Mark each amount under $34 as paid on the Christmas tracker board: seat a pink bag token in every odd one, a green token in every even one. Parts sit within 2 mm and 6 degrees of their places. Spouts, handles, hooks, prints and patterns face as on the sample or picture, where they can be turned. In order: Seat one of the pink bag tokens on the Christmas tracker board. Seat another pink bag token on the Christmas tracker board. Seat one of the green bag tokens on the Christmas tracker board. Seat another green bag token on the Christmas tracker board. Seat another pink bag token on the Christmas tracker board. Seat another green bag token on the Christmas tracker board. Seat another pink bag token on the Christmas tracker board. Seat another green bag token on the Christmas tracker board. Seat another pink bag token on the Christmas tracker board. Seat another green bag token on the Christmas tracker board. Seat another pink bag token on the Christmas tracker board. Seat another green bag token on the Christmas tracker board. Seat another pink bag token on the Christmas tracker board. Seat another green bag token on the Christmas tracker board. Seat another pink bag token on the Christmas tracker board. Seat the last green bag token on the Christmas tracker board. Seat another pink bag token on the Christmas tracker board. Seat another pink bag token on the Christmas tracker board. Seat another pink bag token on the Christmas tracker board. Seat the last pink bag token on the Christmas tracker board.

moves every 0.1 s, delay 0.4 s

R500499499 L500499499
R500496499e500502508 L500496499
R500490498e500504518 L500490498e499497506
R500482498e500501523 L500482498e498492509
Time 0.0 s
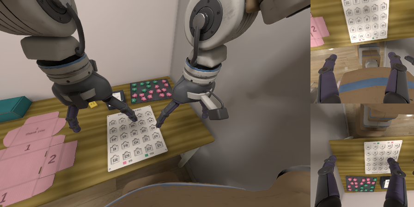C548 R520566293500600500402500479126t500426646i500574647e576478285 L467561288500600500598500521126t500575646i500426647e418482260 E487548

R500475499e498497522 L500475499e498487509
R500470499e497494520 L500470499e500482506
R500473498e495492516 L500473498e500483506
R499476498e494491514 L500476498e500484506
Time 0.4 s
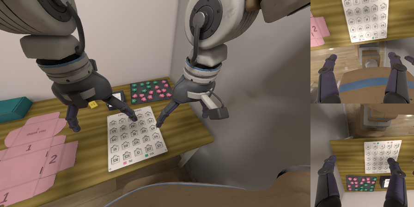C548 R520566293500600500402500479126t500426646i500574647e576481289 L467561288500600500598500521126t500575646i500426647e418483261 E487548

R499477499e494492514 L500477499e500484507
R500481499e493494515 L499481499e500487508
R500487499e493497514 L500487499e499491510
Re495500509 Le499498509
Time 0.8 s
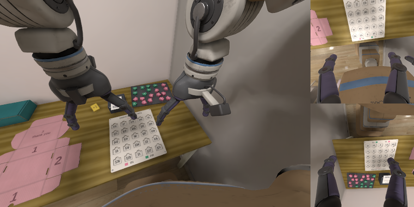C548 R520564294500600500402500479126t500426646i500574647e576488297 L467559289500600500598500521126t500575646i500426647e417486264 E487548

hold
hold
hold
hold
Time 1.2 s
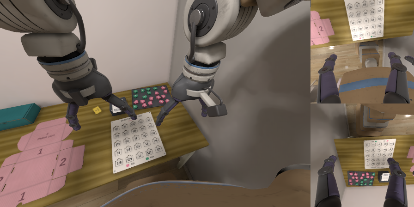C548 R520566295500600500402500479126t500426646i500574647e573494303 L467561289500600500598500521126t500575646i500426647e417489268 E487548

B500500501
B500499506
B500499513
B500498521
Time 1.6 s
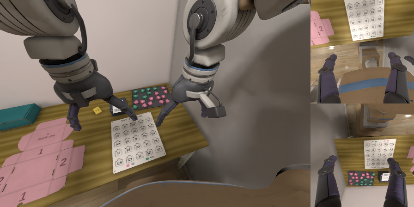C548 R520566295500600500402500479126t500426646i500574647e573494304 L467561289500600500598500521126t500575646i500426647e417489269 E487548

B500497529
B500496537
B500495544
B500494551
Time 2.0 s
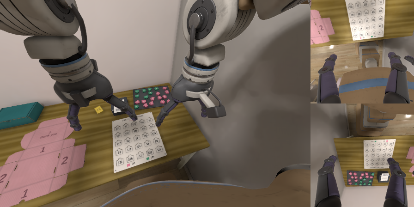C548 R520566295500600500402500479126t500426646i500574647e573494303 L466561289500600500598500521126t500575646i500426647e417489269 E487548

B500494557
B500494564
B500493569
B501492575
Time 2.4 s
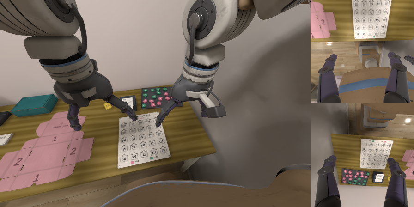C548 R520566295500600500402500479126t500426646i500574647e574494302 L467561289500600500598500521126t500575646i500426647e417489270 E487548

B501491579
B500491581
B500491585
B501491588
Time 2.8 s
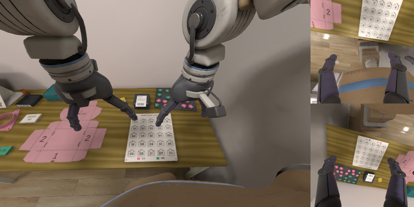C548 R520566295500600500402500479126t500426646i500574647e575494301 L467561289500600500598500521126t500575646i500426647e418489271 E487548

B501491590
B500491589
B500490589
B501490587
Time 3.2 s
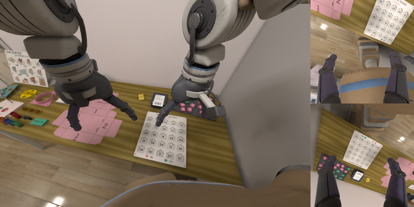C548 R520566295500600500402500479126t500426646i500574647e575494301 L467561289500600500598500521126t500575646i500426647e417489271 E487548

B501491585
B500491583
L499499499 B500492579
B500492576
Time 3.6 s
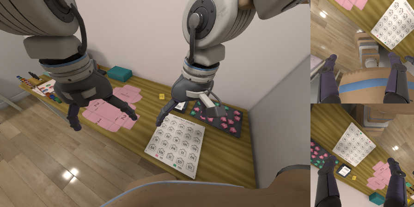C548 R520566295500600500402500479126t500426646i500574647e575494301 L467561289500600500598500521126t500575646i500426647e418489271 E487548

B501492573
B500493567
B500494559
B500494554
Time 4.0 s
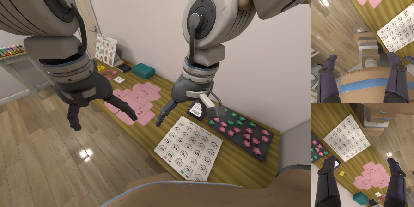C548 R520566295500600500402500479126t500426646i500574647e575494301 L466561289500600500598500521126t500575646i500426647e417489271 E487548

B500495548
B500496542
B500497533
B500497525
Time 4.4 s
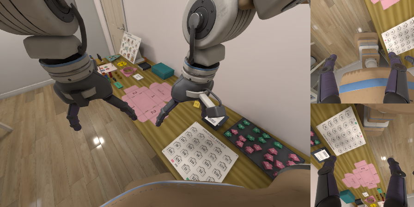C548 R520566295500600500402500479126t500426646i500574647e574494302 L466561289500600500598500521126t500575646i500426647e417489270 E487548

B500498516
B500499508
hold
hold
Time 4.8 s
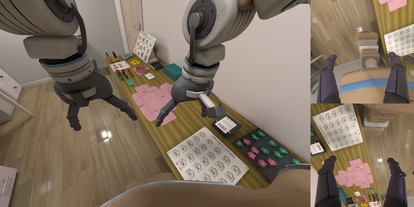C548 R520566295500600500402500479126t500426646i500574647e574494303 L466561289500600500598500521126t500575646i500426647e417489269 E487548

hold
E490498
E467492
E440486
E425482
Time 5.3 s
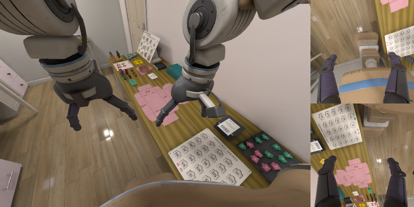C548 R520566295500600500402500479126t500426646i500574647e573494304 L466561289500600500598500521126t500575646i500426647e417489268 E487548

E432484
hold
hold
hold
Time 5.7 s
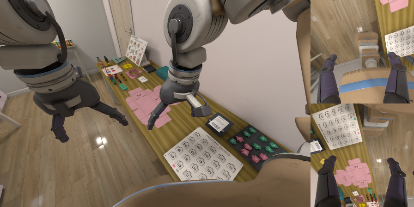C546 R511567297500600500406500465126t500426646i500574647e562495313 L459562284500600500594500535126t500575646i500426647e412490256 E479546

hold
hold
hold
hold
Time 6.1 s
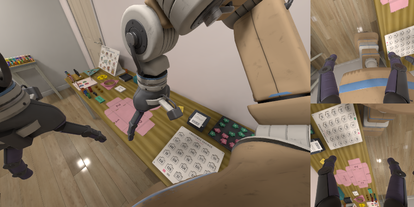C543 R498568297500600500414500448126t500426646i500574647e545496323 L449563274500600500585500552126t500575646i500426647e409491239 E468543

R500505501t500509500i500491500e501500500
R500512506500499500500t500512500i500488500e503499500
R502524515500498500500t500511500i500489500e508501503
R505535524501497500500t500508499i500490499e511504506
R510540530500497500500t500506500i500489500e513507507
R515538532500497501500t500505500i500489500e515513512
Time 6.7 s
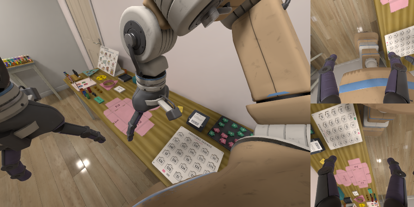C543 R498568297500600500415500448126t500428646i500572647e545496323 L449563274500600500585500552126t500575646i500426647e409491238 E468543

R519535532501497501500t500506500i500488500
R523535532501497501500t500507500i500489500
R526534531501497500500t500508500i500489500
R529532531501497500500t500508500i500488500
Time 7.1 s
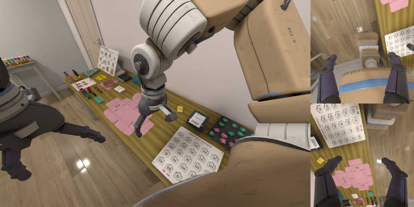C543 R500582307501600500417501445099t500441646i500556647e549497325 L449563274500600500585500552126t500575646i500426647e409491238 E468543

R532530529501497500500t500508500i500488500
R536528527501497500500t500508500i500489500
R538526524501497500500t500508500i500495500
R541525522501497500500t500511500i500496500
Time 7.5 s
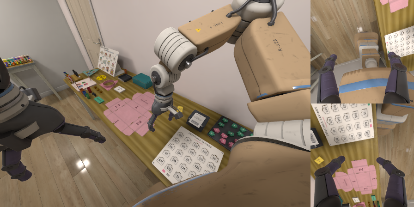C543 R509597320500600500419500441077t500449646i500543647e557507332 L449563274500600500585500552126t500575646i500426647e409491238 E468543

R543524519501497500500t500511500
R545522515501497499500t500505499i500489498
R547520511501497499500t500504500i500499500
R549519509500497500500i500501500
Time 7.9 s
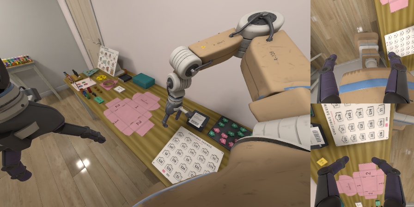C543 R523609331500600500422500438055t500459646i500531647e571517335 L449563274500600500585500552126t500575646i500426647e409491238 E468543

R550517505500497500500
R550515501501496500500t500501500
R550514496501496499500
R550513493501497499500
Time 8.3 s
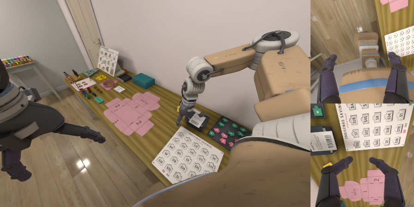C543 R541619338500600500425500434040t500468646i500525646e588526332 L449563274500600500585500552126t500575646i500426647e408491238 E468543

R549511489501497499500
R551510485500497500500
R549507480500497500500e530519455
R547505477500497499500e525504456
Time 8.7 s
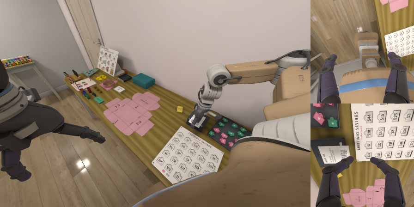C543 R562627339499600500428499431041t500470646i500528647e607536321 L449563274500600500585500552126t500575646i500426647e408491238 E468543

R543503476501497498500e520493460
R535501478501498499500e515490465
R523500483e509492476
R513499489500499500500e504495488
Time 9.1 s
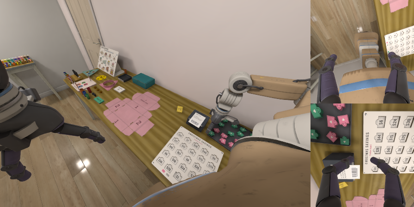C543 R582632334498600499431498428041t500470646i500528647e621547302 L449563274500600500585500552126t500575646i500426647e408491238 E468543

Re502496496
hold
hold
hold
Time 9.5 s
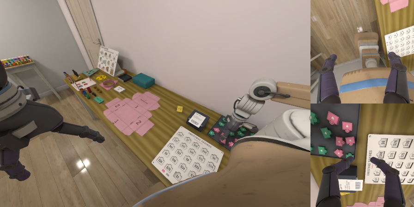C543 R597633326500600500433500426041t500470646i500528647e628543288 L448563274500600500585500552126t500575646i500426647e408491238 E468543

hold
hold
hold
R500497498
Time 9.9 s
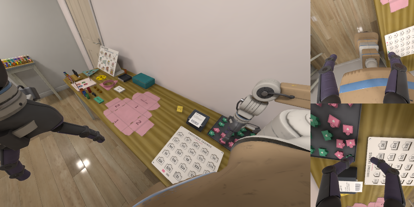C543 R598633325500600500434500425041t500471646i500528647e628542286 L448563274500600500585500552126t500575646i500426647e408491238 E468543

R499497498
hold
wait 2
R505502499
R512507499500501500500e501494498
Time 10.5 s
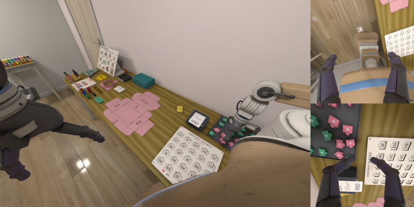C543 R598632324500600500434500425041t500471646i500528647e628542286 L448563274500600500585500552126t500575646i500426647e408491238 E468543

R524516499500503500500
R533524499501504499500
R537528499501505499500
R534528499501505500500
R527526499
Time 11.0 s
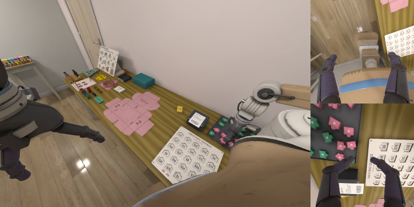C543 R602635324500600499433499426041t500471646i500528647e628542286 L448563274500600500585500552126t500575646i500426647e408491238 E468543

R520522499501502500500
R512514499
R506507499
R501502499
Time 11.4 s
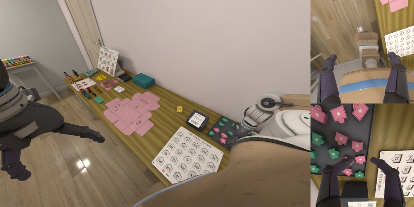C543 R616647325500600500428499431041t500471646i500528647e628542285 L448563274500600500585500552126t500575646i500426647e408491238 E468543

R499501498500501499500
hold
R499499499500500500500
R500498499
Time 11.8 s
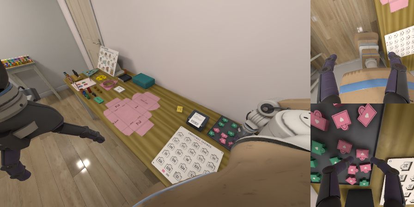C543 R620653325499600500427500431041t500471646i500528647e628543287 L448563274500600500585500552126t500575646i500426647e407491238 E468543

hold
hold
hold
hold
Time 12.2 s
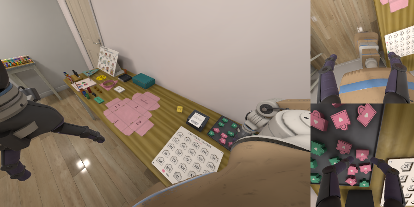C543 R620654325500600500427500432041t500471646i500528647e628543288 L448563274500600500585500552126t500575646i500426647e408491238 E468543

hold
R500506499
R500512500e496506509
R500512500e497507509
R500507500e497502508
Re498499506
R499499498t500505500i500495500
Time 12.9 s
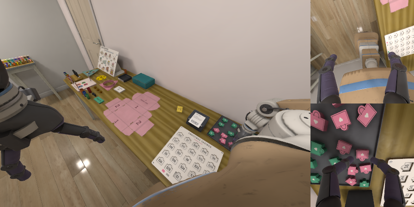C543 R620655325500600500427500432041t500471646i500528647e627543289 L448563274500600500585500552126t500575646i500426647e408491238 E468543

R498499498e498496506
Rt500505500i500495500
Rt500503499i500496499
Rt500504499i500494499
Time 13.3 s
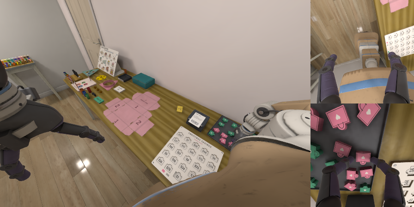C543 R621659325500600500427500432041t500471646i500528647e626544292 L448563274500600500585500552126t500575646i500426647e408491238 E468543

R500496498i500494498
R499493498t500504499
R499489499
R499486499
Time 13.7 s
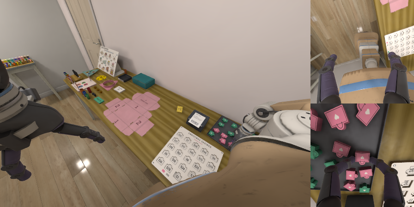C543 R620659325500600500427500432033t500475646i500525647e626543293 L448563274500600500585500552126t500575646i500426647e408491238 E468543

R493485501500504500500
R484486503500509500500
R466489508500519500500
R450492511500527500500
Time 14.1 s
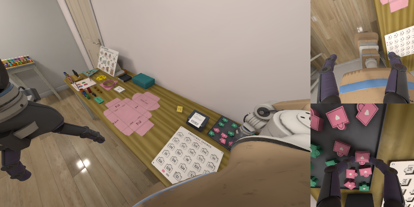C543 R620657324500600500427500432032t500475646i500524646e627543291 L448563274500600500585500552126t500575646i500426647e408491238 E468543

R441494513500532500500
R439496514500534500500
R440497513500534500500
R440497513500534500500
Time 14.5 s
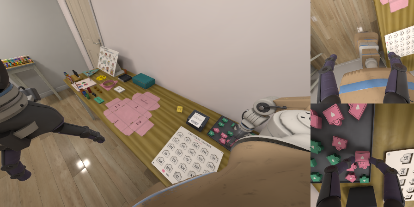C543 R613652326500600500418500442032t500475646i500524646e627542291 L448563274500600500585500552126t500575646i500426647e407491238 E468543

R439497513500534501500
R439498513500535501500
R441498512500534501500
R441498513500534500500
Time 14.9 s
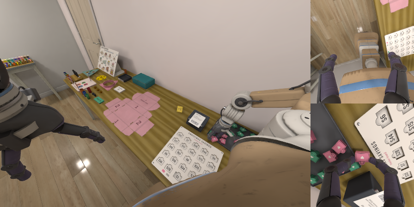C543 R590651332501600500401501484032t500475646i500524646e620545305 L448563274500600500585500552126t500575646i500426647e408491238 E468543

R447501512500531500500
R453504510500527501500
R467506506500519501500
R482505502500510500500
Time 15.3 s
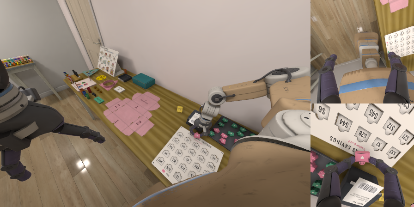C543 R565651338500600500405500531032t500475646i500524646e604547323 L449563274500600500585500552126t500575646i500426647e408491238 E468543

R493504500501504500500
R498502499
hold
hold
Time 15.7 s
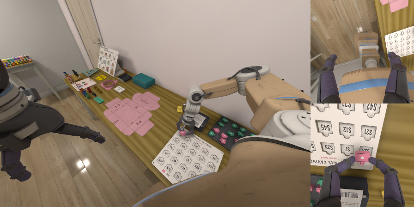C543 R546653343500600500423500564032t500475646i500524646e589551333 L449563274500600500585500552126t500575646i500426647e408491238 E468543

R500499499
hold
hold
R500498499
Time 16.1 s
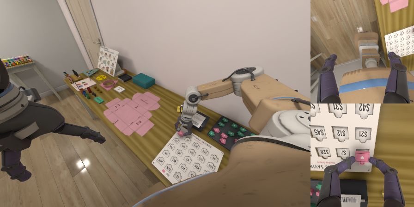C543 R544654343500600500425500566032t500475646i500524646e586552334 L449563274500600500585500552126t500575646i500426647e408491238 E468543

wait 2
R500501499
R500505499
R499506499
R499505499
R500503498
R500502498t500503499i500496499
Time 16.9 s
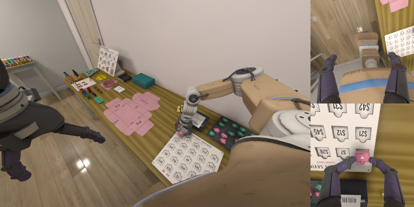C543 R545655344500600500425500566032t500475646i500524646e587552334 L449563274500600500585500552126t500575646i500426647e408491238 E468543

Rt500501500i500499500
Rt500499500i500501500
Rt500497500i500503500
R500498499t500496500i500503500
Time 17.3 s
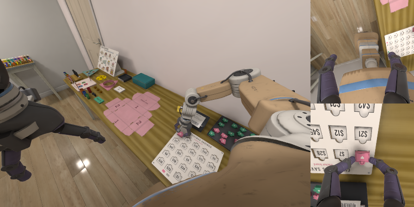C543 R545658344500600500425500566032t500475646i500524646e586554334 L449563274500600500585500552126t500575646i500426647e408491238 E468543

hold
Ri500502500
hold
hold
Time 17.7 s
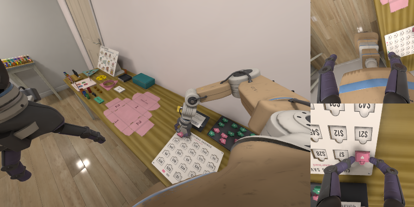C543 R544658344500600500425500566035t500474646i500525646e585554334 L449563274500600500585500552126t500575646i500426647e408491238 E468543

R500500499
R500501499
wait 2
R500495498
R501489498500499500500i500501501
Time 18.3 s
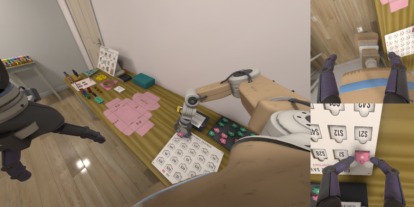C543 R545658344500600500425500566041t500471646i500528646e586554334 L449563274500600500585500552126t500575646i500426647e408491238 E468543

R507485496500497500500
R519485492500494500500e518488494
R538488486500486500500
R557491480500480500500
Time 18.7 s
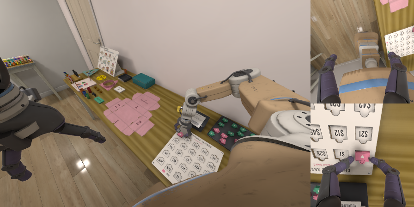C543 R545657344500600500425500566041t500471646i500528646e586554334 L449563274500600500585500552126t500575646i500426647e408491238 E468543

R567493478500476500500
R570495479500475500500
R568497482500475499500
R570497484500475499500
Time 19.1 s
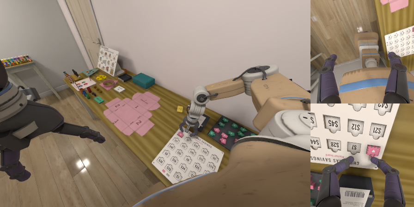C543 R555652340500600500417500555042t500471646i500529647e594549330 L449563274500600500585500552126t500575646i500426647e409490238 E468543

R569497488500475499500
R570498491500475499500
R570499494500475500500e515494469
R570500496500476500500e511495478
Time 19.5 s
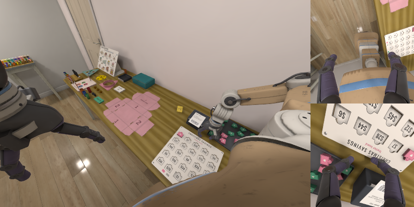C543 R583651332500600500403500524042t500471646i500529647e616546311 L449563274500600500585500552126t500575646i500426647e408491238 E468543

R566502497500477499500e504497489
R555504499501480499500e500498500
R538506499501486499500e498501505
R521505499501492499500e498503505
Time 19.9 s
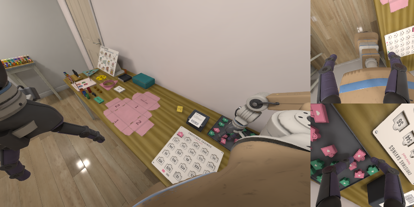C543 R612651329499600500401499489042t500471646i500529647e626542294 L448563274500600500585500552126t500575646i500426647e408490238 E468543

R508504499
R502502499
hold
R499499499500500500500
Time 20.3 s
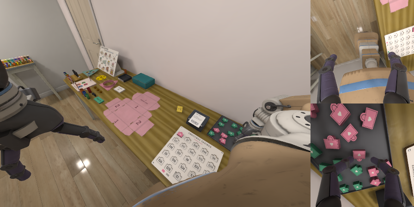C543 R632653328499600500406499466042t500471646i500529647e626541292 L448563274500600500585500552126t500575646i500426647e407491238 E468543

hold
hold
R500503499
R499507499500499500500
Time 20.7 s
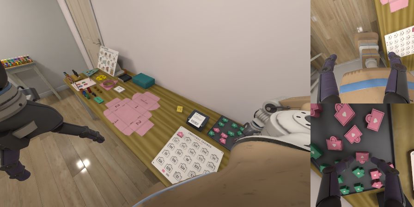C543 R634655329500600500407500464042t500471646i500529647e626542292 L448563274500600500585500552126t500575646i500426647e408491238 E468543

R499507499
R499505499e496500510
R499502499e497499509
R499501499t500505500i500494499e497499507
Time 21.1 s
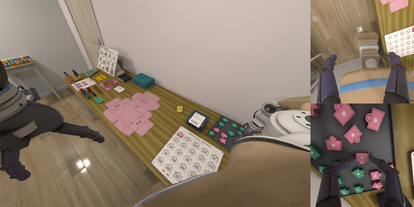C543 R634656329500600500407500464042t500471646i500529647e626542293 L448563274500600500585500552126t500575646i500426647e408491238 E468543

hold
Rt500505500i500494500
Ri500496499
Rt500503499i500494499
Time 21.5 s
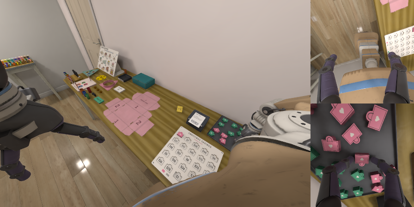C543 R633658329500600500407500463041t500471646i500529647e624542296 L448563274500600500585500552126t500575646i500426647e408491238 E468543

Rt500505499i500493498
R500497498
R500495498
R500493498
R500489499
R498486499
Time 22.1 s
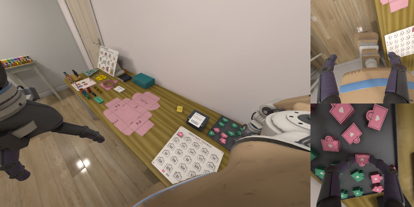C543 R633659329500600500407500463032t500475646i500524647e624542297 L448563274500600500585500552126t500575646i500426647e408491238 E468543

R492485499500503500500
R483486499500507500500
R465490501500514500500
R448492501500520500500
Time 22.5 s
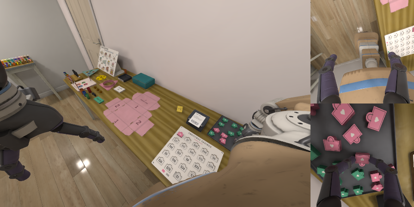C543 R633656329500600500407500463032t500476646i500524647e625541295 L448563274500600500585500552126t500575646i500426647e408491238 E468543

R439494502500524500500
R436495502500525500500
R437497502500525500500
R438498501500525501500
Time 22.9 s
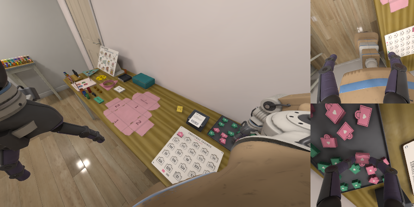C543 R626652329500600500404500473032t500476646i500524647e626539292 L448563274500600500585500552126t500575646i500426647e408491238 E468543

R437498502500526501500
R438498502499525501500
R437498502499525501500
R439500501500525500500e462510542
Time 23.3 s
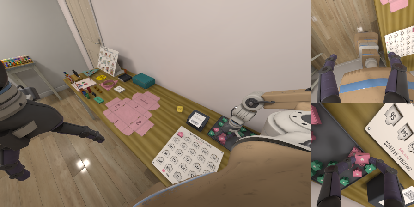C543 R601650331501600500400501507032t500476646i500524647e624542299 L448563274500600500585500552126t500575646i500426647e408491238 E468543

R443502501500523500500
R452504501500520500500
R467506500500514501500
R480506499500508501500
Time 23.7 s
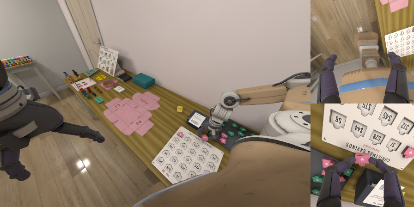C543 R576650332500600500409500541032t500476646i500524647e614547314 L448563274500600500585500552126t500575646i500426647e408491238 E468543

R493504499
R498502499500501500500
hold
hold
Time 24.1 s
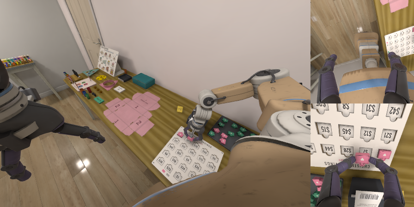C543 R556653333500600500423500564032t500476646i500524647e599551327 L449563274500600500585500552126t500575646i500426647e408491238 E468543

hold
hold
R500502499
R501505499501499500500
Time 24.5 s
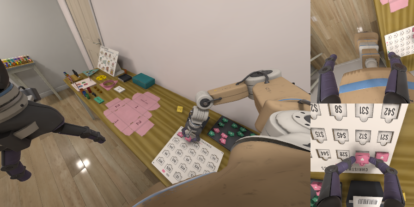C543 R554654333500600500425500566032t500476646i500524647e597552328 L449563274500600500585500552126t500575646i500426647e408491238 E468543

R501506499
R500505499
R499503498
R500501498t500503499i500495499
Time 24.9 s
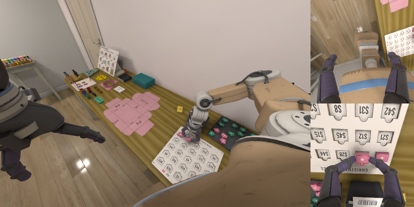C543 R554655333500600500425500566032t500476646i500524647e597552328 L449563274500600500585500552126t500575646i500426647e408491238 E468543

R500500499t500501500i500498500
Rt500499500i500501500
Rt500497500i500503500
Rt500495500i500505500
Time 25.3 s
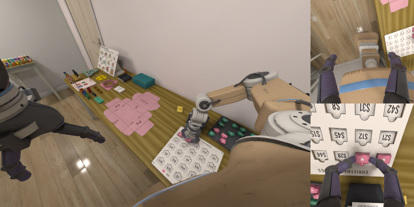C543 R554658333500600500424500566032t500476646i500524647e596554328 L449563274500600500585500552126t500575646i500426647e408491238 E468543

Rt500496500i500504500
hold
Ri500502500
Rt500499500i500502500
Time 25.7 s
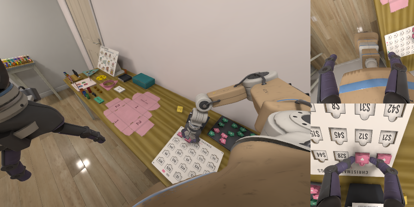C543 R554658333500600500424500566035t500474646i500526647e596554328 L449563274500600500585500552126t500575646i500426647e408491238 E468543

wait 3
R500493498i500501500
R501487498
R507484497500499500500i500499500
R517485495501499499500
R537488491502499498500
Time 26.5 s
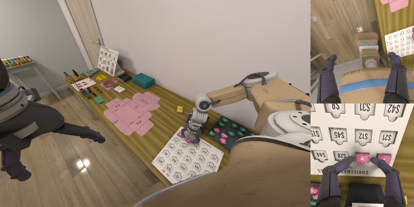C543 R554658333500600500424500566042t500470646i500529647e596554328 L449563274500600500585500552126t500575646i500426647e408491238 E468543

R555491487502498498500
R566494485502498498500
R566495487503498498500
R567496489503498497500
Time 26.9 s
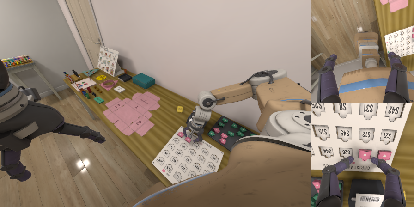C543 R558653332500600501424500565043t500470646i500529647e601551326 L449563274500600500585500552126t500575646i500426647e408491238 E468543

R566497492503498497500t500501500e528486451
R565498495503498498500e522489455
R566498499503498498500e515490462
R566498502503498497500e509491473
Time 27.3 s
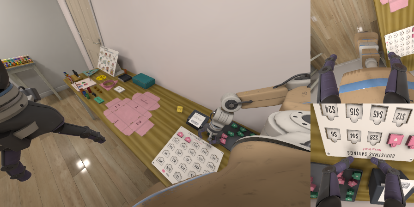C543 R582651328503600504422500563042t500470646i500529647e618545308 L449563274500600500585500552126t500575646i500426647e408491238 E468543

R567498505503497497500e506495480
R564499509503497498500
R565500512504498498500
R565501515504498497500
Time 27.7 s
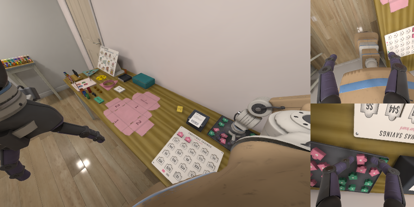C543 R609650326506600508421499561041t500471646i500529647e627539290 L448563274500600500585500552126t500575646i500426647e408491238 E468543

R565502517503498497500
R557504517503498497500
R551504516504499497500
R541501515504500496500
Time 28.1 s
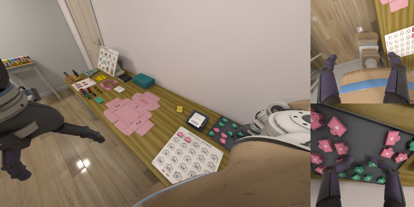C543 R636651330508599512419499558041t500471646i500529647e628538285 L448563274500600500585500552126t500575646i500426647e408491238 E468543

R521503508502499498500
R503505500500499500500
R494506494
R497501498
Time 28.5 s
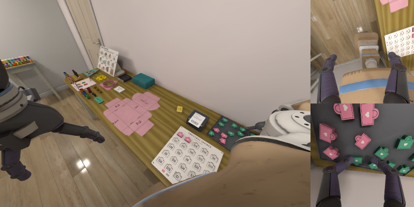C543 R661653336510598516417499556041t500471646i500529647e625543294 L448563274500600500585500552126t500575646i500426647e407491238 E468543

hold
hold
hold
hold
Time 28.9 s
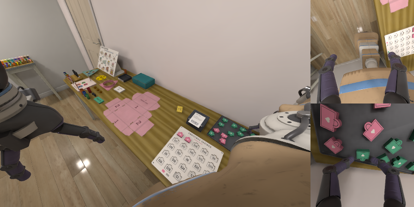C543 R666655338511598517417500555041t500471646i500529647e621547303 L448563274500600500585500552126t500575646i500426647e407491238 E468543

hold
R498497498
R497496498
hold
hold
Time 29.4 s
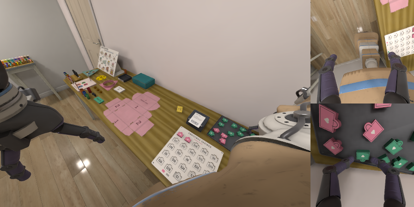C543 R666655338511598518417500555041t500471646i500529647e621547304 L448563274500600500585500552126t500575646i500426647e407491238 E468543

hold
R499501500
R499505500
R498507499
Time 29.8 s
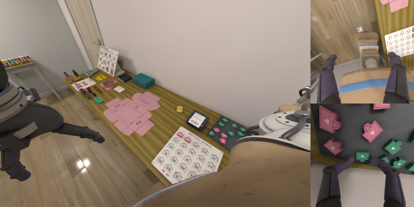C543 R666655338511598518417500555041t500471646i500529647e621546303 L448563274500600500585500552126t500575646i500426647e407491238 E468543

R498505498
R498502498
Rt500506500i500495500
R498498499
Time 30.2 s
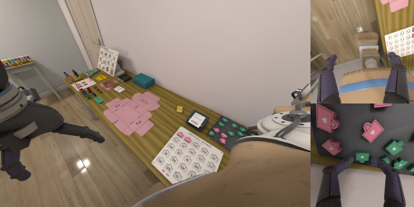C543 R666657338511598517417500555041t500471646i500529647e620548305 L448563274500600500585500552126t500575646i500426647e407491238 E468543

Ri500495500
Rt500502499
Rt500504498i500495498
hold
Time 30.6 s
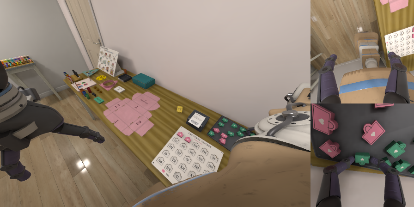C543 R666659338511598518417500555036t500474646i500527647e618552306 L448563274500600500585500552126t500575646i500426647e407491238 E468543

Rt500505499i500494498
Ri500494499
hold
R499495498t500504499
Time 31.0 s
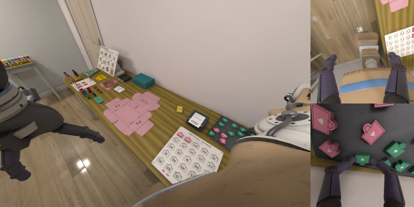C543 R666659338511598518417500555032t500476646i500525646e618552306 L448563274500600500585500552126t500575646i500426647e407491238 E468543

R499492498
R499488499
R498484499
R490484497500501500500e509479487 Le503500501
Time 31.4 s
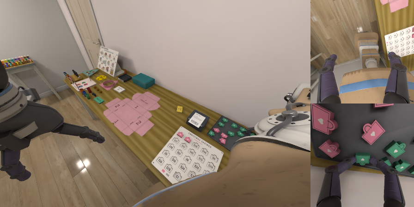C543 R666659338511598518417500555032t500477646i500525646e618552306 L448563274500600500585500552126t500575646i500426647e407491238 E468543

R479486495
R461489493499502500500
R442491492
R433493490500502500500
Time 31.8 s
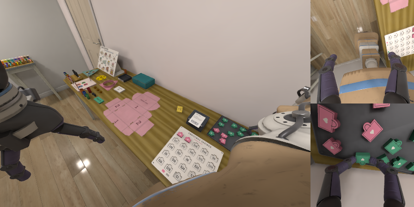C543 R665655338511598518417499556031t500477646i500525646e621547303 L448563274500600500585500552126t500575646i500426647e407491238 E468543

R430495489500502500500
R429497488500503501500
R430498488500503501500
R431499488500503501500
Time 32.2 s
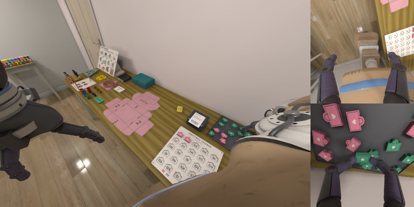C543 R648651336512598517418500558031t500477646i500525646e624535296 L448563274500600499585500552126t500575646i500426647e407491238 E468543

R431499488500503501500
R431499488
R430499488499502500500
R430500488499503500500
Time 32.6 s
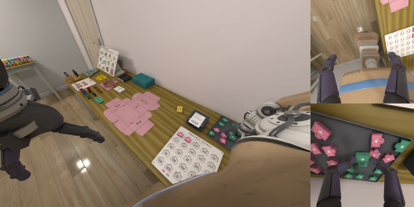C543 R620650332513598517421500561031t500477646i500525646e625532295 L448563274500600499585500552126t500575646i500426647e408491238 E468543

R432501489500503500500
R438503489500503500500e457541544
R447505490e451535540
R464505494500502500500
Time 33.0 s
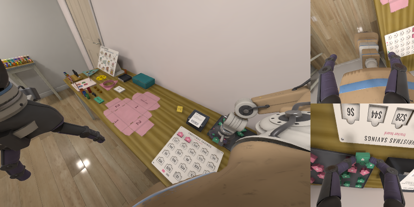C543 R591650328513598516423500563031t500477646i500525646e621540304 L448563274500600500585500552126t500575646i500426647e408491238 E468543

R479505495
R491504496
R498503497
R500501499
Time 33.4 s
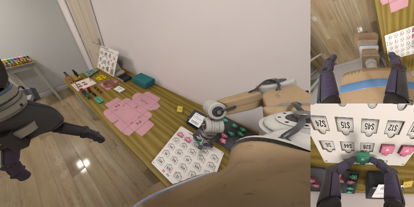C543 R568652324513598516424500565031t500477646i500525646e606556320 L449563274500600500585500552126t500575646i500426647e408491238 E468543

hold
hold
hold
hold
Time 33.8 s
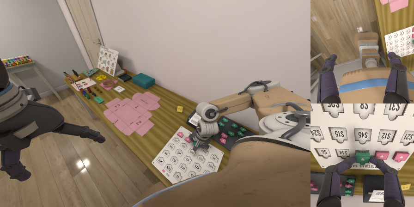C543 R564654323513598516425500566031t500477646i500525646e600560324 L449563274500600500585500552126t500575646i500426647e408491238 E468543

hold
R501499499
hold
R501499498
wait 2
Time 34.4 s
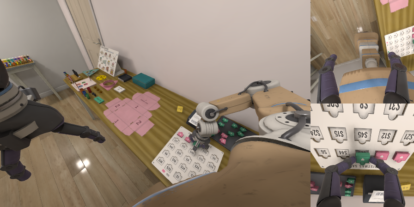C543 R564654324513598515425500566031t500477646i500525646e600560324 L449563274500600500585500552126t500575646i500426647e408491238 E468543

hold
hold
hold
hold
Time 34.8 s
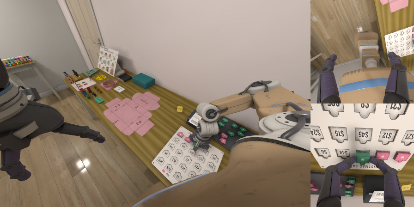C543 R565654323513598515425500566031t500477646i500525646e600560324 L449563274500600500585500552126t500575646i500426647e408491238 E468543

R500502499
R500505499
R500507498
R499505498
R499503498
R499501499t500502500i500495499
Rt500501500i500498500
Rt500499500i500501500
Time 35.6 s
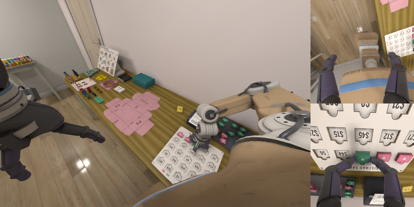C543 R565656323513598515425500566031t500477646i500525646e600561324 L449563274500600500585500552126t500575646i500426647e408491238 E468543

Rt500497500i500503500
Rt500496500i500504500
R499499499
Ri500503500
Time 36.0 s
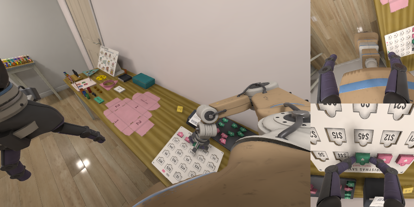C543 R565658323513598515425500566032t500476646i500525647e600562324 L449563274500600500585500552126t500575646i500426647e408491238 E468543

R499498499t500498500i500503500
R500493499i500503500
R501488499500499500500t500498500i500501500
R507485501500494500500i500499500
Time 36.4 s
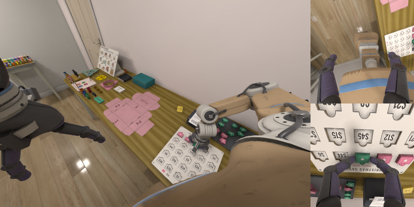C543 R565658323513598515425500566037t500474646i500527646e600562324 L449563274500600500585500552126t500575646i500426647e408491238 E468543

R516485504499488501500
R529489507496478502500
R541492511494470503500
R548493515494464503500
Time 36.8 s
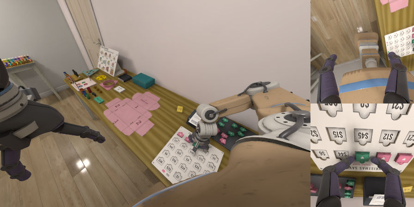C543 R565656323513598515425500566042t500472646i500530646e600561324 L449563274500600500585500552126t500575646i500426647e408491238 E468543

R555494518493458502500
R560495520491454501500
R561496520491453500500
R561497519491453498500
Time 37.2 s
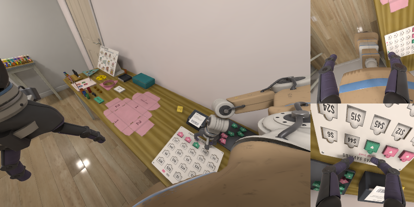C543 R575652326507599513410501543041t500471646i500529646e614549313 L449563274500600500585500552126t500575646i500426647e408491238 E468543

R560497518492453496500
R560498519492453495500
R559499518493453494500
R558500517495453492500
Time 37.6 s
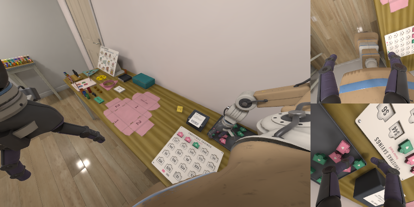C543 R599650334500600503402500483041t500471646i500529646e621539303 L448563274500600500585500552126t500575646i500426647e408491238 E468543

R559502517496453491500
R558504517497454490500
R552505515499458491500
R542506511500466492500
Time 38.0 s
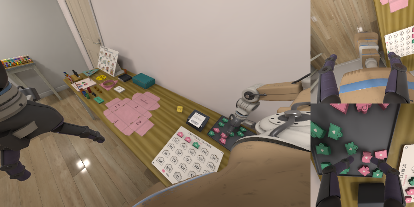C543 R624650342506600493433499426041t500471646i500529646e619542306 L448563274500600500585500552126t500575646i500426647e408491238 E468543

R526506506500479494500
R513505503501488496500
R504504500
R500502499
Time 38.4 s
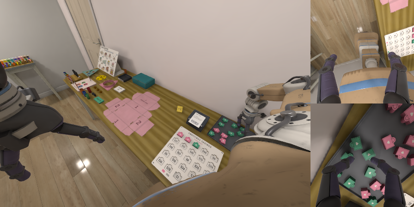C543 R648652349520598497489500401041t500471646i500529646e616548311 L448563274500600500585500552126t500575646i500426647e408491238 E468543

hold
hold
R499499498
hold
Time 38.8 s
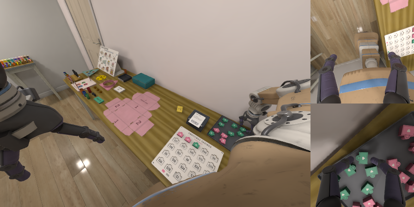C543 R655654351525597503510500401041t500471646i500529646e615552311 L448563274500600500585500552126t500575646i500426647e407491238 E468543

R499500498
R499504499
R499507499
R500507499
R500504499
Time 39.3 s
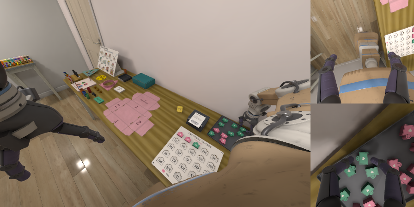C543 R655655351526597503510500400041t500471646i500529646e615552312 L448563274500600500585500552126t500575646i500426647e408491238 E468543

R499501498
Rt500505500i500496500
R500498498
Rt500505500i500496500
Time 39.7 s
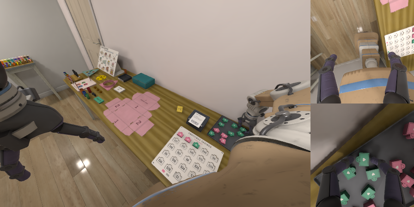C543 R655658352526597503510500400041t500471646i500529646e613555312 L448563274500600500585500552126t500575646i500426647e408491238 E468543

Rt500503500i500496500
Rt500503499i500496499
Rt500503499i500495499
Rt500504499i500494499
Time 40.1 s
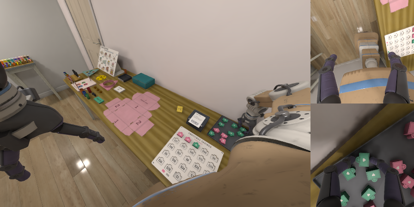C543 R655659352526597503510500400034t500475646i500526646e613556313 L448563274500600500585500552126t500575646i500426647e408491238 E468543

R499498498
R499497498
R499495498
R499491498
R499487498
R497485496500501500500
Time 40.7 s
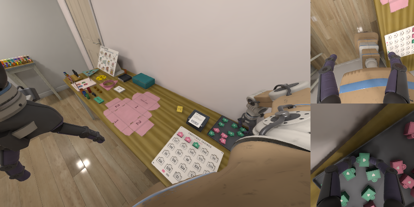C543 R655659352526597503510500400031t500477646i500524646e613556313 L448563274500600500585500552126t500575646i500426647e408491238 E468543

R490485493500503500500
R479487485500507500500
R463491474500513500500
R451493466500517501500
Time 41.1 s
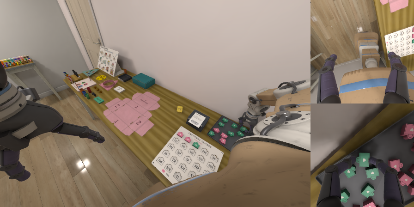C543 R655656351526597503510500400031t500477646i500524647e614553312 L448563274500600500585500552126t500575646i500426647e408491238 E468543

R445495462499518501500
R446496463499519501500
R445497463499519500500
R445498462499519500500
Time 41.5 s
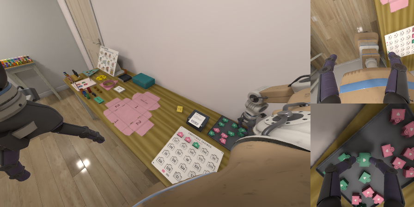C543 R644652344526596500497501400031t500477646i500524647e618545308 L448563274500600499585500552126t500575646i500426647e407491238 E468543

R445499462500519501500
R446499462499519501500
R445500461499519501500
R447501464499518500500
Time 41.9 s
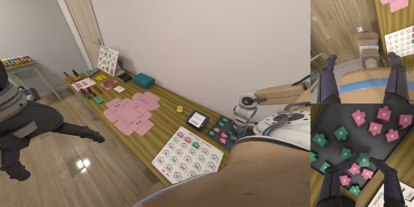C543 R622650330525596493471501404031t500477646i500524647e620540305 L448563274500600499585500552126t500575646i500426647e408491238 E468543

R453504468499517500500
R463506474499513500500
R476506482499509501500
R487505490500505501500
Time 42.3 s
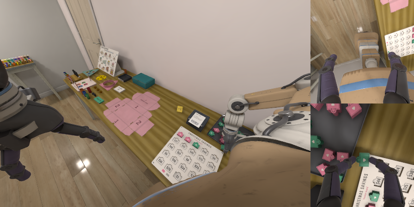C543 R600650315522597487447501415031t500477646i500524647e619543308 L448563274500600500585500552126t500575646i500426647e408491238 E468543

R495504496
hold
R500500499
hold
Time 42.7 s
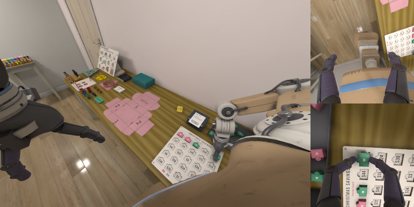C543 R587653306519597483434500425031t500477646i500524647e614552313 L449563274500600500585500552126t500575646i500426647e408491238 E468543

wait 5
R500502499
R501505499
R501507499
R500506499
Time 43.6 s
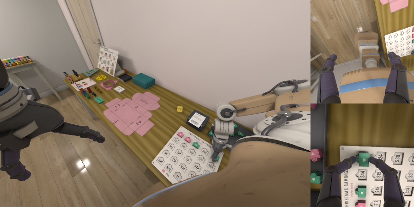C543 R586654306519597483433500425031t500477646i500524647e613553313 L449563274500600500585500552126t500575646i500426647e408491238 E468543

R500503499
R500501499t500502500i500496499
Rt500501500i500499500
R499499498t500499500i500501500
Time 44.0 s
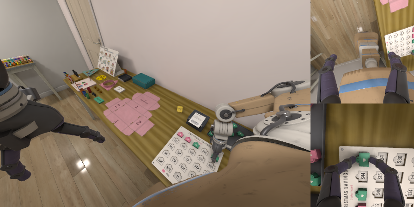C543 R586657306519597483433500425031t500477646i500524647e613554313 L449563274500600500585500552126t500575646i500426647e408491238 E468543

Rt500497500i500504500
Rt500496500i500505500
Ri500504500
Rt500497500i500503500
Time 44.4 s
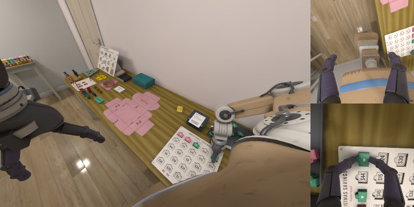C543 R586658306519597483434500425031t500477646i500524647e613555314 L449563274500600500585500552126t500575646i500426647e408491238 E468543

Ri500503500
Rt500498500
R500499499i500502501
hold
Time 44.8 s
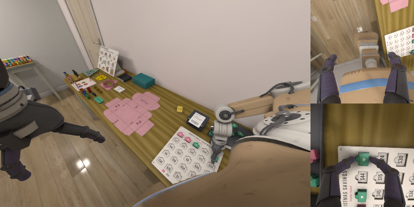C543 R586658306519597483433500425038t500473646i500528646e613555314 L449563274500600500585500552126t500575646i500426647e408491238 E468543

hold
R500494499
R501488499t500501500
R507485500500498499500t500500501i500499500
R516485502500496499500t500499500
R534488506500492500500t500499500
R550491508500488500500
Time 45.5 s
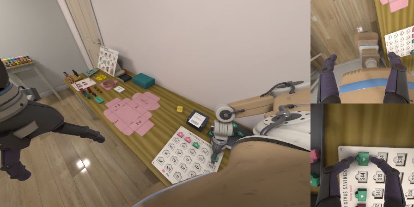C543 R586656306519597483433500425042t500471646i500530647e613554313 L449563274500600500585500552126t500575646i500426647e408491238 E468543

R561493510500486500500e518466476
R562495510500485500500e514472477
R561496511501485500500
R560496511501485500500
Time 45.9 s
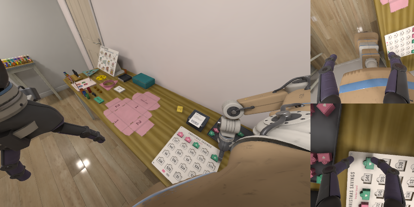C543 R596652308521597484440500420042t500471646i500529647e617548310 L449563274500600500585500552126t500575646i500426647e408491238 E468543

R561497511500485500500
R561498511500485500500
R561499510501485500500
R561499510501485500500
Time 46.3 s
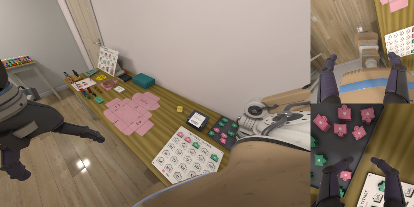C543 R621650312523597489457500410042t500471646i500529647e622535301 L448563274500600500585500552126t500575646i500426647e408491238 E468543

R561500510501485499500
R560502510501486499500
R555504509501487499500
R547505508501489499500
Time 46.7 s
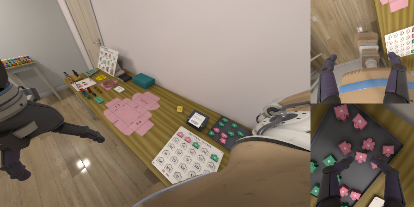C543 R647650317525597494477499403042t500471646i500529647e623532298 L448563274500600500585500552126t500575646i500426647e408491238 E468543

R532505505501492499500
R517505503500495500500
R506504500
R501503499
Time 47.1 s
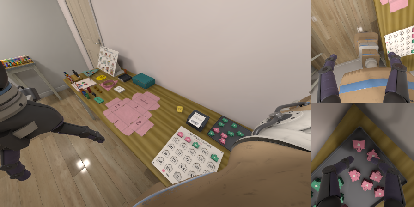C543 R671652321525597499496500400042t500471646i500529647e622538302 L448563274500600500585500552126t500575646i500426647e407491238 E468543

hold
hold
hold
hold
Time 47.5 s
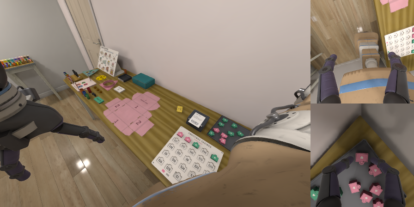C543 R678655323525597500502499400042t500471646i500529647e620547304 L448563274500600500585500552126t500575646i500426647e407491238 E468543

hold
hold
R499498499
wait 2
R499502500
R499506500
R499507499
R499505499
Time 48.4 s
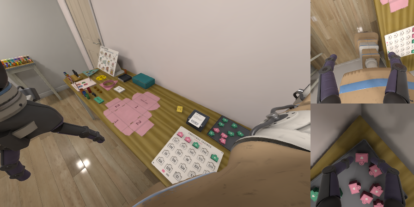C543 R678655323526597500502500400042t500471646i500529647e620548304 L448563274500600500585500552126t500575646i500426647e407491238 E468543

R499503499
R499500499t500505500i500494500
hold
Rt500505500i500494500
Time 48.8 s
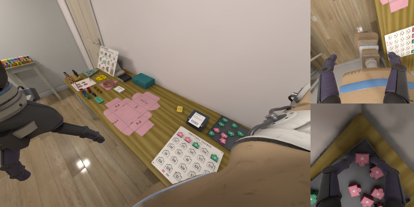C543 R678658323525597500502499400042t500471646i500529647e619551305 L448563274500600500585500552126t500575646i500426647e407491238 E468543

Ri500496499
Rt500504499i500494498
Ri500494498
Rt500505498i500493498
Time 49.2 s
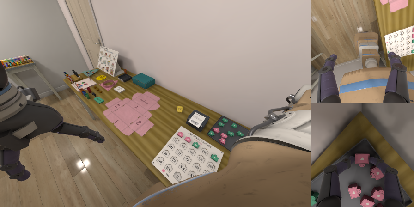C543 R678659323526597500502500400034t500474646i500525647e619552305 L448563274500600500585500552126t500575646i500426647e407491238 E468543

R499496499t500505499
R499493499
R500488499
R498485499
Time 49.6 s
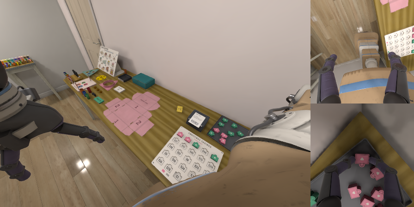C543 R678659323526597500502500400032t500475646i500523647e619552305 L448563274500600500585500552126t500575646i500426647e407491238 E468543

R491485499501504500500
R481486500500509500500
R461489501500518500500
R443492502500526500500
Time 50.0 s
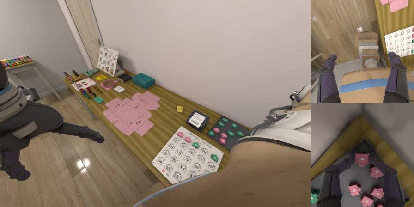C543 R678656323526597500502500400031t500475646i500523647e620550305 L448563274500600500585500552126t500575646i500426647e407491238 E468543

R433494503499530500500
R431495504499531500500
R432497504499532501500
R432498504500532501500
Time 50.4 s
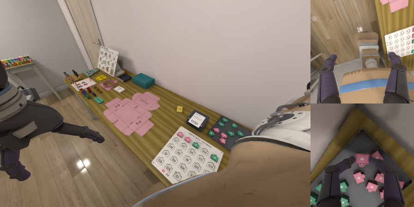C543 R667652324526597497484501401031t500475646i500523647e621540303 L448563274500600500585500552126t500575646i500426647e407491238 E468543

R430499504500533501500
R431499503499532500500
R431499503499533500500
R433499503499532500500
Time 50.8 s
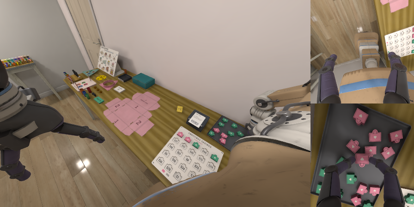C543 R639650326521597486444500417031t500475646i500523647e621538303 L448563274500600500585500552126t500575646i500426647e408491238 E468543

R433499503500532501500
R432499503500532501500
R432498502500532501500
R432498502500533500500
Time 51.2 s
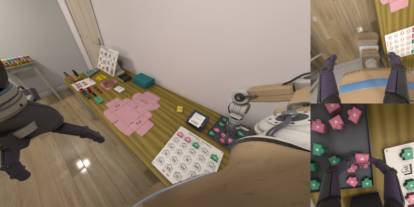C543 R611650328513597478413501451031t500475646i500523647e618544308 L448563274500600500585500552126t500575646i500426647e408491238 E468543

R431499503500533500500e477517519
R431499503500533501500e476514519
R433499503500532501500
R434500502500532501500
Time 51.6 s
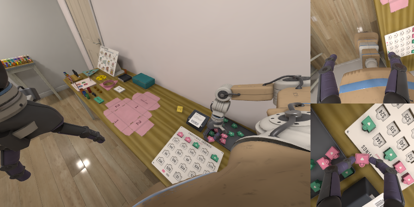C543 R583650330502597475400500493031t500475646i500523647e612551315 L448563274500600500585500552126t500575646i500426647e408491238 E468543

R440502501500529500500
R447505501500526500500
R464506501500518501500
R479506500500511501500
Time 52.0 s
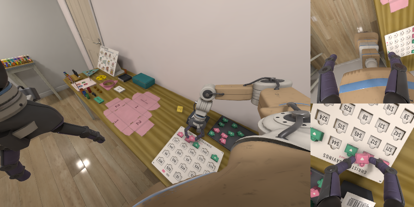C543 R555650332490597476407500538031t500475646i500523647e603557323 L449563274500600500585500552126t500575646i500426647e408491238 E468543

R492504499
R497502499
R500500499
hold
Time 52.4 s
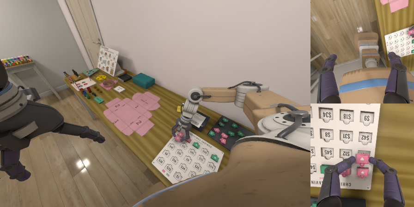C543 R536653333483597480424500565031t500475646i500523647e593564327 L449563274500600500585500552126t500575646i500426647e409490238 E468543

hold
hold
hold
hold
R501499498
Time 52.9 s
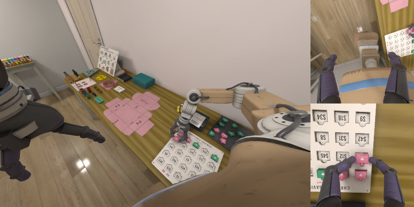C543 R535654333483597481425500566031t500475646i500523647e591565328 L449563274500600500585500552126t500575646i500426647e408490238 E468543

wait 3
R500502499
R500505498
R500506498
R500505499
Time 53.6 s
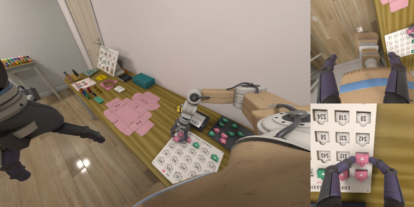C543 R535654333483597481425500566031t500475646i500523647e592565327 L449563274500600500585500552126t500575646i500426647e408490238 E468543

R499503499
R499501499t500504499i500496499
Rt500501500i500499500
Rt500499500i500501500
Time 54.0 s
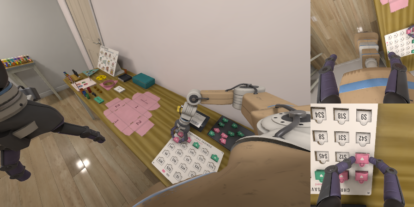C543 R535657333483597480425500566031t500475646i500523647e591566327 L449563274500600500585500552126t500575646i500426647e408490238 E468543

Rt500497500i500503500
Rt500495500i500505500
Ri500504500
R500499498i500504500
Rt500498500
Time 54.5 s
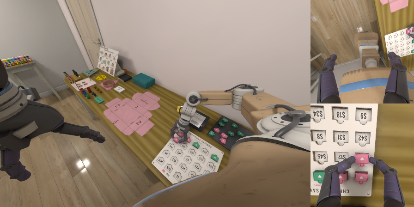C543 R535658333483597480425500566033t500475646i500524647e591567327 L449563274500600500585500552126t500575646i500426647e408490238 E468543

Rt500498500
Ri500502500
hold
Ri500502501
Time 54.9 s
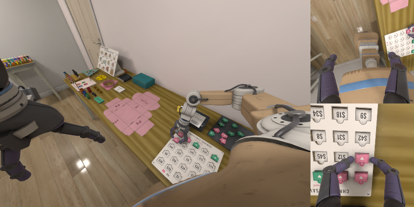C543 R535658333483597481425500566041t500471646i500528646e591567327 L449563274500600500585500552126t500575646i500426647e408490238 E468543

hold
R500498499
R500493499
R501488499500499500500t500501500
R507485499501495499500i500499500
R517485500501488499500
R536488503502475499500
R553491504503463498500
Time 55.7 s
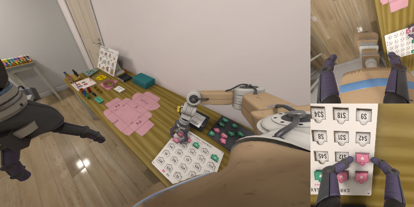C543 R535656333483597480425500566044t500469646i500530647e591567327 L449563274500600500585500552126t500575646i500426647e408490238 E468543

R562493505504456498500
R564495504504454499500
R565496505505454500500
R566497504505454500500
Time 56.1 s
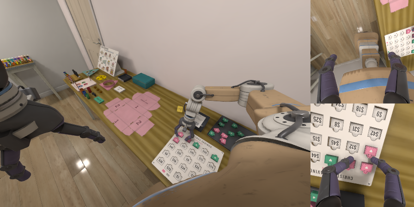C543 R546651334489597479411499546042t500470646i500529647e595562327 L449563274500600500585500552126t500575646i500426647e409490238 E468543

R566497504505453500500
R565498504504454501500
R565498505504454502500
R566498504504453503500
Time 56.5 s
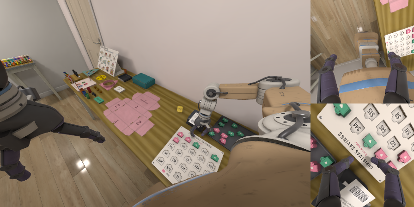C543 R573650336502599483401499483042t500470646i500529647e605555321 L449563274500600500585500552126t500575646i500426647e408490238 E468543

R567498504503453504500
R566499504502454504500
R565500505502454504500
R565502505502454504500
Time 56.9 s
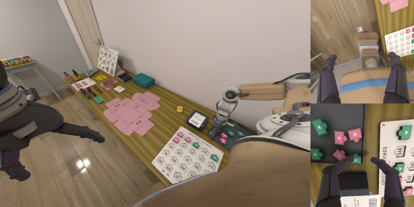C543 R600650339508599492431500427042t500470646i500529647e616546311 L449563274500600500585500552126t500575646i500426647e408491238 E468543

R559504505501458504500
R551505504501464503500
R535505502501475502500
R520505501500485501500
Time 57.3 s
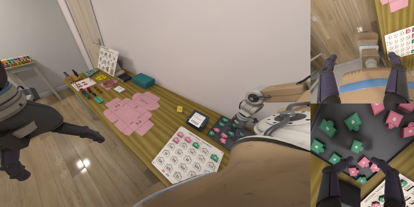C543 R627651341504600498490499401042t500470646i500529647e621539304 L448563274500600500585500552126t500575646i500426647e408491238 E468543

R507504500
R501502498
R500500498501500499500
hold
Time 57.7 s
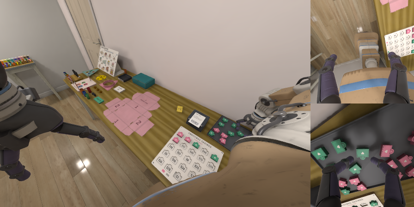C543 R645653342500600500533500406042t500470646i500529647e619544307 L448563274500600500585500552126t500575646i500426647e407491238 E468543

hold
hold
R499503499
R499507499500499500500
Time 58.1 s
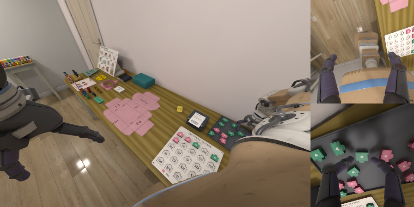C543 R646655343500600500536500407042t500470646i500529647e618547308 L448563274500600500585500552126t500575646i500426647e407491238 E468543

R500508498
R500506498
hold
R499500499t500505500i500494500
hold
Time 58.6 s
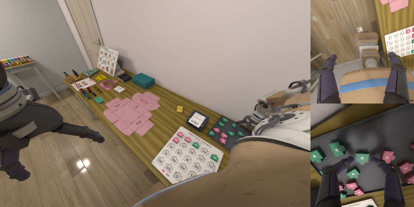C543 R646657343500600500537500407042t500470646i500529647e618548308 L448563274500600500585500552126t500575646i500426647e408491238 E468543

Rt500505500i500494500
Ri500496499
Rt500504499i500493498
hold
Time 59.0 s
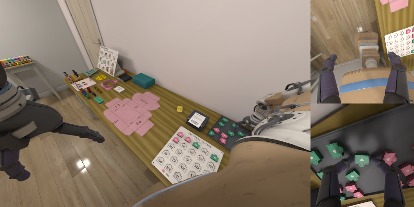C543 R646659343500600500537500407037t500473646i500527647e617550309 L448563274500600500585500552126t500575646i500426647e408491238 E468543

Rt500505499i500493498
R499495498
R499492498
R499489498
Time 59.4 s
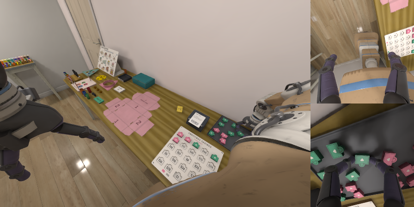C543 R646659343500600500537500407032t500475646i500524647e617550309 L448563274500600500585500552126t500575646i500426647e408491238 E468543

R498486498500501500500
R493485497500505500500
R483486495500512500500
R466489492500526500500
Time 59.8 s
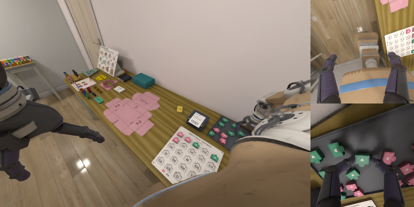C543 R646657343500600500537500407032t500475646i500524647e617549308 L448563274500600500585500552126t500575646i500426647e408491238 E468543

R451492488500537500500e508485488
R442494487500544501500
R438496486500546501500
R440497486499545501500
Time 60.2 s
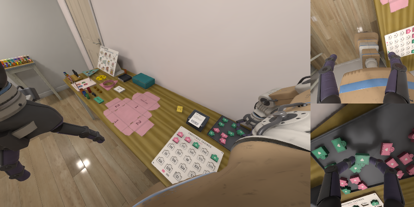C543 R642652342501600500525500403032t500475646i500524647e619543306 L448563274500600500585500552126t500575646i500426647e407491238 E468543

R438497486500547501500
R439498487500546501500
R439498486499546500500
R439498486499547501500
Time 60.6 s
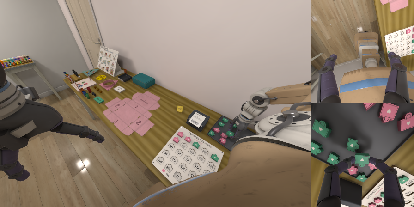C543 R618650337500600500465500406032t500475646i500524647e622537302 L448562274500600499585500552126t500575646i500426647e408490238 E468543

R439498486500548501500
R440499486500547500500
R439499487499546500500
R440500487499546500500e468527532
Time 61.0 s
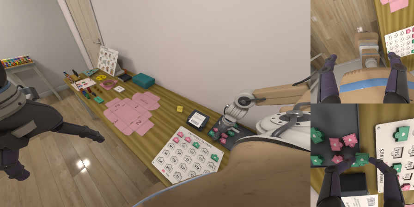C543 R594650333501600500416500446031t500476646i500523647e621540304 L448562274500600500585500552126t500575646i500426647e408490238 E468543

R441500487500546501500e460525532
R447502488500542500500
R453504489500537500500
R467506492500526500500
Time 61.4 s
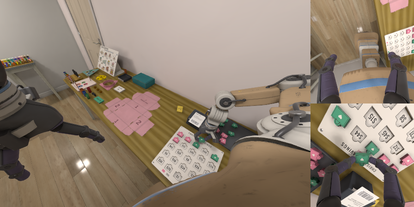C543 R569650328500600500400500509031t500476646i500523647e613549314 L448562274500600500585500552126t500575646i500426647e408490238 E468543

R481506494500515500500
R493505496
R498503498500502501500
hold
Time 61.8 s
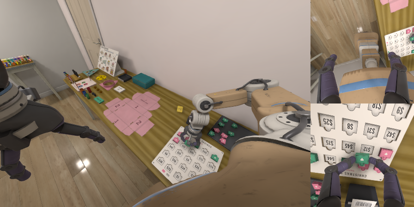C543 R548652324500600500420500559031t500476646i500523647e598560326 L449563274500600500585500552126t500575646i500426647e408491238 E468543

hold
hold
R498500498499500496500
R498501498498499493500e478503510
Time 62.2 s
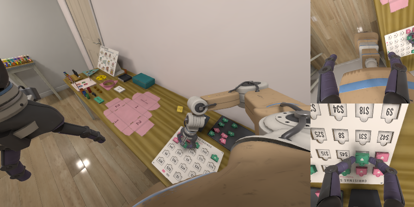C543 R545654323500600500425500566031t500476646i500523647e593563328 L449563274500600500585500552126t500575646i500426647e408490238 E468543

R498502499
R499503500500500498500e492499504
R501504498e496499502
R500503499e497501501
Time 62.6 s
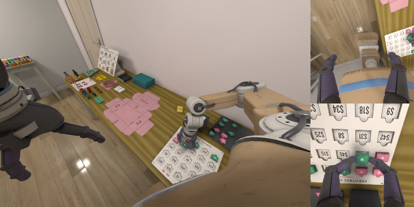C543 R545655323503600499425503566031t500476646i500523647e592563328 L449563274500600500585500552126t500575646i500426647e408491238 E468543

R500502499
Rt500504499i500496499
Rt500501500i500499500
Rt500499500i500501500
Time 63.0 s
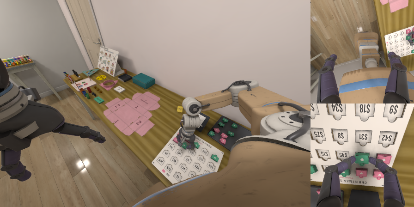C543 R545657323506600498425506566031t500476646i500523647e587564330 L449563274500600500585500552126t500575646i500426647e408491238 E468543

Rt500497500i500503500
Rt500495500i500505500
Ri500504500
hold
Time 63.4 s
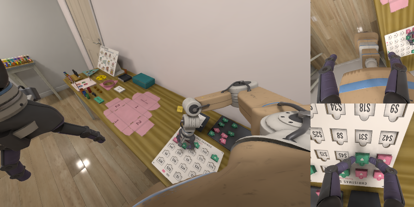C543 R545657323506600498425506566032t500475646i500524647e587564330 L449563274500600500585500552126t500575646i500426647e409490238 E468543

hold
hold
Ri500501500
hold
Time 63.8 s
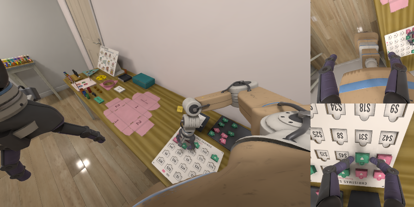C543 R545657323506600498425506566041t500470646i500528647e587564330 L449563274500600500585500552126t500575646i500426647e408490238 E468543

Ri500501500
Ri500501500
R500498498
R500493498502500502500
R501488498504500504500
R507485497503502504500
R517485496502504502500t500501500
R535488493500508500500
R551491489500511500500
R560494487499514500500
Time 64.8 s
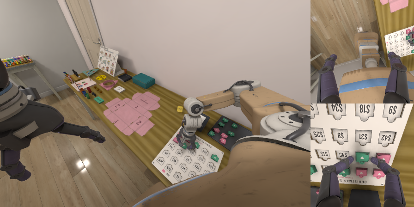C543 R545655323503600500425502566043t500470646i500529647e590563329 L449563274500600500585500552126t500575646i500426647e409490238 E468543

R562495487500514501500
R561496488500514501500
R562496488500514500500
R562497487499515500500
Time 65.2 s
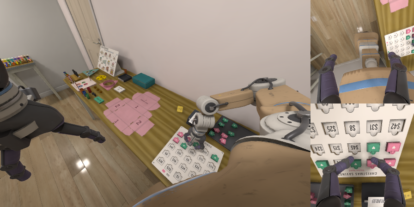C543 R558651320502600502432500573042t500471646i500529647e604556322 L449563274500600500585500552126t500575646i500426647e409490238 E468543

R561498488500515501500e518470462
R561499488500514501500
R561501488500514501500
R562502487500514500500
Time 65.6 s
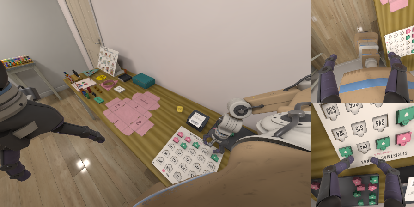C543 R583650316501600501448500586042t500471646i500529647e620541305 L448563274500600500585500552126t500575646i500426647e408491238 E468543

R561503488500514500500
R556504488500513500500
R547505490500511500500
R532505493501507500500
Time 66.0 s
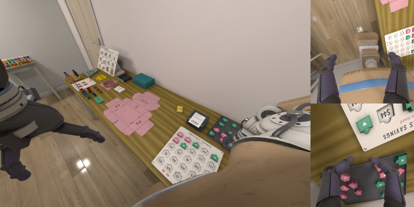C543 R608650311500600500467500594042t500471646i500529647e626531291 L448563274500600500585500552126t500575646i500426647e408491238 E468543

R518505496501504500500
R507504497
R501503498500501499500
hold
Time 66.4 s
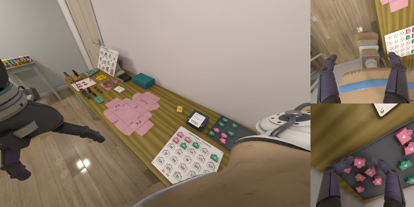C543 R631652306500600500485500599042t500471646i500529647e627529288 L448563274500600500585500552126t500575646i500426647e408491238 E468543

hold
hold
hold
R500503500
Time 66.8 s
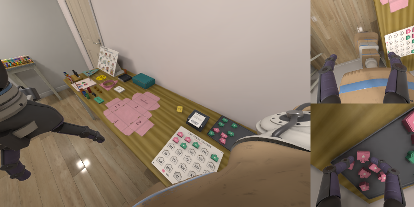C543 R636655305500600500489500599042t500471646i500529647e627531289 L448563274500600500585500552126t500575646i500426647e408491238 E468543

R500507501
R499508501
R499506499
R499503498
Rt500506500i500495500
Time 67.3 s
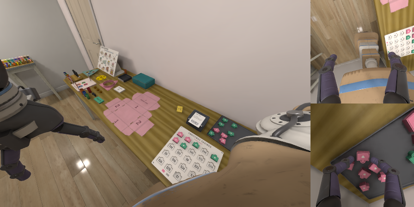C543 R636655306500600500489500599042t500471646i500529647e627531289 L448563274500600500585500552126t500575646i500426647e408491238 E468543

R500499499
Ri500495500
Rt500503499i500497499
Rt500505498i500494498
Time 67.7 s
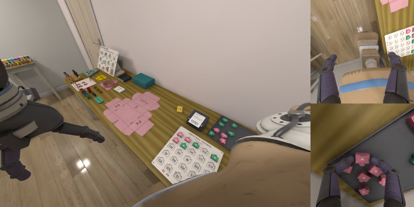C543 R636659306500600500489500599042t500471646i500529647e626534291 L448563274500600500585500552126t500575646i500426647e408491238 E468543

hold
Ri500494499
hold
hold
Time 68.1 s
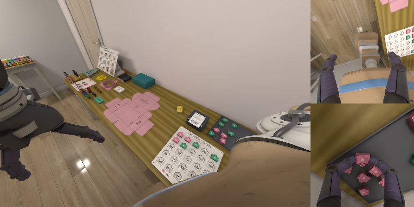C543 R636659306500600500489500599033t500476647i500525647e626534292 L448563274500600500585500552126t500575646i500426647e408491238 E468543

R499496499
R499493499
R500489498
R499486498500499500500
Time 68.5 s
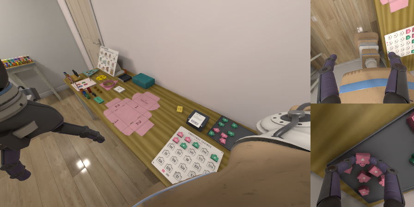C543 R636659306500600500489500599032t500477646i500525647e626534292 L448563274500600500585500552126t500575646i500426647e408491238 E468543

R492485499500497500500
R481486498500495500500
R463489498500489500500e500494496
R446492497500484500500e499497501
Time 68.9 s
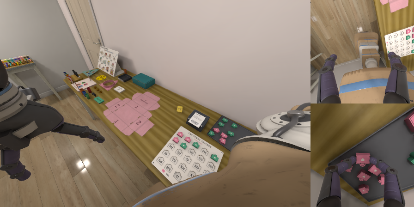C543 R636657306500600500489500599032t500477646i500525647e626532290 L448563274500600500585500552126t500575646i500426647e408491238 E468543

R437495497500481500500e498504508
R435496497500481501500e497508514
R433497497500481501500e496516519
R434498496500481500500
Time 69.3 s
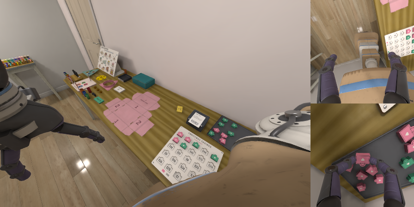C543 R628652306500600500481500598032t500477646i500525647e627528287 L448563274500600500585500552126t500575646i500426647e408491238 E468543

R435499497500480500500
R435500497499480500500
R440502497500482501500
R449504497500485500500
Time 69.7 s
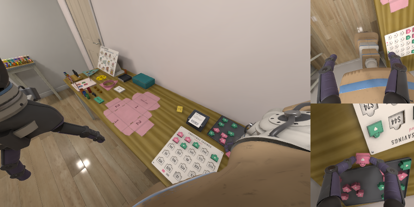C543 R602651305500600500455500589032t500477646i500525647e626531292 L448563274500600500585500552126t500575646i500426647e408491238 E468543

R464506497500490500500
R480506498500495500500
R492505498500498500500
R498503499500499500500
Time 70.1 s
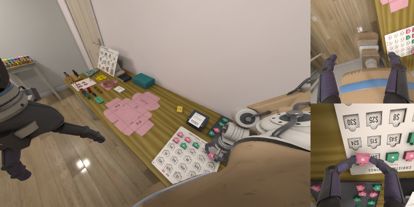C543 R577651305500600500433500574032t500477646i500525647e619545307 L448563274500600500585500552126t500575646i500426647e408491238 E468543

R500501499
hold
hold
R500502499
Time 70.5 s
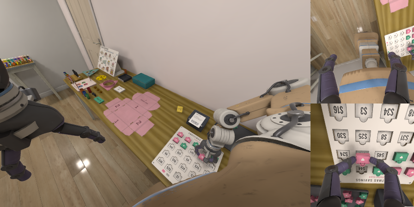C543 R566654304500600500426500567032t500477646i500525647e611554315 L449563274500600500585500552126t500575646i500426647e408491238 E468543

R501505498i500493498
R501506498
R500505498
R500503499
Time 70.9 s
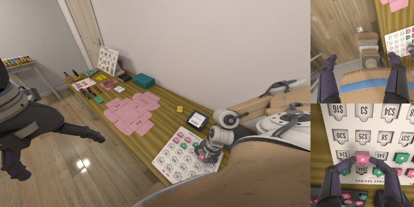C543 R566655304500600500425500566032t500477646i500525647e611554315 L449563274500600500585500552126t500575646i500426647e408491238 E468543

R499501499t500503500i500495499
Rt500501500i500498500
R499499499t500499500i500501500
Rt500497500i500503500
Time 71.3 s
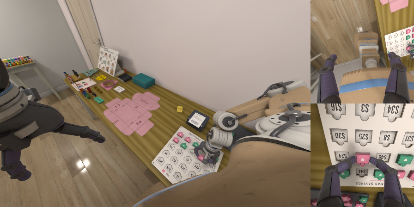C543 R567658304500600500425500566032t500477646i500525646e611555316 L449563274500600500585500552126t500575646i500426647e408491238 E468543

Rt500497500i500504500
hold
Rt500498500
R499498499i500502500
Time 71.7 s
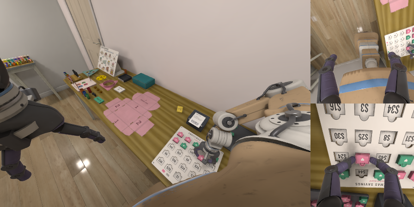C543 R566658304500600500425500566034t500475646i500525647e611556316 L449563274500600500585500552126t500575646i500426647e408491238 E468543

R499493499i500502500
R500487500t500499500i500501500
R506485503501501500500i500499500
R515485509501501499500t500499500i500499500
R530488519502502498500
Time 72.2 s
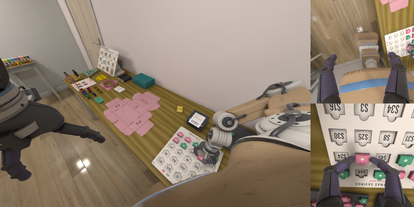C543 R566658304500600500425500566040t500472646i500529647e611556316 L449563274500600500585500552126t500575646i500426647e408491238 E468543

R543492529503503497500
R551494535504503496500
R552495535504503496500
R553496536504503496500e512485481
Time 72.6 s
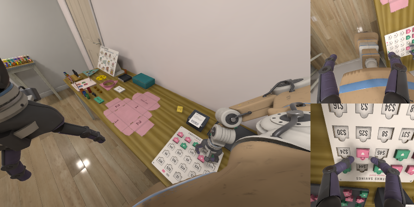C543 R569653306500600501426500567041t500471646i500529647e614551313 L449563274500600500585500552126t500575646i500426647e408491238 E468543

R553497536504503496500
R552497535504503497500
R554497536504503496500
R552498535504503496500
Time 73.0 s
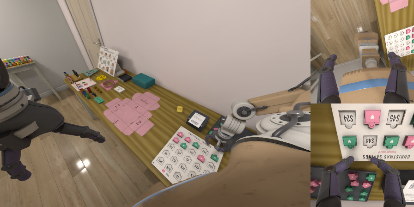C543 R588651320505600505429500570041t500471646i500529647e621541304 L449563274500600500585500552126t500575646i500426647e408491238 E468543

R553499536504503496500
R553501536505503496500
R551503535504503495500
R548504532504503495500
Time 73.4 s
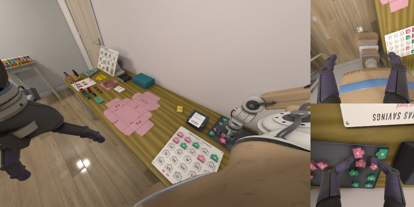C543 R610650335510599509432500573041t500471646i500529647e623537299 L448563274500600500585500552126t500575646i500426647e408491238 E468543

R540505527503503496500
R527505518503502497500
R514505510
R506504503
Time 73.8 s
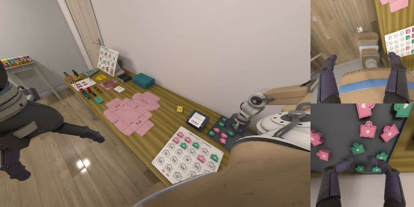C543 R633651350516598513435500576041t500471646i500529647e621540303 L448563274500600500585500552126t500575646i500426647e408491238 E468543

R502503500
hold
hold
R499498498
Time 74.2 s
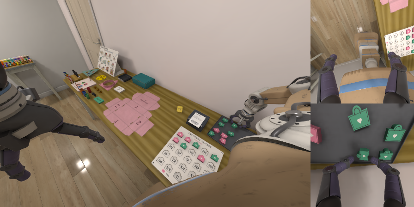C543 R645654358519597516437500578041t500471646i500529647e617547308 L448563274500600500585500552126t500575646i500426647e407491238 E468543

hold
hold
hold
hold
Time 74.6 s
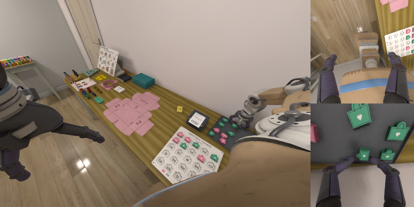C543 R646655359520597516437500578041t500471646i500529647e617548309 L448563274500600500585500552126t500575646i500426647e408491238 E468543

hold
R499498499
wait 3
R498503499
R498507499
R498507499
R499505499
R500502498
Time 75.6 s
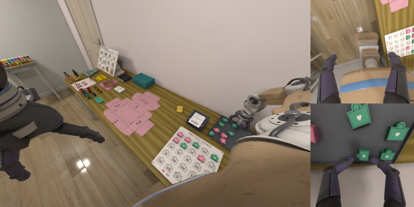C543 R646655359520597516437500578041t500471646i500529647e617548309 L448563274500600500585500552126t500575646i500426647e408491238 E468543

R500500498t500505500i500495500
hold
Rt500505500i500495500
Ri500498500
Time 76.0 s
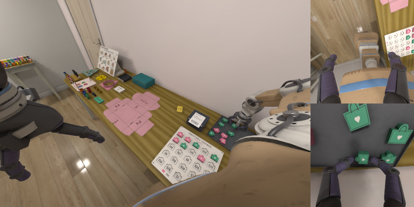C543 R645658359520597516437500578041t500471646i500529647e616550311 L448563274500600500585500552126t500575646i500426647e408491238 E468543

Rt500504499i500494499
hold
Rt500505498i500493498
Rt500505499
hold
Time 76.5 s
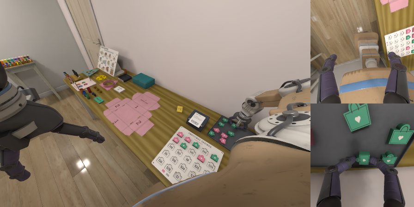C543 R645659359520597516437500578032t500476646i500525647e616550311 L448563274500600500585500552126t500575646i500426647e408491238 E468543

R499496498
R499493498
R500488499
R499485498
R494485493500497500500
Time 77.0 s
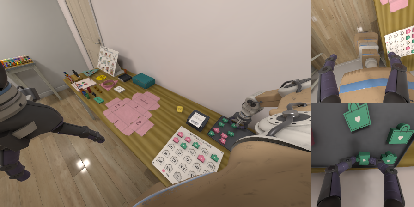C543 R645659359520597516437500578030t500477646i500524646e616550311 L448563274500600500585500552126t500575646i500426647e408491238 E468543

R487487486500491500500
R475489474500481500500
R464492463500472500500e516476473
R457494456500468500500
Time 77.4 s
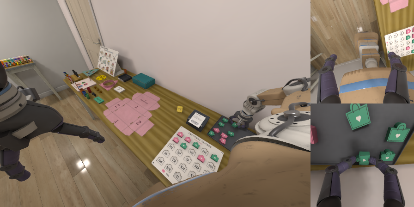C543 R645655359520597516437500578030t500477646i500524646e617548309 L448563274500600500585500552126t500575646i500426647e408491238 E468543

R454496454500466501500
R454496454500466501500
R454498455500466501500
R454498454500465501500
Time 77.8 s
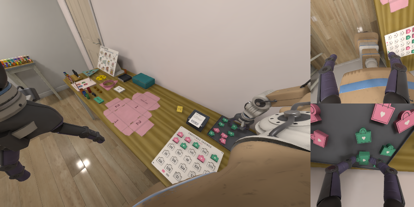C543 R636651350516596521420501560030t500477646i500524646e622539301 L448563274500600499585500552126t500575646i500426647e408491238 E468543

R455498455499466501500e502495493
R455498455499466500500
R455499456500466500500
R455500455500465501500
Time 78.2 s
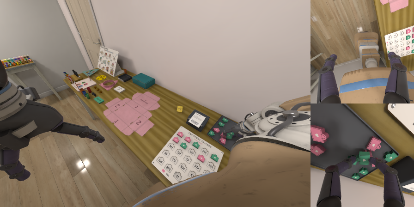C543 R617650332505596526401501517030t500477646i500524646e625531293 L448563274500600499585500552126t500575646i500426647e408491238 E468543

R456501456500466501500
R459503460500469501500
R466505466500474500500e492524521
R476506476500482500500e491523520
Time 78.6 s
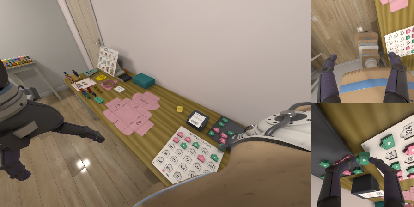C543 R598650315493597525405501469030t500477646i500524646e625530292 L448563274500600500585500552126t500575646i500426647e408491238 E468543

R486506485500489501500
R494504494
R498503497
R500501498500500500500
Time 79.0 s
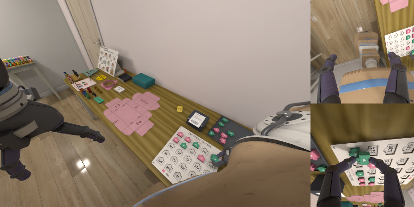C543 R581652299483597519426500432030t500477646i500524646e624537299 L448563274500600500585500552126t500575646i500426647e408491238 E468543

hold
hold
hold
R500502499
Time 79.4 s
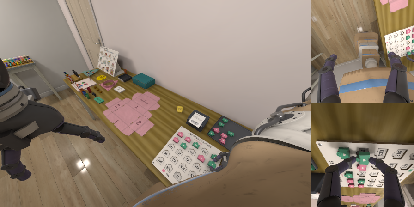C543 R577654295480597517433500425030t500477646i500524646e622543302 L448563274500600500585500552126t500575646i500426647e408491238 E468543

R500505499500501500500
R500506499
R500505499
R500503498
R500502498t500503499i500496499
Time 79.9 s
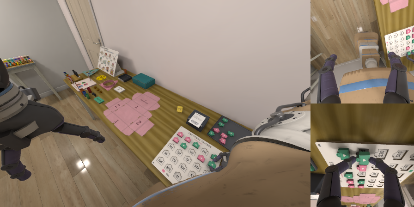C543 R578655295480597517433500425030t500477646i500524646e622543302 L448563274500600500585500552126t500575646i500426647e408491238 E468543

Rt500501500i500499500
Rt500499500i500501500
Rt500496500i500503500
Ri500503500
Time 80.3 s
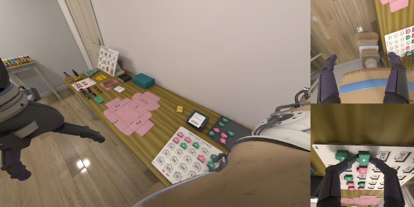C543 R578657295480597517433500426030t500477646i500524646e621546303 L448563274500600500585500552126t500575646i500426647e408491238 E468543

hold
hold
Ri500502500
Rt500498501
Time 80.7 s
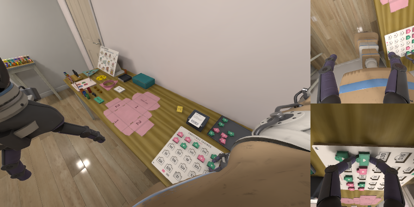C543 R578658295481597517433500426033t500476646i500525646e621546304 L448563274500600500585500552126t500575646i500426647e408491238 E468543

hold
Rt500497501
Rt500503500i500496500
hold
R500499499i500496500
Rt500501500i500499500
R499499498t500504499i500495499
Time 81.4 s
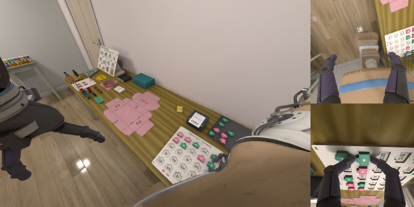C543 R578658295481597517433500426037t500474646i500528646e621546304 L448563274500600500585500552126t500575646i500426647e408491238 E468543

hold
Rt500505499i500494499
Rt500504499i500496499
hold
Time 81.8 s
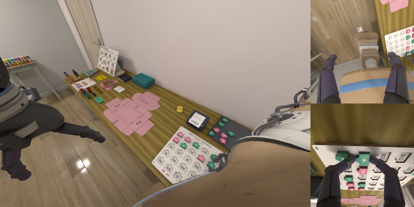C543 R578658295481597517433500426033t500476646i500525646e621546303 L448563274500600500585500552126t500575646i500426647e408491238 E468543

R499499497
R499498496500501500500
R498498495
R498499495
hold
R499499496t500504499i500498500
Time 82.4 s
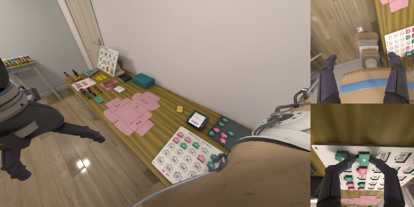C543 R578658295481597517433500426031t500477646i500524646e621546304 L448563274500600500585500552126t500575646i500426647e408491238 E468543

Rt500502500i500500501
Rt500499500i500502500
Rt500498500i500504500
hold
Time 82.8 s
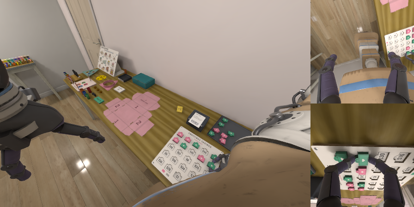C543 R577658294481597518432500427031t500475646i500522646e621547304 L448563274500600500585500552126t500575646i500426647e408491238 E468543

Ri500502500
hold
hold
Rt500503499i500498500
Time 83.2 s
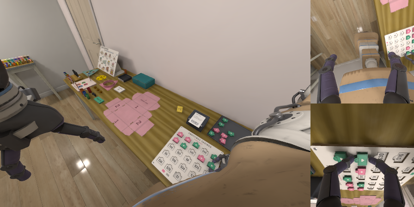C543 R577658294481597517432500426036t500472647i500525646e621547304 L448563274500600500585500552126t500575646i500426647e408491238 E468543

Rt500505499i500494499
hold
R499499498t500505499
Rt500506499i500497499
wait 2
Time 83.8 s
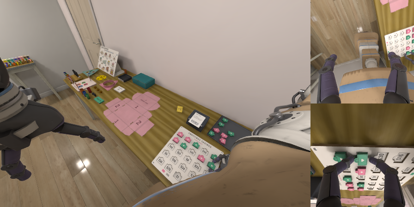C543 R577658294481597517432500427035t500472646i500524646e621547304 L448563274500600500585500552126t500575646i500426647e408491238 E468543

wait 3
R499499497500501500500
hold
R500499497500500500500
hold
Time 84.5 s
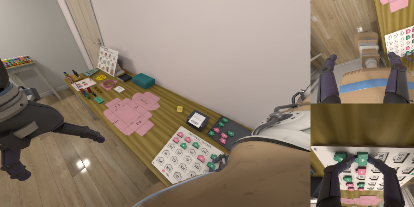C543 R577658294481597517432500427031t500473646i500521645e621547304 L448563274500600500585500552126t500575646i500426647e408491238 E468543

Rt500503500i500499500
Rt500499500i500499500
Rt500498500i500502500
Rt500498500
hold
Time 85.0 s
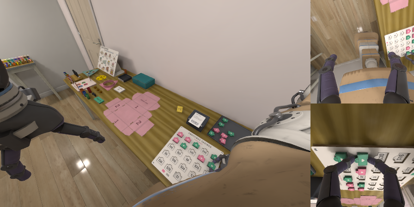C543 R578658294481597518432500427031t500474646i500521645e621547304 L448563274500600500585500552126t500575646i500426647e408491238 E468543

hold
Ri500501500
hold
hold
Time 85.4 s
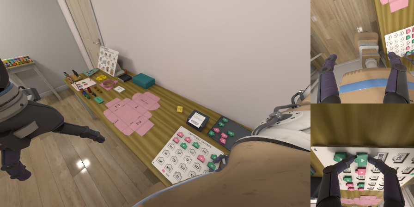C543 R578658294481597518432500427034t500471646i500522645e621548304 L448563274500600500585500552126t500575646i500426647e408491238 E468543

R500498500
R501498500
R501498500i500501500
Rt500501500i500503501
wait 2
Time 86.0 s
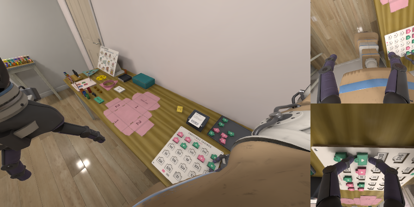C543 R578658294481597518432500427036t500471646i500523646e621547304 L448563274500600500585500552126t500575646i500426647e408491238 E468543

R499493499i500502500
R501487499t500499499i500503500
R507484501500501499500
R516485505499503499500t500499500
R532488514498506498500e504465488
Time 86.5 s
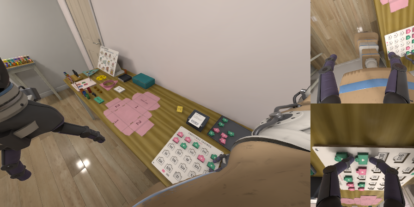C543 R578657294481597517432500427037t500472646i500526646e621547304 L448563274500600500585500552126t500575646i500426647e408491238 E468543

R548492521497509497500
R558494525496511496500
R559495526495511496500
R559496526495511496500
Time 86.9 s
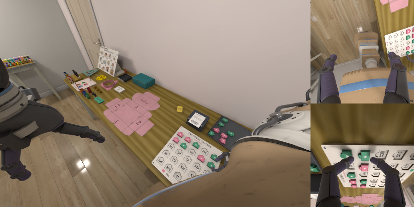C543 R581652296482597517430500428041t500471646i500528646e623539300 L448563274500600500585500552126t500575646i500426647e408491238 E468543

R559497527495511496500
R558499526495511496500
R559500526495511496500
R558502525495511497500
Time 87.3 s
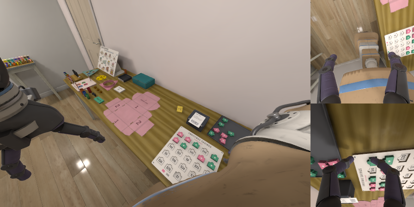C543 R602650305489598514421500438041t500471646i500528646e623526296 L448563274500600500585500552126t500575646i500426647e408491238 E468543

R558503525495511497500
R553504523496510497500
R546505521496509497500
R532505514498506498500
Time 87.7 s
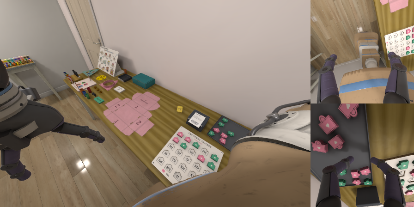C543 R627650316495600508412500452041t500471646i500528646e623525297 L448563274500600500585500552126t500575646i500426647e408491238 E468543

R518505507499503498500
R508504502
R502503500
hold
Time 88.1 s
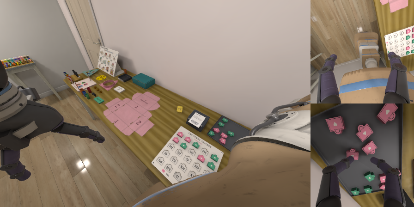C543 R649652325498600501406499465041t500471646i500528646e622536302 L448563274500600500585500552126t500575646i500426647e407491238 E468543

hold
hold
R499503499
R499507498
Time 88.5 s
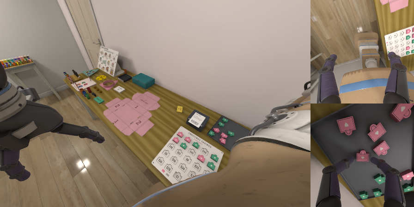C543 R654655327500600500405500467041t500471646i500528646e621541304 L448563274500600500585500552126t500575646i500426647e407491238 E468543

R499508498500501500500
R500506498
hold
R499500499t500505500i500495500
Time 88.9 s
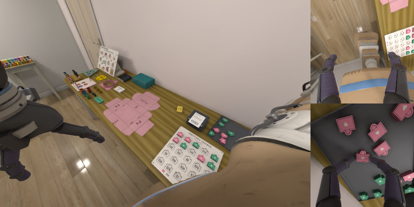C543 R654656328500600500405500467041t500471646i500528646e621542304 L448563274500600500585500552126t500575646i500426647e407491238 E468543

hold
Rt500505500
hold
Rt500504499i500494499
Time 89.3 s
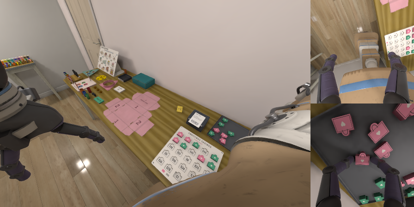C543 R654659327500600500405500468041t500471646i500528646e620545305 L448563274500600500585500552126t500575646i500426647e407491238 E468543

hold
Rt500505498i500493498
Rt500505499
hold
R500496498
R500493498
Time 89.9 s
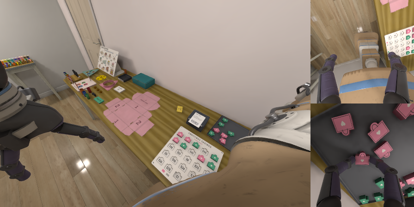C543 R654659327500600500405500468032t500476646i500524647e620545305 L448563274500600500585500552126t500575646i500426647e407491238 E468543

R499488499
R497486499500499500500
R491485498500495500500
R480487496500490500500
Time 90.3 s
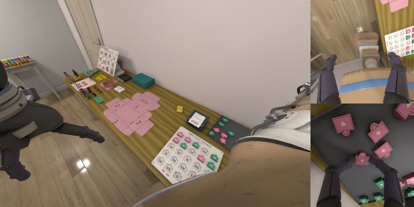C543 R654658327500600500405500468031t500476646i500524646e620545304 L448563274500600500585500552126t500575646i500426647e407491238 E468543

R461489493500480500500
R442492491500471501500e502476491
R433494490500466501500
R429495490500465500500
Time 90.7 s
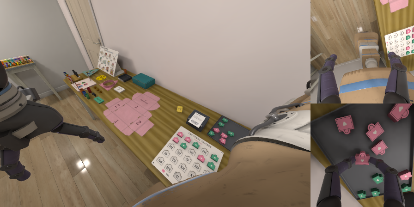C543 R652653327500600500407500464031t500476646i500524646e621539303 L448563274500600500585500552126t500575646i500426647e407491238 E468543

R430497489499465500500
R430498490499465501500
R429499489499464501500
R430498489500464501500
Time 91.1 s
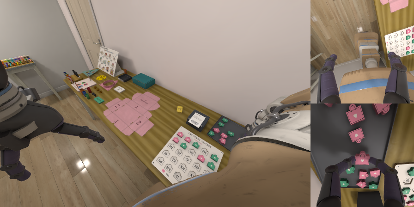C543 R628651324500600501429501430031t500476646i500524646e622530300 L448563274500600500585500552126t500575646i500426647e408491238 E468543

R431498490500465501500
R431499490500465500500
R430499489500465500500
R430499490500465500500
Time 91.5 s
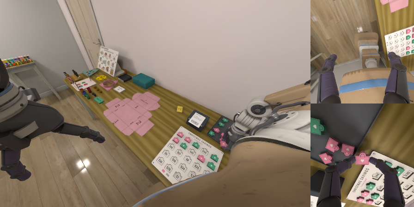C543 R600651321500600500472500404031t500476646i500524646e621531302 L448563274500600500585500552126t500575646i500426647e408491238 E468543

R431499490499466500500e456559533
R430500490500465500500e441549539
R438502491501468499500e435532538
R447504491500472499500e438519531
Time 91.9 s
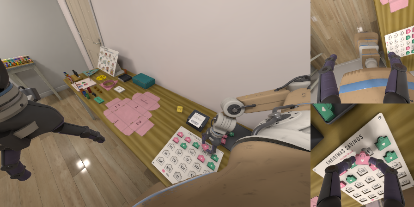C543 R571650317500600500522500402031t500476646i500524646e617547310 L448563274500600500585500552126t500575646i500426647e408491238 E468543

R463505493500480499500e454510520
R480505496500489500500e475504509
R492505497e489501503
R498503498e496499501
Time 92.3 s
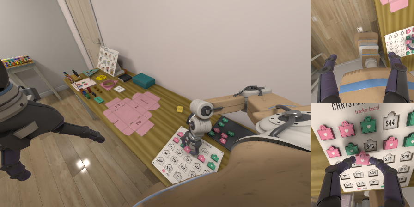C543 R544651314500600500565501424031t500476646i500524646e596566324 L449563274500600500585500552126t500575646i500426647e408491238 E468543

R500501499e499498501
hold
hold
hold
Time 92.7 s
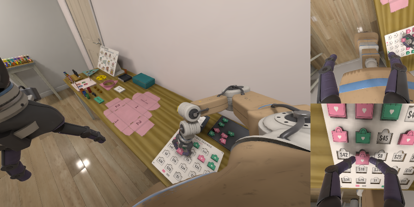C543 R537654313500600500575500434031t500476646i500524646e583569330 L449563274500600500585500552126t500575646i500426647e409491238 E468543

hold
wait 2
R499502498
R498505498e496501500
R499506498e496499501
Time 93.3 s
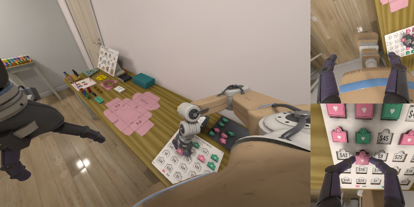C543 R537654313500600500575500433031t500476646i500524646e583568330 L449563274500600500585500552126t500575646i500426647e409490238 E468543

R500505499e497498501
R500504499e497498501
Rt500503499i500496499e498498501
Rt500501500i500498500
R500499498t500499500i500501500
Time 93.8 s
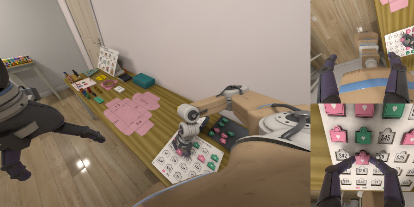C543 R536656313500600500575500433031t500476646i500524646e582569330 L449563274500600500585500552126t500575646i500426647e409491238 E468543

Rt500497500i500503500
Rt500495500i500504500
Rt500496500
Ri500503500
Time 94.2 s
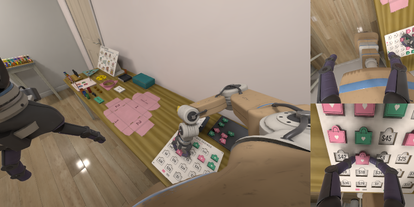C543 R536658313500600500575500433032t500476646i500525647e582568331 L449563274500600500585500552126t500575646i500426647e409491238 E468543

Ri500503500
Rt500499500
Ri500502500
Ri500502500
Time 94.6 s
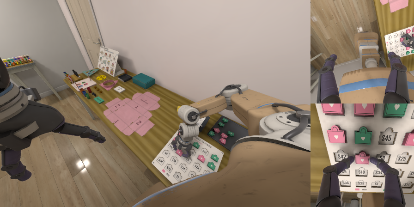C543 R536658313500600500575500433040t500471646i500528646e582568331 L449563274500600500585500552126t500575646i500426647e409491238 E468543

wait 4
R500499499i500500501
Ri500499500
hold
hold
R500494499
R501488499e498489505
R508484500i500499500e505482505
R520485500
R541488503500502500500
R560491506500503500500
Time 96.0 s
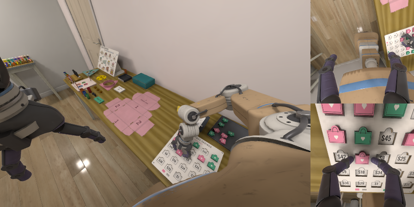C543 R537657313500600500575500433043t500471646i500530646e582568331 L449563274500600500585500552126t500575646i500426647e409491238 E468543

R569494509500503500500
R570495511500502500500
R567496517500502499500
R564497522500503499500
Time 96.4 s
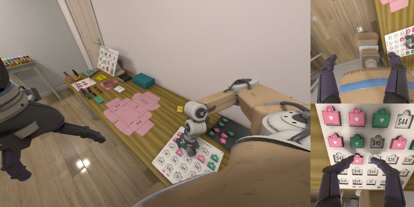C543 R545652314500600500574500433042t500471646i500529646e591561329 L449563274500600500585500552126t500575646i500426647e409491238 E468543

R560497528500503500500
R558497533501503500500
R556498540501502500500
R551500543500502500500
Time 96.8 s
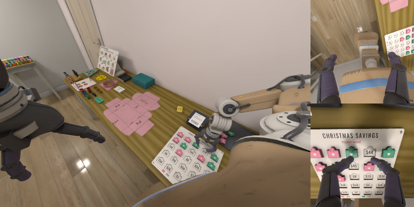C543 R573651319500600500571500430042t500471646i500529646e615547312 L449563274500600500585500552126t500575646i500426647e408491238 E468543

R548501549500503500500
R545502553501503499500
R540504551501503499500
R533505544
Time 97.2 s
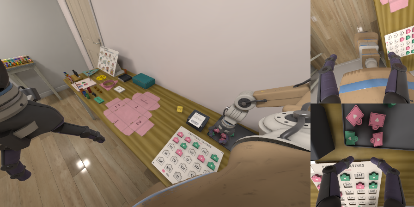C543 R598650333500600500568500427042t500471646i500529646e621540303 L448563274500600500585500552126t500575646i500426647e408491238 E468543

R522505531501502499500
R512505518
R505504506
R501503501
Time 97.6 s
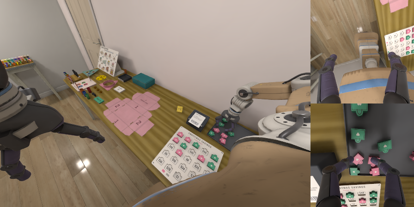C543 R616652353499600499565500424042t500471646i500529646e616546311 L448563274500600500585500552126t500575646i500426647e408491238 E468543

hold
hold
hold
hold
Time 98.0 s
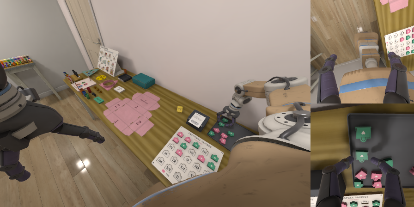C543 R623654362499600500564500423042t500471646i500529646e609554318 L448563274500600500585500552126t500575646i500426647e408491237 E468543

hold
hold
R499497497
hold
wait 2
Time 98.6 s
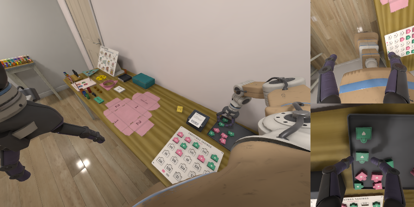C543 R623655363500600500564500423042t500471646i500529646e608554318 L448563274500600500585500552126t500575646i500426647e408491238 E468543

R499502498
R499506498
R499505498
R500502498
R502499496
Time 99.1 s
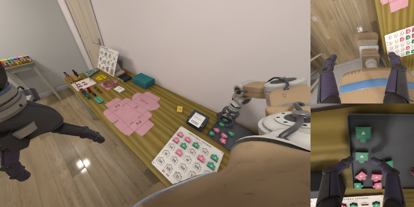C543 R623655362500600500564500423042t500471646i500529646e609554318 L448563274500600500585500552126t500575646i500426647e408491238 E468543

R504498493
R505498491
R504498492
R501498496
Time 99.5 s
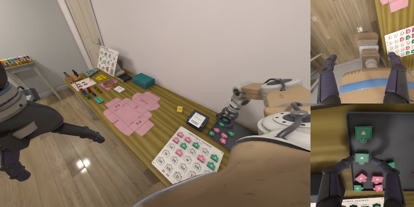C543 R623657362500600500564500423042t500471646i500529646e608555319 L448563274500600500585500552126t500575646i500426647e408491238 E468543

R498499500
R497501501
R498502500
hold
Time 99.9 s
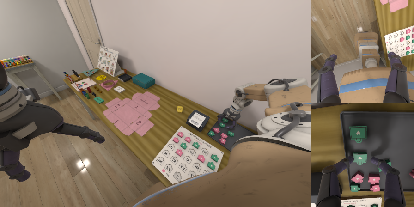C543 R625657360500600500564500423042t500470646i500529646e609554317 L448563274500600500585500552126t500575646i500426647e408491238 E468543

R500499498t500506500i500495500
hold
Rt500506500
Rt500502499i500499500
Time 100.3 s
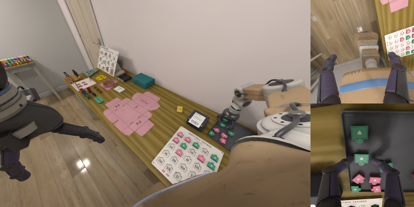C543 R624658361500600500564500423042t500470646i500529646e608555318 L448563274500600500585500552126t500575646i500426647e408491238 E468543

Rt500504499i500494499
hold
Rt500504499
Rt500504499i500494499
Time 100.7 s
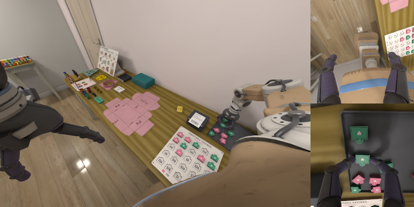C543 R625659361500600500564500423033t500476646i500526647e608555318 L448563274500600500585500552126t500575646i500426647e408491238 E468543

hold
R499496498
R499493498
R499488498
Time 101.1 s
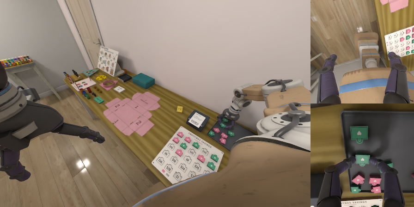C543 R625659361500600500564500423032t500476646i500525647e608555318 L448563274500600500585500552126t500575646i500426647e408491238 E468543

R499485497
R494485494500506500500
R487486489500514500500
R474489480500528500500
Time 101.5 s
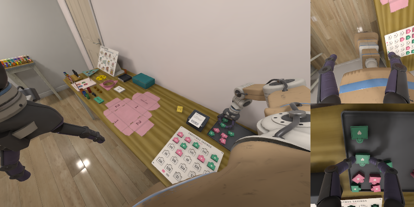C543 R624657360500600500564500423032t500476646i500525647e609555317 L448563274500600500585500552126t500575646i500426647e408491238 E468543

R462492470500542500500
R455494465500549500500
R453495464500552501500
R453497463500552501500
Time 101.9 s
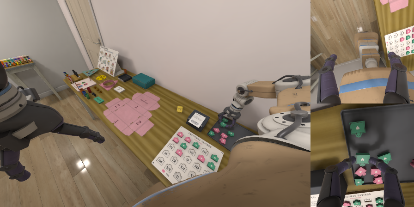C543 R621652358500600500553500415032t500476646i500525647e613550314 L448563274500600500585500552126t500575646i500426647e408491238 E468543

R453498464499552501500
R453498465499552501500
R453498465500552501500
R453498464500552501500
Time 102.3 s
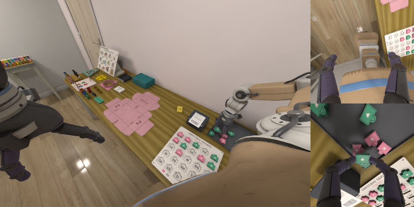C543 R603650345501600501488501401032t500476646i500525647e618543308 L448563274500600500585500552126t500575646i500426647e408491238 E468543

R454498464499552501500
R453499464499553501500
R454499465500552500500e476521525
R454500465500552500500
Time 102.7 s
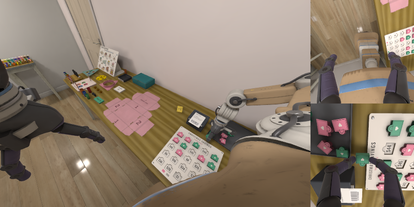C543 R584650331501600501425501434032t500476646i500525647e618543308 L448563274500600499585500552126t500575646i500426647e408491238 E468543

R454500466500552500500
R458504467499548501500
R464505472499542501500e454525523
R476506481499528500500e464516516
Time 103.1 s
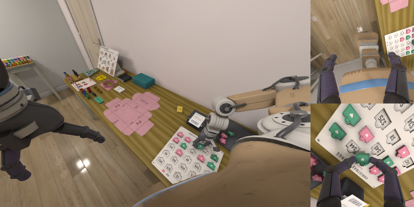C543 R565650317500600501400500500032t500476646i500525647e612551315 L448563274500600500585500552126t500575646i500426647e408491238 E468543

R486505489500516500500e476509509
R494504494500508500500
R499503497
hold
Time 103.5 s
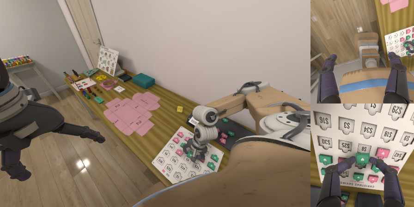C543 R549652305500600500419500559032t500476646i500525647e595562327 L449563274500600500585500552126t500575646i500426647e408490238 E468543

R500499499
hold
hold
R500502498
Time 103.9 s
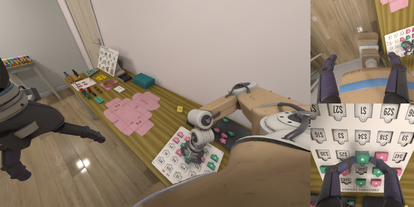C543 R547654304500600500425500567032t500476646i500525647e589565329 L449563274500600500585500552126t500575646i500426647e409491238 E468543

R500505498
R500506498
R500505498
R500504498
R499501499t500503499i500495498
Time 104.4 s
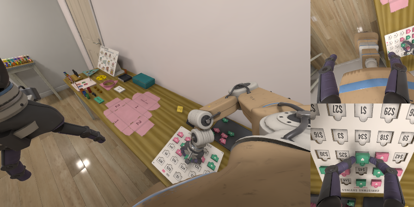C543 R547655304500600500426500567032t500476646i500525647e589565329 L449563274500600500585500552126t500575646i500426647e408491238 E468543

Rt500501500i500498500
R499499500t500499500i500501500
Rt500497500i500504500
Rt500496500i500505500
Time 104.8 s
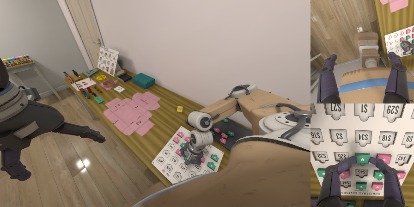C543 R547658303500600500425500567032t500476646i500525647e590567328 L449563274500600500585500552126t500575646i500426647e408491238 E468543

hold
Ri500503500
Rt500498500i500503500
hold
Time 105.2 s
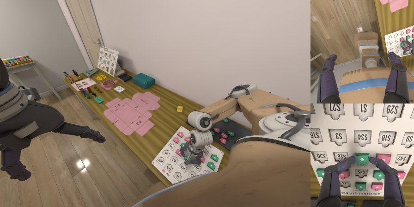C543 R547658304500600500425500567036t500474646i500526647e589567328 L449563274500600500585500552126t500575646i500426647e408491238 E468543

hold
hold
Ri500502501
hold
hold
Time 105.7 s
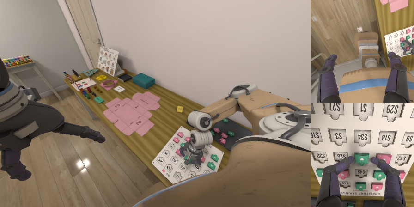C543 R547658304500600500425500567042t500471646i500530646e590567328 L449563274500600500585500552126t500575646i500426647e408491238 E468543

R500500499t500501500
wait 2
R500494499
R501488499
R507485500500497500500t500499500i500499500
R517485500500494500500
R536488501499489500500
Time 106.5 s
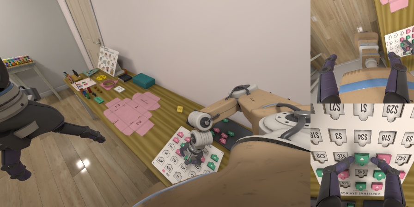C543 R547658304500600500425500567042t500471646i500529647e590567328 L449563274500600500585500552126t500575646i500426647e409491238 E468543

R553491503498484501500
R563494504497481502500
R564495505497480502500
R564496504497480501500
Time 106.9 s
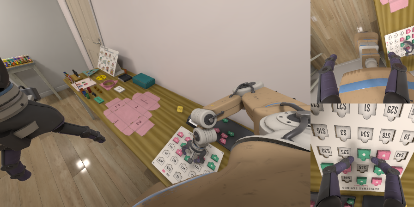C543 R550653304499600500423500564043t500471646i500530647e594563327 L449563274500600500585500552126t500575646i500426647e409491238 E468543

R564497504497480501500
R565497505497479501500e517473466
R564498505497480501500
R564498504497480501500
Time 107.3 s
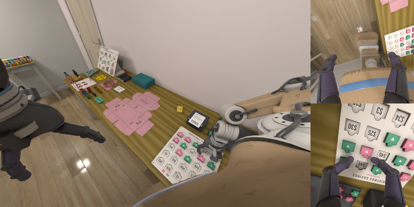C543 R573651306498600496410500543043t500470646i500530647e617546309 L449563274500600500585500552126t500575646i500426647e408491238 E468543

R565498504497480500500
R565498504497479499500
R563499504497480499500
R563499504498480499500
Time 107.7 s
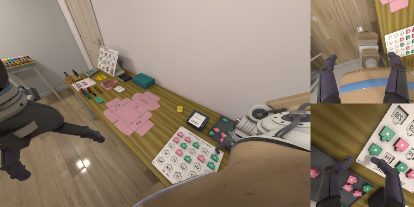C543 R600650308498600491401500517043t500470646i500530647e625534295 L448563274500600500585500552126t500575646i500426647e408491238 E468543

R564500504498480499500
R564501504497480498500
R564503504497480498500
R559504504498482498500
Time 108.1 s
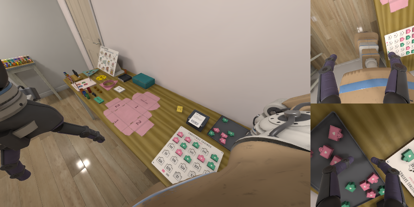C543 R626650310501599486401500489043t500470646i500530647e625531293 L448563274500600500585500552126t500575646i500426647e408491238 E468543

R551505503499484498500
R535505502499489498500
R519506501500493498500
R507505500
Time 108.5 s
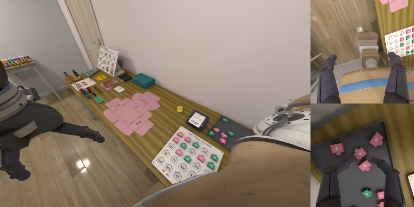C543 R653651311506598483408499462043t500470646i500530647e623536299 L448563274500600500585500552126t500575646i500426647e408491238 E468543

R502503499
R499500499
hold
hold
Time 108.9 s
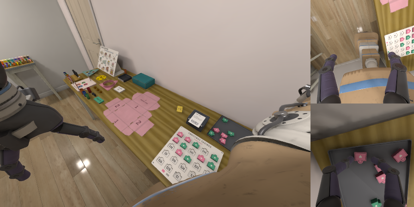C543 R668654312510598482415499447043t500470646i500530647e620546304 L448563274500600500585500552126t500575646i500426647e407491238 E468543

hold
hold
hold
hold
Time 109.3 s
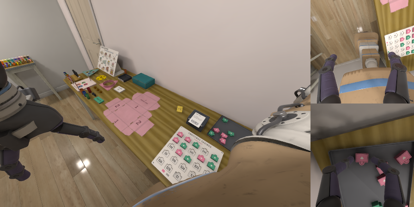C543 R669655312511598483416500446043t500470646i500530647e620547304 L448563274500600500585500552126t500575646i500426647e407491238 E468543

R499497499
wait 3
R499502500
R499506500500499500500
R499507499
R499506498
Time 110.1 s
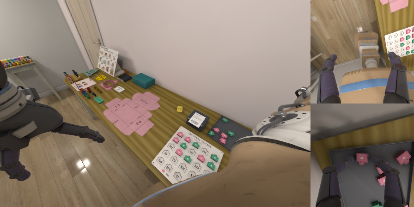C543 R669655312511598483416500446043t500470646i500530647e620547304 L448563274500600500585500552126t500575646i500426647e407491238 E468543

R499502498
R499500498t500505500i500494500
hold
Rt500505500i500494500
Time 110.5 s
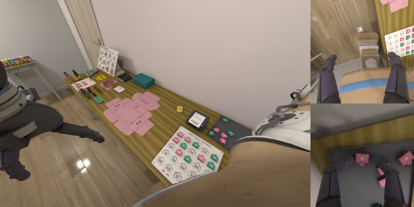C543 R669657313511598483416500446043t500470646i500530647e619550305 L448563274500600500585500552126t500575646i500426647e407491238 E468543

Rt500503499i500495498
Rt500505499i500493498
Ri500493498
Rt500505499
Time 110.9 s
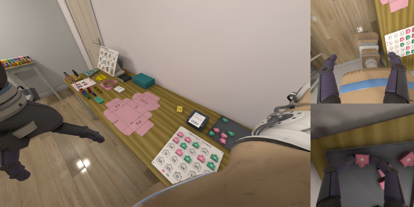C543 R669659313511598483416500446035t500474646i500526647e619551305 L448563274500600500585500552126t500575646i500426647e407491238 E468543

R499495499
R499492499
R499488499
R497486499500501500500
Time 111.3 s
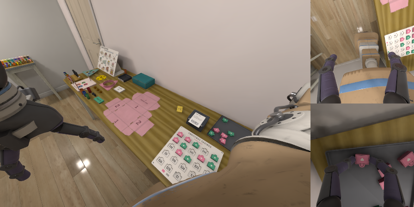C543 R669659313511598483416500446032t500476646i500524647e619551305 L448563274500600500585500552126t500575646i500426647e407491238 E468543

R491485498500503500500
R481486495500506500500
R462489492500512500500
R446492489500518500500e504473490
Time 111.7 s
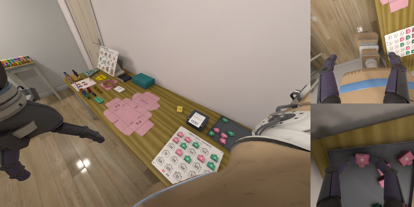C543 R669656313511598483416500446032t500476646i500524647e620549305 L448563274500600500585500552126t500575646i500426647e407491238 E468543

R435494488499521501500e503477491
R434495487499522501500
R433497488500523501500
R433498487500523501500
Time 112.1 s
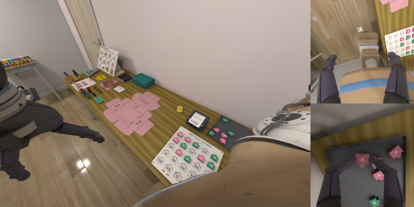C543 R661652311510598482412501453032t500476646i500524647e622539301 L448563274500600500585500552126t500575646i500426647e407491238 E468543

R433499487500523501500
R434499487499523501500
R433499487499523501500
R433498488500523501500
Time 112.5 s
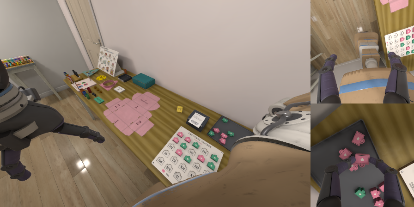C543 R635650307504598480402501482032t500476646i500524647e624532297 L448563274500600499585500552126t500575646i500426647e408491238 E468543

R434498487500522501500
R435499487500522501500
R434500487500523500500
R434501488500523500500
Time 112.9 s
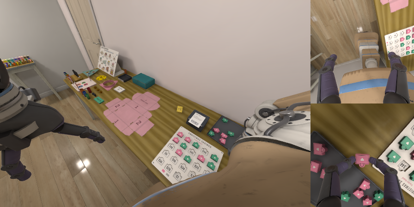C543 R608650303498598479401500514032t500476646i500524647e624532297 L448563274500600500585500552126t500575646i500426647e408491238 E468543

R441503489500520501500
R449505490500518501500
R465506492500513501500
R479505494500508501500
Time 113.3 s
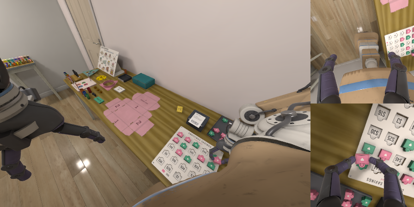C543 R580651298491598482410500544032t500476646i500524647e621540304 L448563274500600500585500552126t500575646i500426647e408491238 E468543

R491504497
R497503499
R500501499
hold
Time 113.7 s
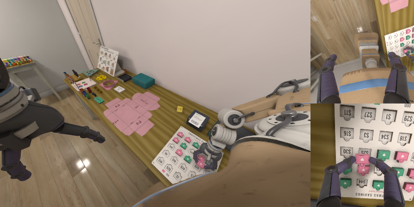C543 R560653295487598484423500564032t500476646i500524647e614553313 L449563274500600500585500552126t500575646i500426647e408491238 E468543

hold
R500499499
hold
R500502498
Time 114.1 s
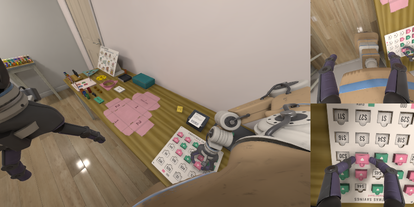C543 R557655295486598485425500567032t500476646i500524647e612555314 L449563274500600500585500552126t500575646i500426647e408491238 E468543

R500505498500499499500
R500507498
R500506498
R500503498
R500501499t500504499i500496499
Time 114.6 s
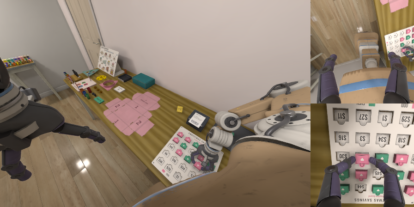C543 R558655295486598484425500566032t500476646i500524647e612555314 L449563274500600500585500552126t500575646i500426647e408491238 E468543

Rt500501500i500499500
Rt500499500i500501500
Rt500496500i500503500
Rt500495500i500504500
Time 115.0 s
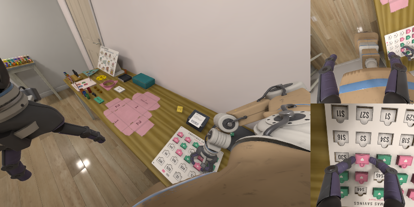C543 R558658294487598484425500566032t500476646i500524646e611557315 L449563274500600500585500552126t500575646i500426647e408491238 E468543

Ri500504500
hold
Rt500498500i500504500
hold
hold
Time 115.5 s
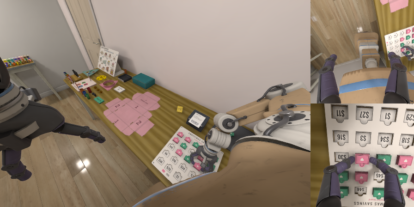C543 R558658294487598484425500566036t500473646i500525646e611557315 L449563274500600500585500552126t500575646i500426647e408491238 E468543

Ri500502501
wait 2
R499494499
R501488500
R506485503501500500500i500499500
R513485509502501499500
R528488521503501497500
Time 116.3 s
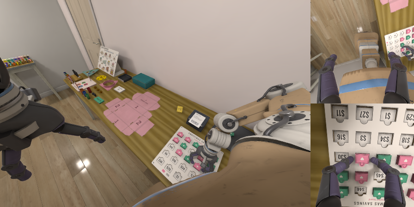C543 R558658295486598484425500566042t500470646i500529646e611557315 L449563274500600500585500552126t500575646i500426647e408491238 E468543

R542491531505501495500
R549494537506501495500
R549495538506502495500
R549496540506502494500e511485484
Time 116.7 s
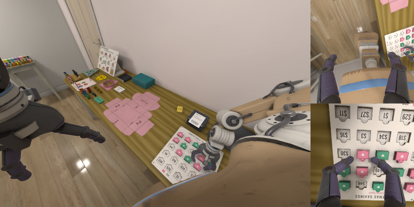C543 R560653296487598486425500566043t500470646i500530647e614552313 L449563274500600500585500552126t500575646i500426647e408491238 E468543

R547497541507502494500t500501500
R546498542507502494500
R545497542506501494500
R545498545506501494500
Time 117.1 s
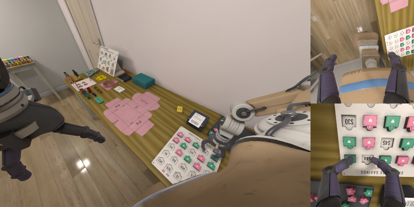C543 R579651311493600493426500568042t500470646i500529647e620541305 L449563274500600500585500552126t500575646i500426647e408491238 E468543

R543498545506502494500
R542499547507502494500
R540500547507502494500
R539501548506502493500
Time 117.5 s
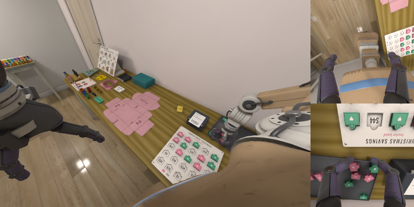C543 R599650329501600501428500569042t500471646i500529647e622537302 L448562274500600500585500552126t500575646i500426647e408490238 E468543

R538503549506501493500
R534504546506501494500
R530505540506501495500
R520506527504501496500
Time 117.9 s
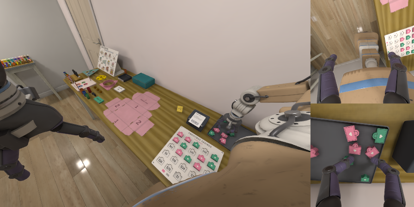C543 R617650348509599509430500571041t500471646i500529647e620540305 L448562274500600500585500552126t500575646i500426647e408490238 E468543

R510506514503501497500e486512514
R503505505e491507508
R500502502
hold
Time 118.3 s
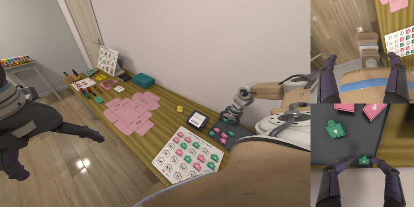C543 R632652367516597516431500572041t500471646i500529647e614549312 L448562274500600500585500552126t500575646i500426647e408490237 E468543

hold
hold
R499503499
R498506500500499500500
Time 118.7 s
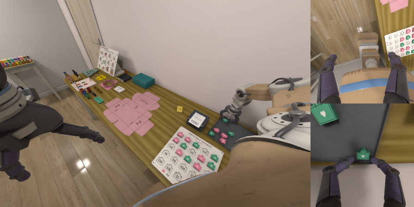C543 R635655371519597518432500573041t500471646i500529647e611553316 L448563274500600500585500552126t500575646i500426647e408491238 E468543

R498505499
R499502498
R501499497
R502498495
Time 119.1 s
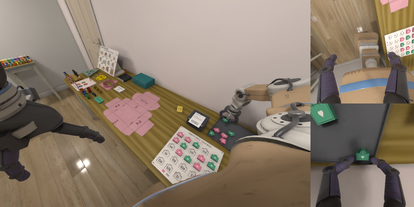C543 R635656372519597518432500573041t500471646i500529647e611553316 L448563274500600500585500552126t500575646i500426647e408491238 E468543

R504498494
R504498494
R501499497
R497500501
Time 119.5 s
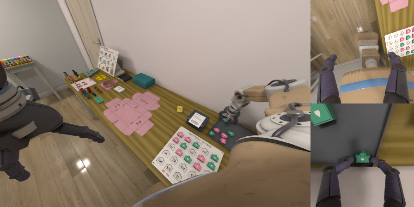C543 R635657371518597518431500572041t500471646i500529647e610555316 L448563274500600500585500552126t500575646i500426647e408491238 E468543

R496501501
R498501500
hold
Rt500505500i500495500
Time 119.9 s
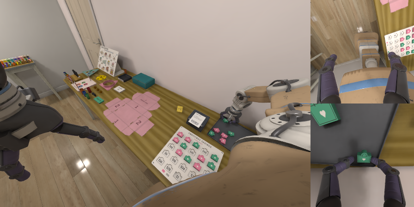C543 R636658370518597518431500572041t500471646i500529647e611554316 L448563274500600500585500552126t500575646i500426647e408491238 E468543

hold
Rt500505500i500494500
Ri500496499
Rt500504499i500494498
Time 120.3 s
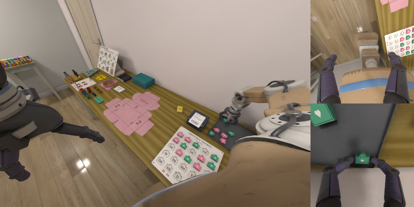C543 R635659371519597518431500572041t500471646i500529647e610555316 L448563274500600500585500552126t500575646i500426647e408491238 E468543

hold
Rt500505499i500494499
R499496498i500494499
R499493498
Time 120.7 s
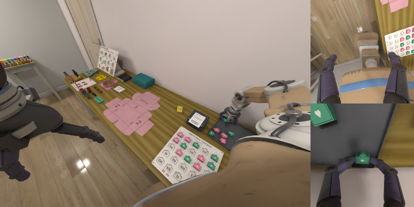C543 R635659371519597518431500572033t500476646i500525647e610555316 L448563274500600500585500552126t500575646i500426647e408491238 E468543

R500488498
R500485497500499500500
R496485493500494500500
R490486486500487500500
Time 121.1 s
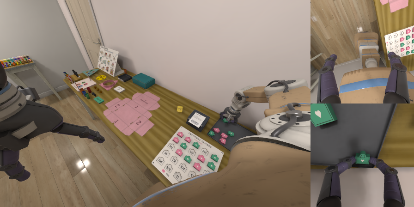C543 R635658371518597518431500572032t500476646i500525647e610555316 L448563274500600500585500552126t500575646i500426647e408491238 E468543

R481489473500473500500
R473492460500460500500
R467494452500453500500
R466496452500452501500
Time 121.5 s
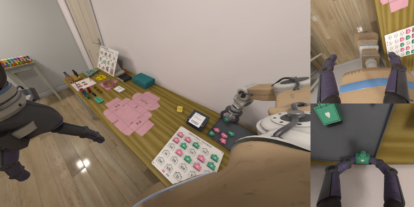C543 R634653369518597519427500568032t500476646i500525647e613551314 L448563274500600500585500552126t500575646i500426647e408491237 E468543

R465497453500450501500
R465498452499449501500
R466498453499450500500e504488489
R466498453500450501500
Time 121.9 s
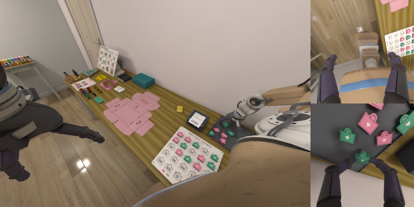C543 R622651355506596526402501521032t500476646i500525647e621540303 L448563274500600500585500552126t500575646i500426647e408491238 E468543

R466498455500451501500
R466499453500450500500
R466498455500451500500
R466498454499451501500
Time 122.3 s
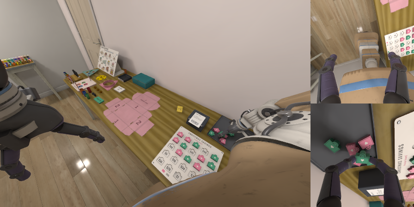C543 R608650336488597523412501452031t500476646i500524647e624532297 L448563274500600499585500552126t500575646i500426647e408491238 E468543

R466499455499451501500
R465499455500451500500
R465500454500451500500
R465500455500451500500
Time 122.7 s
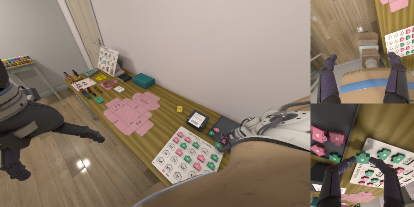C543 R593650317476597510465501406031t500476646i500524647e624529296 L448563274500600500585500552126t500575646i500426647e408491238 E468543

R468502459500456500500
R472505464500461500500
R481506475499473500500
R489506485499484500500
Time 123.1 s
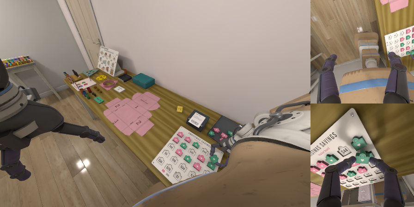C543 R579651299476597492533500405031t500476646i500524647e622532300 L448563274500600500585500552126t500575646i500426647e408491238 E468543

R496504494500494500500
R499503497
hold
R499500499
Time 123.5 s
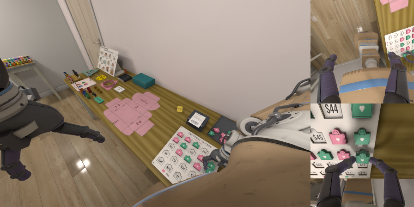C543 R569653286482597481573500431031t500476646i500524647e620544306 L448563274500600500585500552126t500575646i500426647e408491238 E468543

hold
hold
hold
hold
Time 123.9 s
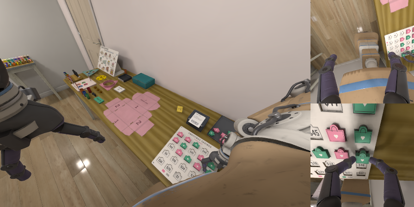C543 R568654285483597481575500434031t500476646i500524647e619546307 L449563274500600500585500552126t500575646i500426647e408491238 E468543

R501499498
hold
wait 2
R499500498502500502500
R499501498504499504500
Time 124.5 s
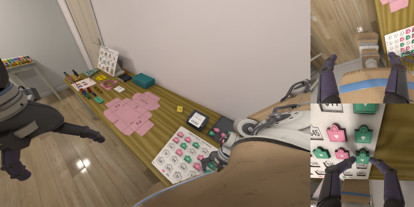C543 R568655285483597481575500434031t500476646i500524647e619546307 L449563274500600500585500552126t500575646i500426647e408491238 E468543

R500503499
R500504499502500501500
R500504499
R500503499
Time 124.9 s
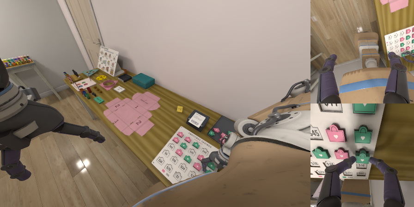C543 R568655285482597481575501434031t500476646i500524647e619546307 L449563274500600500585500552126t500575646i500426647e408491238 E468543

R500502499
R500501499t500503499i500495499
Rt500501500i500499500
R500500499t500499500i500502500
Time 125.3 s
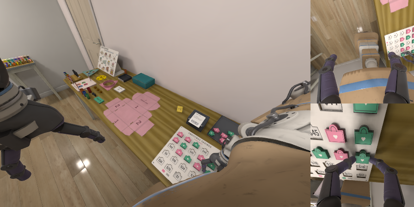C543 R568657285479597484575505434031t500476646i500524647e619547307 L448563274500600500585500552126t500575646i500426647e408491238 E468543

Rt500497500i500504501
Rt500496500i500506501
Ri500506501
hold
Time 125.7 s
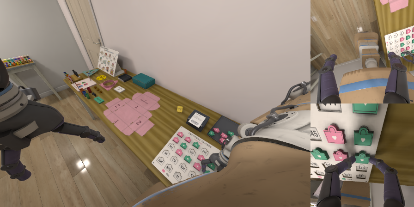C543 R569657285480597484575505434032t500476646i500524646e619547307 L449563274500600500585500552126t500575646i500426647e408491238 E468543

Ri500507501
Ri500508501
Ri500508501
Ri500508501
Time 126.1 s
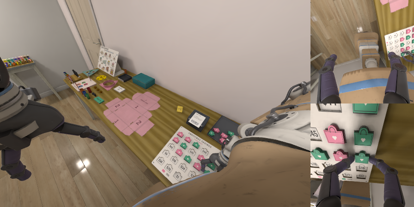C543 R569657285480597484575505434036t500472647i500525646e619547307 L449563274500600500585500552126t500575646i500426647e408491238 E468543

Ri500508502
hold
Ri500508502
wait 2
R501496498e500496500 L500494498e500498503
R501488498i500508502e500489500 L500486498e500491503
R500479499t500499500i500502501e500480500 L500478498e501482502
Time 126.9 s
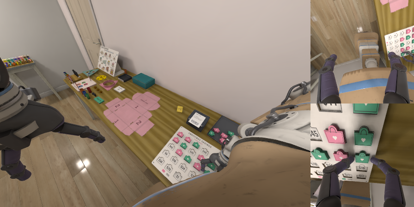C543 R569657285480597484575505434041t500471647i500529646e619547307 L449563274500600500585500552126t500575646i500426647e408491238 E468543

R499472499i500495499e500475500 L499473498e502476500
R499470499i500494499e500472500 L499471498e503474499
R500474498i500495499e500475500 L499475498e502476500
R500476498e500477500 L500476499e502477501
R499478499e500479500 L500478499e501478501
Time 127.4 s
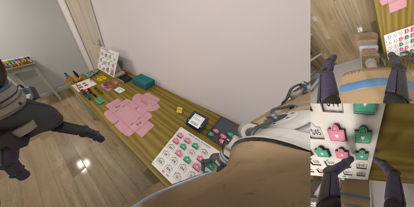C543 R569657285480597484575505434048t500471647i500536648e619547307 L448562274500600500585500552126t500575646i500426647e408491239 E468543

R500481499e499482501 L500481498e500480503
R500490499 Le499489503
L499497498
hold
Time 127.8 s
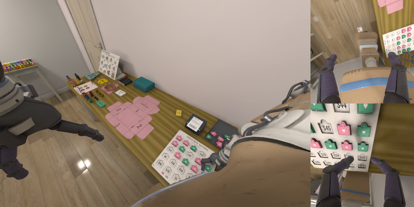C543 R568656285480597485575505434043t500470647i500530647e619546307 L448561275500600500585500552126t500575646i500426647e408491238 E468543

hold
L500498498
R500498499
R503499504498505498500
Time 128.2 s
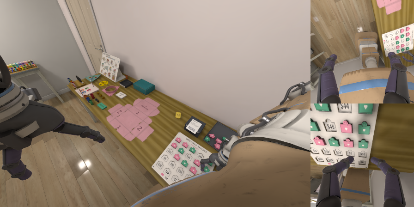C543 R568658286480597484575505434043t500470647i500529647e619548307 L448563275500600499585500552126t500575646i500426647e408492239 E468543

R508501512497513496500
R517504528498530495500
R527506543500548495500
R532508550502556494500
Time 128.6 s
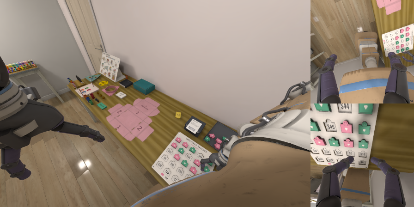C543 R568658286480597484575505434043t500470647i500529647e619547307 L448563275500600500585500552126t500575646i500426647e408491239 E468543

R533508552502559493500
R531508552501558493500
R530508550500556494500
R528509548499553495500
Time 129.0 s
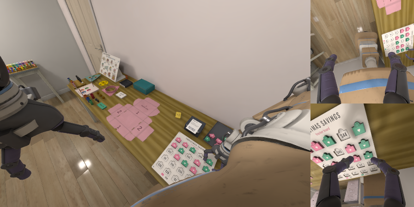C543 R577660299480598492534499406042t500470647i500529647e619544307 L448563275500600500585500552126t500575646i500426647e408491239 E468543

R528509546497551495500
R526508544496549495500
R524508542496546496500
R522508537497542497500
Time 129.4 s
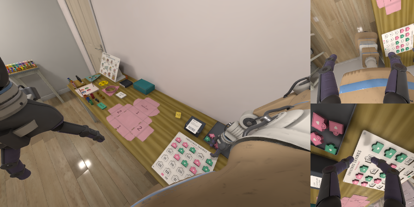C543 R590664321489599505456500410042t500470647i500529647e619543307 L448563275500600500585500552126t500575646i500426647e407491239 E468543

R520508534497538498500
R517507528497531498500
R513506521498524499500
R508504512499515499500
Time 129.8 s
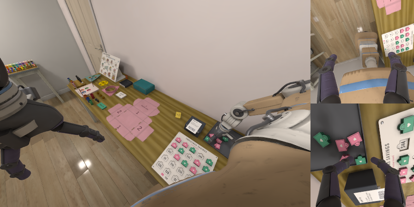C543 R601669339497600504409499458042t500470647i500529647e617550309 L448563275500600500585500552126t500575646i500426647e407491239 E468543

R504502505500507499500
R501501501
hold
R500499499500500500500
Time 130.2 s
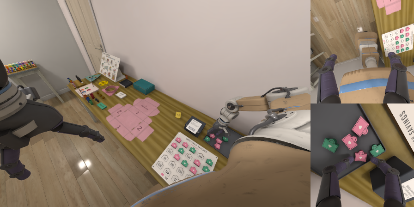C543 R608672350499600500400499498042t500470647i500529647e612560312 L448563274500600500585500552126t500575646i500426647e407491238 E468543

hold
hold
hold
R500505498
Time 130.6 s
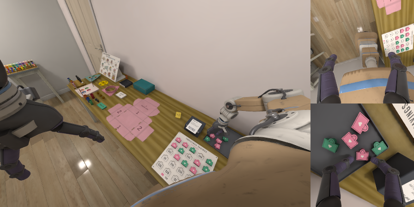C543 R609673351500600500400500501042t500470647i500529647e610562313 L448563274500600500585500552126t500575646i500426647e407491238 E468543

R500512499
R500512499
R500507499
R500502499
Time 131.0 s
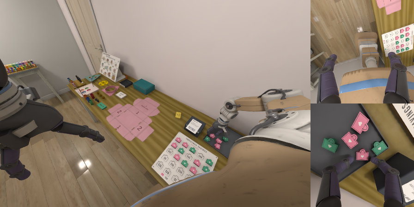C543 R609674351500600500400500502042t500470647i500529647e610562313 L448563274500600500585500552126t500575646i500426647e407491238 E468543

R499500498t500506500i500494500
hold
R498498498t500506500i500494500
Rt500504499i500495499
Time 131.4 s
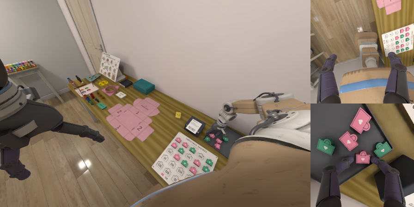C543 R609678351500600500400500501042t500470647i500529647e608566314 L448563274500600500585500552126t500575646i500426647e407491238 E468543

Rt500505498i500493498
R500496499t500506498i500492498
R500493499
R500488498
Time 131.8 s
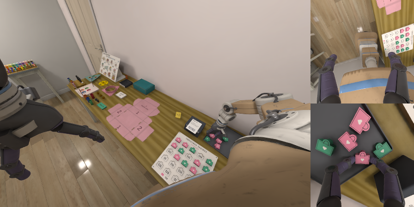C543 R608679351500600500400500501033t500475647i500525647e607567314 L448563274500600500585500552126t500575646i500426647e407491239 E468543

R498485497
R494485493500495500500
R485486486500487500500
R469489473500473500500
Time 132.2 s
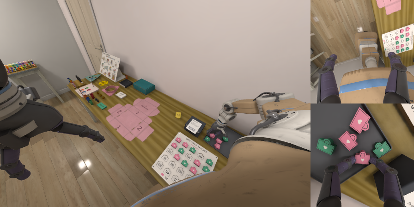C543 R608677351500600500400500502031t500476646i500524647e608566314 L448563274500600500585500552126t500575646i500426647e407491238 E468543

R455492461500462500500
R446494456500455500500
R444495458500453500500
R442497460499453501500
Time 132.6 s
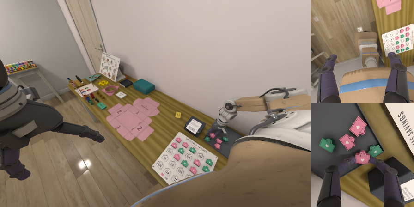C543 R604672348500600500401500489031t500476646i500524647e611561313 L448563274500600500585500552126t500575646i500426647e407491238 E468543

R440498463499452501500
R439498468499453500500
R437498472500453500500
R436498476500453500500
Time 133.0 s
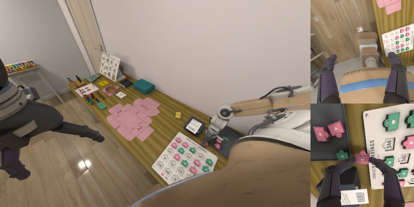C543 R583670332501600501427501432031t500476646i500524647e613558312 L448563275500600500585500552126t500575646i500426647e408491239 E468543

R433499479500452500500
R432499483500453500500
R432500486500454500500e432523519
R436502489500457500500e429509521
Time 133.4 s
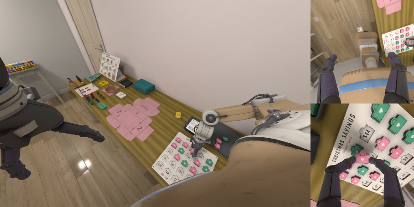C543 R558670319500600500485500401031t500477646i500524647e605569315 L448563275500600500585500552126t500575646i500426647e408491239 E468543

R445504492500463500500e435499519
R463506494500475500500e454498510
R480506496500486500500
R492504498500494500500
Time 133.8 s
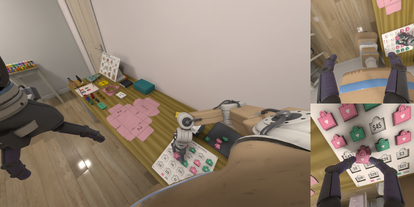C543 R530671314500600500549500413031t500477646i500524647e583583322 L448563275500600500585500552126t500575646i500426647e408491239 E468543

R498502499
R500501499
hold
hold
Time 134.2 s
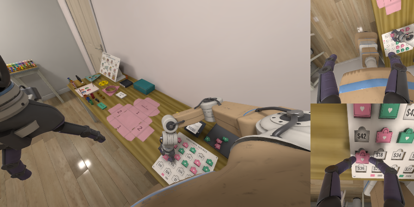C543 R517674312500600500575500433031t500477646i500524647e564583327 L449563274500600500585500552126t500575646i500426647e409491239 E468543

hold
R499500499503500500500
R499501499506500500500
R499503498505500500500
R500504498
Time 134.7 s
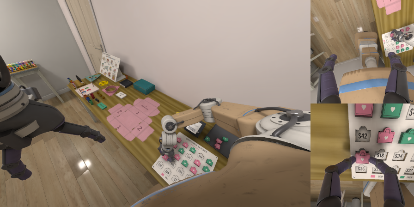C543 R517675312500600500575500434031t500477646i500524647e563583327 L449563275500600500585500552126t500575646i500426647e408491239 E468543

R500504499
R500503499
R500502499
Rt500503499i500494498
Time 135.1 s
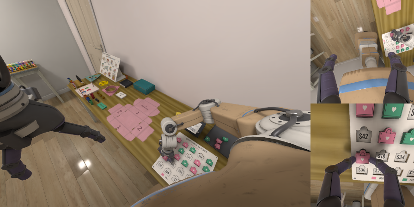C543 R516676312500600505575503434031t500477646i500524647e562584326 L449563275500600500585500552126t500575646i500426647e408491239 E468543

Rt500501500i500498500
R500499498t500499500i500501500
Rt500497500i500504500
Rt500496500i500506500
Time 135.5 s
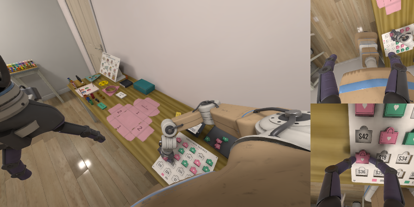C543 R516678312500600505575503434031t500477646i500524647e562585326 L449563275500600500585500552126t500575646i500426647e408491239 E468543

Ri500505500
Rt500498500
Ri500503501
Ri500503501
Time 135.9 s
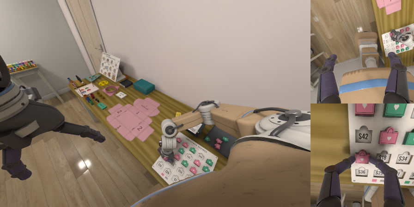C543 R516678312500600505575503434034t500474646i500525647e562585326 L449563275500600500585500552126t500575646i500426647e408491239 E468543

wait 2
R500493499499500499500i500503501
R501488500498501497500
R507484501498506498500i500501500e500490507
R519485502499513499500i500499499e513486509
R540488505500528500500i500498499e537485506
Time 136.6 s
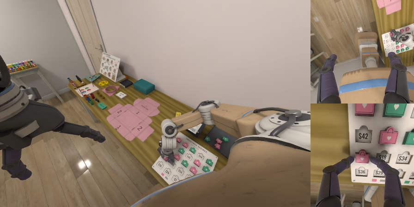C543 R516678312500600505575503434041t500471646i500529647e562585326 L449563275500600500585500552126t500575646i500426647e408491239 E468543

R558492508499541500500
R567494510499548501500
R569496511500549501500
R571497513500551500500
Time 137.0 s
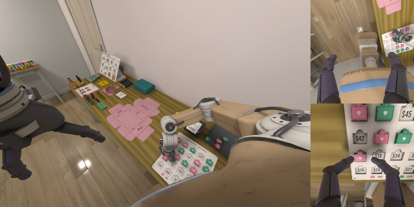C543 R520673313503600503569500428043t500471646i500531647e564582328 L449563275500600500585500552126t500575646i500426647e409491239 E468543

R569497514500550500500
R569497516500551501500
R568497517501549501500
R568497519501549501500
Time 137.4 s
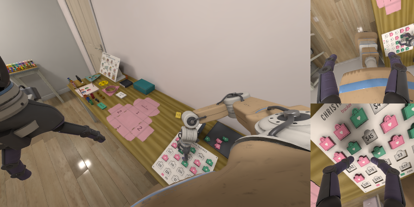C543 R545670316503600500513500401042t500471646i500529647e589574325 L449563274500600500585500552126t500575646i500426647e408491239 E468543

R568498521501550500500
R567499522501551500500
R565500523501550500500
R566501524501550500500
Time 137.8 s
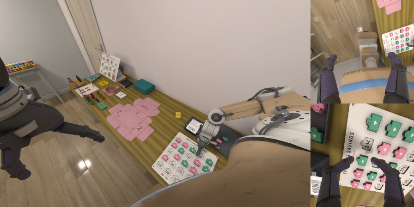C543 R573670323502600498444500417042t500471646i500529647e609560315 L448563275500600500585500552126t500575646i500426647e408491239 E468543

R565503525501549500500
R558504523501544500500
R551505520501539499500
R535505514501528499500
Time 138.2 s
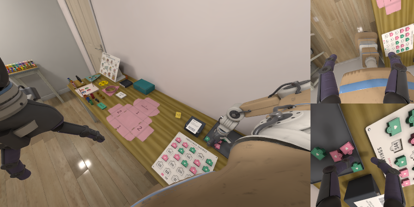C543 R601670332500600498403500474042t500471646i500529647e616551310 L448563275500600500585500552126t500575646i500426647e407491239 E468543

R518505507501515499500
R507504502501506499500
R502502499
R500501498
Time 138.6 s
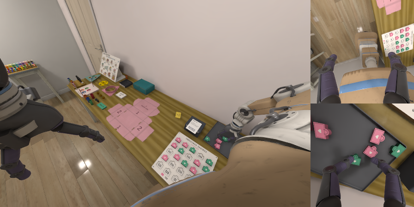C543 R626672342499600499407500537042t500471646i500529647e614556311 L448563275500600500585500552126t500575646i500426647e407491239 E468543

hold
hold
hold
hold
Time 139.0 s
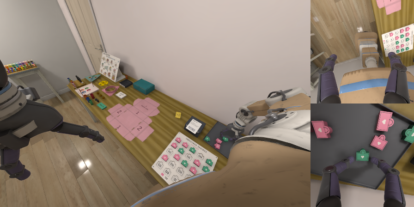C543 R631675344500600500413500550042t500471646i500529647e613561311 L448563274500600500585500552126t500575646i500426647e407491239 E468543

hold
R499497498
hold
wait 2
R498502498
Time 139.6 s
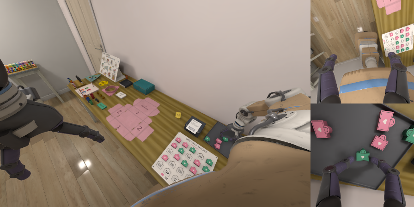C543 R631675344500600500413500550042t500471646i500529647e612561311 L448563275500600500585500552126t500575646i500426647e407491239 E468543

R497506498500501500500
R497507498
R498506498
hold
R500500498t500506500i500495500
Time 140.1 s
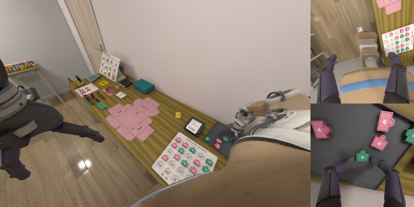C543 R630676344500600500413500550042t500471646i500529647e612561311 L448563275500600500585500552126t500575646i500426647e407491239 E468543

hold
Ri500495500
Rt500502499i500497499
Rt500504498i500494498
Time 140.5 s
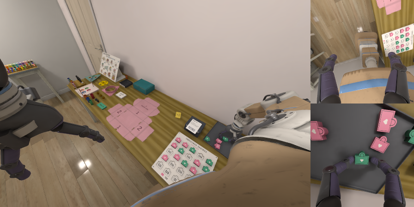C543 R630678344500600500414500550041t500471646i500529647e611564311 L448563275500600500585500552126t500575646i500426647e407491239 E468543

hold
Rt500505499i500494499
hold
hold
R499496498t500504499
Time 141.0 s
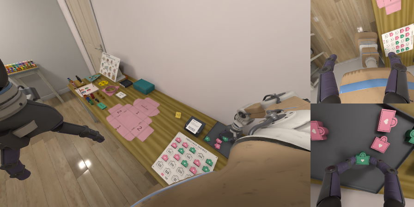C543 R630678344500600500414500550032t500476646i500525646e611564311 L448563275500600500585500552126t500575646i500426647e407491239 E468543

R499493498
R499488498
R498485498500499500500
R493484496500494500500
R484486492500487500500
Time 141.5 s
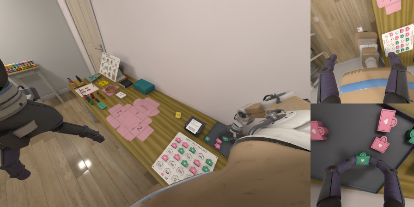C543 R630678344500600500414500550032t500477646i500525647e611564311 L448563275500600500585500552126t500575646i500426647e407491239 E468543

R466489485500472501500
R449492478500459501500
R439494474500451500500
R439495474500450500500
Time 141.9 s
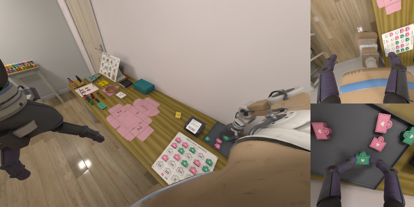C543 R629674343500600500412501548032t500477646i500525647e613559311 L448563275500600500585500552126t500575646i500426647e407491239 E468543

R438497474500450501500
R438498474499449501500
R439498474499450500500
R440498474500450500500e485520512
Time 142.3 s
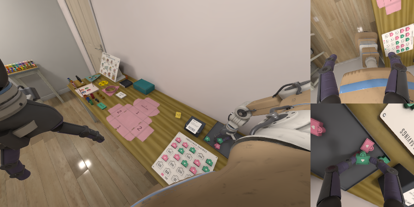C543 R611671336501600500400501498032t500477646i500525647e616551310 L448563275500600500585500552126t500575646i500426647e407491239 E468543

R439498474500450501500
R439498475500451500500
R438499473499450500500
R439499474500450500500
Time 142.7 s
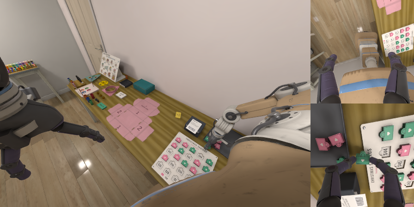C543 R586670326501600500426500433032t500477646i500525647e614555311 L448563275500600500585500552126t500575646i500426647e407491239 E468543

R439500474500450500500
R440501475500451500500
R445503477500455500500e440527514
R452505479500461500500
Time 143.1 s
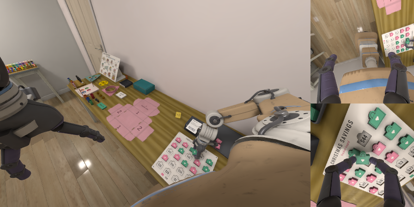C543 R561670317500600500488500401032t500477646i500525647e604566318 L448563275500600500585500552126t500575646i500426647e408491239 E468543

R467506485500473500500
R482505491500485500500
R494504496500494500500
R498503498
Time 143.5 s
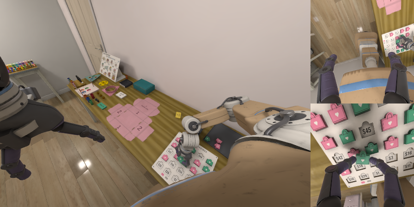C543 R537671307500600500554500416032t500477646i500525647e583579324 L448563275500600500585500552126t500575646i500426647e408491239 E468543

R500501498500500500500
R500500499
R500499499
hold
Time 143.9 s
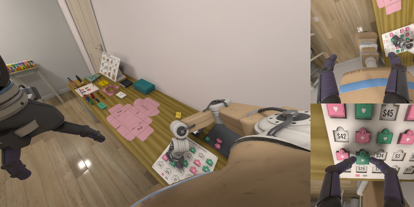C543 R528673303500600500575500434032t500477646i500525647e573584325 L449563275500600500585500552126t500575646i500426647e409491239 E468543

hold
hold
hold
R500499499
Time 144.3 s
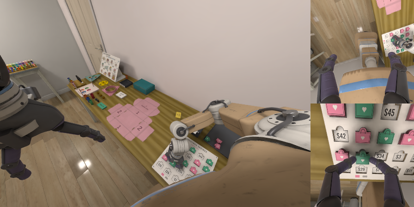C543 R527674303500600500575500434032t500477646i500525647e572584325 L449563275500600500585500552126t500575646i500426647e408491239 E468543

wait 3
R499501499
R499503500
R499504499
R499504499
R499504499
R500503499
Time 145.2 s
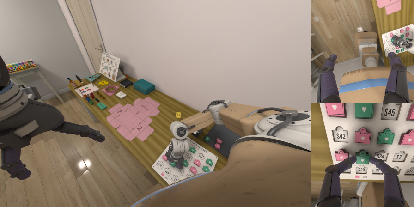C543 R527675303500600500575500434032t500477646i500525647e572584325 L449563275500600500585500552126t500575646i500426647e408491239 E468543

R500502498
Rt500502500i500495499
R500499498t500501500i500498500
R501499498t500499500i500501500
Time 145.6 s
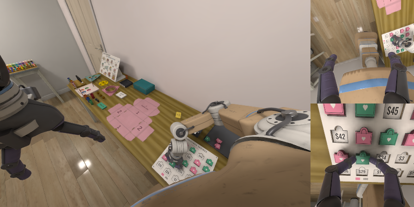C543 R527677304500600500575500434032t500477646i500525647e572585324 L449563275500600500585500552126t500575646i500426647e408491239 E468543

Rt500497500i500504500
Rt500496500i500505500
hold
hold
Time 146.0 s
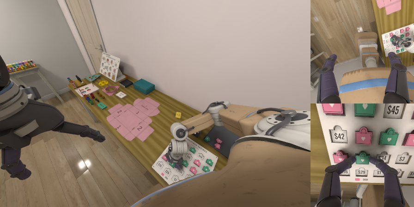C543 R527678303500600500575500434032t500476646i500525647e572585324 L449563275500600500585500552126t500575646i500426647e408491239 E468543

R500493499i500503500
R501487499
R507485500500503500500t500498500i500499500
R518486501500506500500
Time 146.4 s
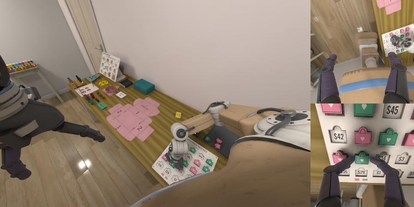C543 R527678303500600500575500434039t500473646i500528646e573585324 L449563275500600500585500552126t500575646i500426647e408491239 E468543

R538489504500512500500t500499500
R557491507500518500500
R567494508500521500500
R569495508500522500500
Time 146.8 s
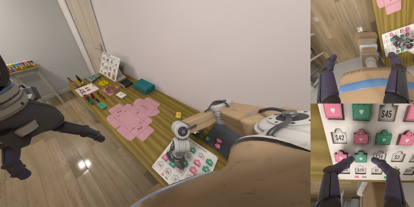C543 R530673304500600500573500432042t500471646i500530647e574584325 L449563275500600500585500552126t500575646i500426647e409491239 E468543

R569496508500522500500
R569497508500522500500
R570497509500523500500
R569497509501523500500
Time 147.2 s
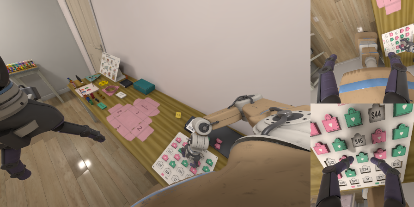C543 R552671306500600500554500416042t500471646i500529647e595574321 L449563275500600500585500552126t500575646i500426647e408491239 E468543

R569498508501522500500
R569499508501522500500
R570499508500522500500
R568499508500522500500
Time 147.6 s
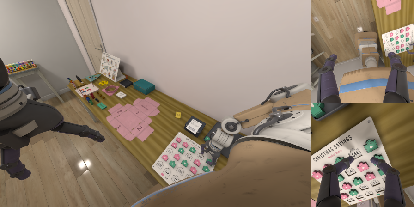C543 R581670310500600499524499403041t500471646i500529647e614557312 L448563275500600500585500552126t500575646i500426647e408491239 E468543

R570500509500523500500
R569502508501522500500
R561504507501520500500
R552505505500517500500
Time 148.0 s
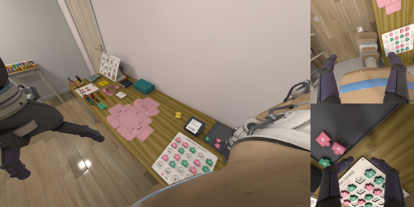C543 R609670314500600500493500400041t500471646i500529647e619545306 L448563275500600500585500552126t500575646i500426647e407491239 E468543

R536506503500512499500
R520505502501506499500
R508504500
R502502499
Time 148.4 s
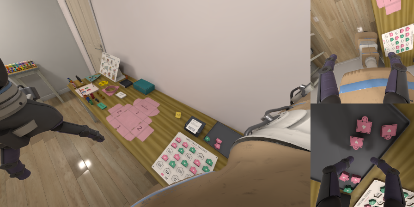C543 R636672317499600500463500407041t500471646i500529647e620547305 L448563275500600500585500552126t500575646i500426647e407491239 E468543

R499501498
R499499499500501500500
hold
hold
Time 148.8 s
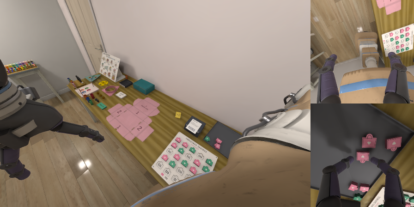C543 R644674318500600500456500410041t500471646i500529647e619553305 L448563275500600500585500552126t500575646i500426647e407491239 E468543

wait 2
R500503499
R499507498
R499508498
R499505499
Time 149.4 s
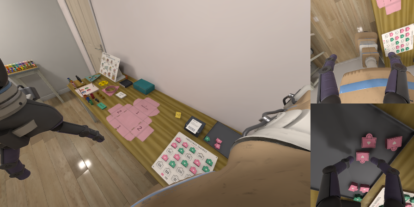C543 R644675318500600500455500411041t500471646i500529647e619554305 L448563275500600500585500552126t500575646i500426647e407491239 E468543

R499502499
R499500499t500506500i500495500
hold
Rt500505500i500495500
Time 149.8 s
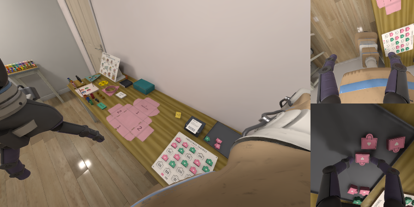C543 R644678318500600500455500411041t500471646i500529647e618557305 L448563275500600500585500552126t500575646i500426647e407491239 E468543

Rt500503499i500497499
Rt500504498i500494498
hold
Rt500504499i500494499
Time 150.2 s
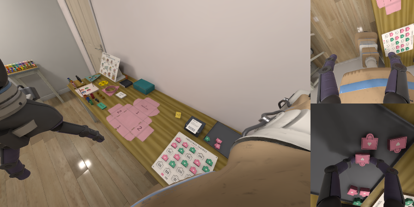C543 R644678318500600500455500411034t500475646i500525647e618558305 L448563275500600500585500552126t500575646i500426647e407491239 E468543

R500496499
R500493499
R499489499
R498486498
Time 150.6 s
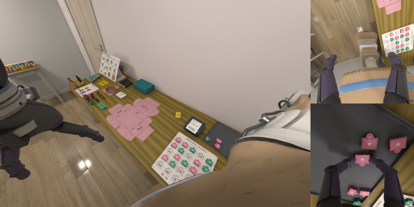C543 R644678318500600500455500411032t500476646i500524646e618558305 L448563275500600500585500552126t500575646i500426647e407491239 E468543

R492485496500504500500
R482486492500510500500
R464489486500520500500
R446492479500529500500
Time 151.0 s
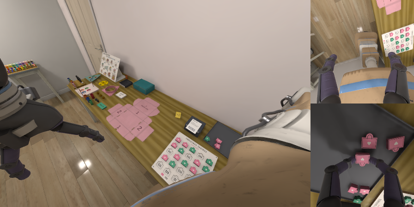C543 R644676318500600500455500411032t500476646i500525647e618556305 L448563275500600500585500552126t500575646i500426647e407491239 E468543

R436495476500534500500
R435496476500535501500
R435497475500536501500
R435498475499536501500
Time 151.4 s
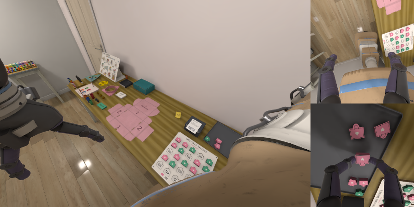C543 R633671314500600500438500421032t500476646i500525647e620547305 L448563275500600500585500552126t500575646i500426647e407491239 E468543

R436498475499535501500
R435498476500535500500
R434498475500537500500e487531511
R436499476500536500500
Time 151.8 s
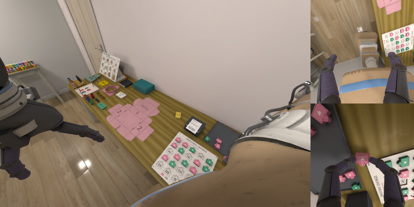C543 R607670305500600500408501461032t500476646i500525647e620544305 L448563275500600500585500552126t500575646i500426647e407491239 E468543

R436500477500535500500
R436501475500536500500
R443503479500533500500
R450505481500529500500
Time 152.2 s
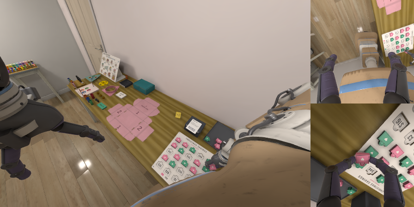C543 R581670296500600500401500510032t500476646i500525647e617554308 L448563275500600500585500552126t500575646i500426647e408492239 E468543

R466506487500520500500e460533508
R481506492500512500500
R493505496500505499500
R499503498
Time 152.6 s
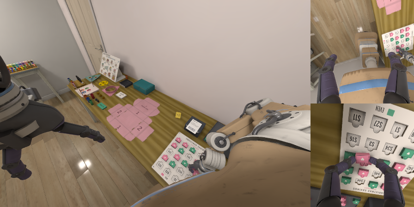C543 R556672287500600500416500554032t500476646i500525647e603574314 L448563275500600500585500552126t500575646i500426647e408492239 E468543

R500501499
hold
hold
R500502498
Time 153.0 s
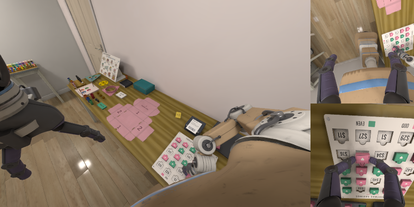C543 R548674285500600500425500566032t500476646i500525647e592584316 L449563275500600500585500552126t500575646i500426647e408491239 E468543

R501506498
R501507498
R501506499
R500503499
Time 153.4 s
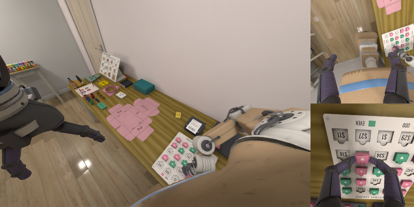C543 R548674285500600500425500566032t500476646i500525647e591584316 L448563275500600500585500552126t500575646i500426647e408491239 E468543

R499501499t500503500i500495499
Rt500501500i500498500
R499499499t500499500i500501500
Rt500497499i500504500
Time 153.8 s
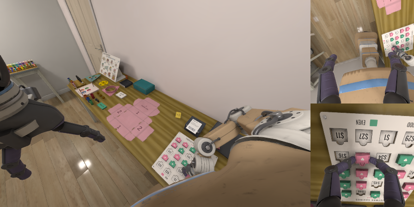C543 R549678285500600500425500566032t500476646i500525647e592585315 L448563275500600500585500552126t500575646i500426647e408491239 E468543

Rt500497500i500505500
Ri500504500
hold
Rt500499500i500502500
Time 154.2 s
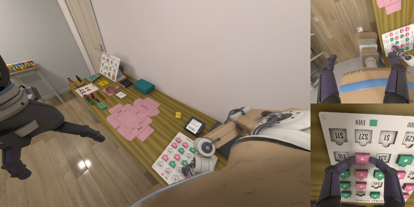C543 R548678285500600500425500566034t500475646i500525647e592585315 L448563275500600500585500552126t500575646i500426647e408491239 E468543

hold
Ri500502500
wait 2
R500493499
R500488500
R504485505500496500500i500499501
R510486511500491500500t500499500i500499500
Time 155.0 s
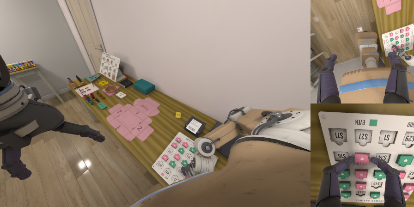C543 R548678285500600500425500566041t500472646i500530646e592585315 L448563275500600500585500552126t500575646i500426647e408491239 E468543

R521488525500482500500
R531491538500473500500
R537494545500468500500
R538495547500466500500
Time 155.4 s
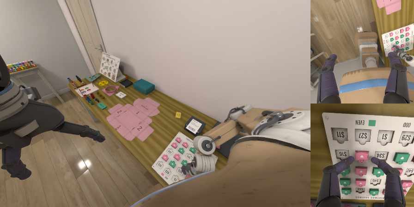C543 R549674286500600500424500565042t500472646i500530647e593583316 L448563275500600500585500552126t500575646i500426647e408491239 E468543

R538496547500466500500
R537497547500466500500
R538498547501466500500
R537498546501467500500
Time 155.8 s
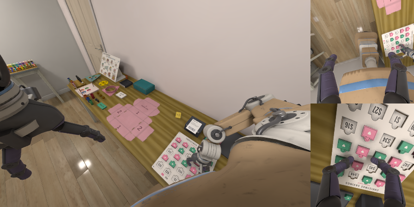C543 R560671299500600500407500537042t500471646i500529646e604569316 L448563275500600500585500552126t500575646i500426647e408491239 E468543

R537500545500466500500
R536502544500467500500
R533504541500470500500
R529505536501474500500
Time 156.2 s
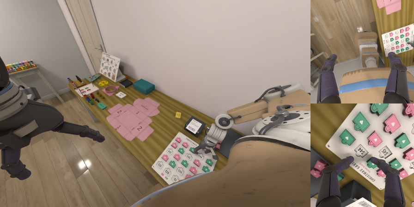C543 R576670319500600500401500489042t500471646i500529646e612557314 L448563275500600500585500552126t500575646i500426647e408491239 E468543

R520505524501481500500
R512505513501489499500
R504504504501495499500
R501503500
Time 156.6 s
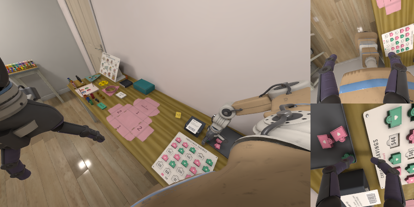C543 R591672337500600499415499447042t500471646i500529646e612556314 L448563275500600500585500552126t500575646i500426647e407491239 E468543

R500501498
hold
hold
hold
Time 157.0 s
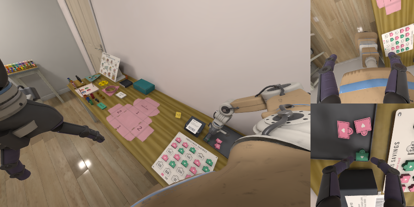C543 R597674345500600500427500432042t500471646i500529646e610558315 L448563274500600500585500552126t500575646i500426647e407491238 E468543

hold
R499498499
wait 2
R499502498
R500505498
R500505498
R500502499
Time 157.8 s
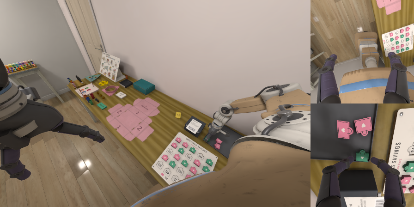C543 R597675345500600500427500432042t500471646i500529646e610559316 L448563274500600500585500552126t500575646i500426647e407491239 E468543

R502500501
R505499504
R507498505
R507498505
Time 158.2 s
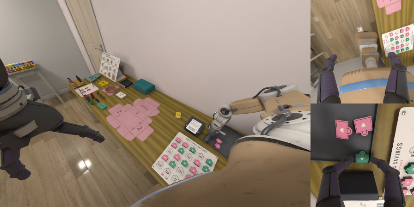C543 R597677345500600500427500432042t500471646i500529646e609560316 L448563275500600500585500552126t500575646i500426647e407491239 E468543

R506498505
R506498505
R502499501
R498500497
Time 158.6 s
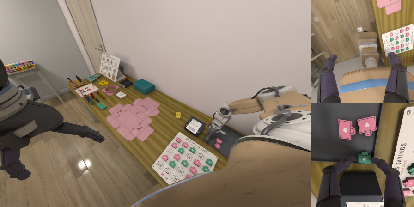C543 R599677346500600500427500432042t500471646i500529646e608561316 L448563274500600500585500552126t500575646i500426647e407491239 E468543

R497501496
R499501497
hold
Rt500505500i500495500
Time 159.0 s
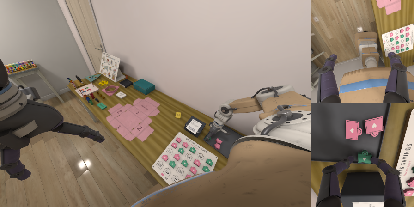C543 R601677348500600500427500432042t500471646i500529646e608561316 L448563274500600500585500552126t500575646i500426647e407491239 E468543

R499499499
Rt500505500
Rt500501500i500499500
Rt500504499i500495499
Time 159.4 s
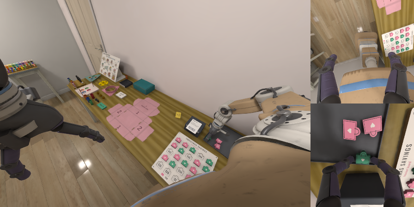C543 R600678348500600500427500432042t500471646i500529646e607562316 L448563274500600500585500552126t500575646i500426647e407491239 E468543

hold
Rt500505499i500494499
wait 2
R500495498
R500493498
R500489499
R499486498
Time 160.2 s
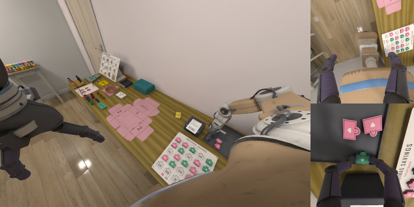C543 R600679348500600500427500432032t500476646i500525646e607562317 L448563274500600500585500552126t500575646i500426647e407491239 E468543

R496484492500496500500
R491486483500490500500
R482489466499479500500
R474493452499469500500
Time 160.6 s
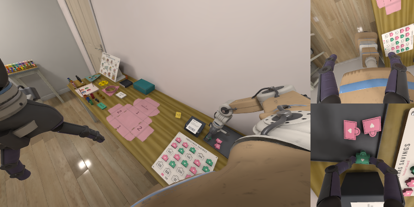C543 R600677348500600500427500432032t500477646i500525647e608561316 L448563274500600500585500552126t500575646i500426647e407491239 E468543

R469494444500464500500
R468496442500463500500
R468497441500463501500
R468498441499462501500e496508502
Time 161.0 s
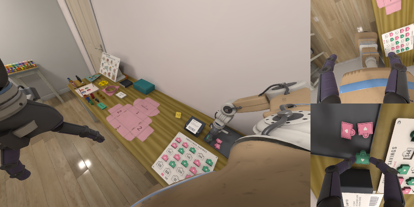C543 R596672341500600500438500422032t500477646i500525647e612555314 L448563274500600500585500552126t500575646i500426647e407491238 E468543

R468498441499462500500
R467498442500462500500
R468499441500463500500
R469500442500463501500
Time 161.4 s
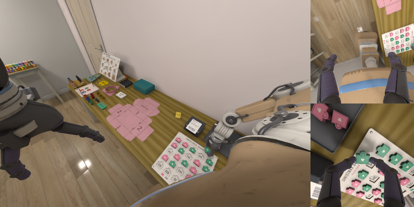C543 R584670319500600500485501401032t500477646i500525647e614554312 L448563275500600500585500552126t500575646i500426647e408491239 E468543

R471503446499466501500
R476505455500471500500e477537500
R484506469500480500500
R490506482500488500500
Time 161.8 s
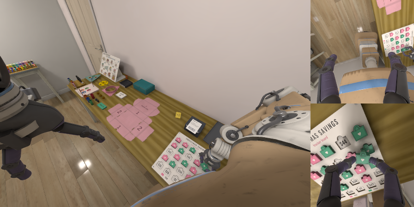C543 R570670295500600500538500407032t500477646i500525647e611563313 L448563275500600499585500552126t500575646i500426647e408492239 E468543

R496505492500495500500
R499503497
R500501498
hold
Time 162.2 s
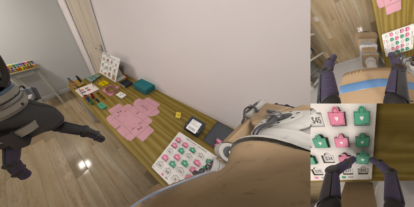C543 R560672277500600500572500431032t500477646i500525647e602577313 L448563275500600500585500552126t500575646i500426647e408491239 E468543

hold
hold
hold
hold
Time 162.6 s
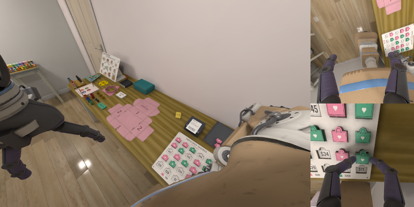C543 R559674275500600500575500434032t500477646i500525647e601579313 L448563275500600500585500552126t500575646i500426647e408491239 E468543

R501499499
hold
hold
R500499499
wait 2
R499501498500497500500
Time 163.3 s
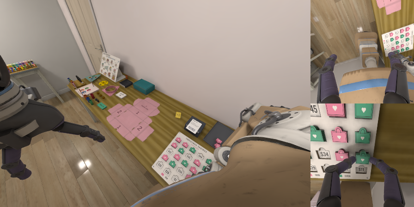C543 R559674275500600500575500434032t500477646i500525647e601579313 L448563275500600500585500552126t500575646i500426647e408491239 E468543

R498503498500495500500
R498505498
R499505498
R500504498
R500503499
R500502499
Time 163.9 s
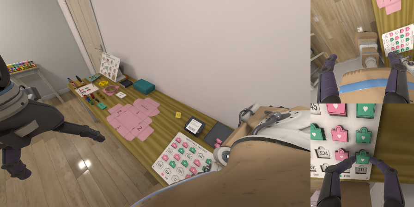C543 R559675275500600500577500436032t500477646i500525647e600580313 L448563275500600500585500552126t500575646i500426647e408491239 E468543

R500501498t500502499
Rt500501500i500498500
R501499498t500499500i500501500
Rt500497500i500504500
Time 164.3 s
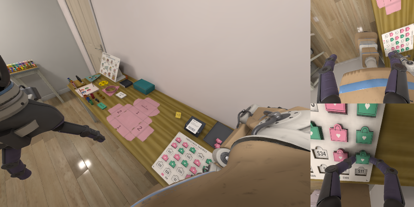C543 R559677275500600500578500437032t500477646i500525647e600581312 L448563275500600500585500552126t500575646i500426647e408491239 E468543

Rt500496500i500505500
hold
Ri500503500
Rt500498500i500502500
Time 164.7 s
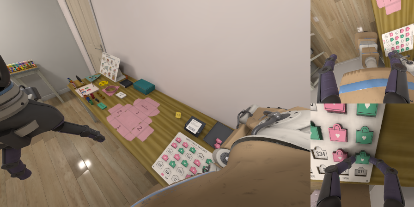C543 R559678275500600500578500437033t500476646i500525647e600581312 L448563275500600500585500552126t500575646i500426647e408491239 E468543

R500494499i500502500
R501488500
R505485505i500499500
R512485513501501500500
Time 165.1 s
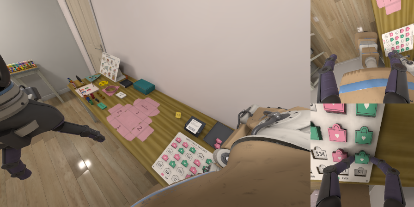C543 R559678275500600500578500437040t500472646i500529647e600581312 L448563275500600500585500552126t500575646i500426647e408491239 E468543

R525488527500503500500
R536492540500504500500
R543494549500505500500
R545495551500505500500
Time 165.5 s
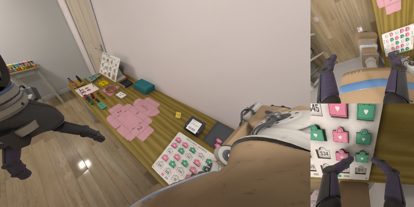C543 R560674277500600500578500437043t500471646i500530647e602578313 L448563275500600500585500552126t500575646i500426647e408491239 E468543

R544496550500505500500
R544497550501505500500
R544498551501505500500
R545499550500505499500
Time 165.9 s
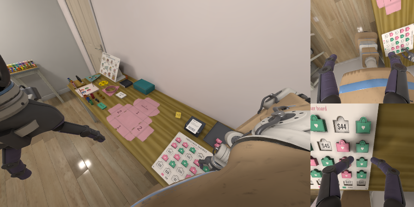C543 R575671294500600500574500432042t500471646i500529647e612562312 L448563275500600500585500552126t500575646i500426647e408491239 E468543

R544500551500505499500
R544502551500506500500
R539504545501505500500
R533505538501504500500
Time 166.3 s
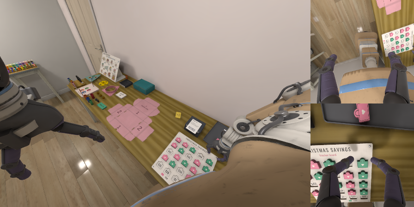C543 R594670314500600500569500427042t500471646i500529647e617550309 L448563275500600500585500552126t500575646i500426647e408491239 E468543

R523505526
R513505515
R505504505500501499500
R502502500
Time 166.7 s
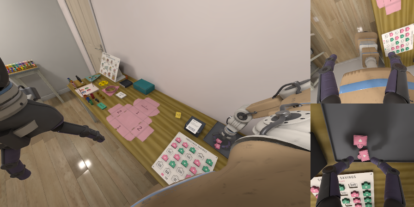C543 R611672334500600500563500423042t500471646i500529647e616550310 L448563275500600500585500552126t500575646i500426647e407491239 E468543

R500501498
hold
hold
hold
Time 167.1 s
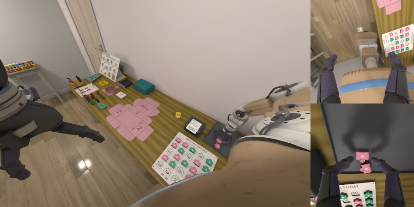C543 R616675340500600499562500421042t500471646i500529647e614555312 L448563274500600500585500552126t500575646i500426647e407491239 E468543

R500502499
R501506499
R500508498
R499506498
R500503499
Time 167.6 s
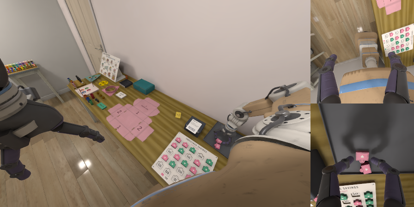C543 R616675340500600500561500421042t500471646i500529647e613556312 L448563275500600500585500552126t500575646i500426647e407491239 E468543

Rt500505500i500495500
hold
Rt500505500i500495500
hold
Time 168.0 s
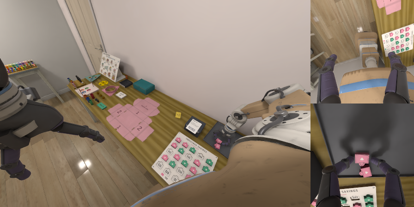C543 R617679340500600499561500421042t500471646i500529647e612558313 L448563275500600500585500552126t500575646i500426647e407491239 E468543

Rt500504499i500494499
hold
Rt500505498i500493498
Rt500505499
hold
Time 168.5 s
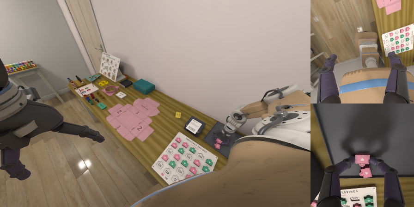C543 R617679340500600499561500421033t500475646i500525647e612559313 L448563275500600500585500552126t500575646i500426647e407491239 E468543

R499496499
R499493499
R500488498
R499485497
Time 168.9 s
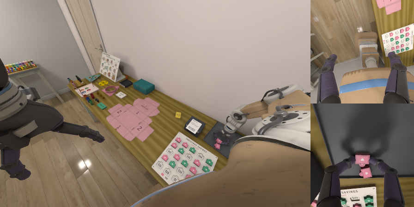C543 R617679340500600500561500421031t500476646i500524647e612559313 L448563275500600500585500552126t500575646i500426647e407491239 E468543

R493484495501506500500
R484487491500514500500
R467490483500528500500
R452492476500541500500
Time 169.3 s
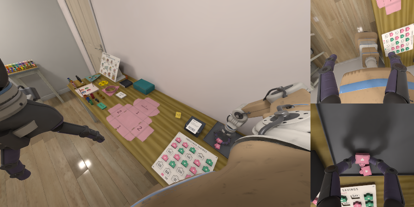C543 R617676340500600500561500421031t500476646i500524647e613557312 L448563275500600500585500552126t500575646i500426647e407491239 E468543

R444494472500548500500
R442496470500550500500
R441497470500551501500e489512510
R442498470500551501500
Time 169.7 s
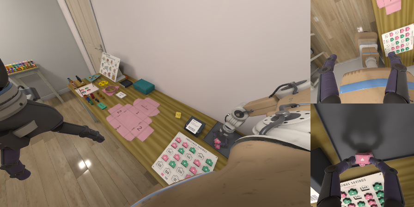C543 R607672336500600500537500407031t500476646i500524647e615552311 L448563275500600500585500552126t500575646i500426647e407491239 E468543

R442498472500551500500
R441498470499552500500
R441498470499551500500
R442498470500551500500
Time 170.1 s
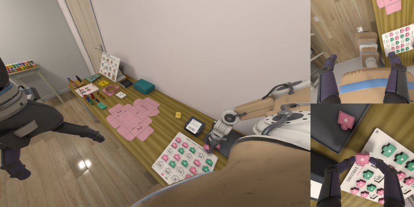C543 R583671325500600501468501405031t500476646i500524647e614554313 L448563275500600500585500552126t500575646i500426647e407491239 E468543

R441499470500552500500
R443499471500551500500e446535514
R442499471500551500500e439535510
R442500471500551500500e432531507
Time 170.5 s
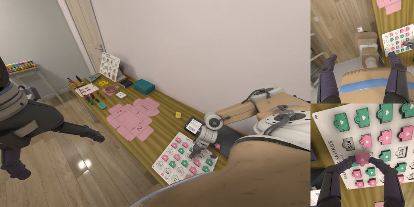C543 R559670313500600500414500450031t500476646i500524647e604564319 L448563275500600500585500552126t500575646i500426647e408491239 E468543

R446502472500548500500e430521505
R455504477500540500500e437509504
R470505484500528500500e456503501
R483506490500517500500e475502499
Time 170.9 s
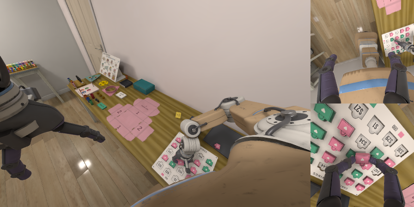C543 R535671301500600500402500519031t500476646i500524646e583579324 L448563275500600500585500552126t500575646i500426647e408491239 E468543

R493505495500508500500
R498503498
hold
hold
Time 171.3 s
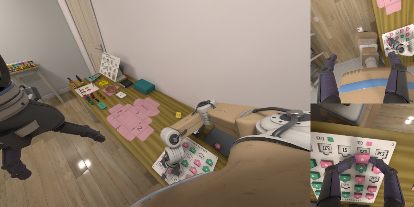C543 R520673294500600500423500563031t500476646i500524646e559585326 L449563275500600500585500552126t500575646i500426647e409491239 E468543

hold
R500502499
R501506498
R501507498
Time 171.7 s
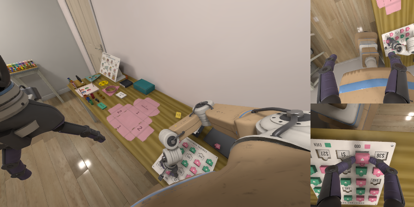C543 R518674293500600500425500566031t500476646i500524646e557586325 L449563275500600500585500552126t500575646i500426647e408491239 E468543

R500506499
R499503499
R500501499t500503499i500495499
Rt500501500i500498500
R500499499t500499500i500501500
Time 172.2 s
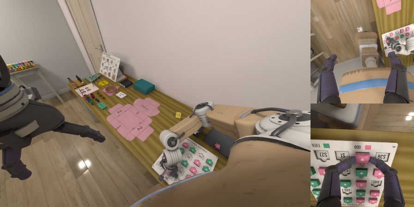C543 R519677293500600500425500566031t500476646i500524646e557587324 L449563275500600500585500552126t500575646i500426647e408491239 E468543

Rt500497500i500503500
Rt500496500i500505500
Rt500496500i500504500
hold
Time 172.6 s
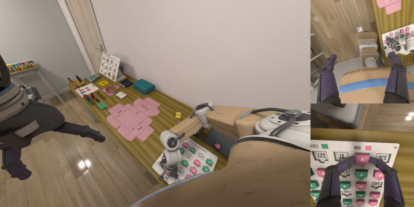C543 R518678293500600500425500566032t500476646i500524647e558587324 L449563275500600500585500552126t500575646i500426647e408491239 E468543

Rt500498500i500503500
hold
hold
hold
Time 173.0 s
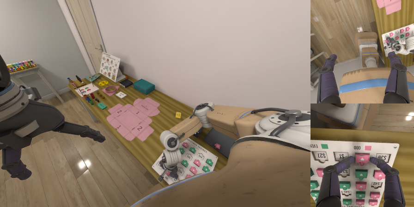C543 R518678293500600500425500566040t500471646i500528647e558587324 L449563275500600500585500552126t500575646i500426647e408491239 E468543

R500493499
R501487500500499500500
R507485503500496500500i500499500
R517486506500491500500
R535489513500482500500
R552491521500473500500i500499500
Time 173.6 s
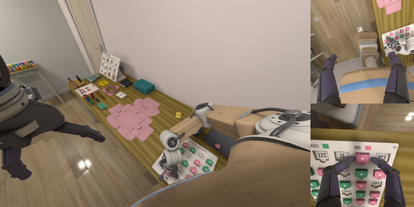C543 R518676293500600500425500566043t500470646i500530646e558587324 L449563275500600500585500552126t500575646i500426647e408491239 E468543

R561494525500468500500e568468503
R563496525500467500500e568464495
R561497524500467500500
R561497525500467500500
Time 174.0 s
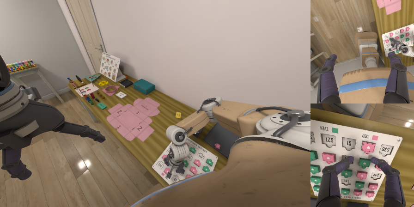C543 R528672297500600500414500551042t500470646i500529646e565583327 L449563275500600500585500552126t500575646i500426647e409491239 E468543

R562497525500466500500
R563497526501465500500
R563498525501465500500
R563499525500465500500
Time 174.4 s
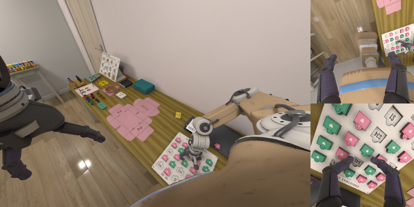C543 R553671308500600500400500508042t500470646i500529646e592569325 L448563275500600500585500552126t500575646i500426647e408491239 E468543

R561501525500466500500
R560503524501467500500
R555504522501470500500
R547504519501474499500
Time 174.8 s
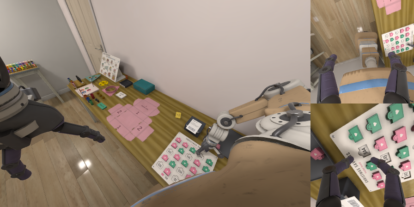C543 R579670318500600500408500461042t500470646i500529646e611556316 L448563275500600500585500552126t500575646i500426647e408492239 E468543

R533505513500482499500
R519505507500489500500
R507504501
R502503499
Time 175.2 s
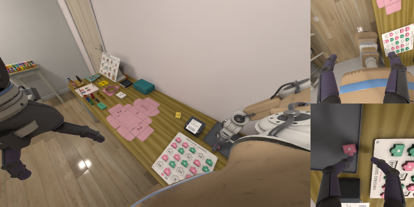C543 R603672328499600500433499426042t500470646i500529646e616550310 L448563275500600500585500552126t500575646i500426647e407492239 E468543

hold
hold
hold
hold
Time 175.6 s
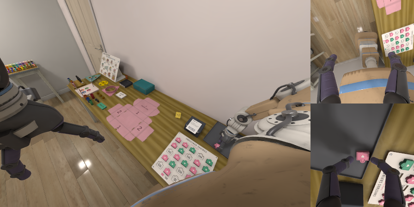C543 R610675331499600500444499417042t500470646i500529646e615552311 L448563275500600500585500552126t500575646i500426647e407492239 E468543

hold
R499498499
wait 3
R499502498
R498506498
R498506498
hold
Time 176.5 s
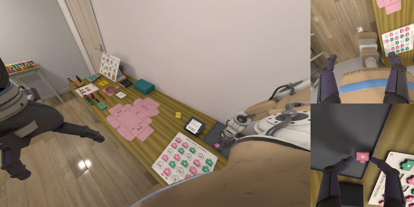C543 R610675331500600500444500417042t500470646i500529646e615552311 L448563275500600500585500552126t500575646i500426647e407492239 E468543

R501499501
R503498504
R504498506
R504499506
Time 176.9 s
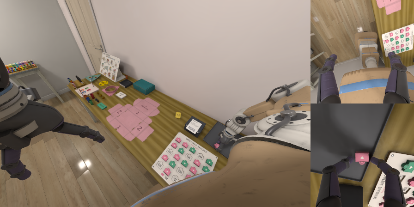C543 R610677331500600500444499417042t500470646i500529646e614554312 L448563275500600500585500552126t500575646i500426647e407492239 E468543

R504499506
R504498505
R501499501
R499500496
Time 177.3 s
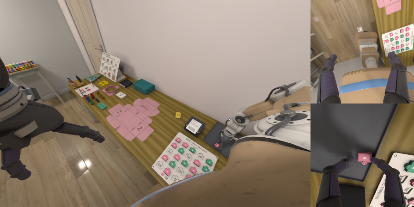C543 R611677333500600500444499417042t500470646i500529646e614554312 L448563275500600500585500552126t500575646i500426647e407492239 E468543

R498501495
R499501498
hold
R500500499t500506500i500495500
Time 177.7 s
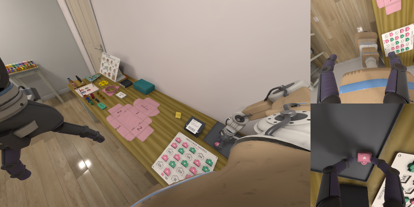C543 R612678335500600500444499417042t500470646i500529646e613555313 L448563275500600500585500552126t500575646i500426647e407492239 E468543

hold
Rt500506500i500495500
Rt500502500i500498500
Rt500504499i500494499
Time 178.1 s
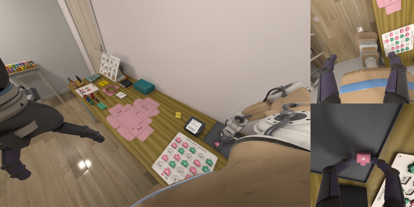C543 R612679334500600500444500417042t500470646i500529646e613556313 L448563275500600500585500552126t500575646i500426647e407492239 E468543

hold
Rt500505498i500493498
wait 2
R499495498
R499492498
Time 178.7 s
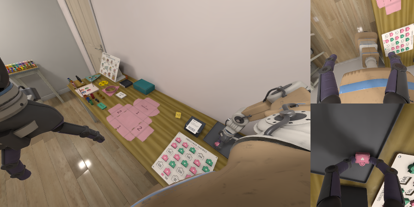C543 R612679334500600500444500417032t500476646i500525647e613556313 L448563275500600500585500552126t500575646i500426647e407492239 E468543

R500489499
R499486499
R493485495500503500500
R485486489500509500500
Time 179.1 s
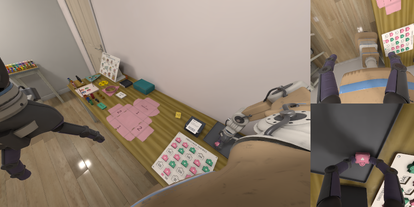C543 R612678334500600500444499417031t500476646i500524646e613556313 L448563275500600500585500552126t500575646i500426647e407492239 E468543

R469490479500518500500
R454492471500527500500
R446494466500531500500
R443496464500533500500
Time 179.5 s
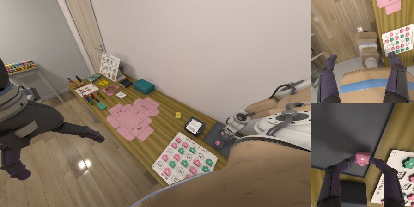C543 R610673333500600500441500419031t500476646i500524646e615552311 L448563275500600500585500552126t500575646i500426647e407492239 E468543

R444497464500533500500e486515514
R444498465500534500500
R443497465500534500500
R444498463499534501500
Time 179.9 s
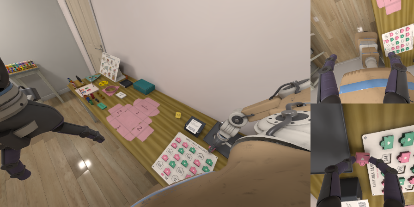C543 R591671322500600500416500446031t500476646i500524646e616551310 L448563275500600500585500552126t500575646i500426647e407492239 E468543

R445499464500533501500
R445499465500533500500
R444499465499534500500e434540518
R444501465499534500500
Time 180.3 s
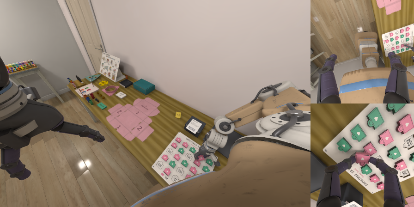C543 R568670308500600500400500491031t500476646i500524646e608558317 L448563275500600500585500552126t500575646i500426647e408491239 E468543

R450503469500531500500
R456505472500527500500
R470505480500519499500
R483506487500511499500
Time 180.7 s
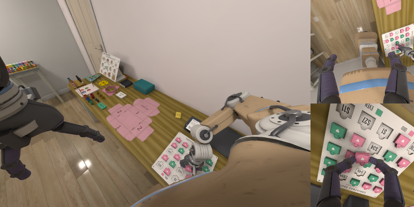C543 R545670294500600500407500536031t500476646i500524646e588574325 L448563275500600500585500552126t500575646i500426647e408491239 E468543

R493505494
R498503498
hold
hold
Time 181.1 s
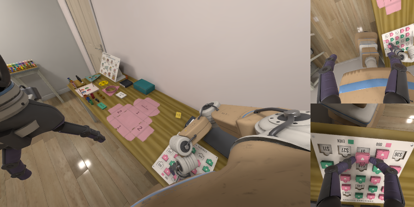C543 R530673285500600500423500564031t500476646i500524646e565587324 L449563275500600500585500552126t500575646i500426647e409491239 E468543

R500499499
hold
hold
R501502499
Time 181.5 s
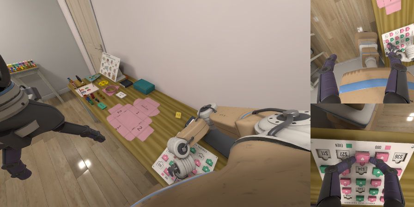C543 R529674284500600500425500566031t500476646i500524646e562589323 L449563275500600500585500552126t500575646i500426647e408491239 E468543

R501506500
R501507499
R500505499
R500503499
Rt500503500i500495499
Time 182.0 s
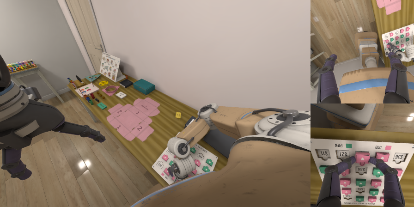C543 R529675284500600500425500566031t500476646i500524646e563589323 L449563275500600500585500552126t500575646i500426647e408491239 E468543

R500500499t500501500i500498500
Rt500499500i500501500
R499499499t500497500i500503500
Rt500497500i500504500
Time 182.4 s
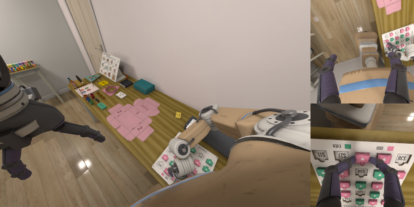C543 R529678284500600500425500566031t500476646i500524646e564589322 L449563275500600500585500552126t500575646i500426647e408491239 E468543

hold
Ri500503500
hold
Ri500502500
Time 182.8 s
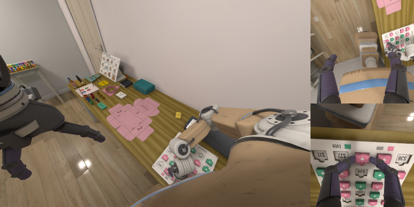C543 R529678284500600500425500566035t500474646i500526646e564590322 L449563275500600500585500552126t500575646i500426647e408491239 E468543

Ri500502500
Rt500499499
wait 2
R500493499
R501487499500499500500
R508484500500496500500i500499500
R518486503501492500500
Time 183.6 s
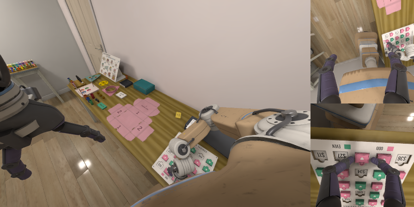C543 R529678284500600500425500566041t500472645i500529646e564590322 L449563275500600500585500552126t500575646i500426647e408491239 E468543

R537489507501484500500e538481508
R553492511500477500500
R564494513499473500500t500499501
R564496513500473500500
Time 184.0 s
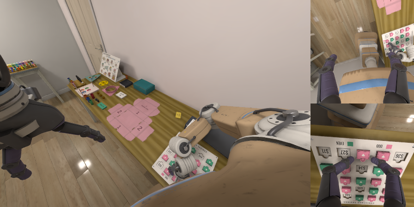C543 R531673285500600500422500563041t500471645i500529646e565588323 L449563275500600500585500552126t500575646i500426647e409491239 E468543

R566496513500472500500
R564496513500471500500
R565497514500471501500
R564498514501471501500
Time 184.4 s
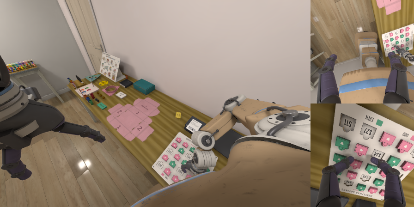C543 R553671289500600499406501535041t500471646i500529646e587578323 L449563275500600500585500552126t500575646i500426647e408491239 E468543

R564498514501471501500
R566498514501471500500
R566498514500471500500
R564498513500472500500
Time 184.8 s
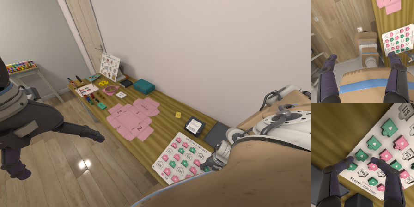C543 R579670295500600499400500497042t500470646i500529646e612559313 L448563275500600500585500552126t500575646i500426647e408491239 E468543

R563499512500472500500
R564500513500471500500
R564501513500472500500
R563502513501472500500
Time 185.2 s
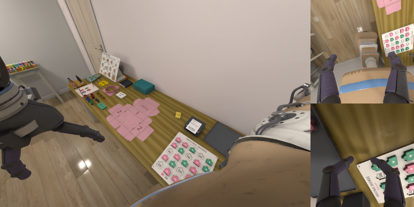C543 R606670301500600500409500458042t500471646i500529646e620546305 L448563275500600500585500552126t500575646i500426647e407492239 E468543

R557504511501475499500
R550505510501479499500
R535505507501485499500
R519505503500491500500
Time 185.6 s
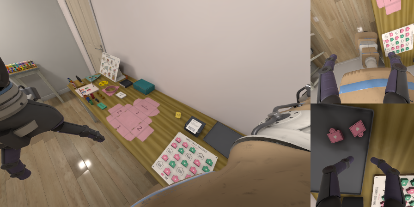C543 R633671306500600499433499426042t500471646i500529646e621544304 L448563275500600500585500552126t500575646i500426647e407492239 E468543

R507504501
R502503500501499499500
hold
hold
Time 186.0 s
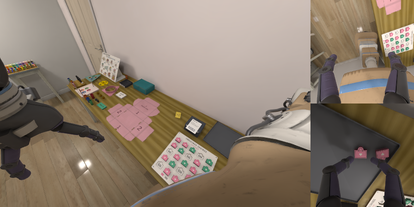C543 R650673310500600500456500410042t500471646i500529646e619554305 L448563275500600500585500552126t500575646i500426647e407492239 E468543

hold
R500503499500501500500
R500507499
R500509498
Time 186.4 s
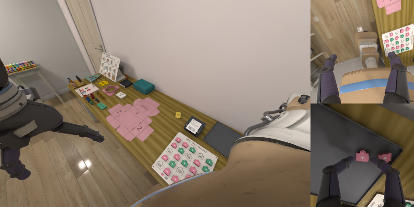C543 R652675310500600500457500410042t500471646i500529646e618558304 L448563275500600500585500552126t500575646i500426647e407492239 E468543

R500506499
hold
R499500498t500506500i500496501
R499499498
Rt500506500i500495500
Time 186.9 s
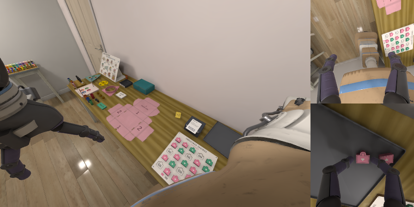C543 R652678310500600500457500410042t500471646i500529646e617562304 L448563275500600500585500552126t500575646i500426647e407492239 E468543

Rt500503499
Rt500504499i500493498
hold
Rt500504499i500493498
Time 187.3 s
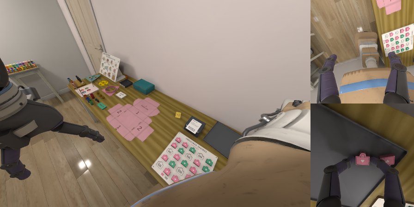C543 R652679310500600500457500410035t500475646i500527647e617564303 L448563275500600500585500552126t500575646i500426647e407492239 E468543

hold
Rt500505499
R499495499
R499492499
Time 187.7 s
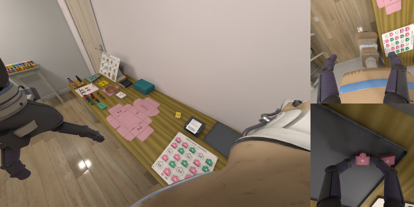C543 R652679310500600500457500410032t500476646i500525647e617564303 L448563275500600500585500552126t500575646i500426647e407492239 E468543

R500489499
R499486499
R492485496500497500500
R481486493500494500500
R462489487500488500500
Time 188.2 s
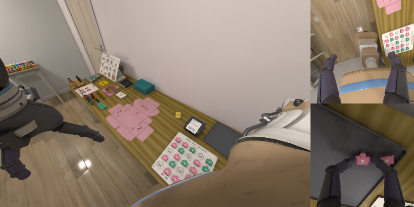C543 R652678310500600500457500410031t500477646i500525646e617562304 L448563275500600500585500552126t500575646i500426647e407492239 E468543

R444492481500482500500
R433494477500478500500
R432496476500478501500
R433497477499478501500
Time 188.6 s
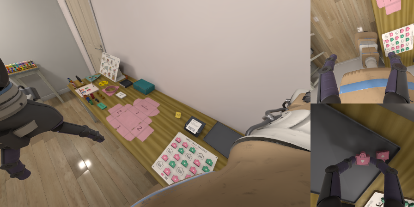C543 R649673309500600500460500408031t500477646i500525646e619554305 L448563275500600500585500552126t500575646i500426647e407492239 E468543

R433498477499478501500
R432498477500478501500
R432498476500478500500
R433498476500478500500
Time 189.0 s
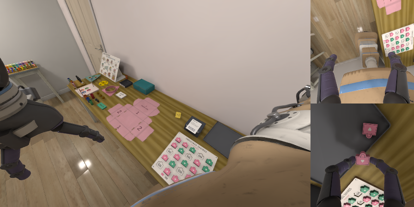C543 R624671301501600501487501401031t500477646i500525646e621544304 L448563275500600500585500552126t500575646i500426647e407492239 E468543

R432499477500478501500
R435499477500479501500
R434499477499478500500
R435500476499478500500
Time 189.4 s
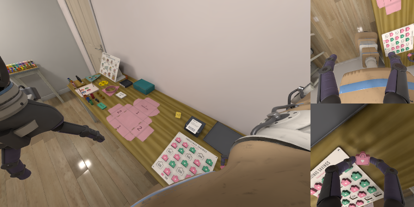C543 R597670293500600500518500402031t500477646i500525646e619549306 L448563275500600500585500552126t500575646i500426647e407491239 E468543

R437501477500479500500e427557526
R441502479500481500500e407555523
R448504486501483499500
R463507490501488499500
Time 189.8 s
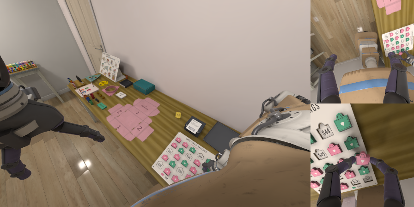C543 R569670283500600499548499412031t500477646i500525646e610566312 L448563275500600500585500552126t500575646i500426647e408491239 E468543

R481507493501493499500
R493506496
R499504498
R500502499500500499500
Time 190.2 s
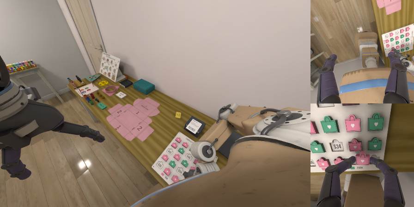C543 R545671276499600499571500429031t500477646i500525646e579588320 L448563275500600500585500552126t500575646i500426647e408491239 E468543

hold
hold
hold
hold
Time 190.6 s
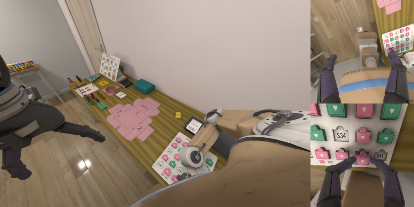C543 R540674274499600500575501434031t500477646i500525646e570592319 L449563275500600500585500552126t500575646i500426647e408491239 E468543

hold
R501499499
hold
R501499499
hold
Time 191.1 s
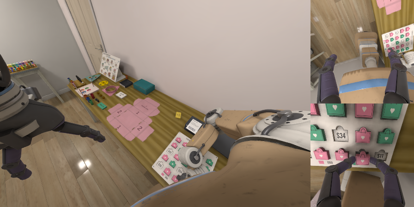C543 R540674274500600500575500434031t500477646i500525646e570592319 L449563275500600500585500552126t500575646i500426647e408491239 E468543

R500499498
hold
R499500499
R499502500
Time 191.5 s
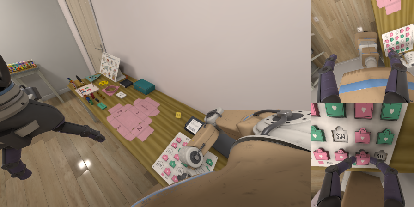C543 R540674274500600500575500434031t500477646i500525646e570592319 L449563275500600500585500552126t500575646i500426647e408491239 E468543

R498503500
R499504500
R499504499
R500504499
R500503498
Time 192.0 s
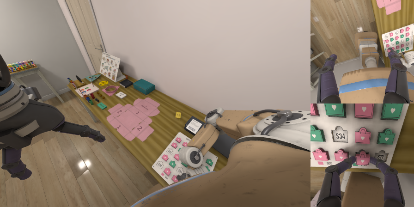C543 R540675275500600500575500434031t500477646i500525646e571592319 L449563275500600500585500552126t500575646i500426647e408491239 E468543

hold
R500500498t500503499i500497500
R501500498t500501500i500499500
Rt500498500i500502500
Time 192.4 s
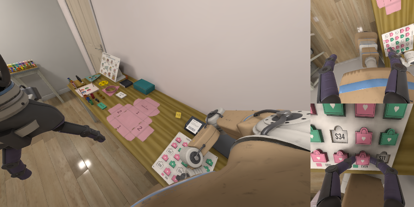C543 R540678275500600500575500434031t500477646i500525646e571592319 L449563275500600500585500552126t500575646i500426647e408491239 E468543

Rt500496500i500505500
Rt500496500
hold
R500499499t500497500i500504500
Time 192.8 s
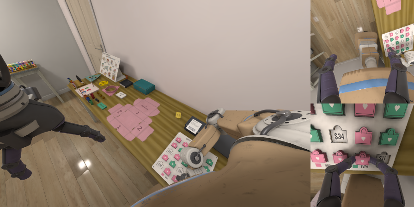C543 R540678275500600500575500434032t500476646i500525647e572592318 L449563275500600500585500552126t500575646i500426647e408491239 E468543

hold
Rt500497500
Rt500499500i500501500
hold
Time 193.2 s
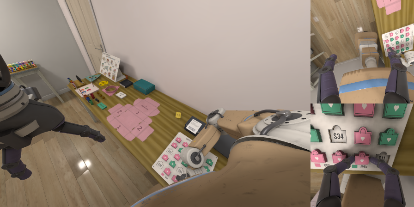C543 R540678274500600500575500434038t500473646i500528646e572592318 L449563275500600500585500552126t500575646i500426647e408491239 E468543

R499499499t500501500i500498500
Rt500504499i500494499
hold
Rt500499500i500500501
R500499499
Ri500503501
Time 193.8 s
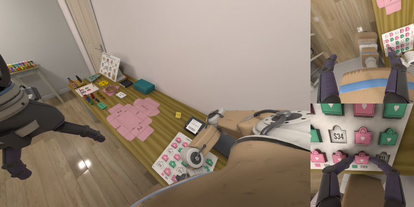C543 R540678274500600500575500434042t500471646i500530646e572592318 L449563275500600500585500552126t500575646i500426647e408491239 E468543

R500494499
R501488499i500503500
R506485500500502500500i500501500
R515486502500505500500
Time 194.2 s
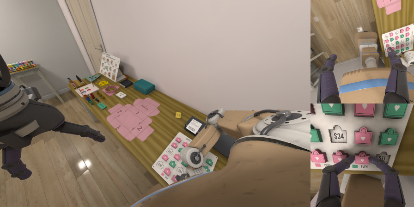C543 R540678274500600500575500434039t500472646i500527646e572592318 L449563275500600500585500552126t500575646i500426647e408491239 E468543

R533489505500510500500
R550492507500515500500e585462489
R560494510500517500500e598449474
R563495515501518500500e582442471
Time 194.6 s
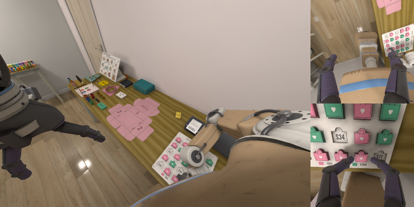C543 R541674275500600500574500433041t500471646i500529647e572591319 L449563275500600500585500552126t500575646i500426647e408491239 E468543

R563495517501518501500
R561496516502518501500
R563497515501518501500
R563497514501518501500
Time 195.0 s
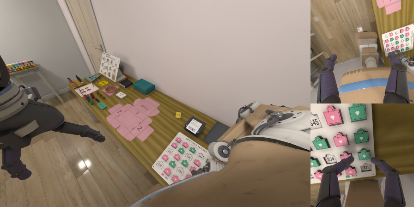C543 R562671277501600499558498419041t500471646i500529647e599578314 L449563275500600500585500552126t500575646i500426647e408491239 E468543

R563498512501518501500
R563498512501518500500
R563499512500518500500
R562499511500518500500
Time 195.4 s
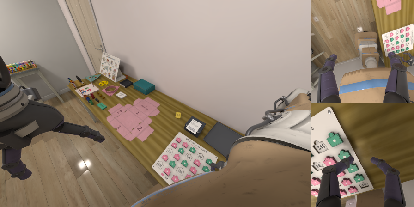C543 R587671284500600500536499407041t500471646i500529647e617558307 L448563275500600500585500552126t500575646i500426647e408492239 E468543

R562501512500518500500
R561502512500518500500
R555504510500517500500
R548505508500514499500
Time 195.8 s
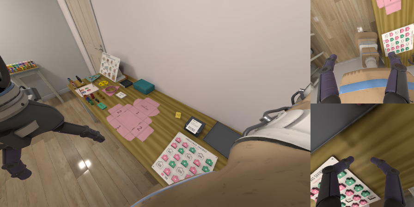C543 R613671289500600500511500401041t500471646i500529647e620547304 L448563275500600500585500552126t500575646i500426647e407492239 E468543

R534506505500510499500
R520506503501506499500
R508504501
R502502499
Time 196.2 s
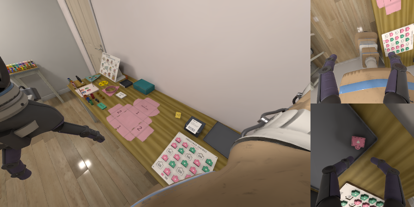C543 R637672294499600499486499401041t500471646i500529647e621548303 L448563275500600500585500552126t500575646i500426647e407492239 E468543

R500501499
R500500499500500500500
hold
hold
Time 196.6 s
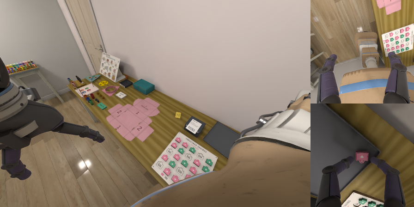C543 R645675295500600500479500402041t500471646i500529647e620554303 L448563275500600500585500552126t500575646i500426647e407492239 E468543

R499503499
R500507499
R500508499
R500506499
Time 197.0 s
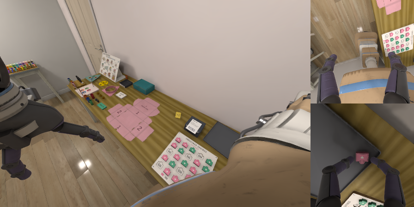C543 R645675295500600500479500402041t500471646i500529647e620555302 L448563275500600500585500552126t500575646i500426647e407492239 E468543

hold
R500500499t500504500i500495500
hold
Rt500504500i500495500
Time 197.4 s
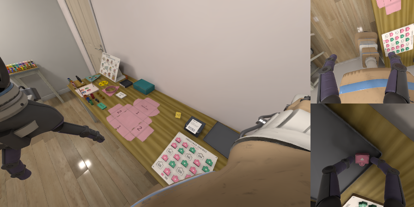C543 R645678296500600500479500402041t500471646i500529647e620558302 L448563275500600500585500552126t500575646i500426647e407492239 E468543

Rt500501500
Rt500503499i500494498
hold
Rt500504499
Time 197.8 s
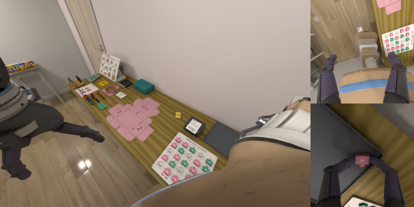C543 R645679296500600500479500402034t500475646i500525647e619559302 L448563275500600500585500552126t500575646i500426647e407492239 E468543

Ri500496499
hold
R499496499
R500493499
R500489499
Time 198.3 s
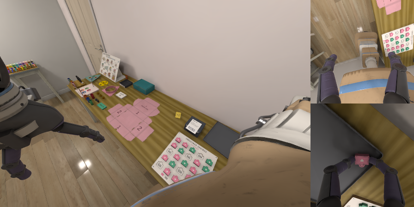C543 R645679296500600500479500402032t500475646i500523646e619559302 L448563275500600500585500552126t500575646i500426647e407492239 E468543

R498486498500501500500
R492485496500505500500
R482486493500511500500
R464489487500523500500
R446492481500533500500
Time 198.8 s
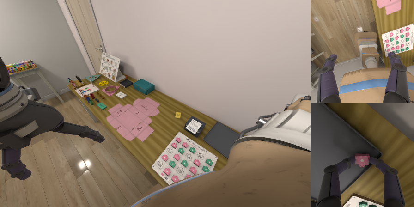C543 R645677296500600500478500402032t500475646i500524646e620557302 L448563275500600500585500552126t500575646i500426647e407492239 E468543

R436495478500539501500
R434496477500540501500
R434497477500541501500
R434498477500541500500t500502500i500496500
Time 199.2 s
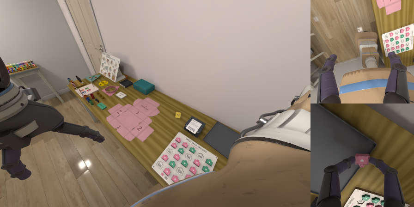C543 R638672293500600500463500407032t500475646i500524646e620549303 L448563275500600500585500552126t500575646i500426647e407492239 E468543

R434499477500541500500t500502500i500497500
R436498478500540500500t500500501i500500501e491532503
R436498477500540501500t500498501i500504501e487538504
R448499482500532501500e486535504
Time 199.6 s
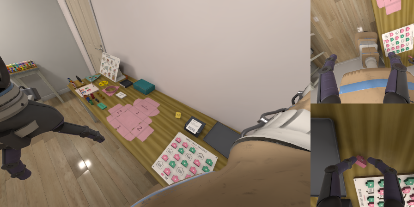C543 R612671285500600500419500441026t500478645i500520645e621548304 L448563275500600500585500552126t500575646i500426647e407492239 E468543

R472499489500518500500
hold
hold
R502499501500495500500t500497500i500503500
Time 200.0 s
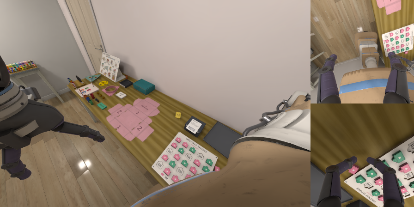C543 R585670276500600500400500495024t500479646i500519646e617560305 L448563275500600500585500552126t500575646i500426647e408492239 E468543

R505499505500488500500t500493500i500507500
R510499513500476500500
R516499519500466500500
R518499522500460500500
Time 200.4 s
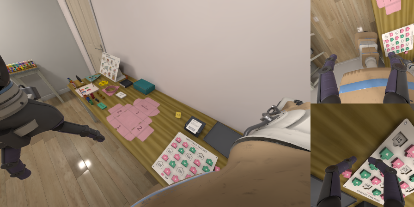C543 R578670274500600500401500511028t500477646i500522646e615566306 L448563275500600500585500552126t500575646i500426647e408491239 E468543

R519499523500458500500
R519499523500458500500
R519500522500459500500
R517503520500462500500
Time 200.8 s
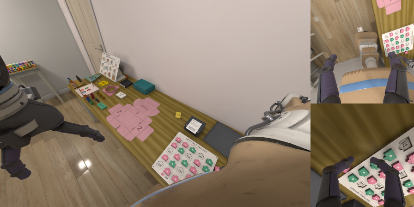C543 R582670279500600500402500481041t500471646i500528646e616561307 L448563275500600500585500552126t500575646i500426647e408491239 E468543

R514505518501467500500
R509505512501478500500
R506505506500487500500
R502505501
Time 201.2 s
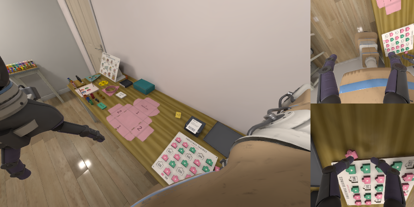C543 R590671289500600500430500429042t500471646i500529646e618553307 L448563275500600500585500552126t500575646i500426647e408491239 E468543

R500503499
hold
R500499499
hold
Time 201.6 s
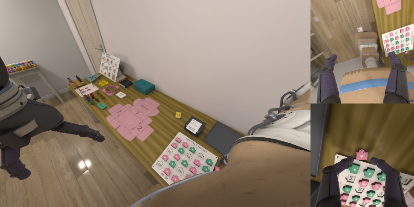C543 R594673295500600500458500409042t500471646i500529646e618552307 L448563275500600500585500552126t500575646i500426647e408491239 E468543

hold
R500506499500499500500
R500512499
R500511498
R500507498501500499500
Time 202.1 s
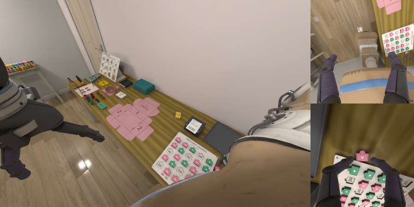C543 R595674295500600500459500409042t500471646i500529646e618553307 L448563275500600500585500552126t500575646i500426647e408491239 E468543

R500503498
R500501499t500505500i500496500
R500499499500500500500
Rt500505500i500496500
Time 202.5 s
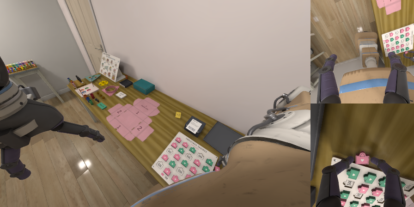C543 R595679295500600500460500408042t500471646i500529646e617557307 L448563275500600500585500552126t500575646i500426647e408491239 E468543

Rt500503500i500496500
Rt500503499i500496499
Rt500503499i500495499
Rt500504499i500494499
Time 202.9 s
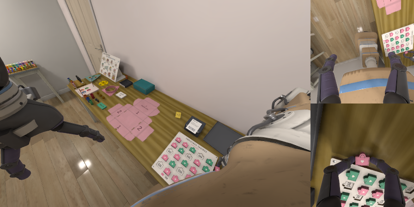C543 R595680295500600500460500408035t500475646i500526646e616558308 L448563275500600500585500552126t500575646i500426647e408491239 E468543

hold
R500498499
R500496499
R500493499
R499489499
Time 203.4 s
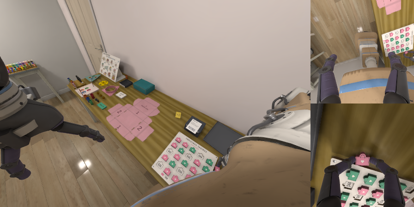C543 R595680295500600500460500408032t500476646i500525646e616558308 L448563275500600500585500552126t500575646i500426647e408491239 E468543

R498485498500499500500
R494485495500495500500
R486487489500489500500
R471490479500477500500
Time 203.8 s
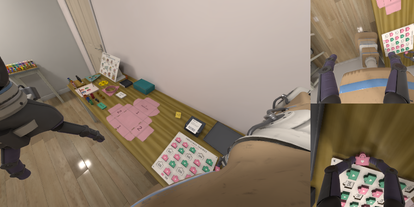C543 R595679295500600500460500408032t500476646i500525647e617557307 L448563275500600500585500552126t500575646i500426647e408491239 E468543

R457492470500466500500
R450495465500459500500e485533507
R449496464500458500500e479540508
R449497465500458500500
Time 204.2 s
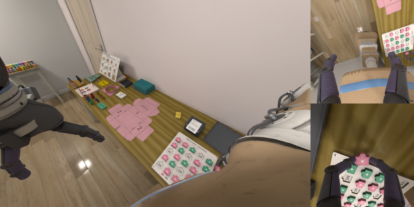C543 R592673293500600500467500406032t500476646i500525647e618554307 L448563275500600500585500552126t500575646i500426647e408491239 E468543

R450498465500460500500
R457500470500465500500
R465502474500471500500
R474503481500478500500e474534490
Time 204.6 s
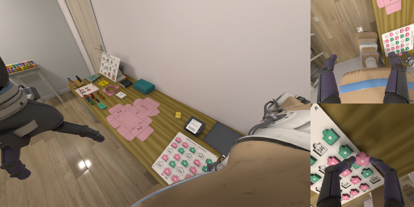C543 R573671281500600500519500402032t500476646i500525647e612566309 L448563275500600500585500552126t500575646i500426647e408491239 E468543

R483505487500486500500e485525486
R492506492500492500500
R498505495
R500503498500499499500
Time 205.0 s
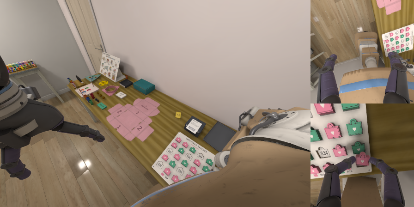C543 R555672269500600500565500424032t500476646i500525647e599584310 L448563275500600500585500552126t500575646i500426647e408491239 E468543

hold
hold
R501499499
hold
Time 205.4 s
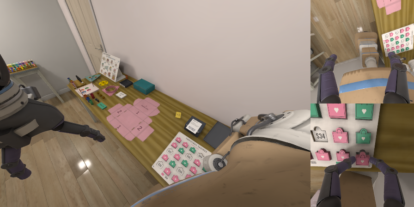C543 R550674266500600500575500434032t500476646i500525647e594591308 L448563275500600500585500552126t500575646i500426647e408491239 E468543

hold
hold
hold
hold
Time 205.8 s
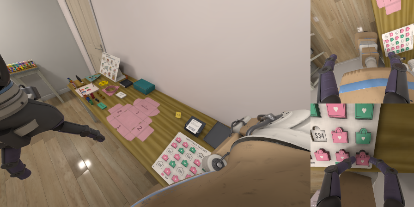C543 R550674266500600500575500434032t500476646i500525647e594591306 L448563275500600500585500552126t500575646i500426647e408491239 E468543

R500499498
hold
hold
R501499498
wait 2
R500502499
R499506500
R499507500
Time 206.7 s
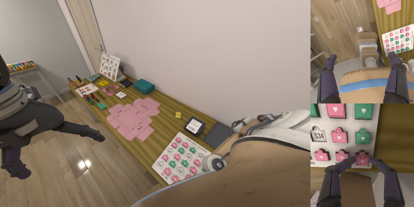C543 R551674265501600500575500434032t500476646i500525647e594592306 L448563275500600500585500552126t500575646i500426647e408491239 E468543

R500505499
R501504499
Rt500503500i500495499
R500500498t500501500i500498500
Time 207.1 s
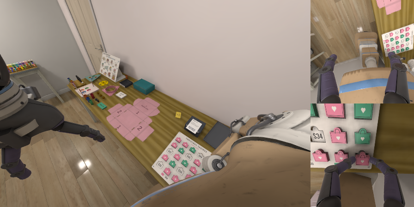C543 R551676266501600500575500434032t500476646i500525647e593591307 L448563275500600500585500552126t500575646i500426647e408491239 E468543

Rt500499500i500501500
Rt500497500i500503500
R501500498t500496500i500504500
Ri500504500
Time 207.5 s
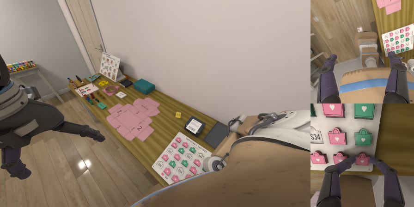C543 R551678266501600500575500434032t500476646i500524647e592591309 L448563275500600500585500552126t500575646i500426647e408491239 E468543

Rt500498500
Ri500503500
hold
Rt500498500i500503500
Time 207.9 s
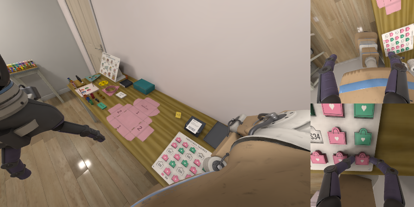C543 R551678266501600500575500434036t500473646i500526647e592591309 L448563275500600500585500552126t500575646i500426647e408491239 E468543

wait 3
R500493498
R501488498i500500501
R504487499i500499500
R507490499t500493500i500505500e501491511
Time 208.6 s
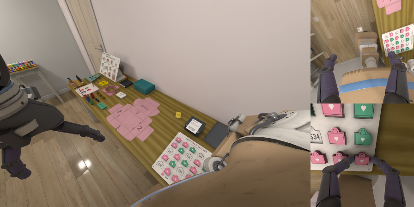C543 R551678266501600500575500434042t500471646i500530646e592591309 L448563275500600500585500552126t500575646i500426647e408491239 E468543

R511491498t500483500i500515500e497486519
R513491497500500501500t500485500e493484522
R515491497e490488519
R516490499e492495511
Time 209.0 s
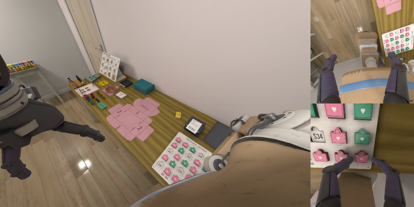C543 R551674265500600500575500434043t500471646i500530647e594590308 L448563275500600500585500552126t500575646i500426647e408491239 E468543

R516490499e504503496
R522488500501500500500e520505481
R533485501e540495471
R543481500e553476470
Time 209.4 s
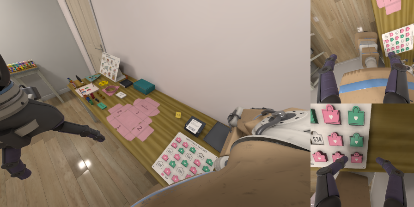C543 R556671265500600499575499434072t500455646i500544647e591585316 L448563275500600500585500552126t500575646i500426647e408491239 E468543

R552478501e556452477
R556475500e550435483
R556475498501500500500e540431488
R552476497e526437492
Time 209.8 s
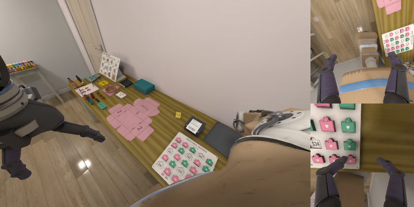C543 R565666264500600498575499434074t500454646i500545647e599585310 L448563275500600500585500552126t500575646i500426647e408491239 E468543

R537483498e512457497
R521489498e505475499
R509495498
hold
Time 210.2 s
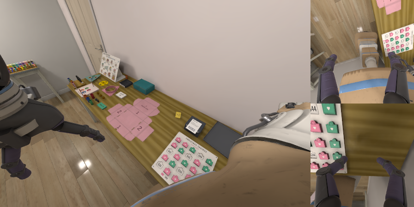C543 R587657265500600500575500434074t500454646i500545647e618562302 L448563275500600500585500552126t500575646i500426647e408491239 E468543

hold
hold
hold
hold
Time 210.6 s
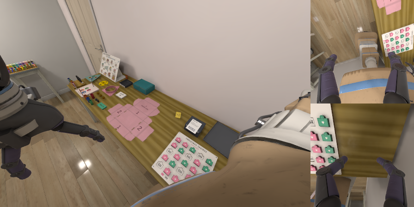C543 R598652264500600500575500434074t500454646i500545647e622550301 L448563275500600500585500552126t500575646i500426647e408492239 E468543

hold
hold
hold
hold
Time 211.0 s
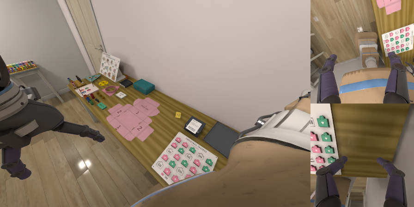C543 R598652264500600500575500434074t500454646i500545647e622550301 L448563275500600500585500552126t500575646i500426647e408492239 E468543

hold
hold
hold
hold
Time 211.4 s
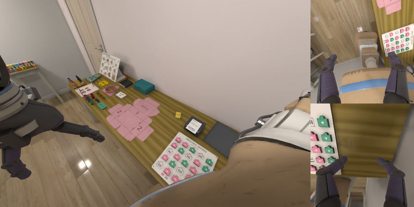C543 R598652264500600500575500434074t500454646i500545647e622550301 L448563275500600500585500552126t500575646i500426647e408491239 E468543

done
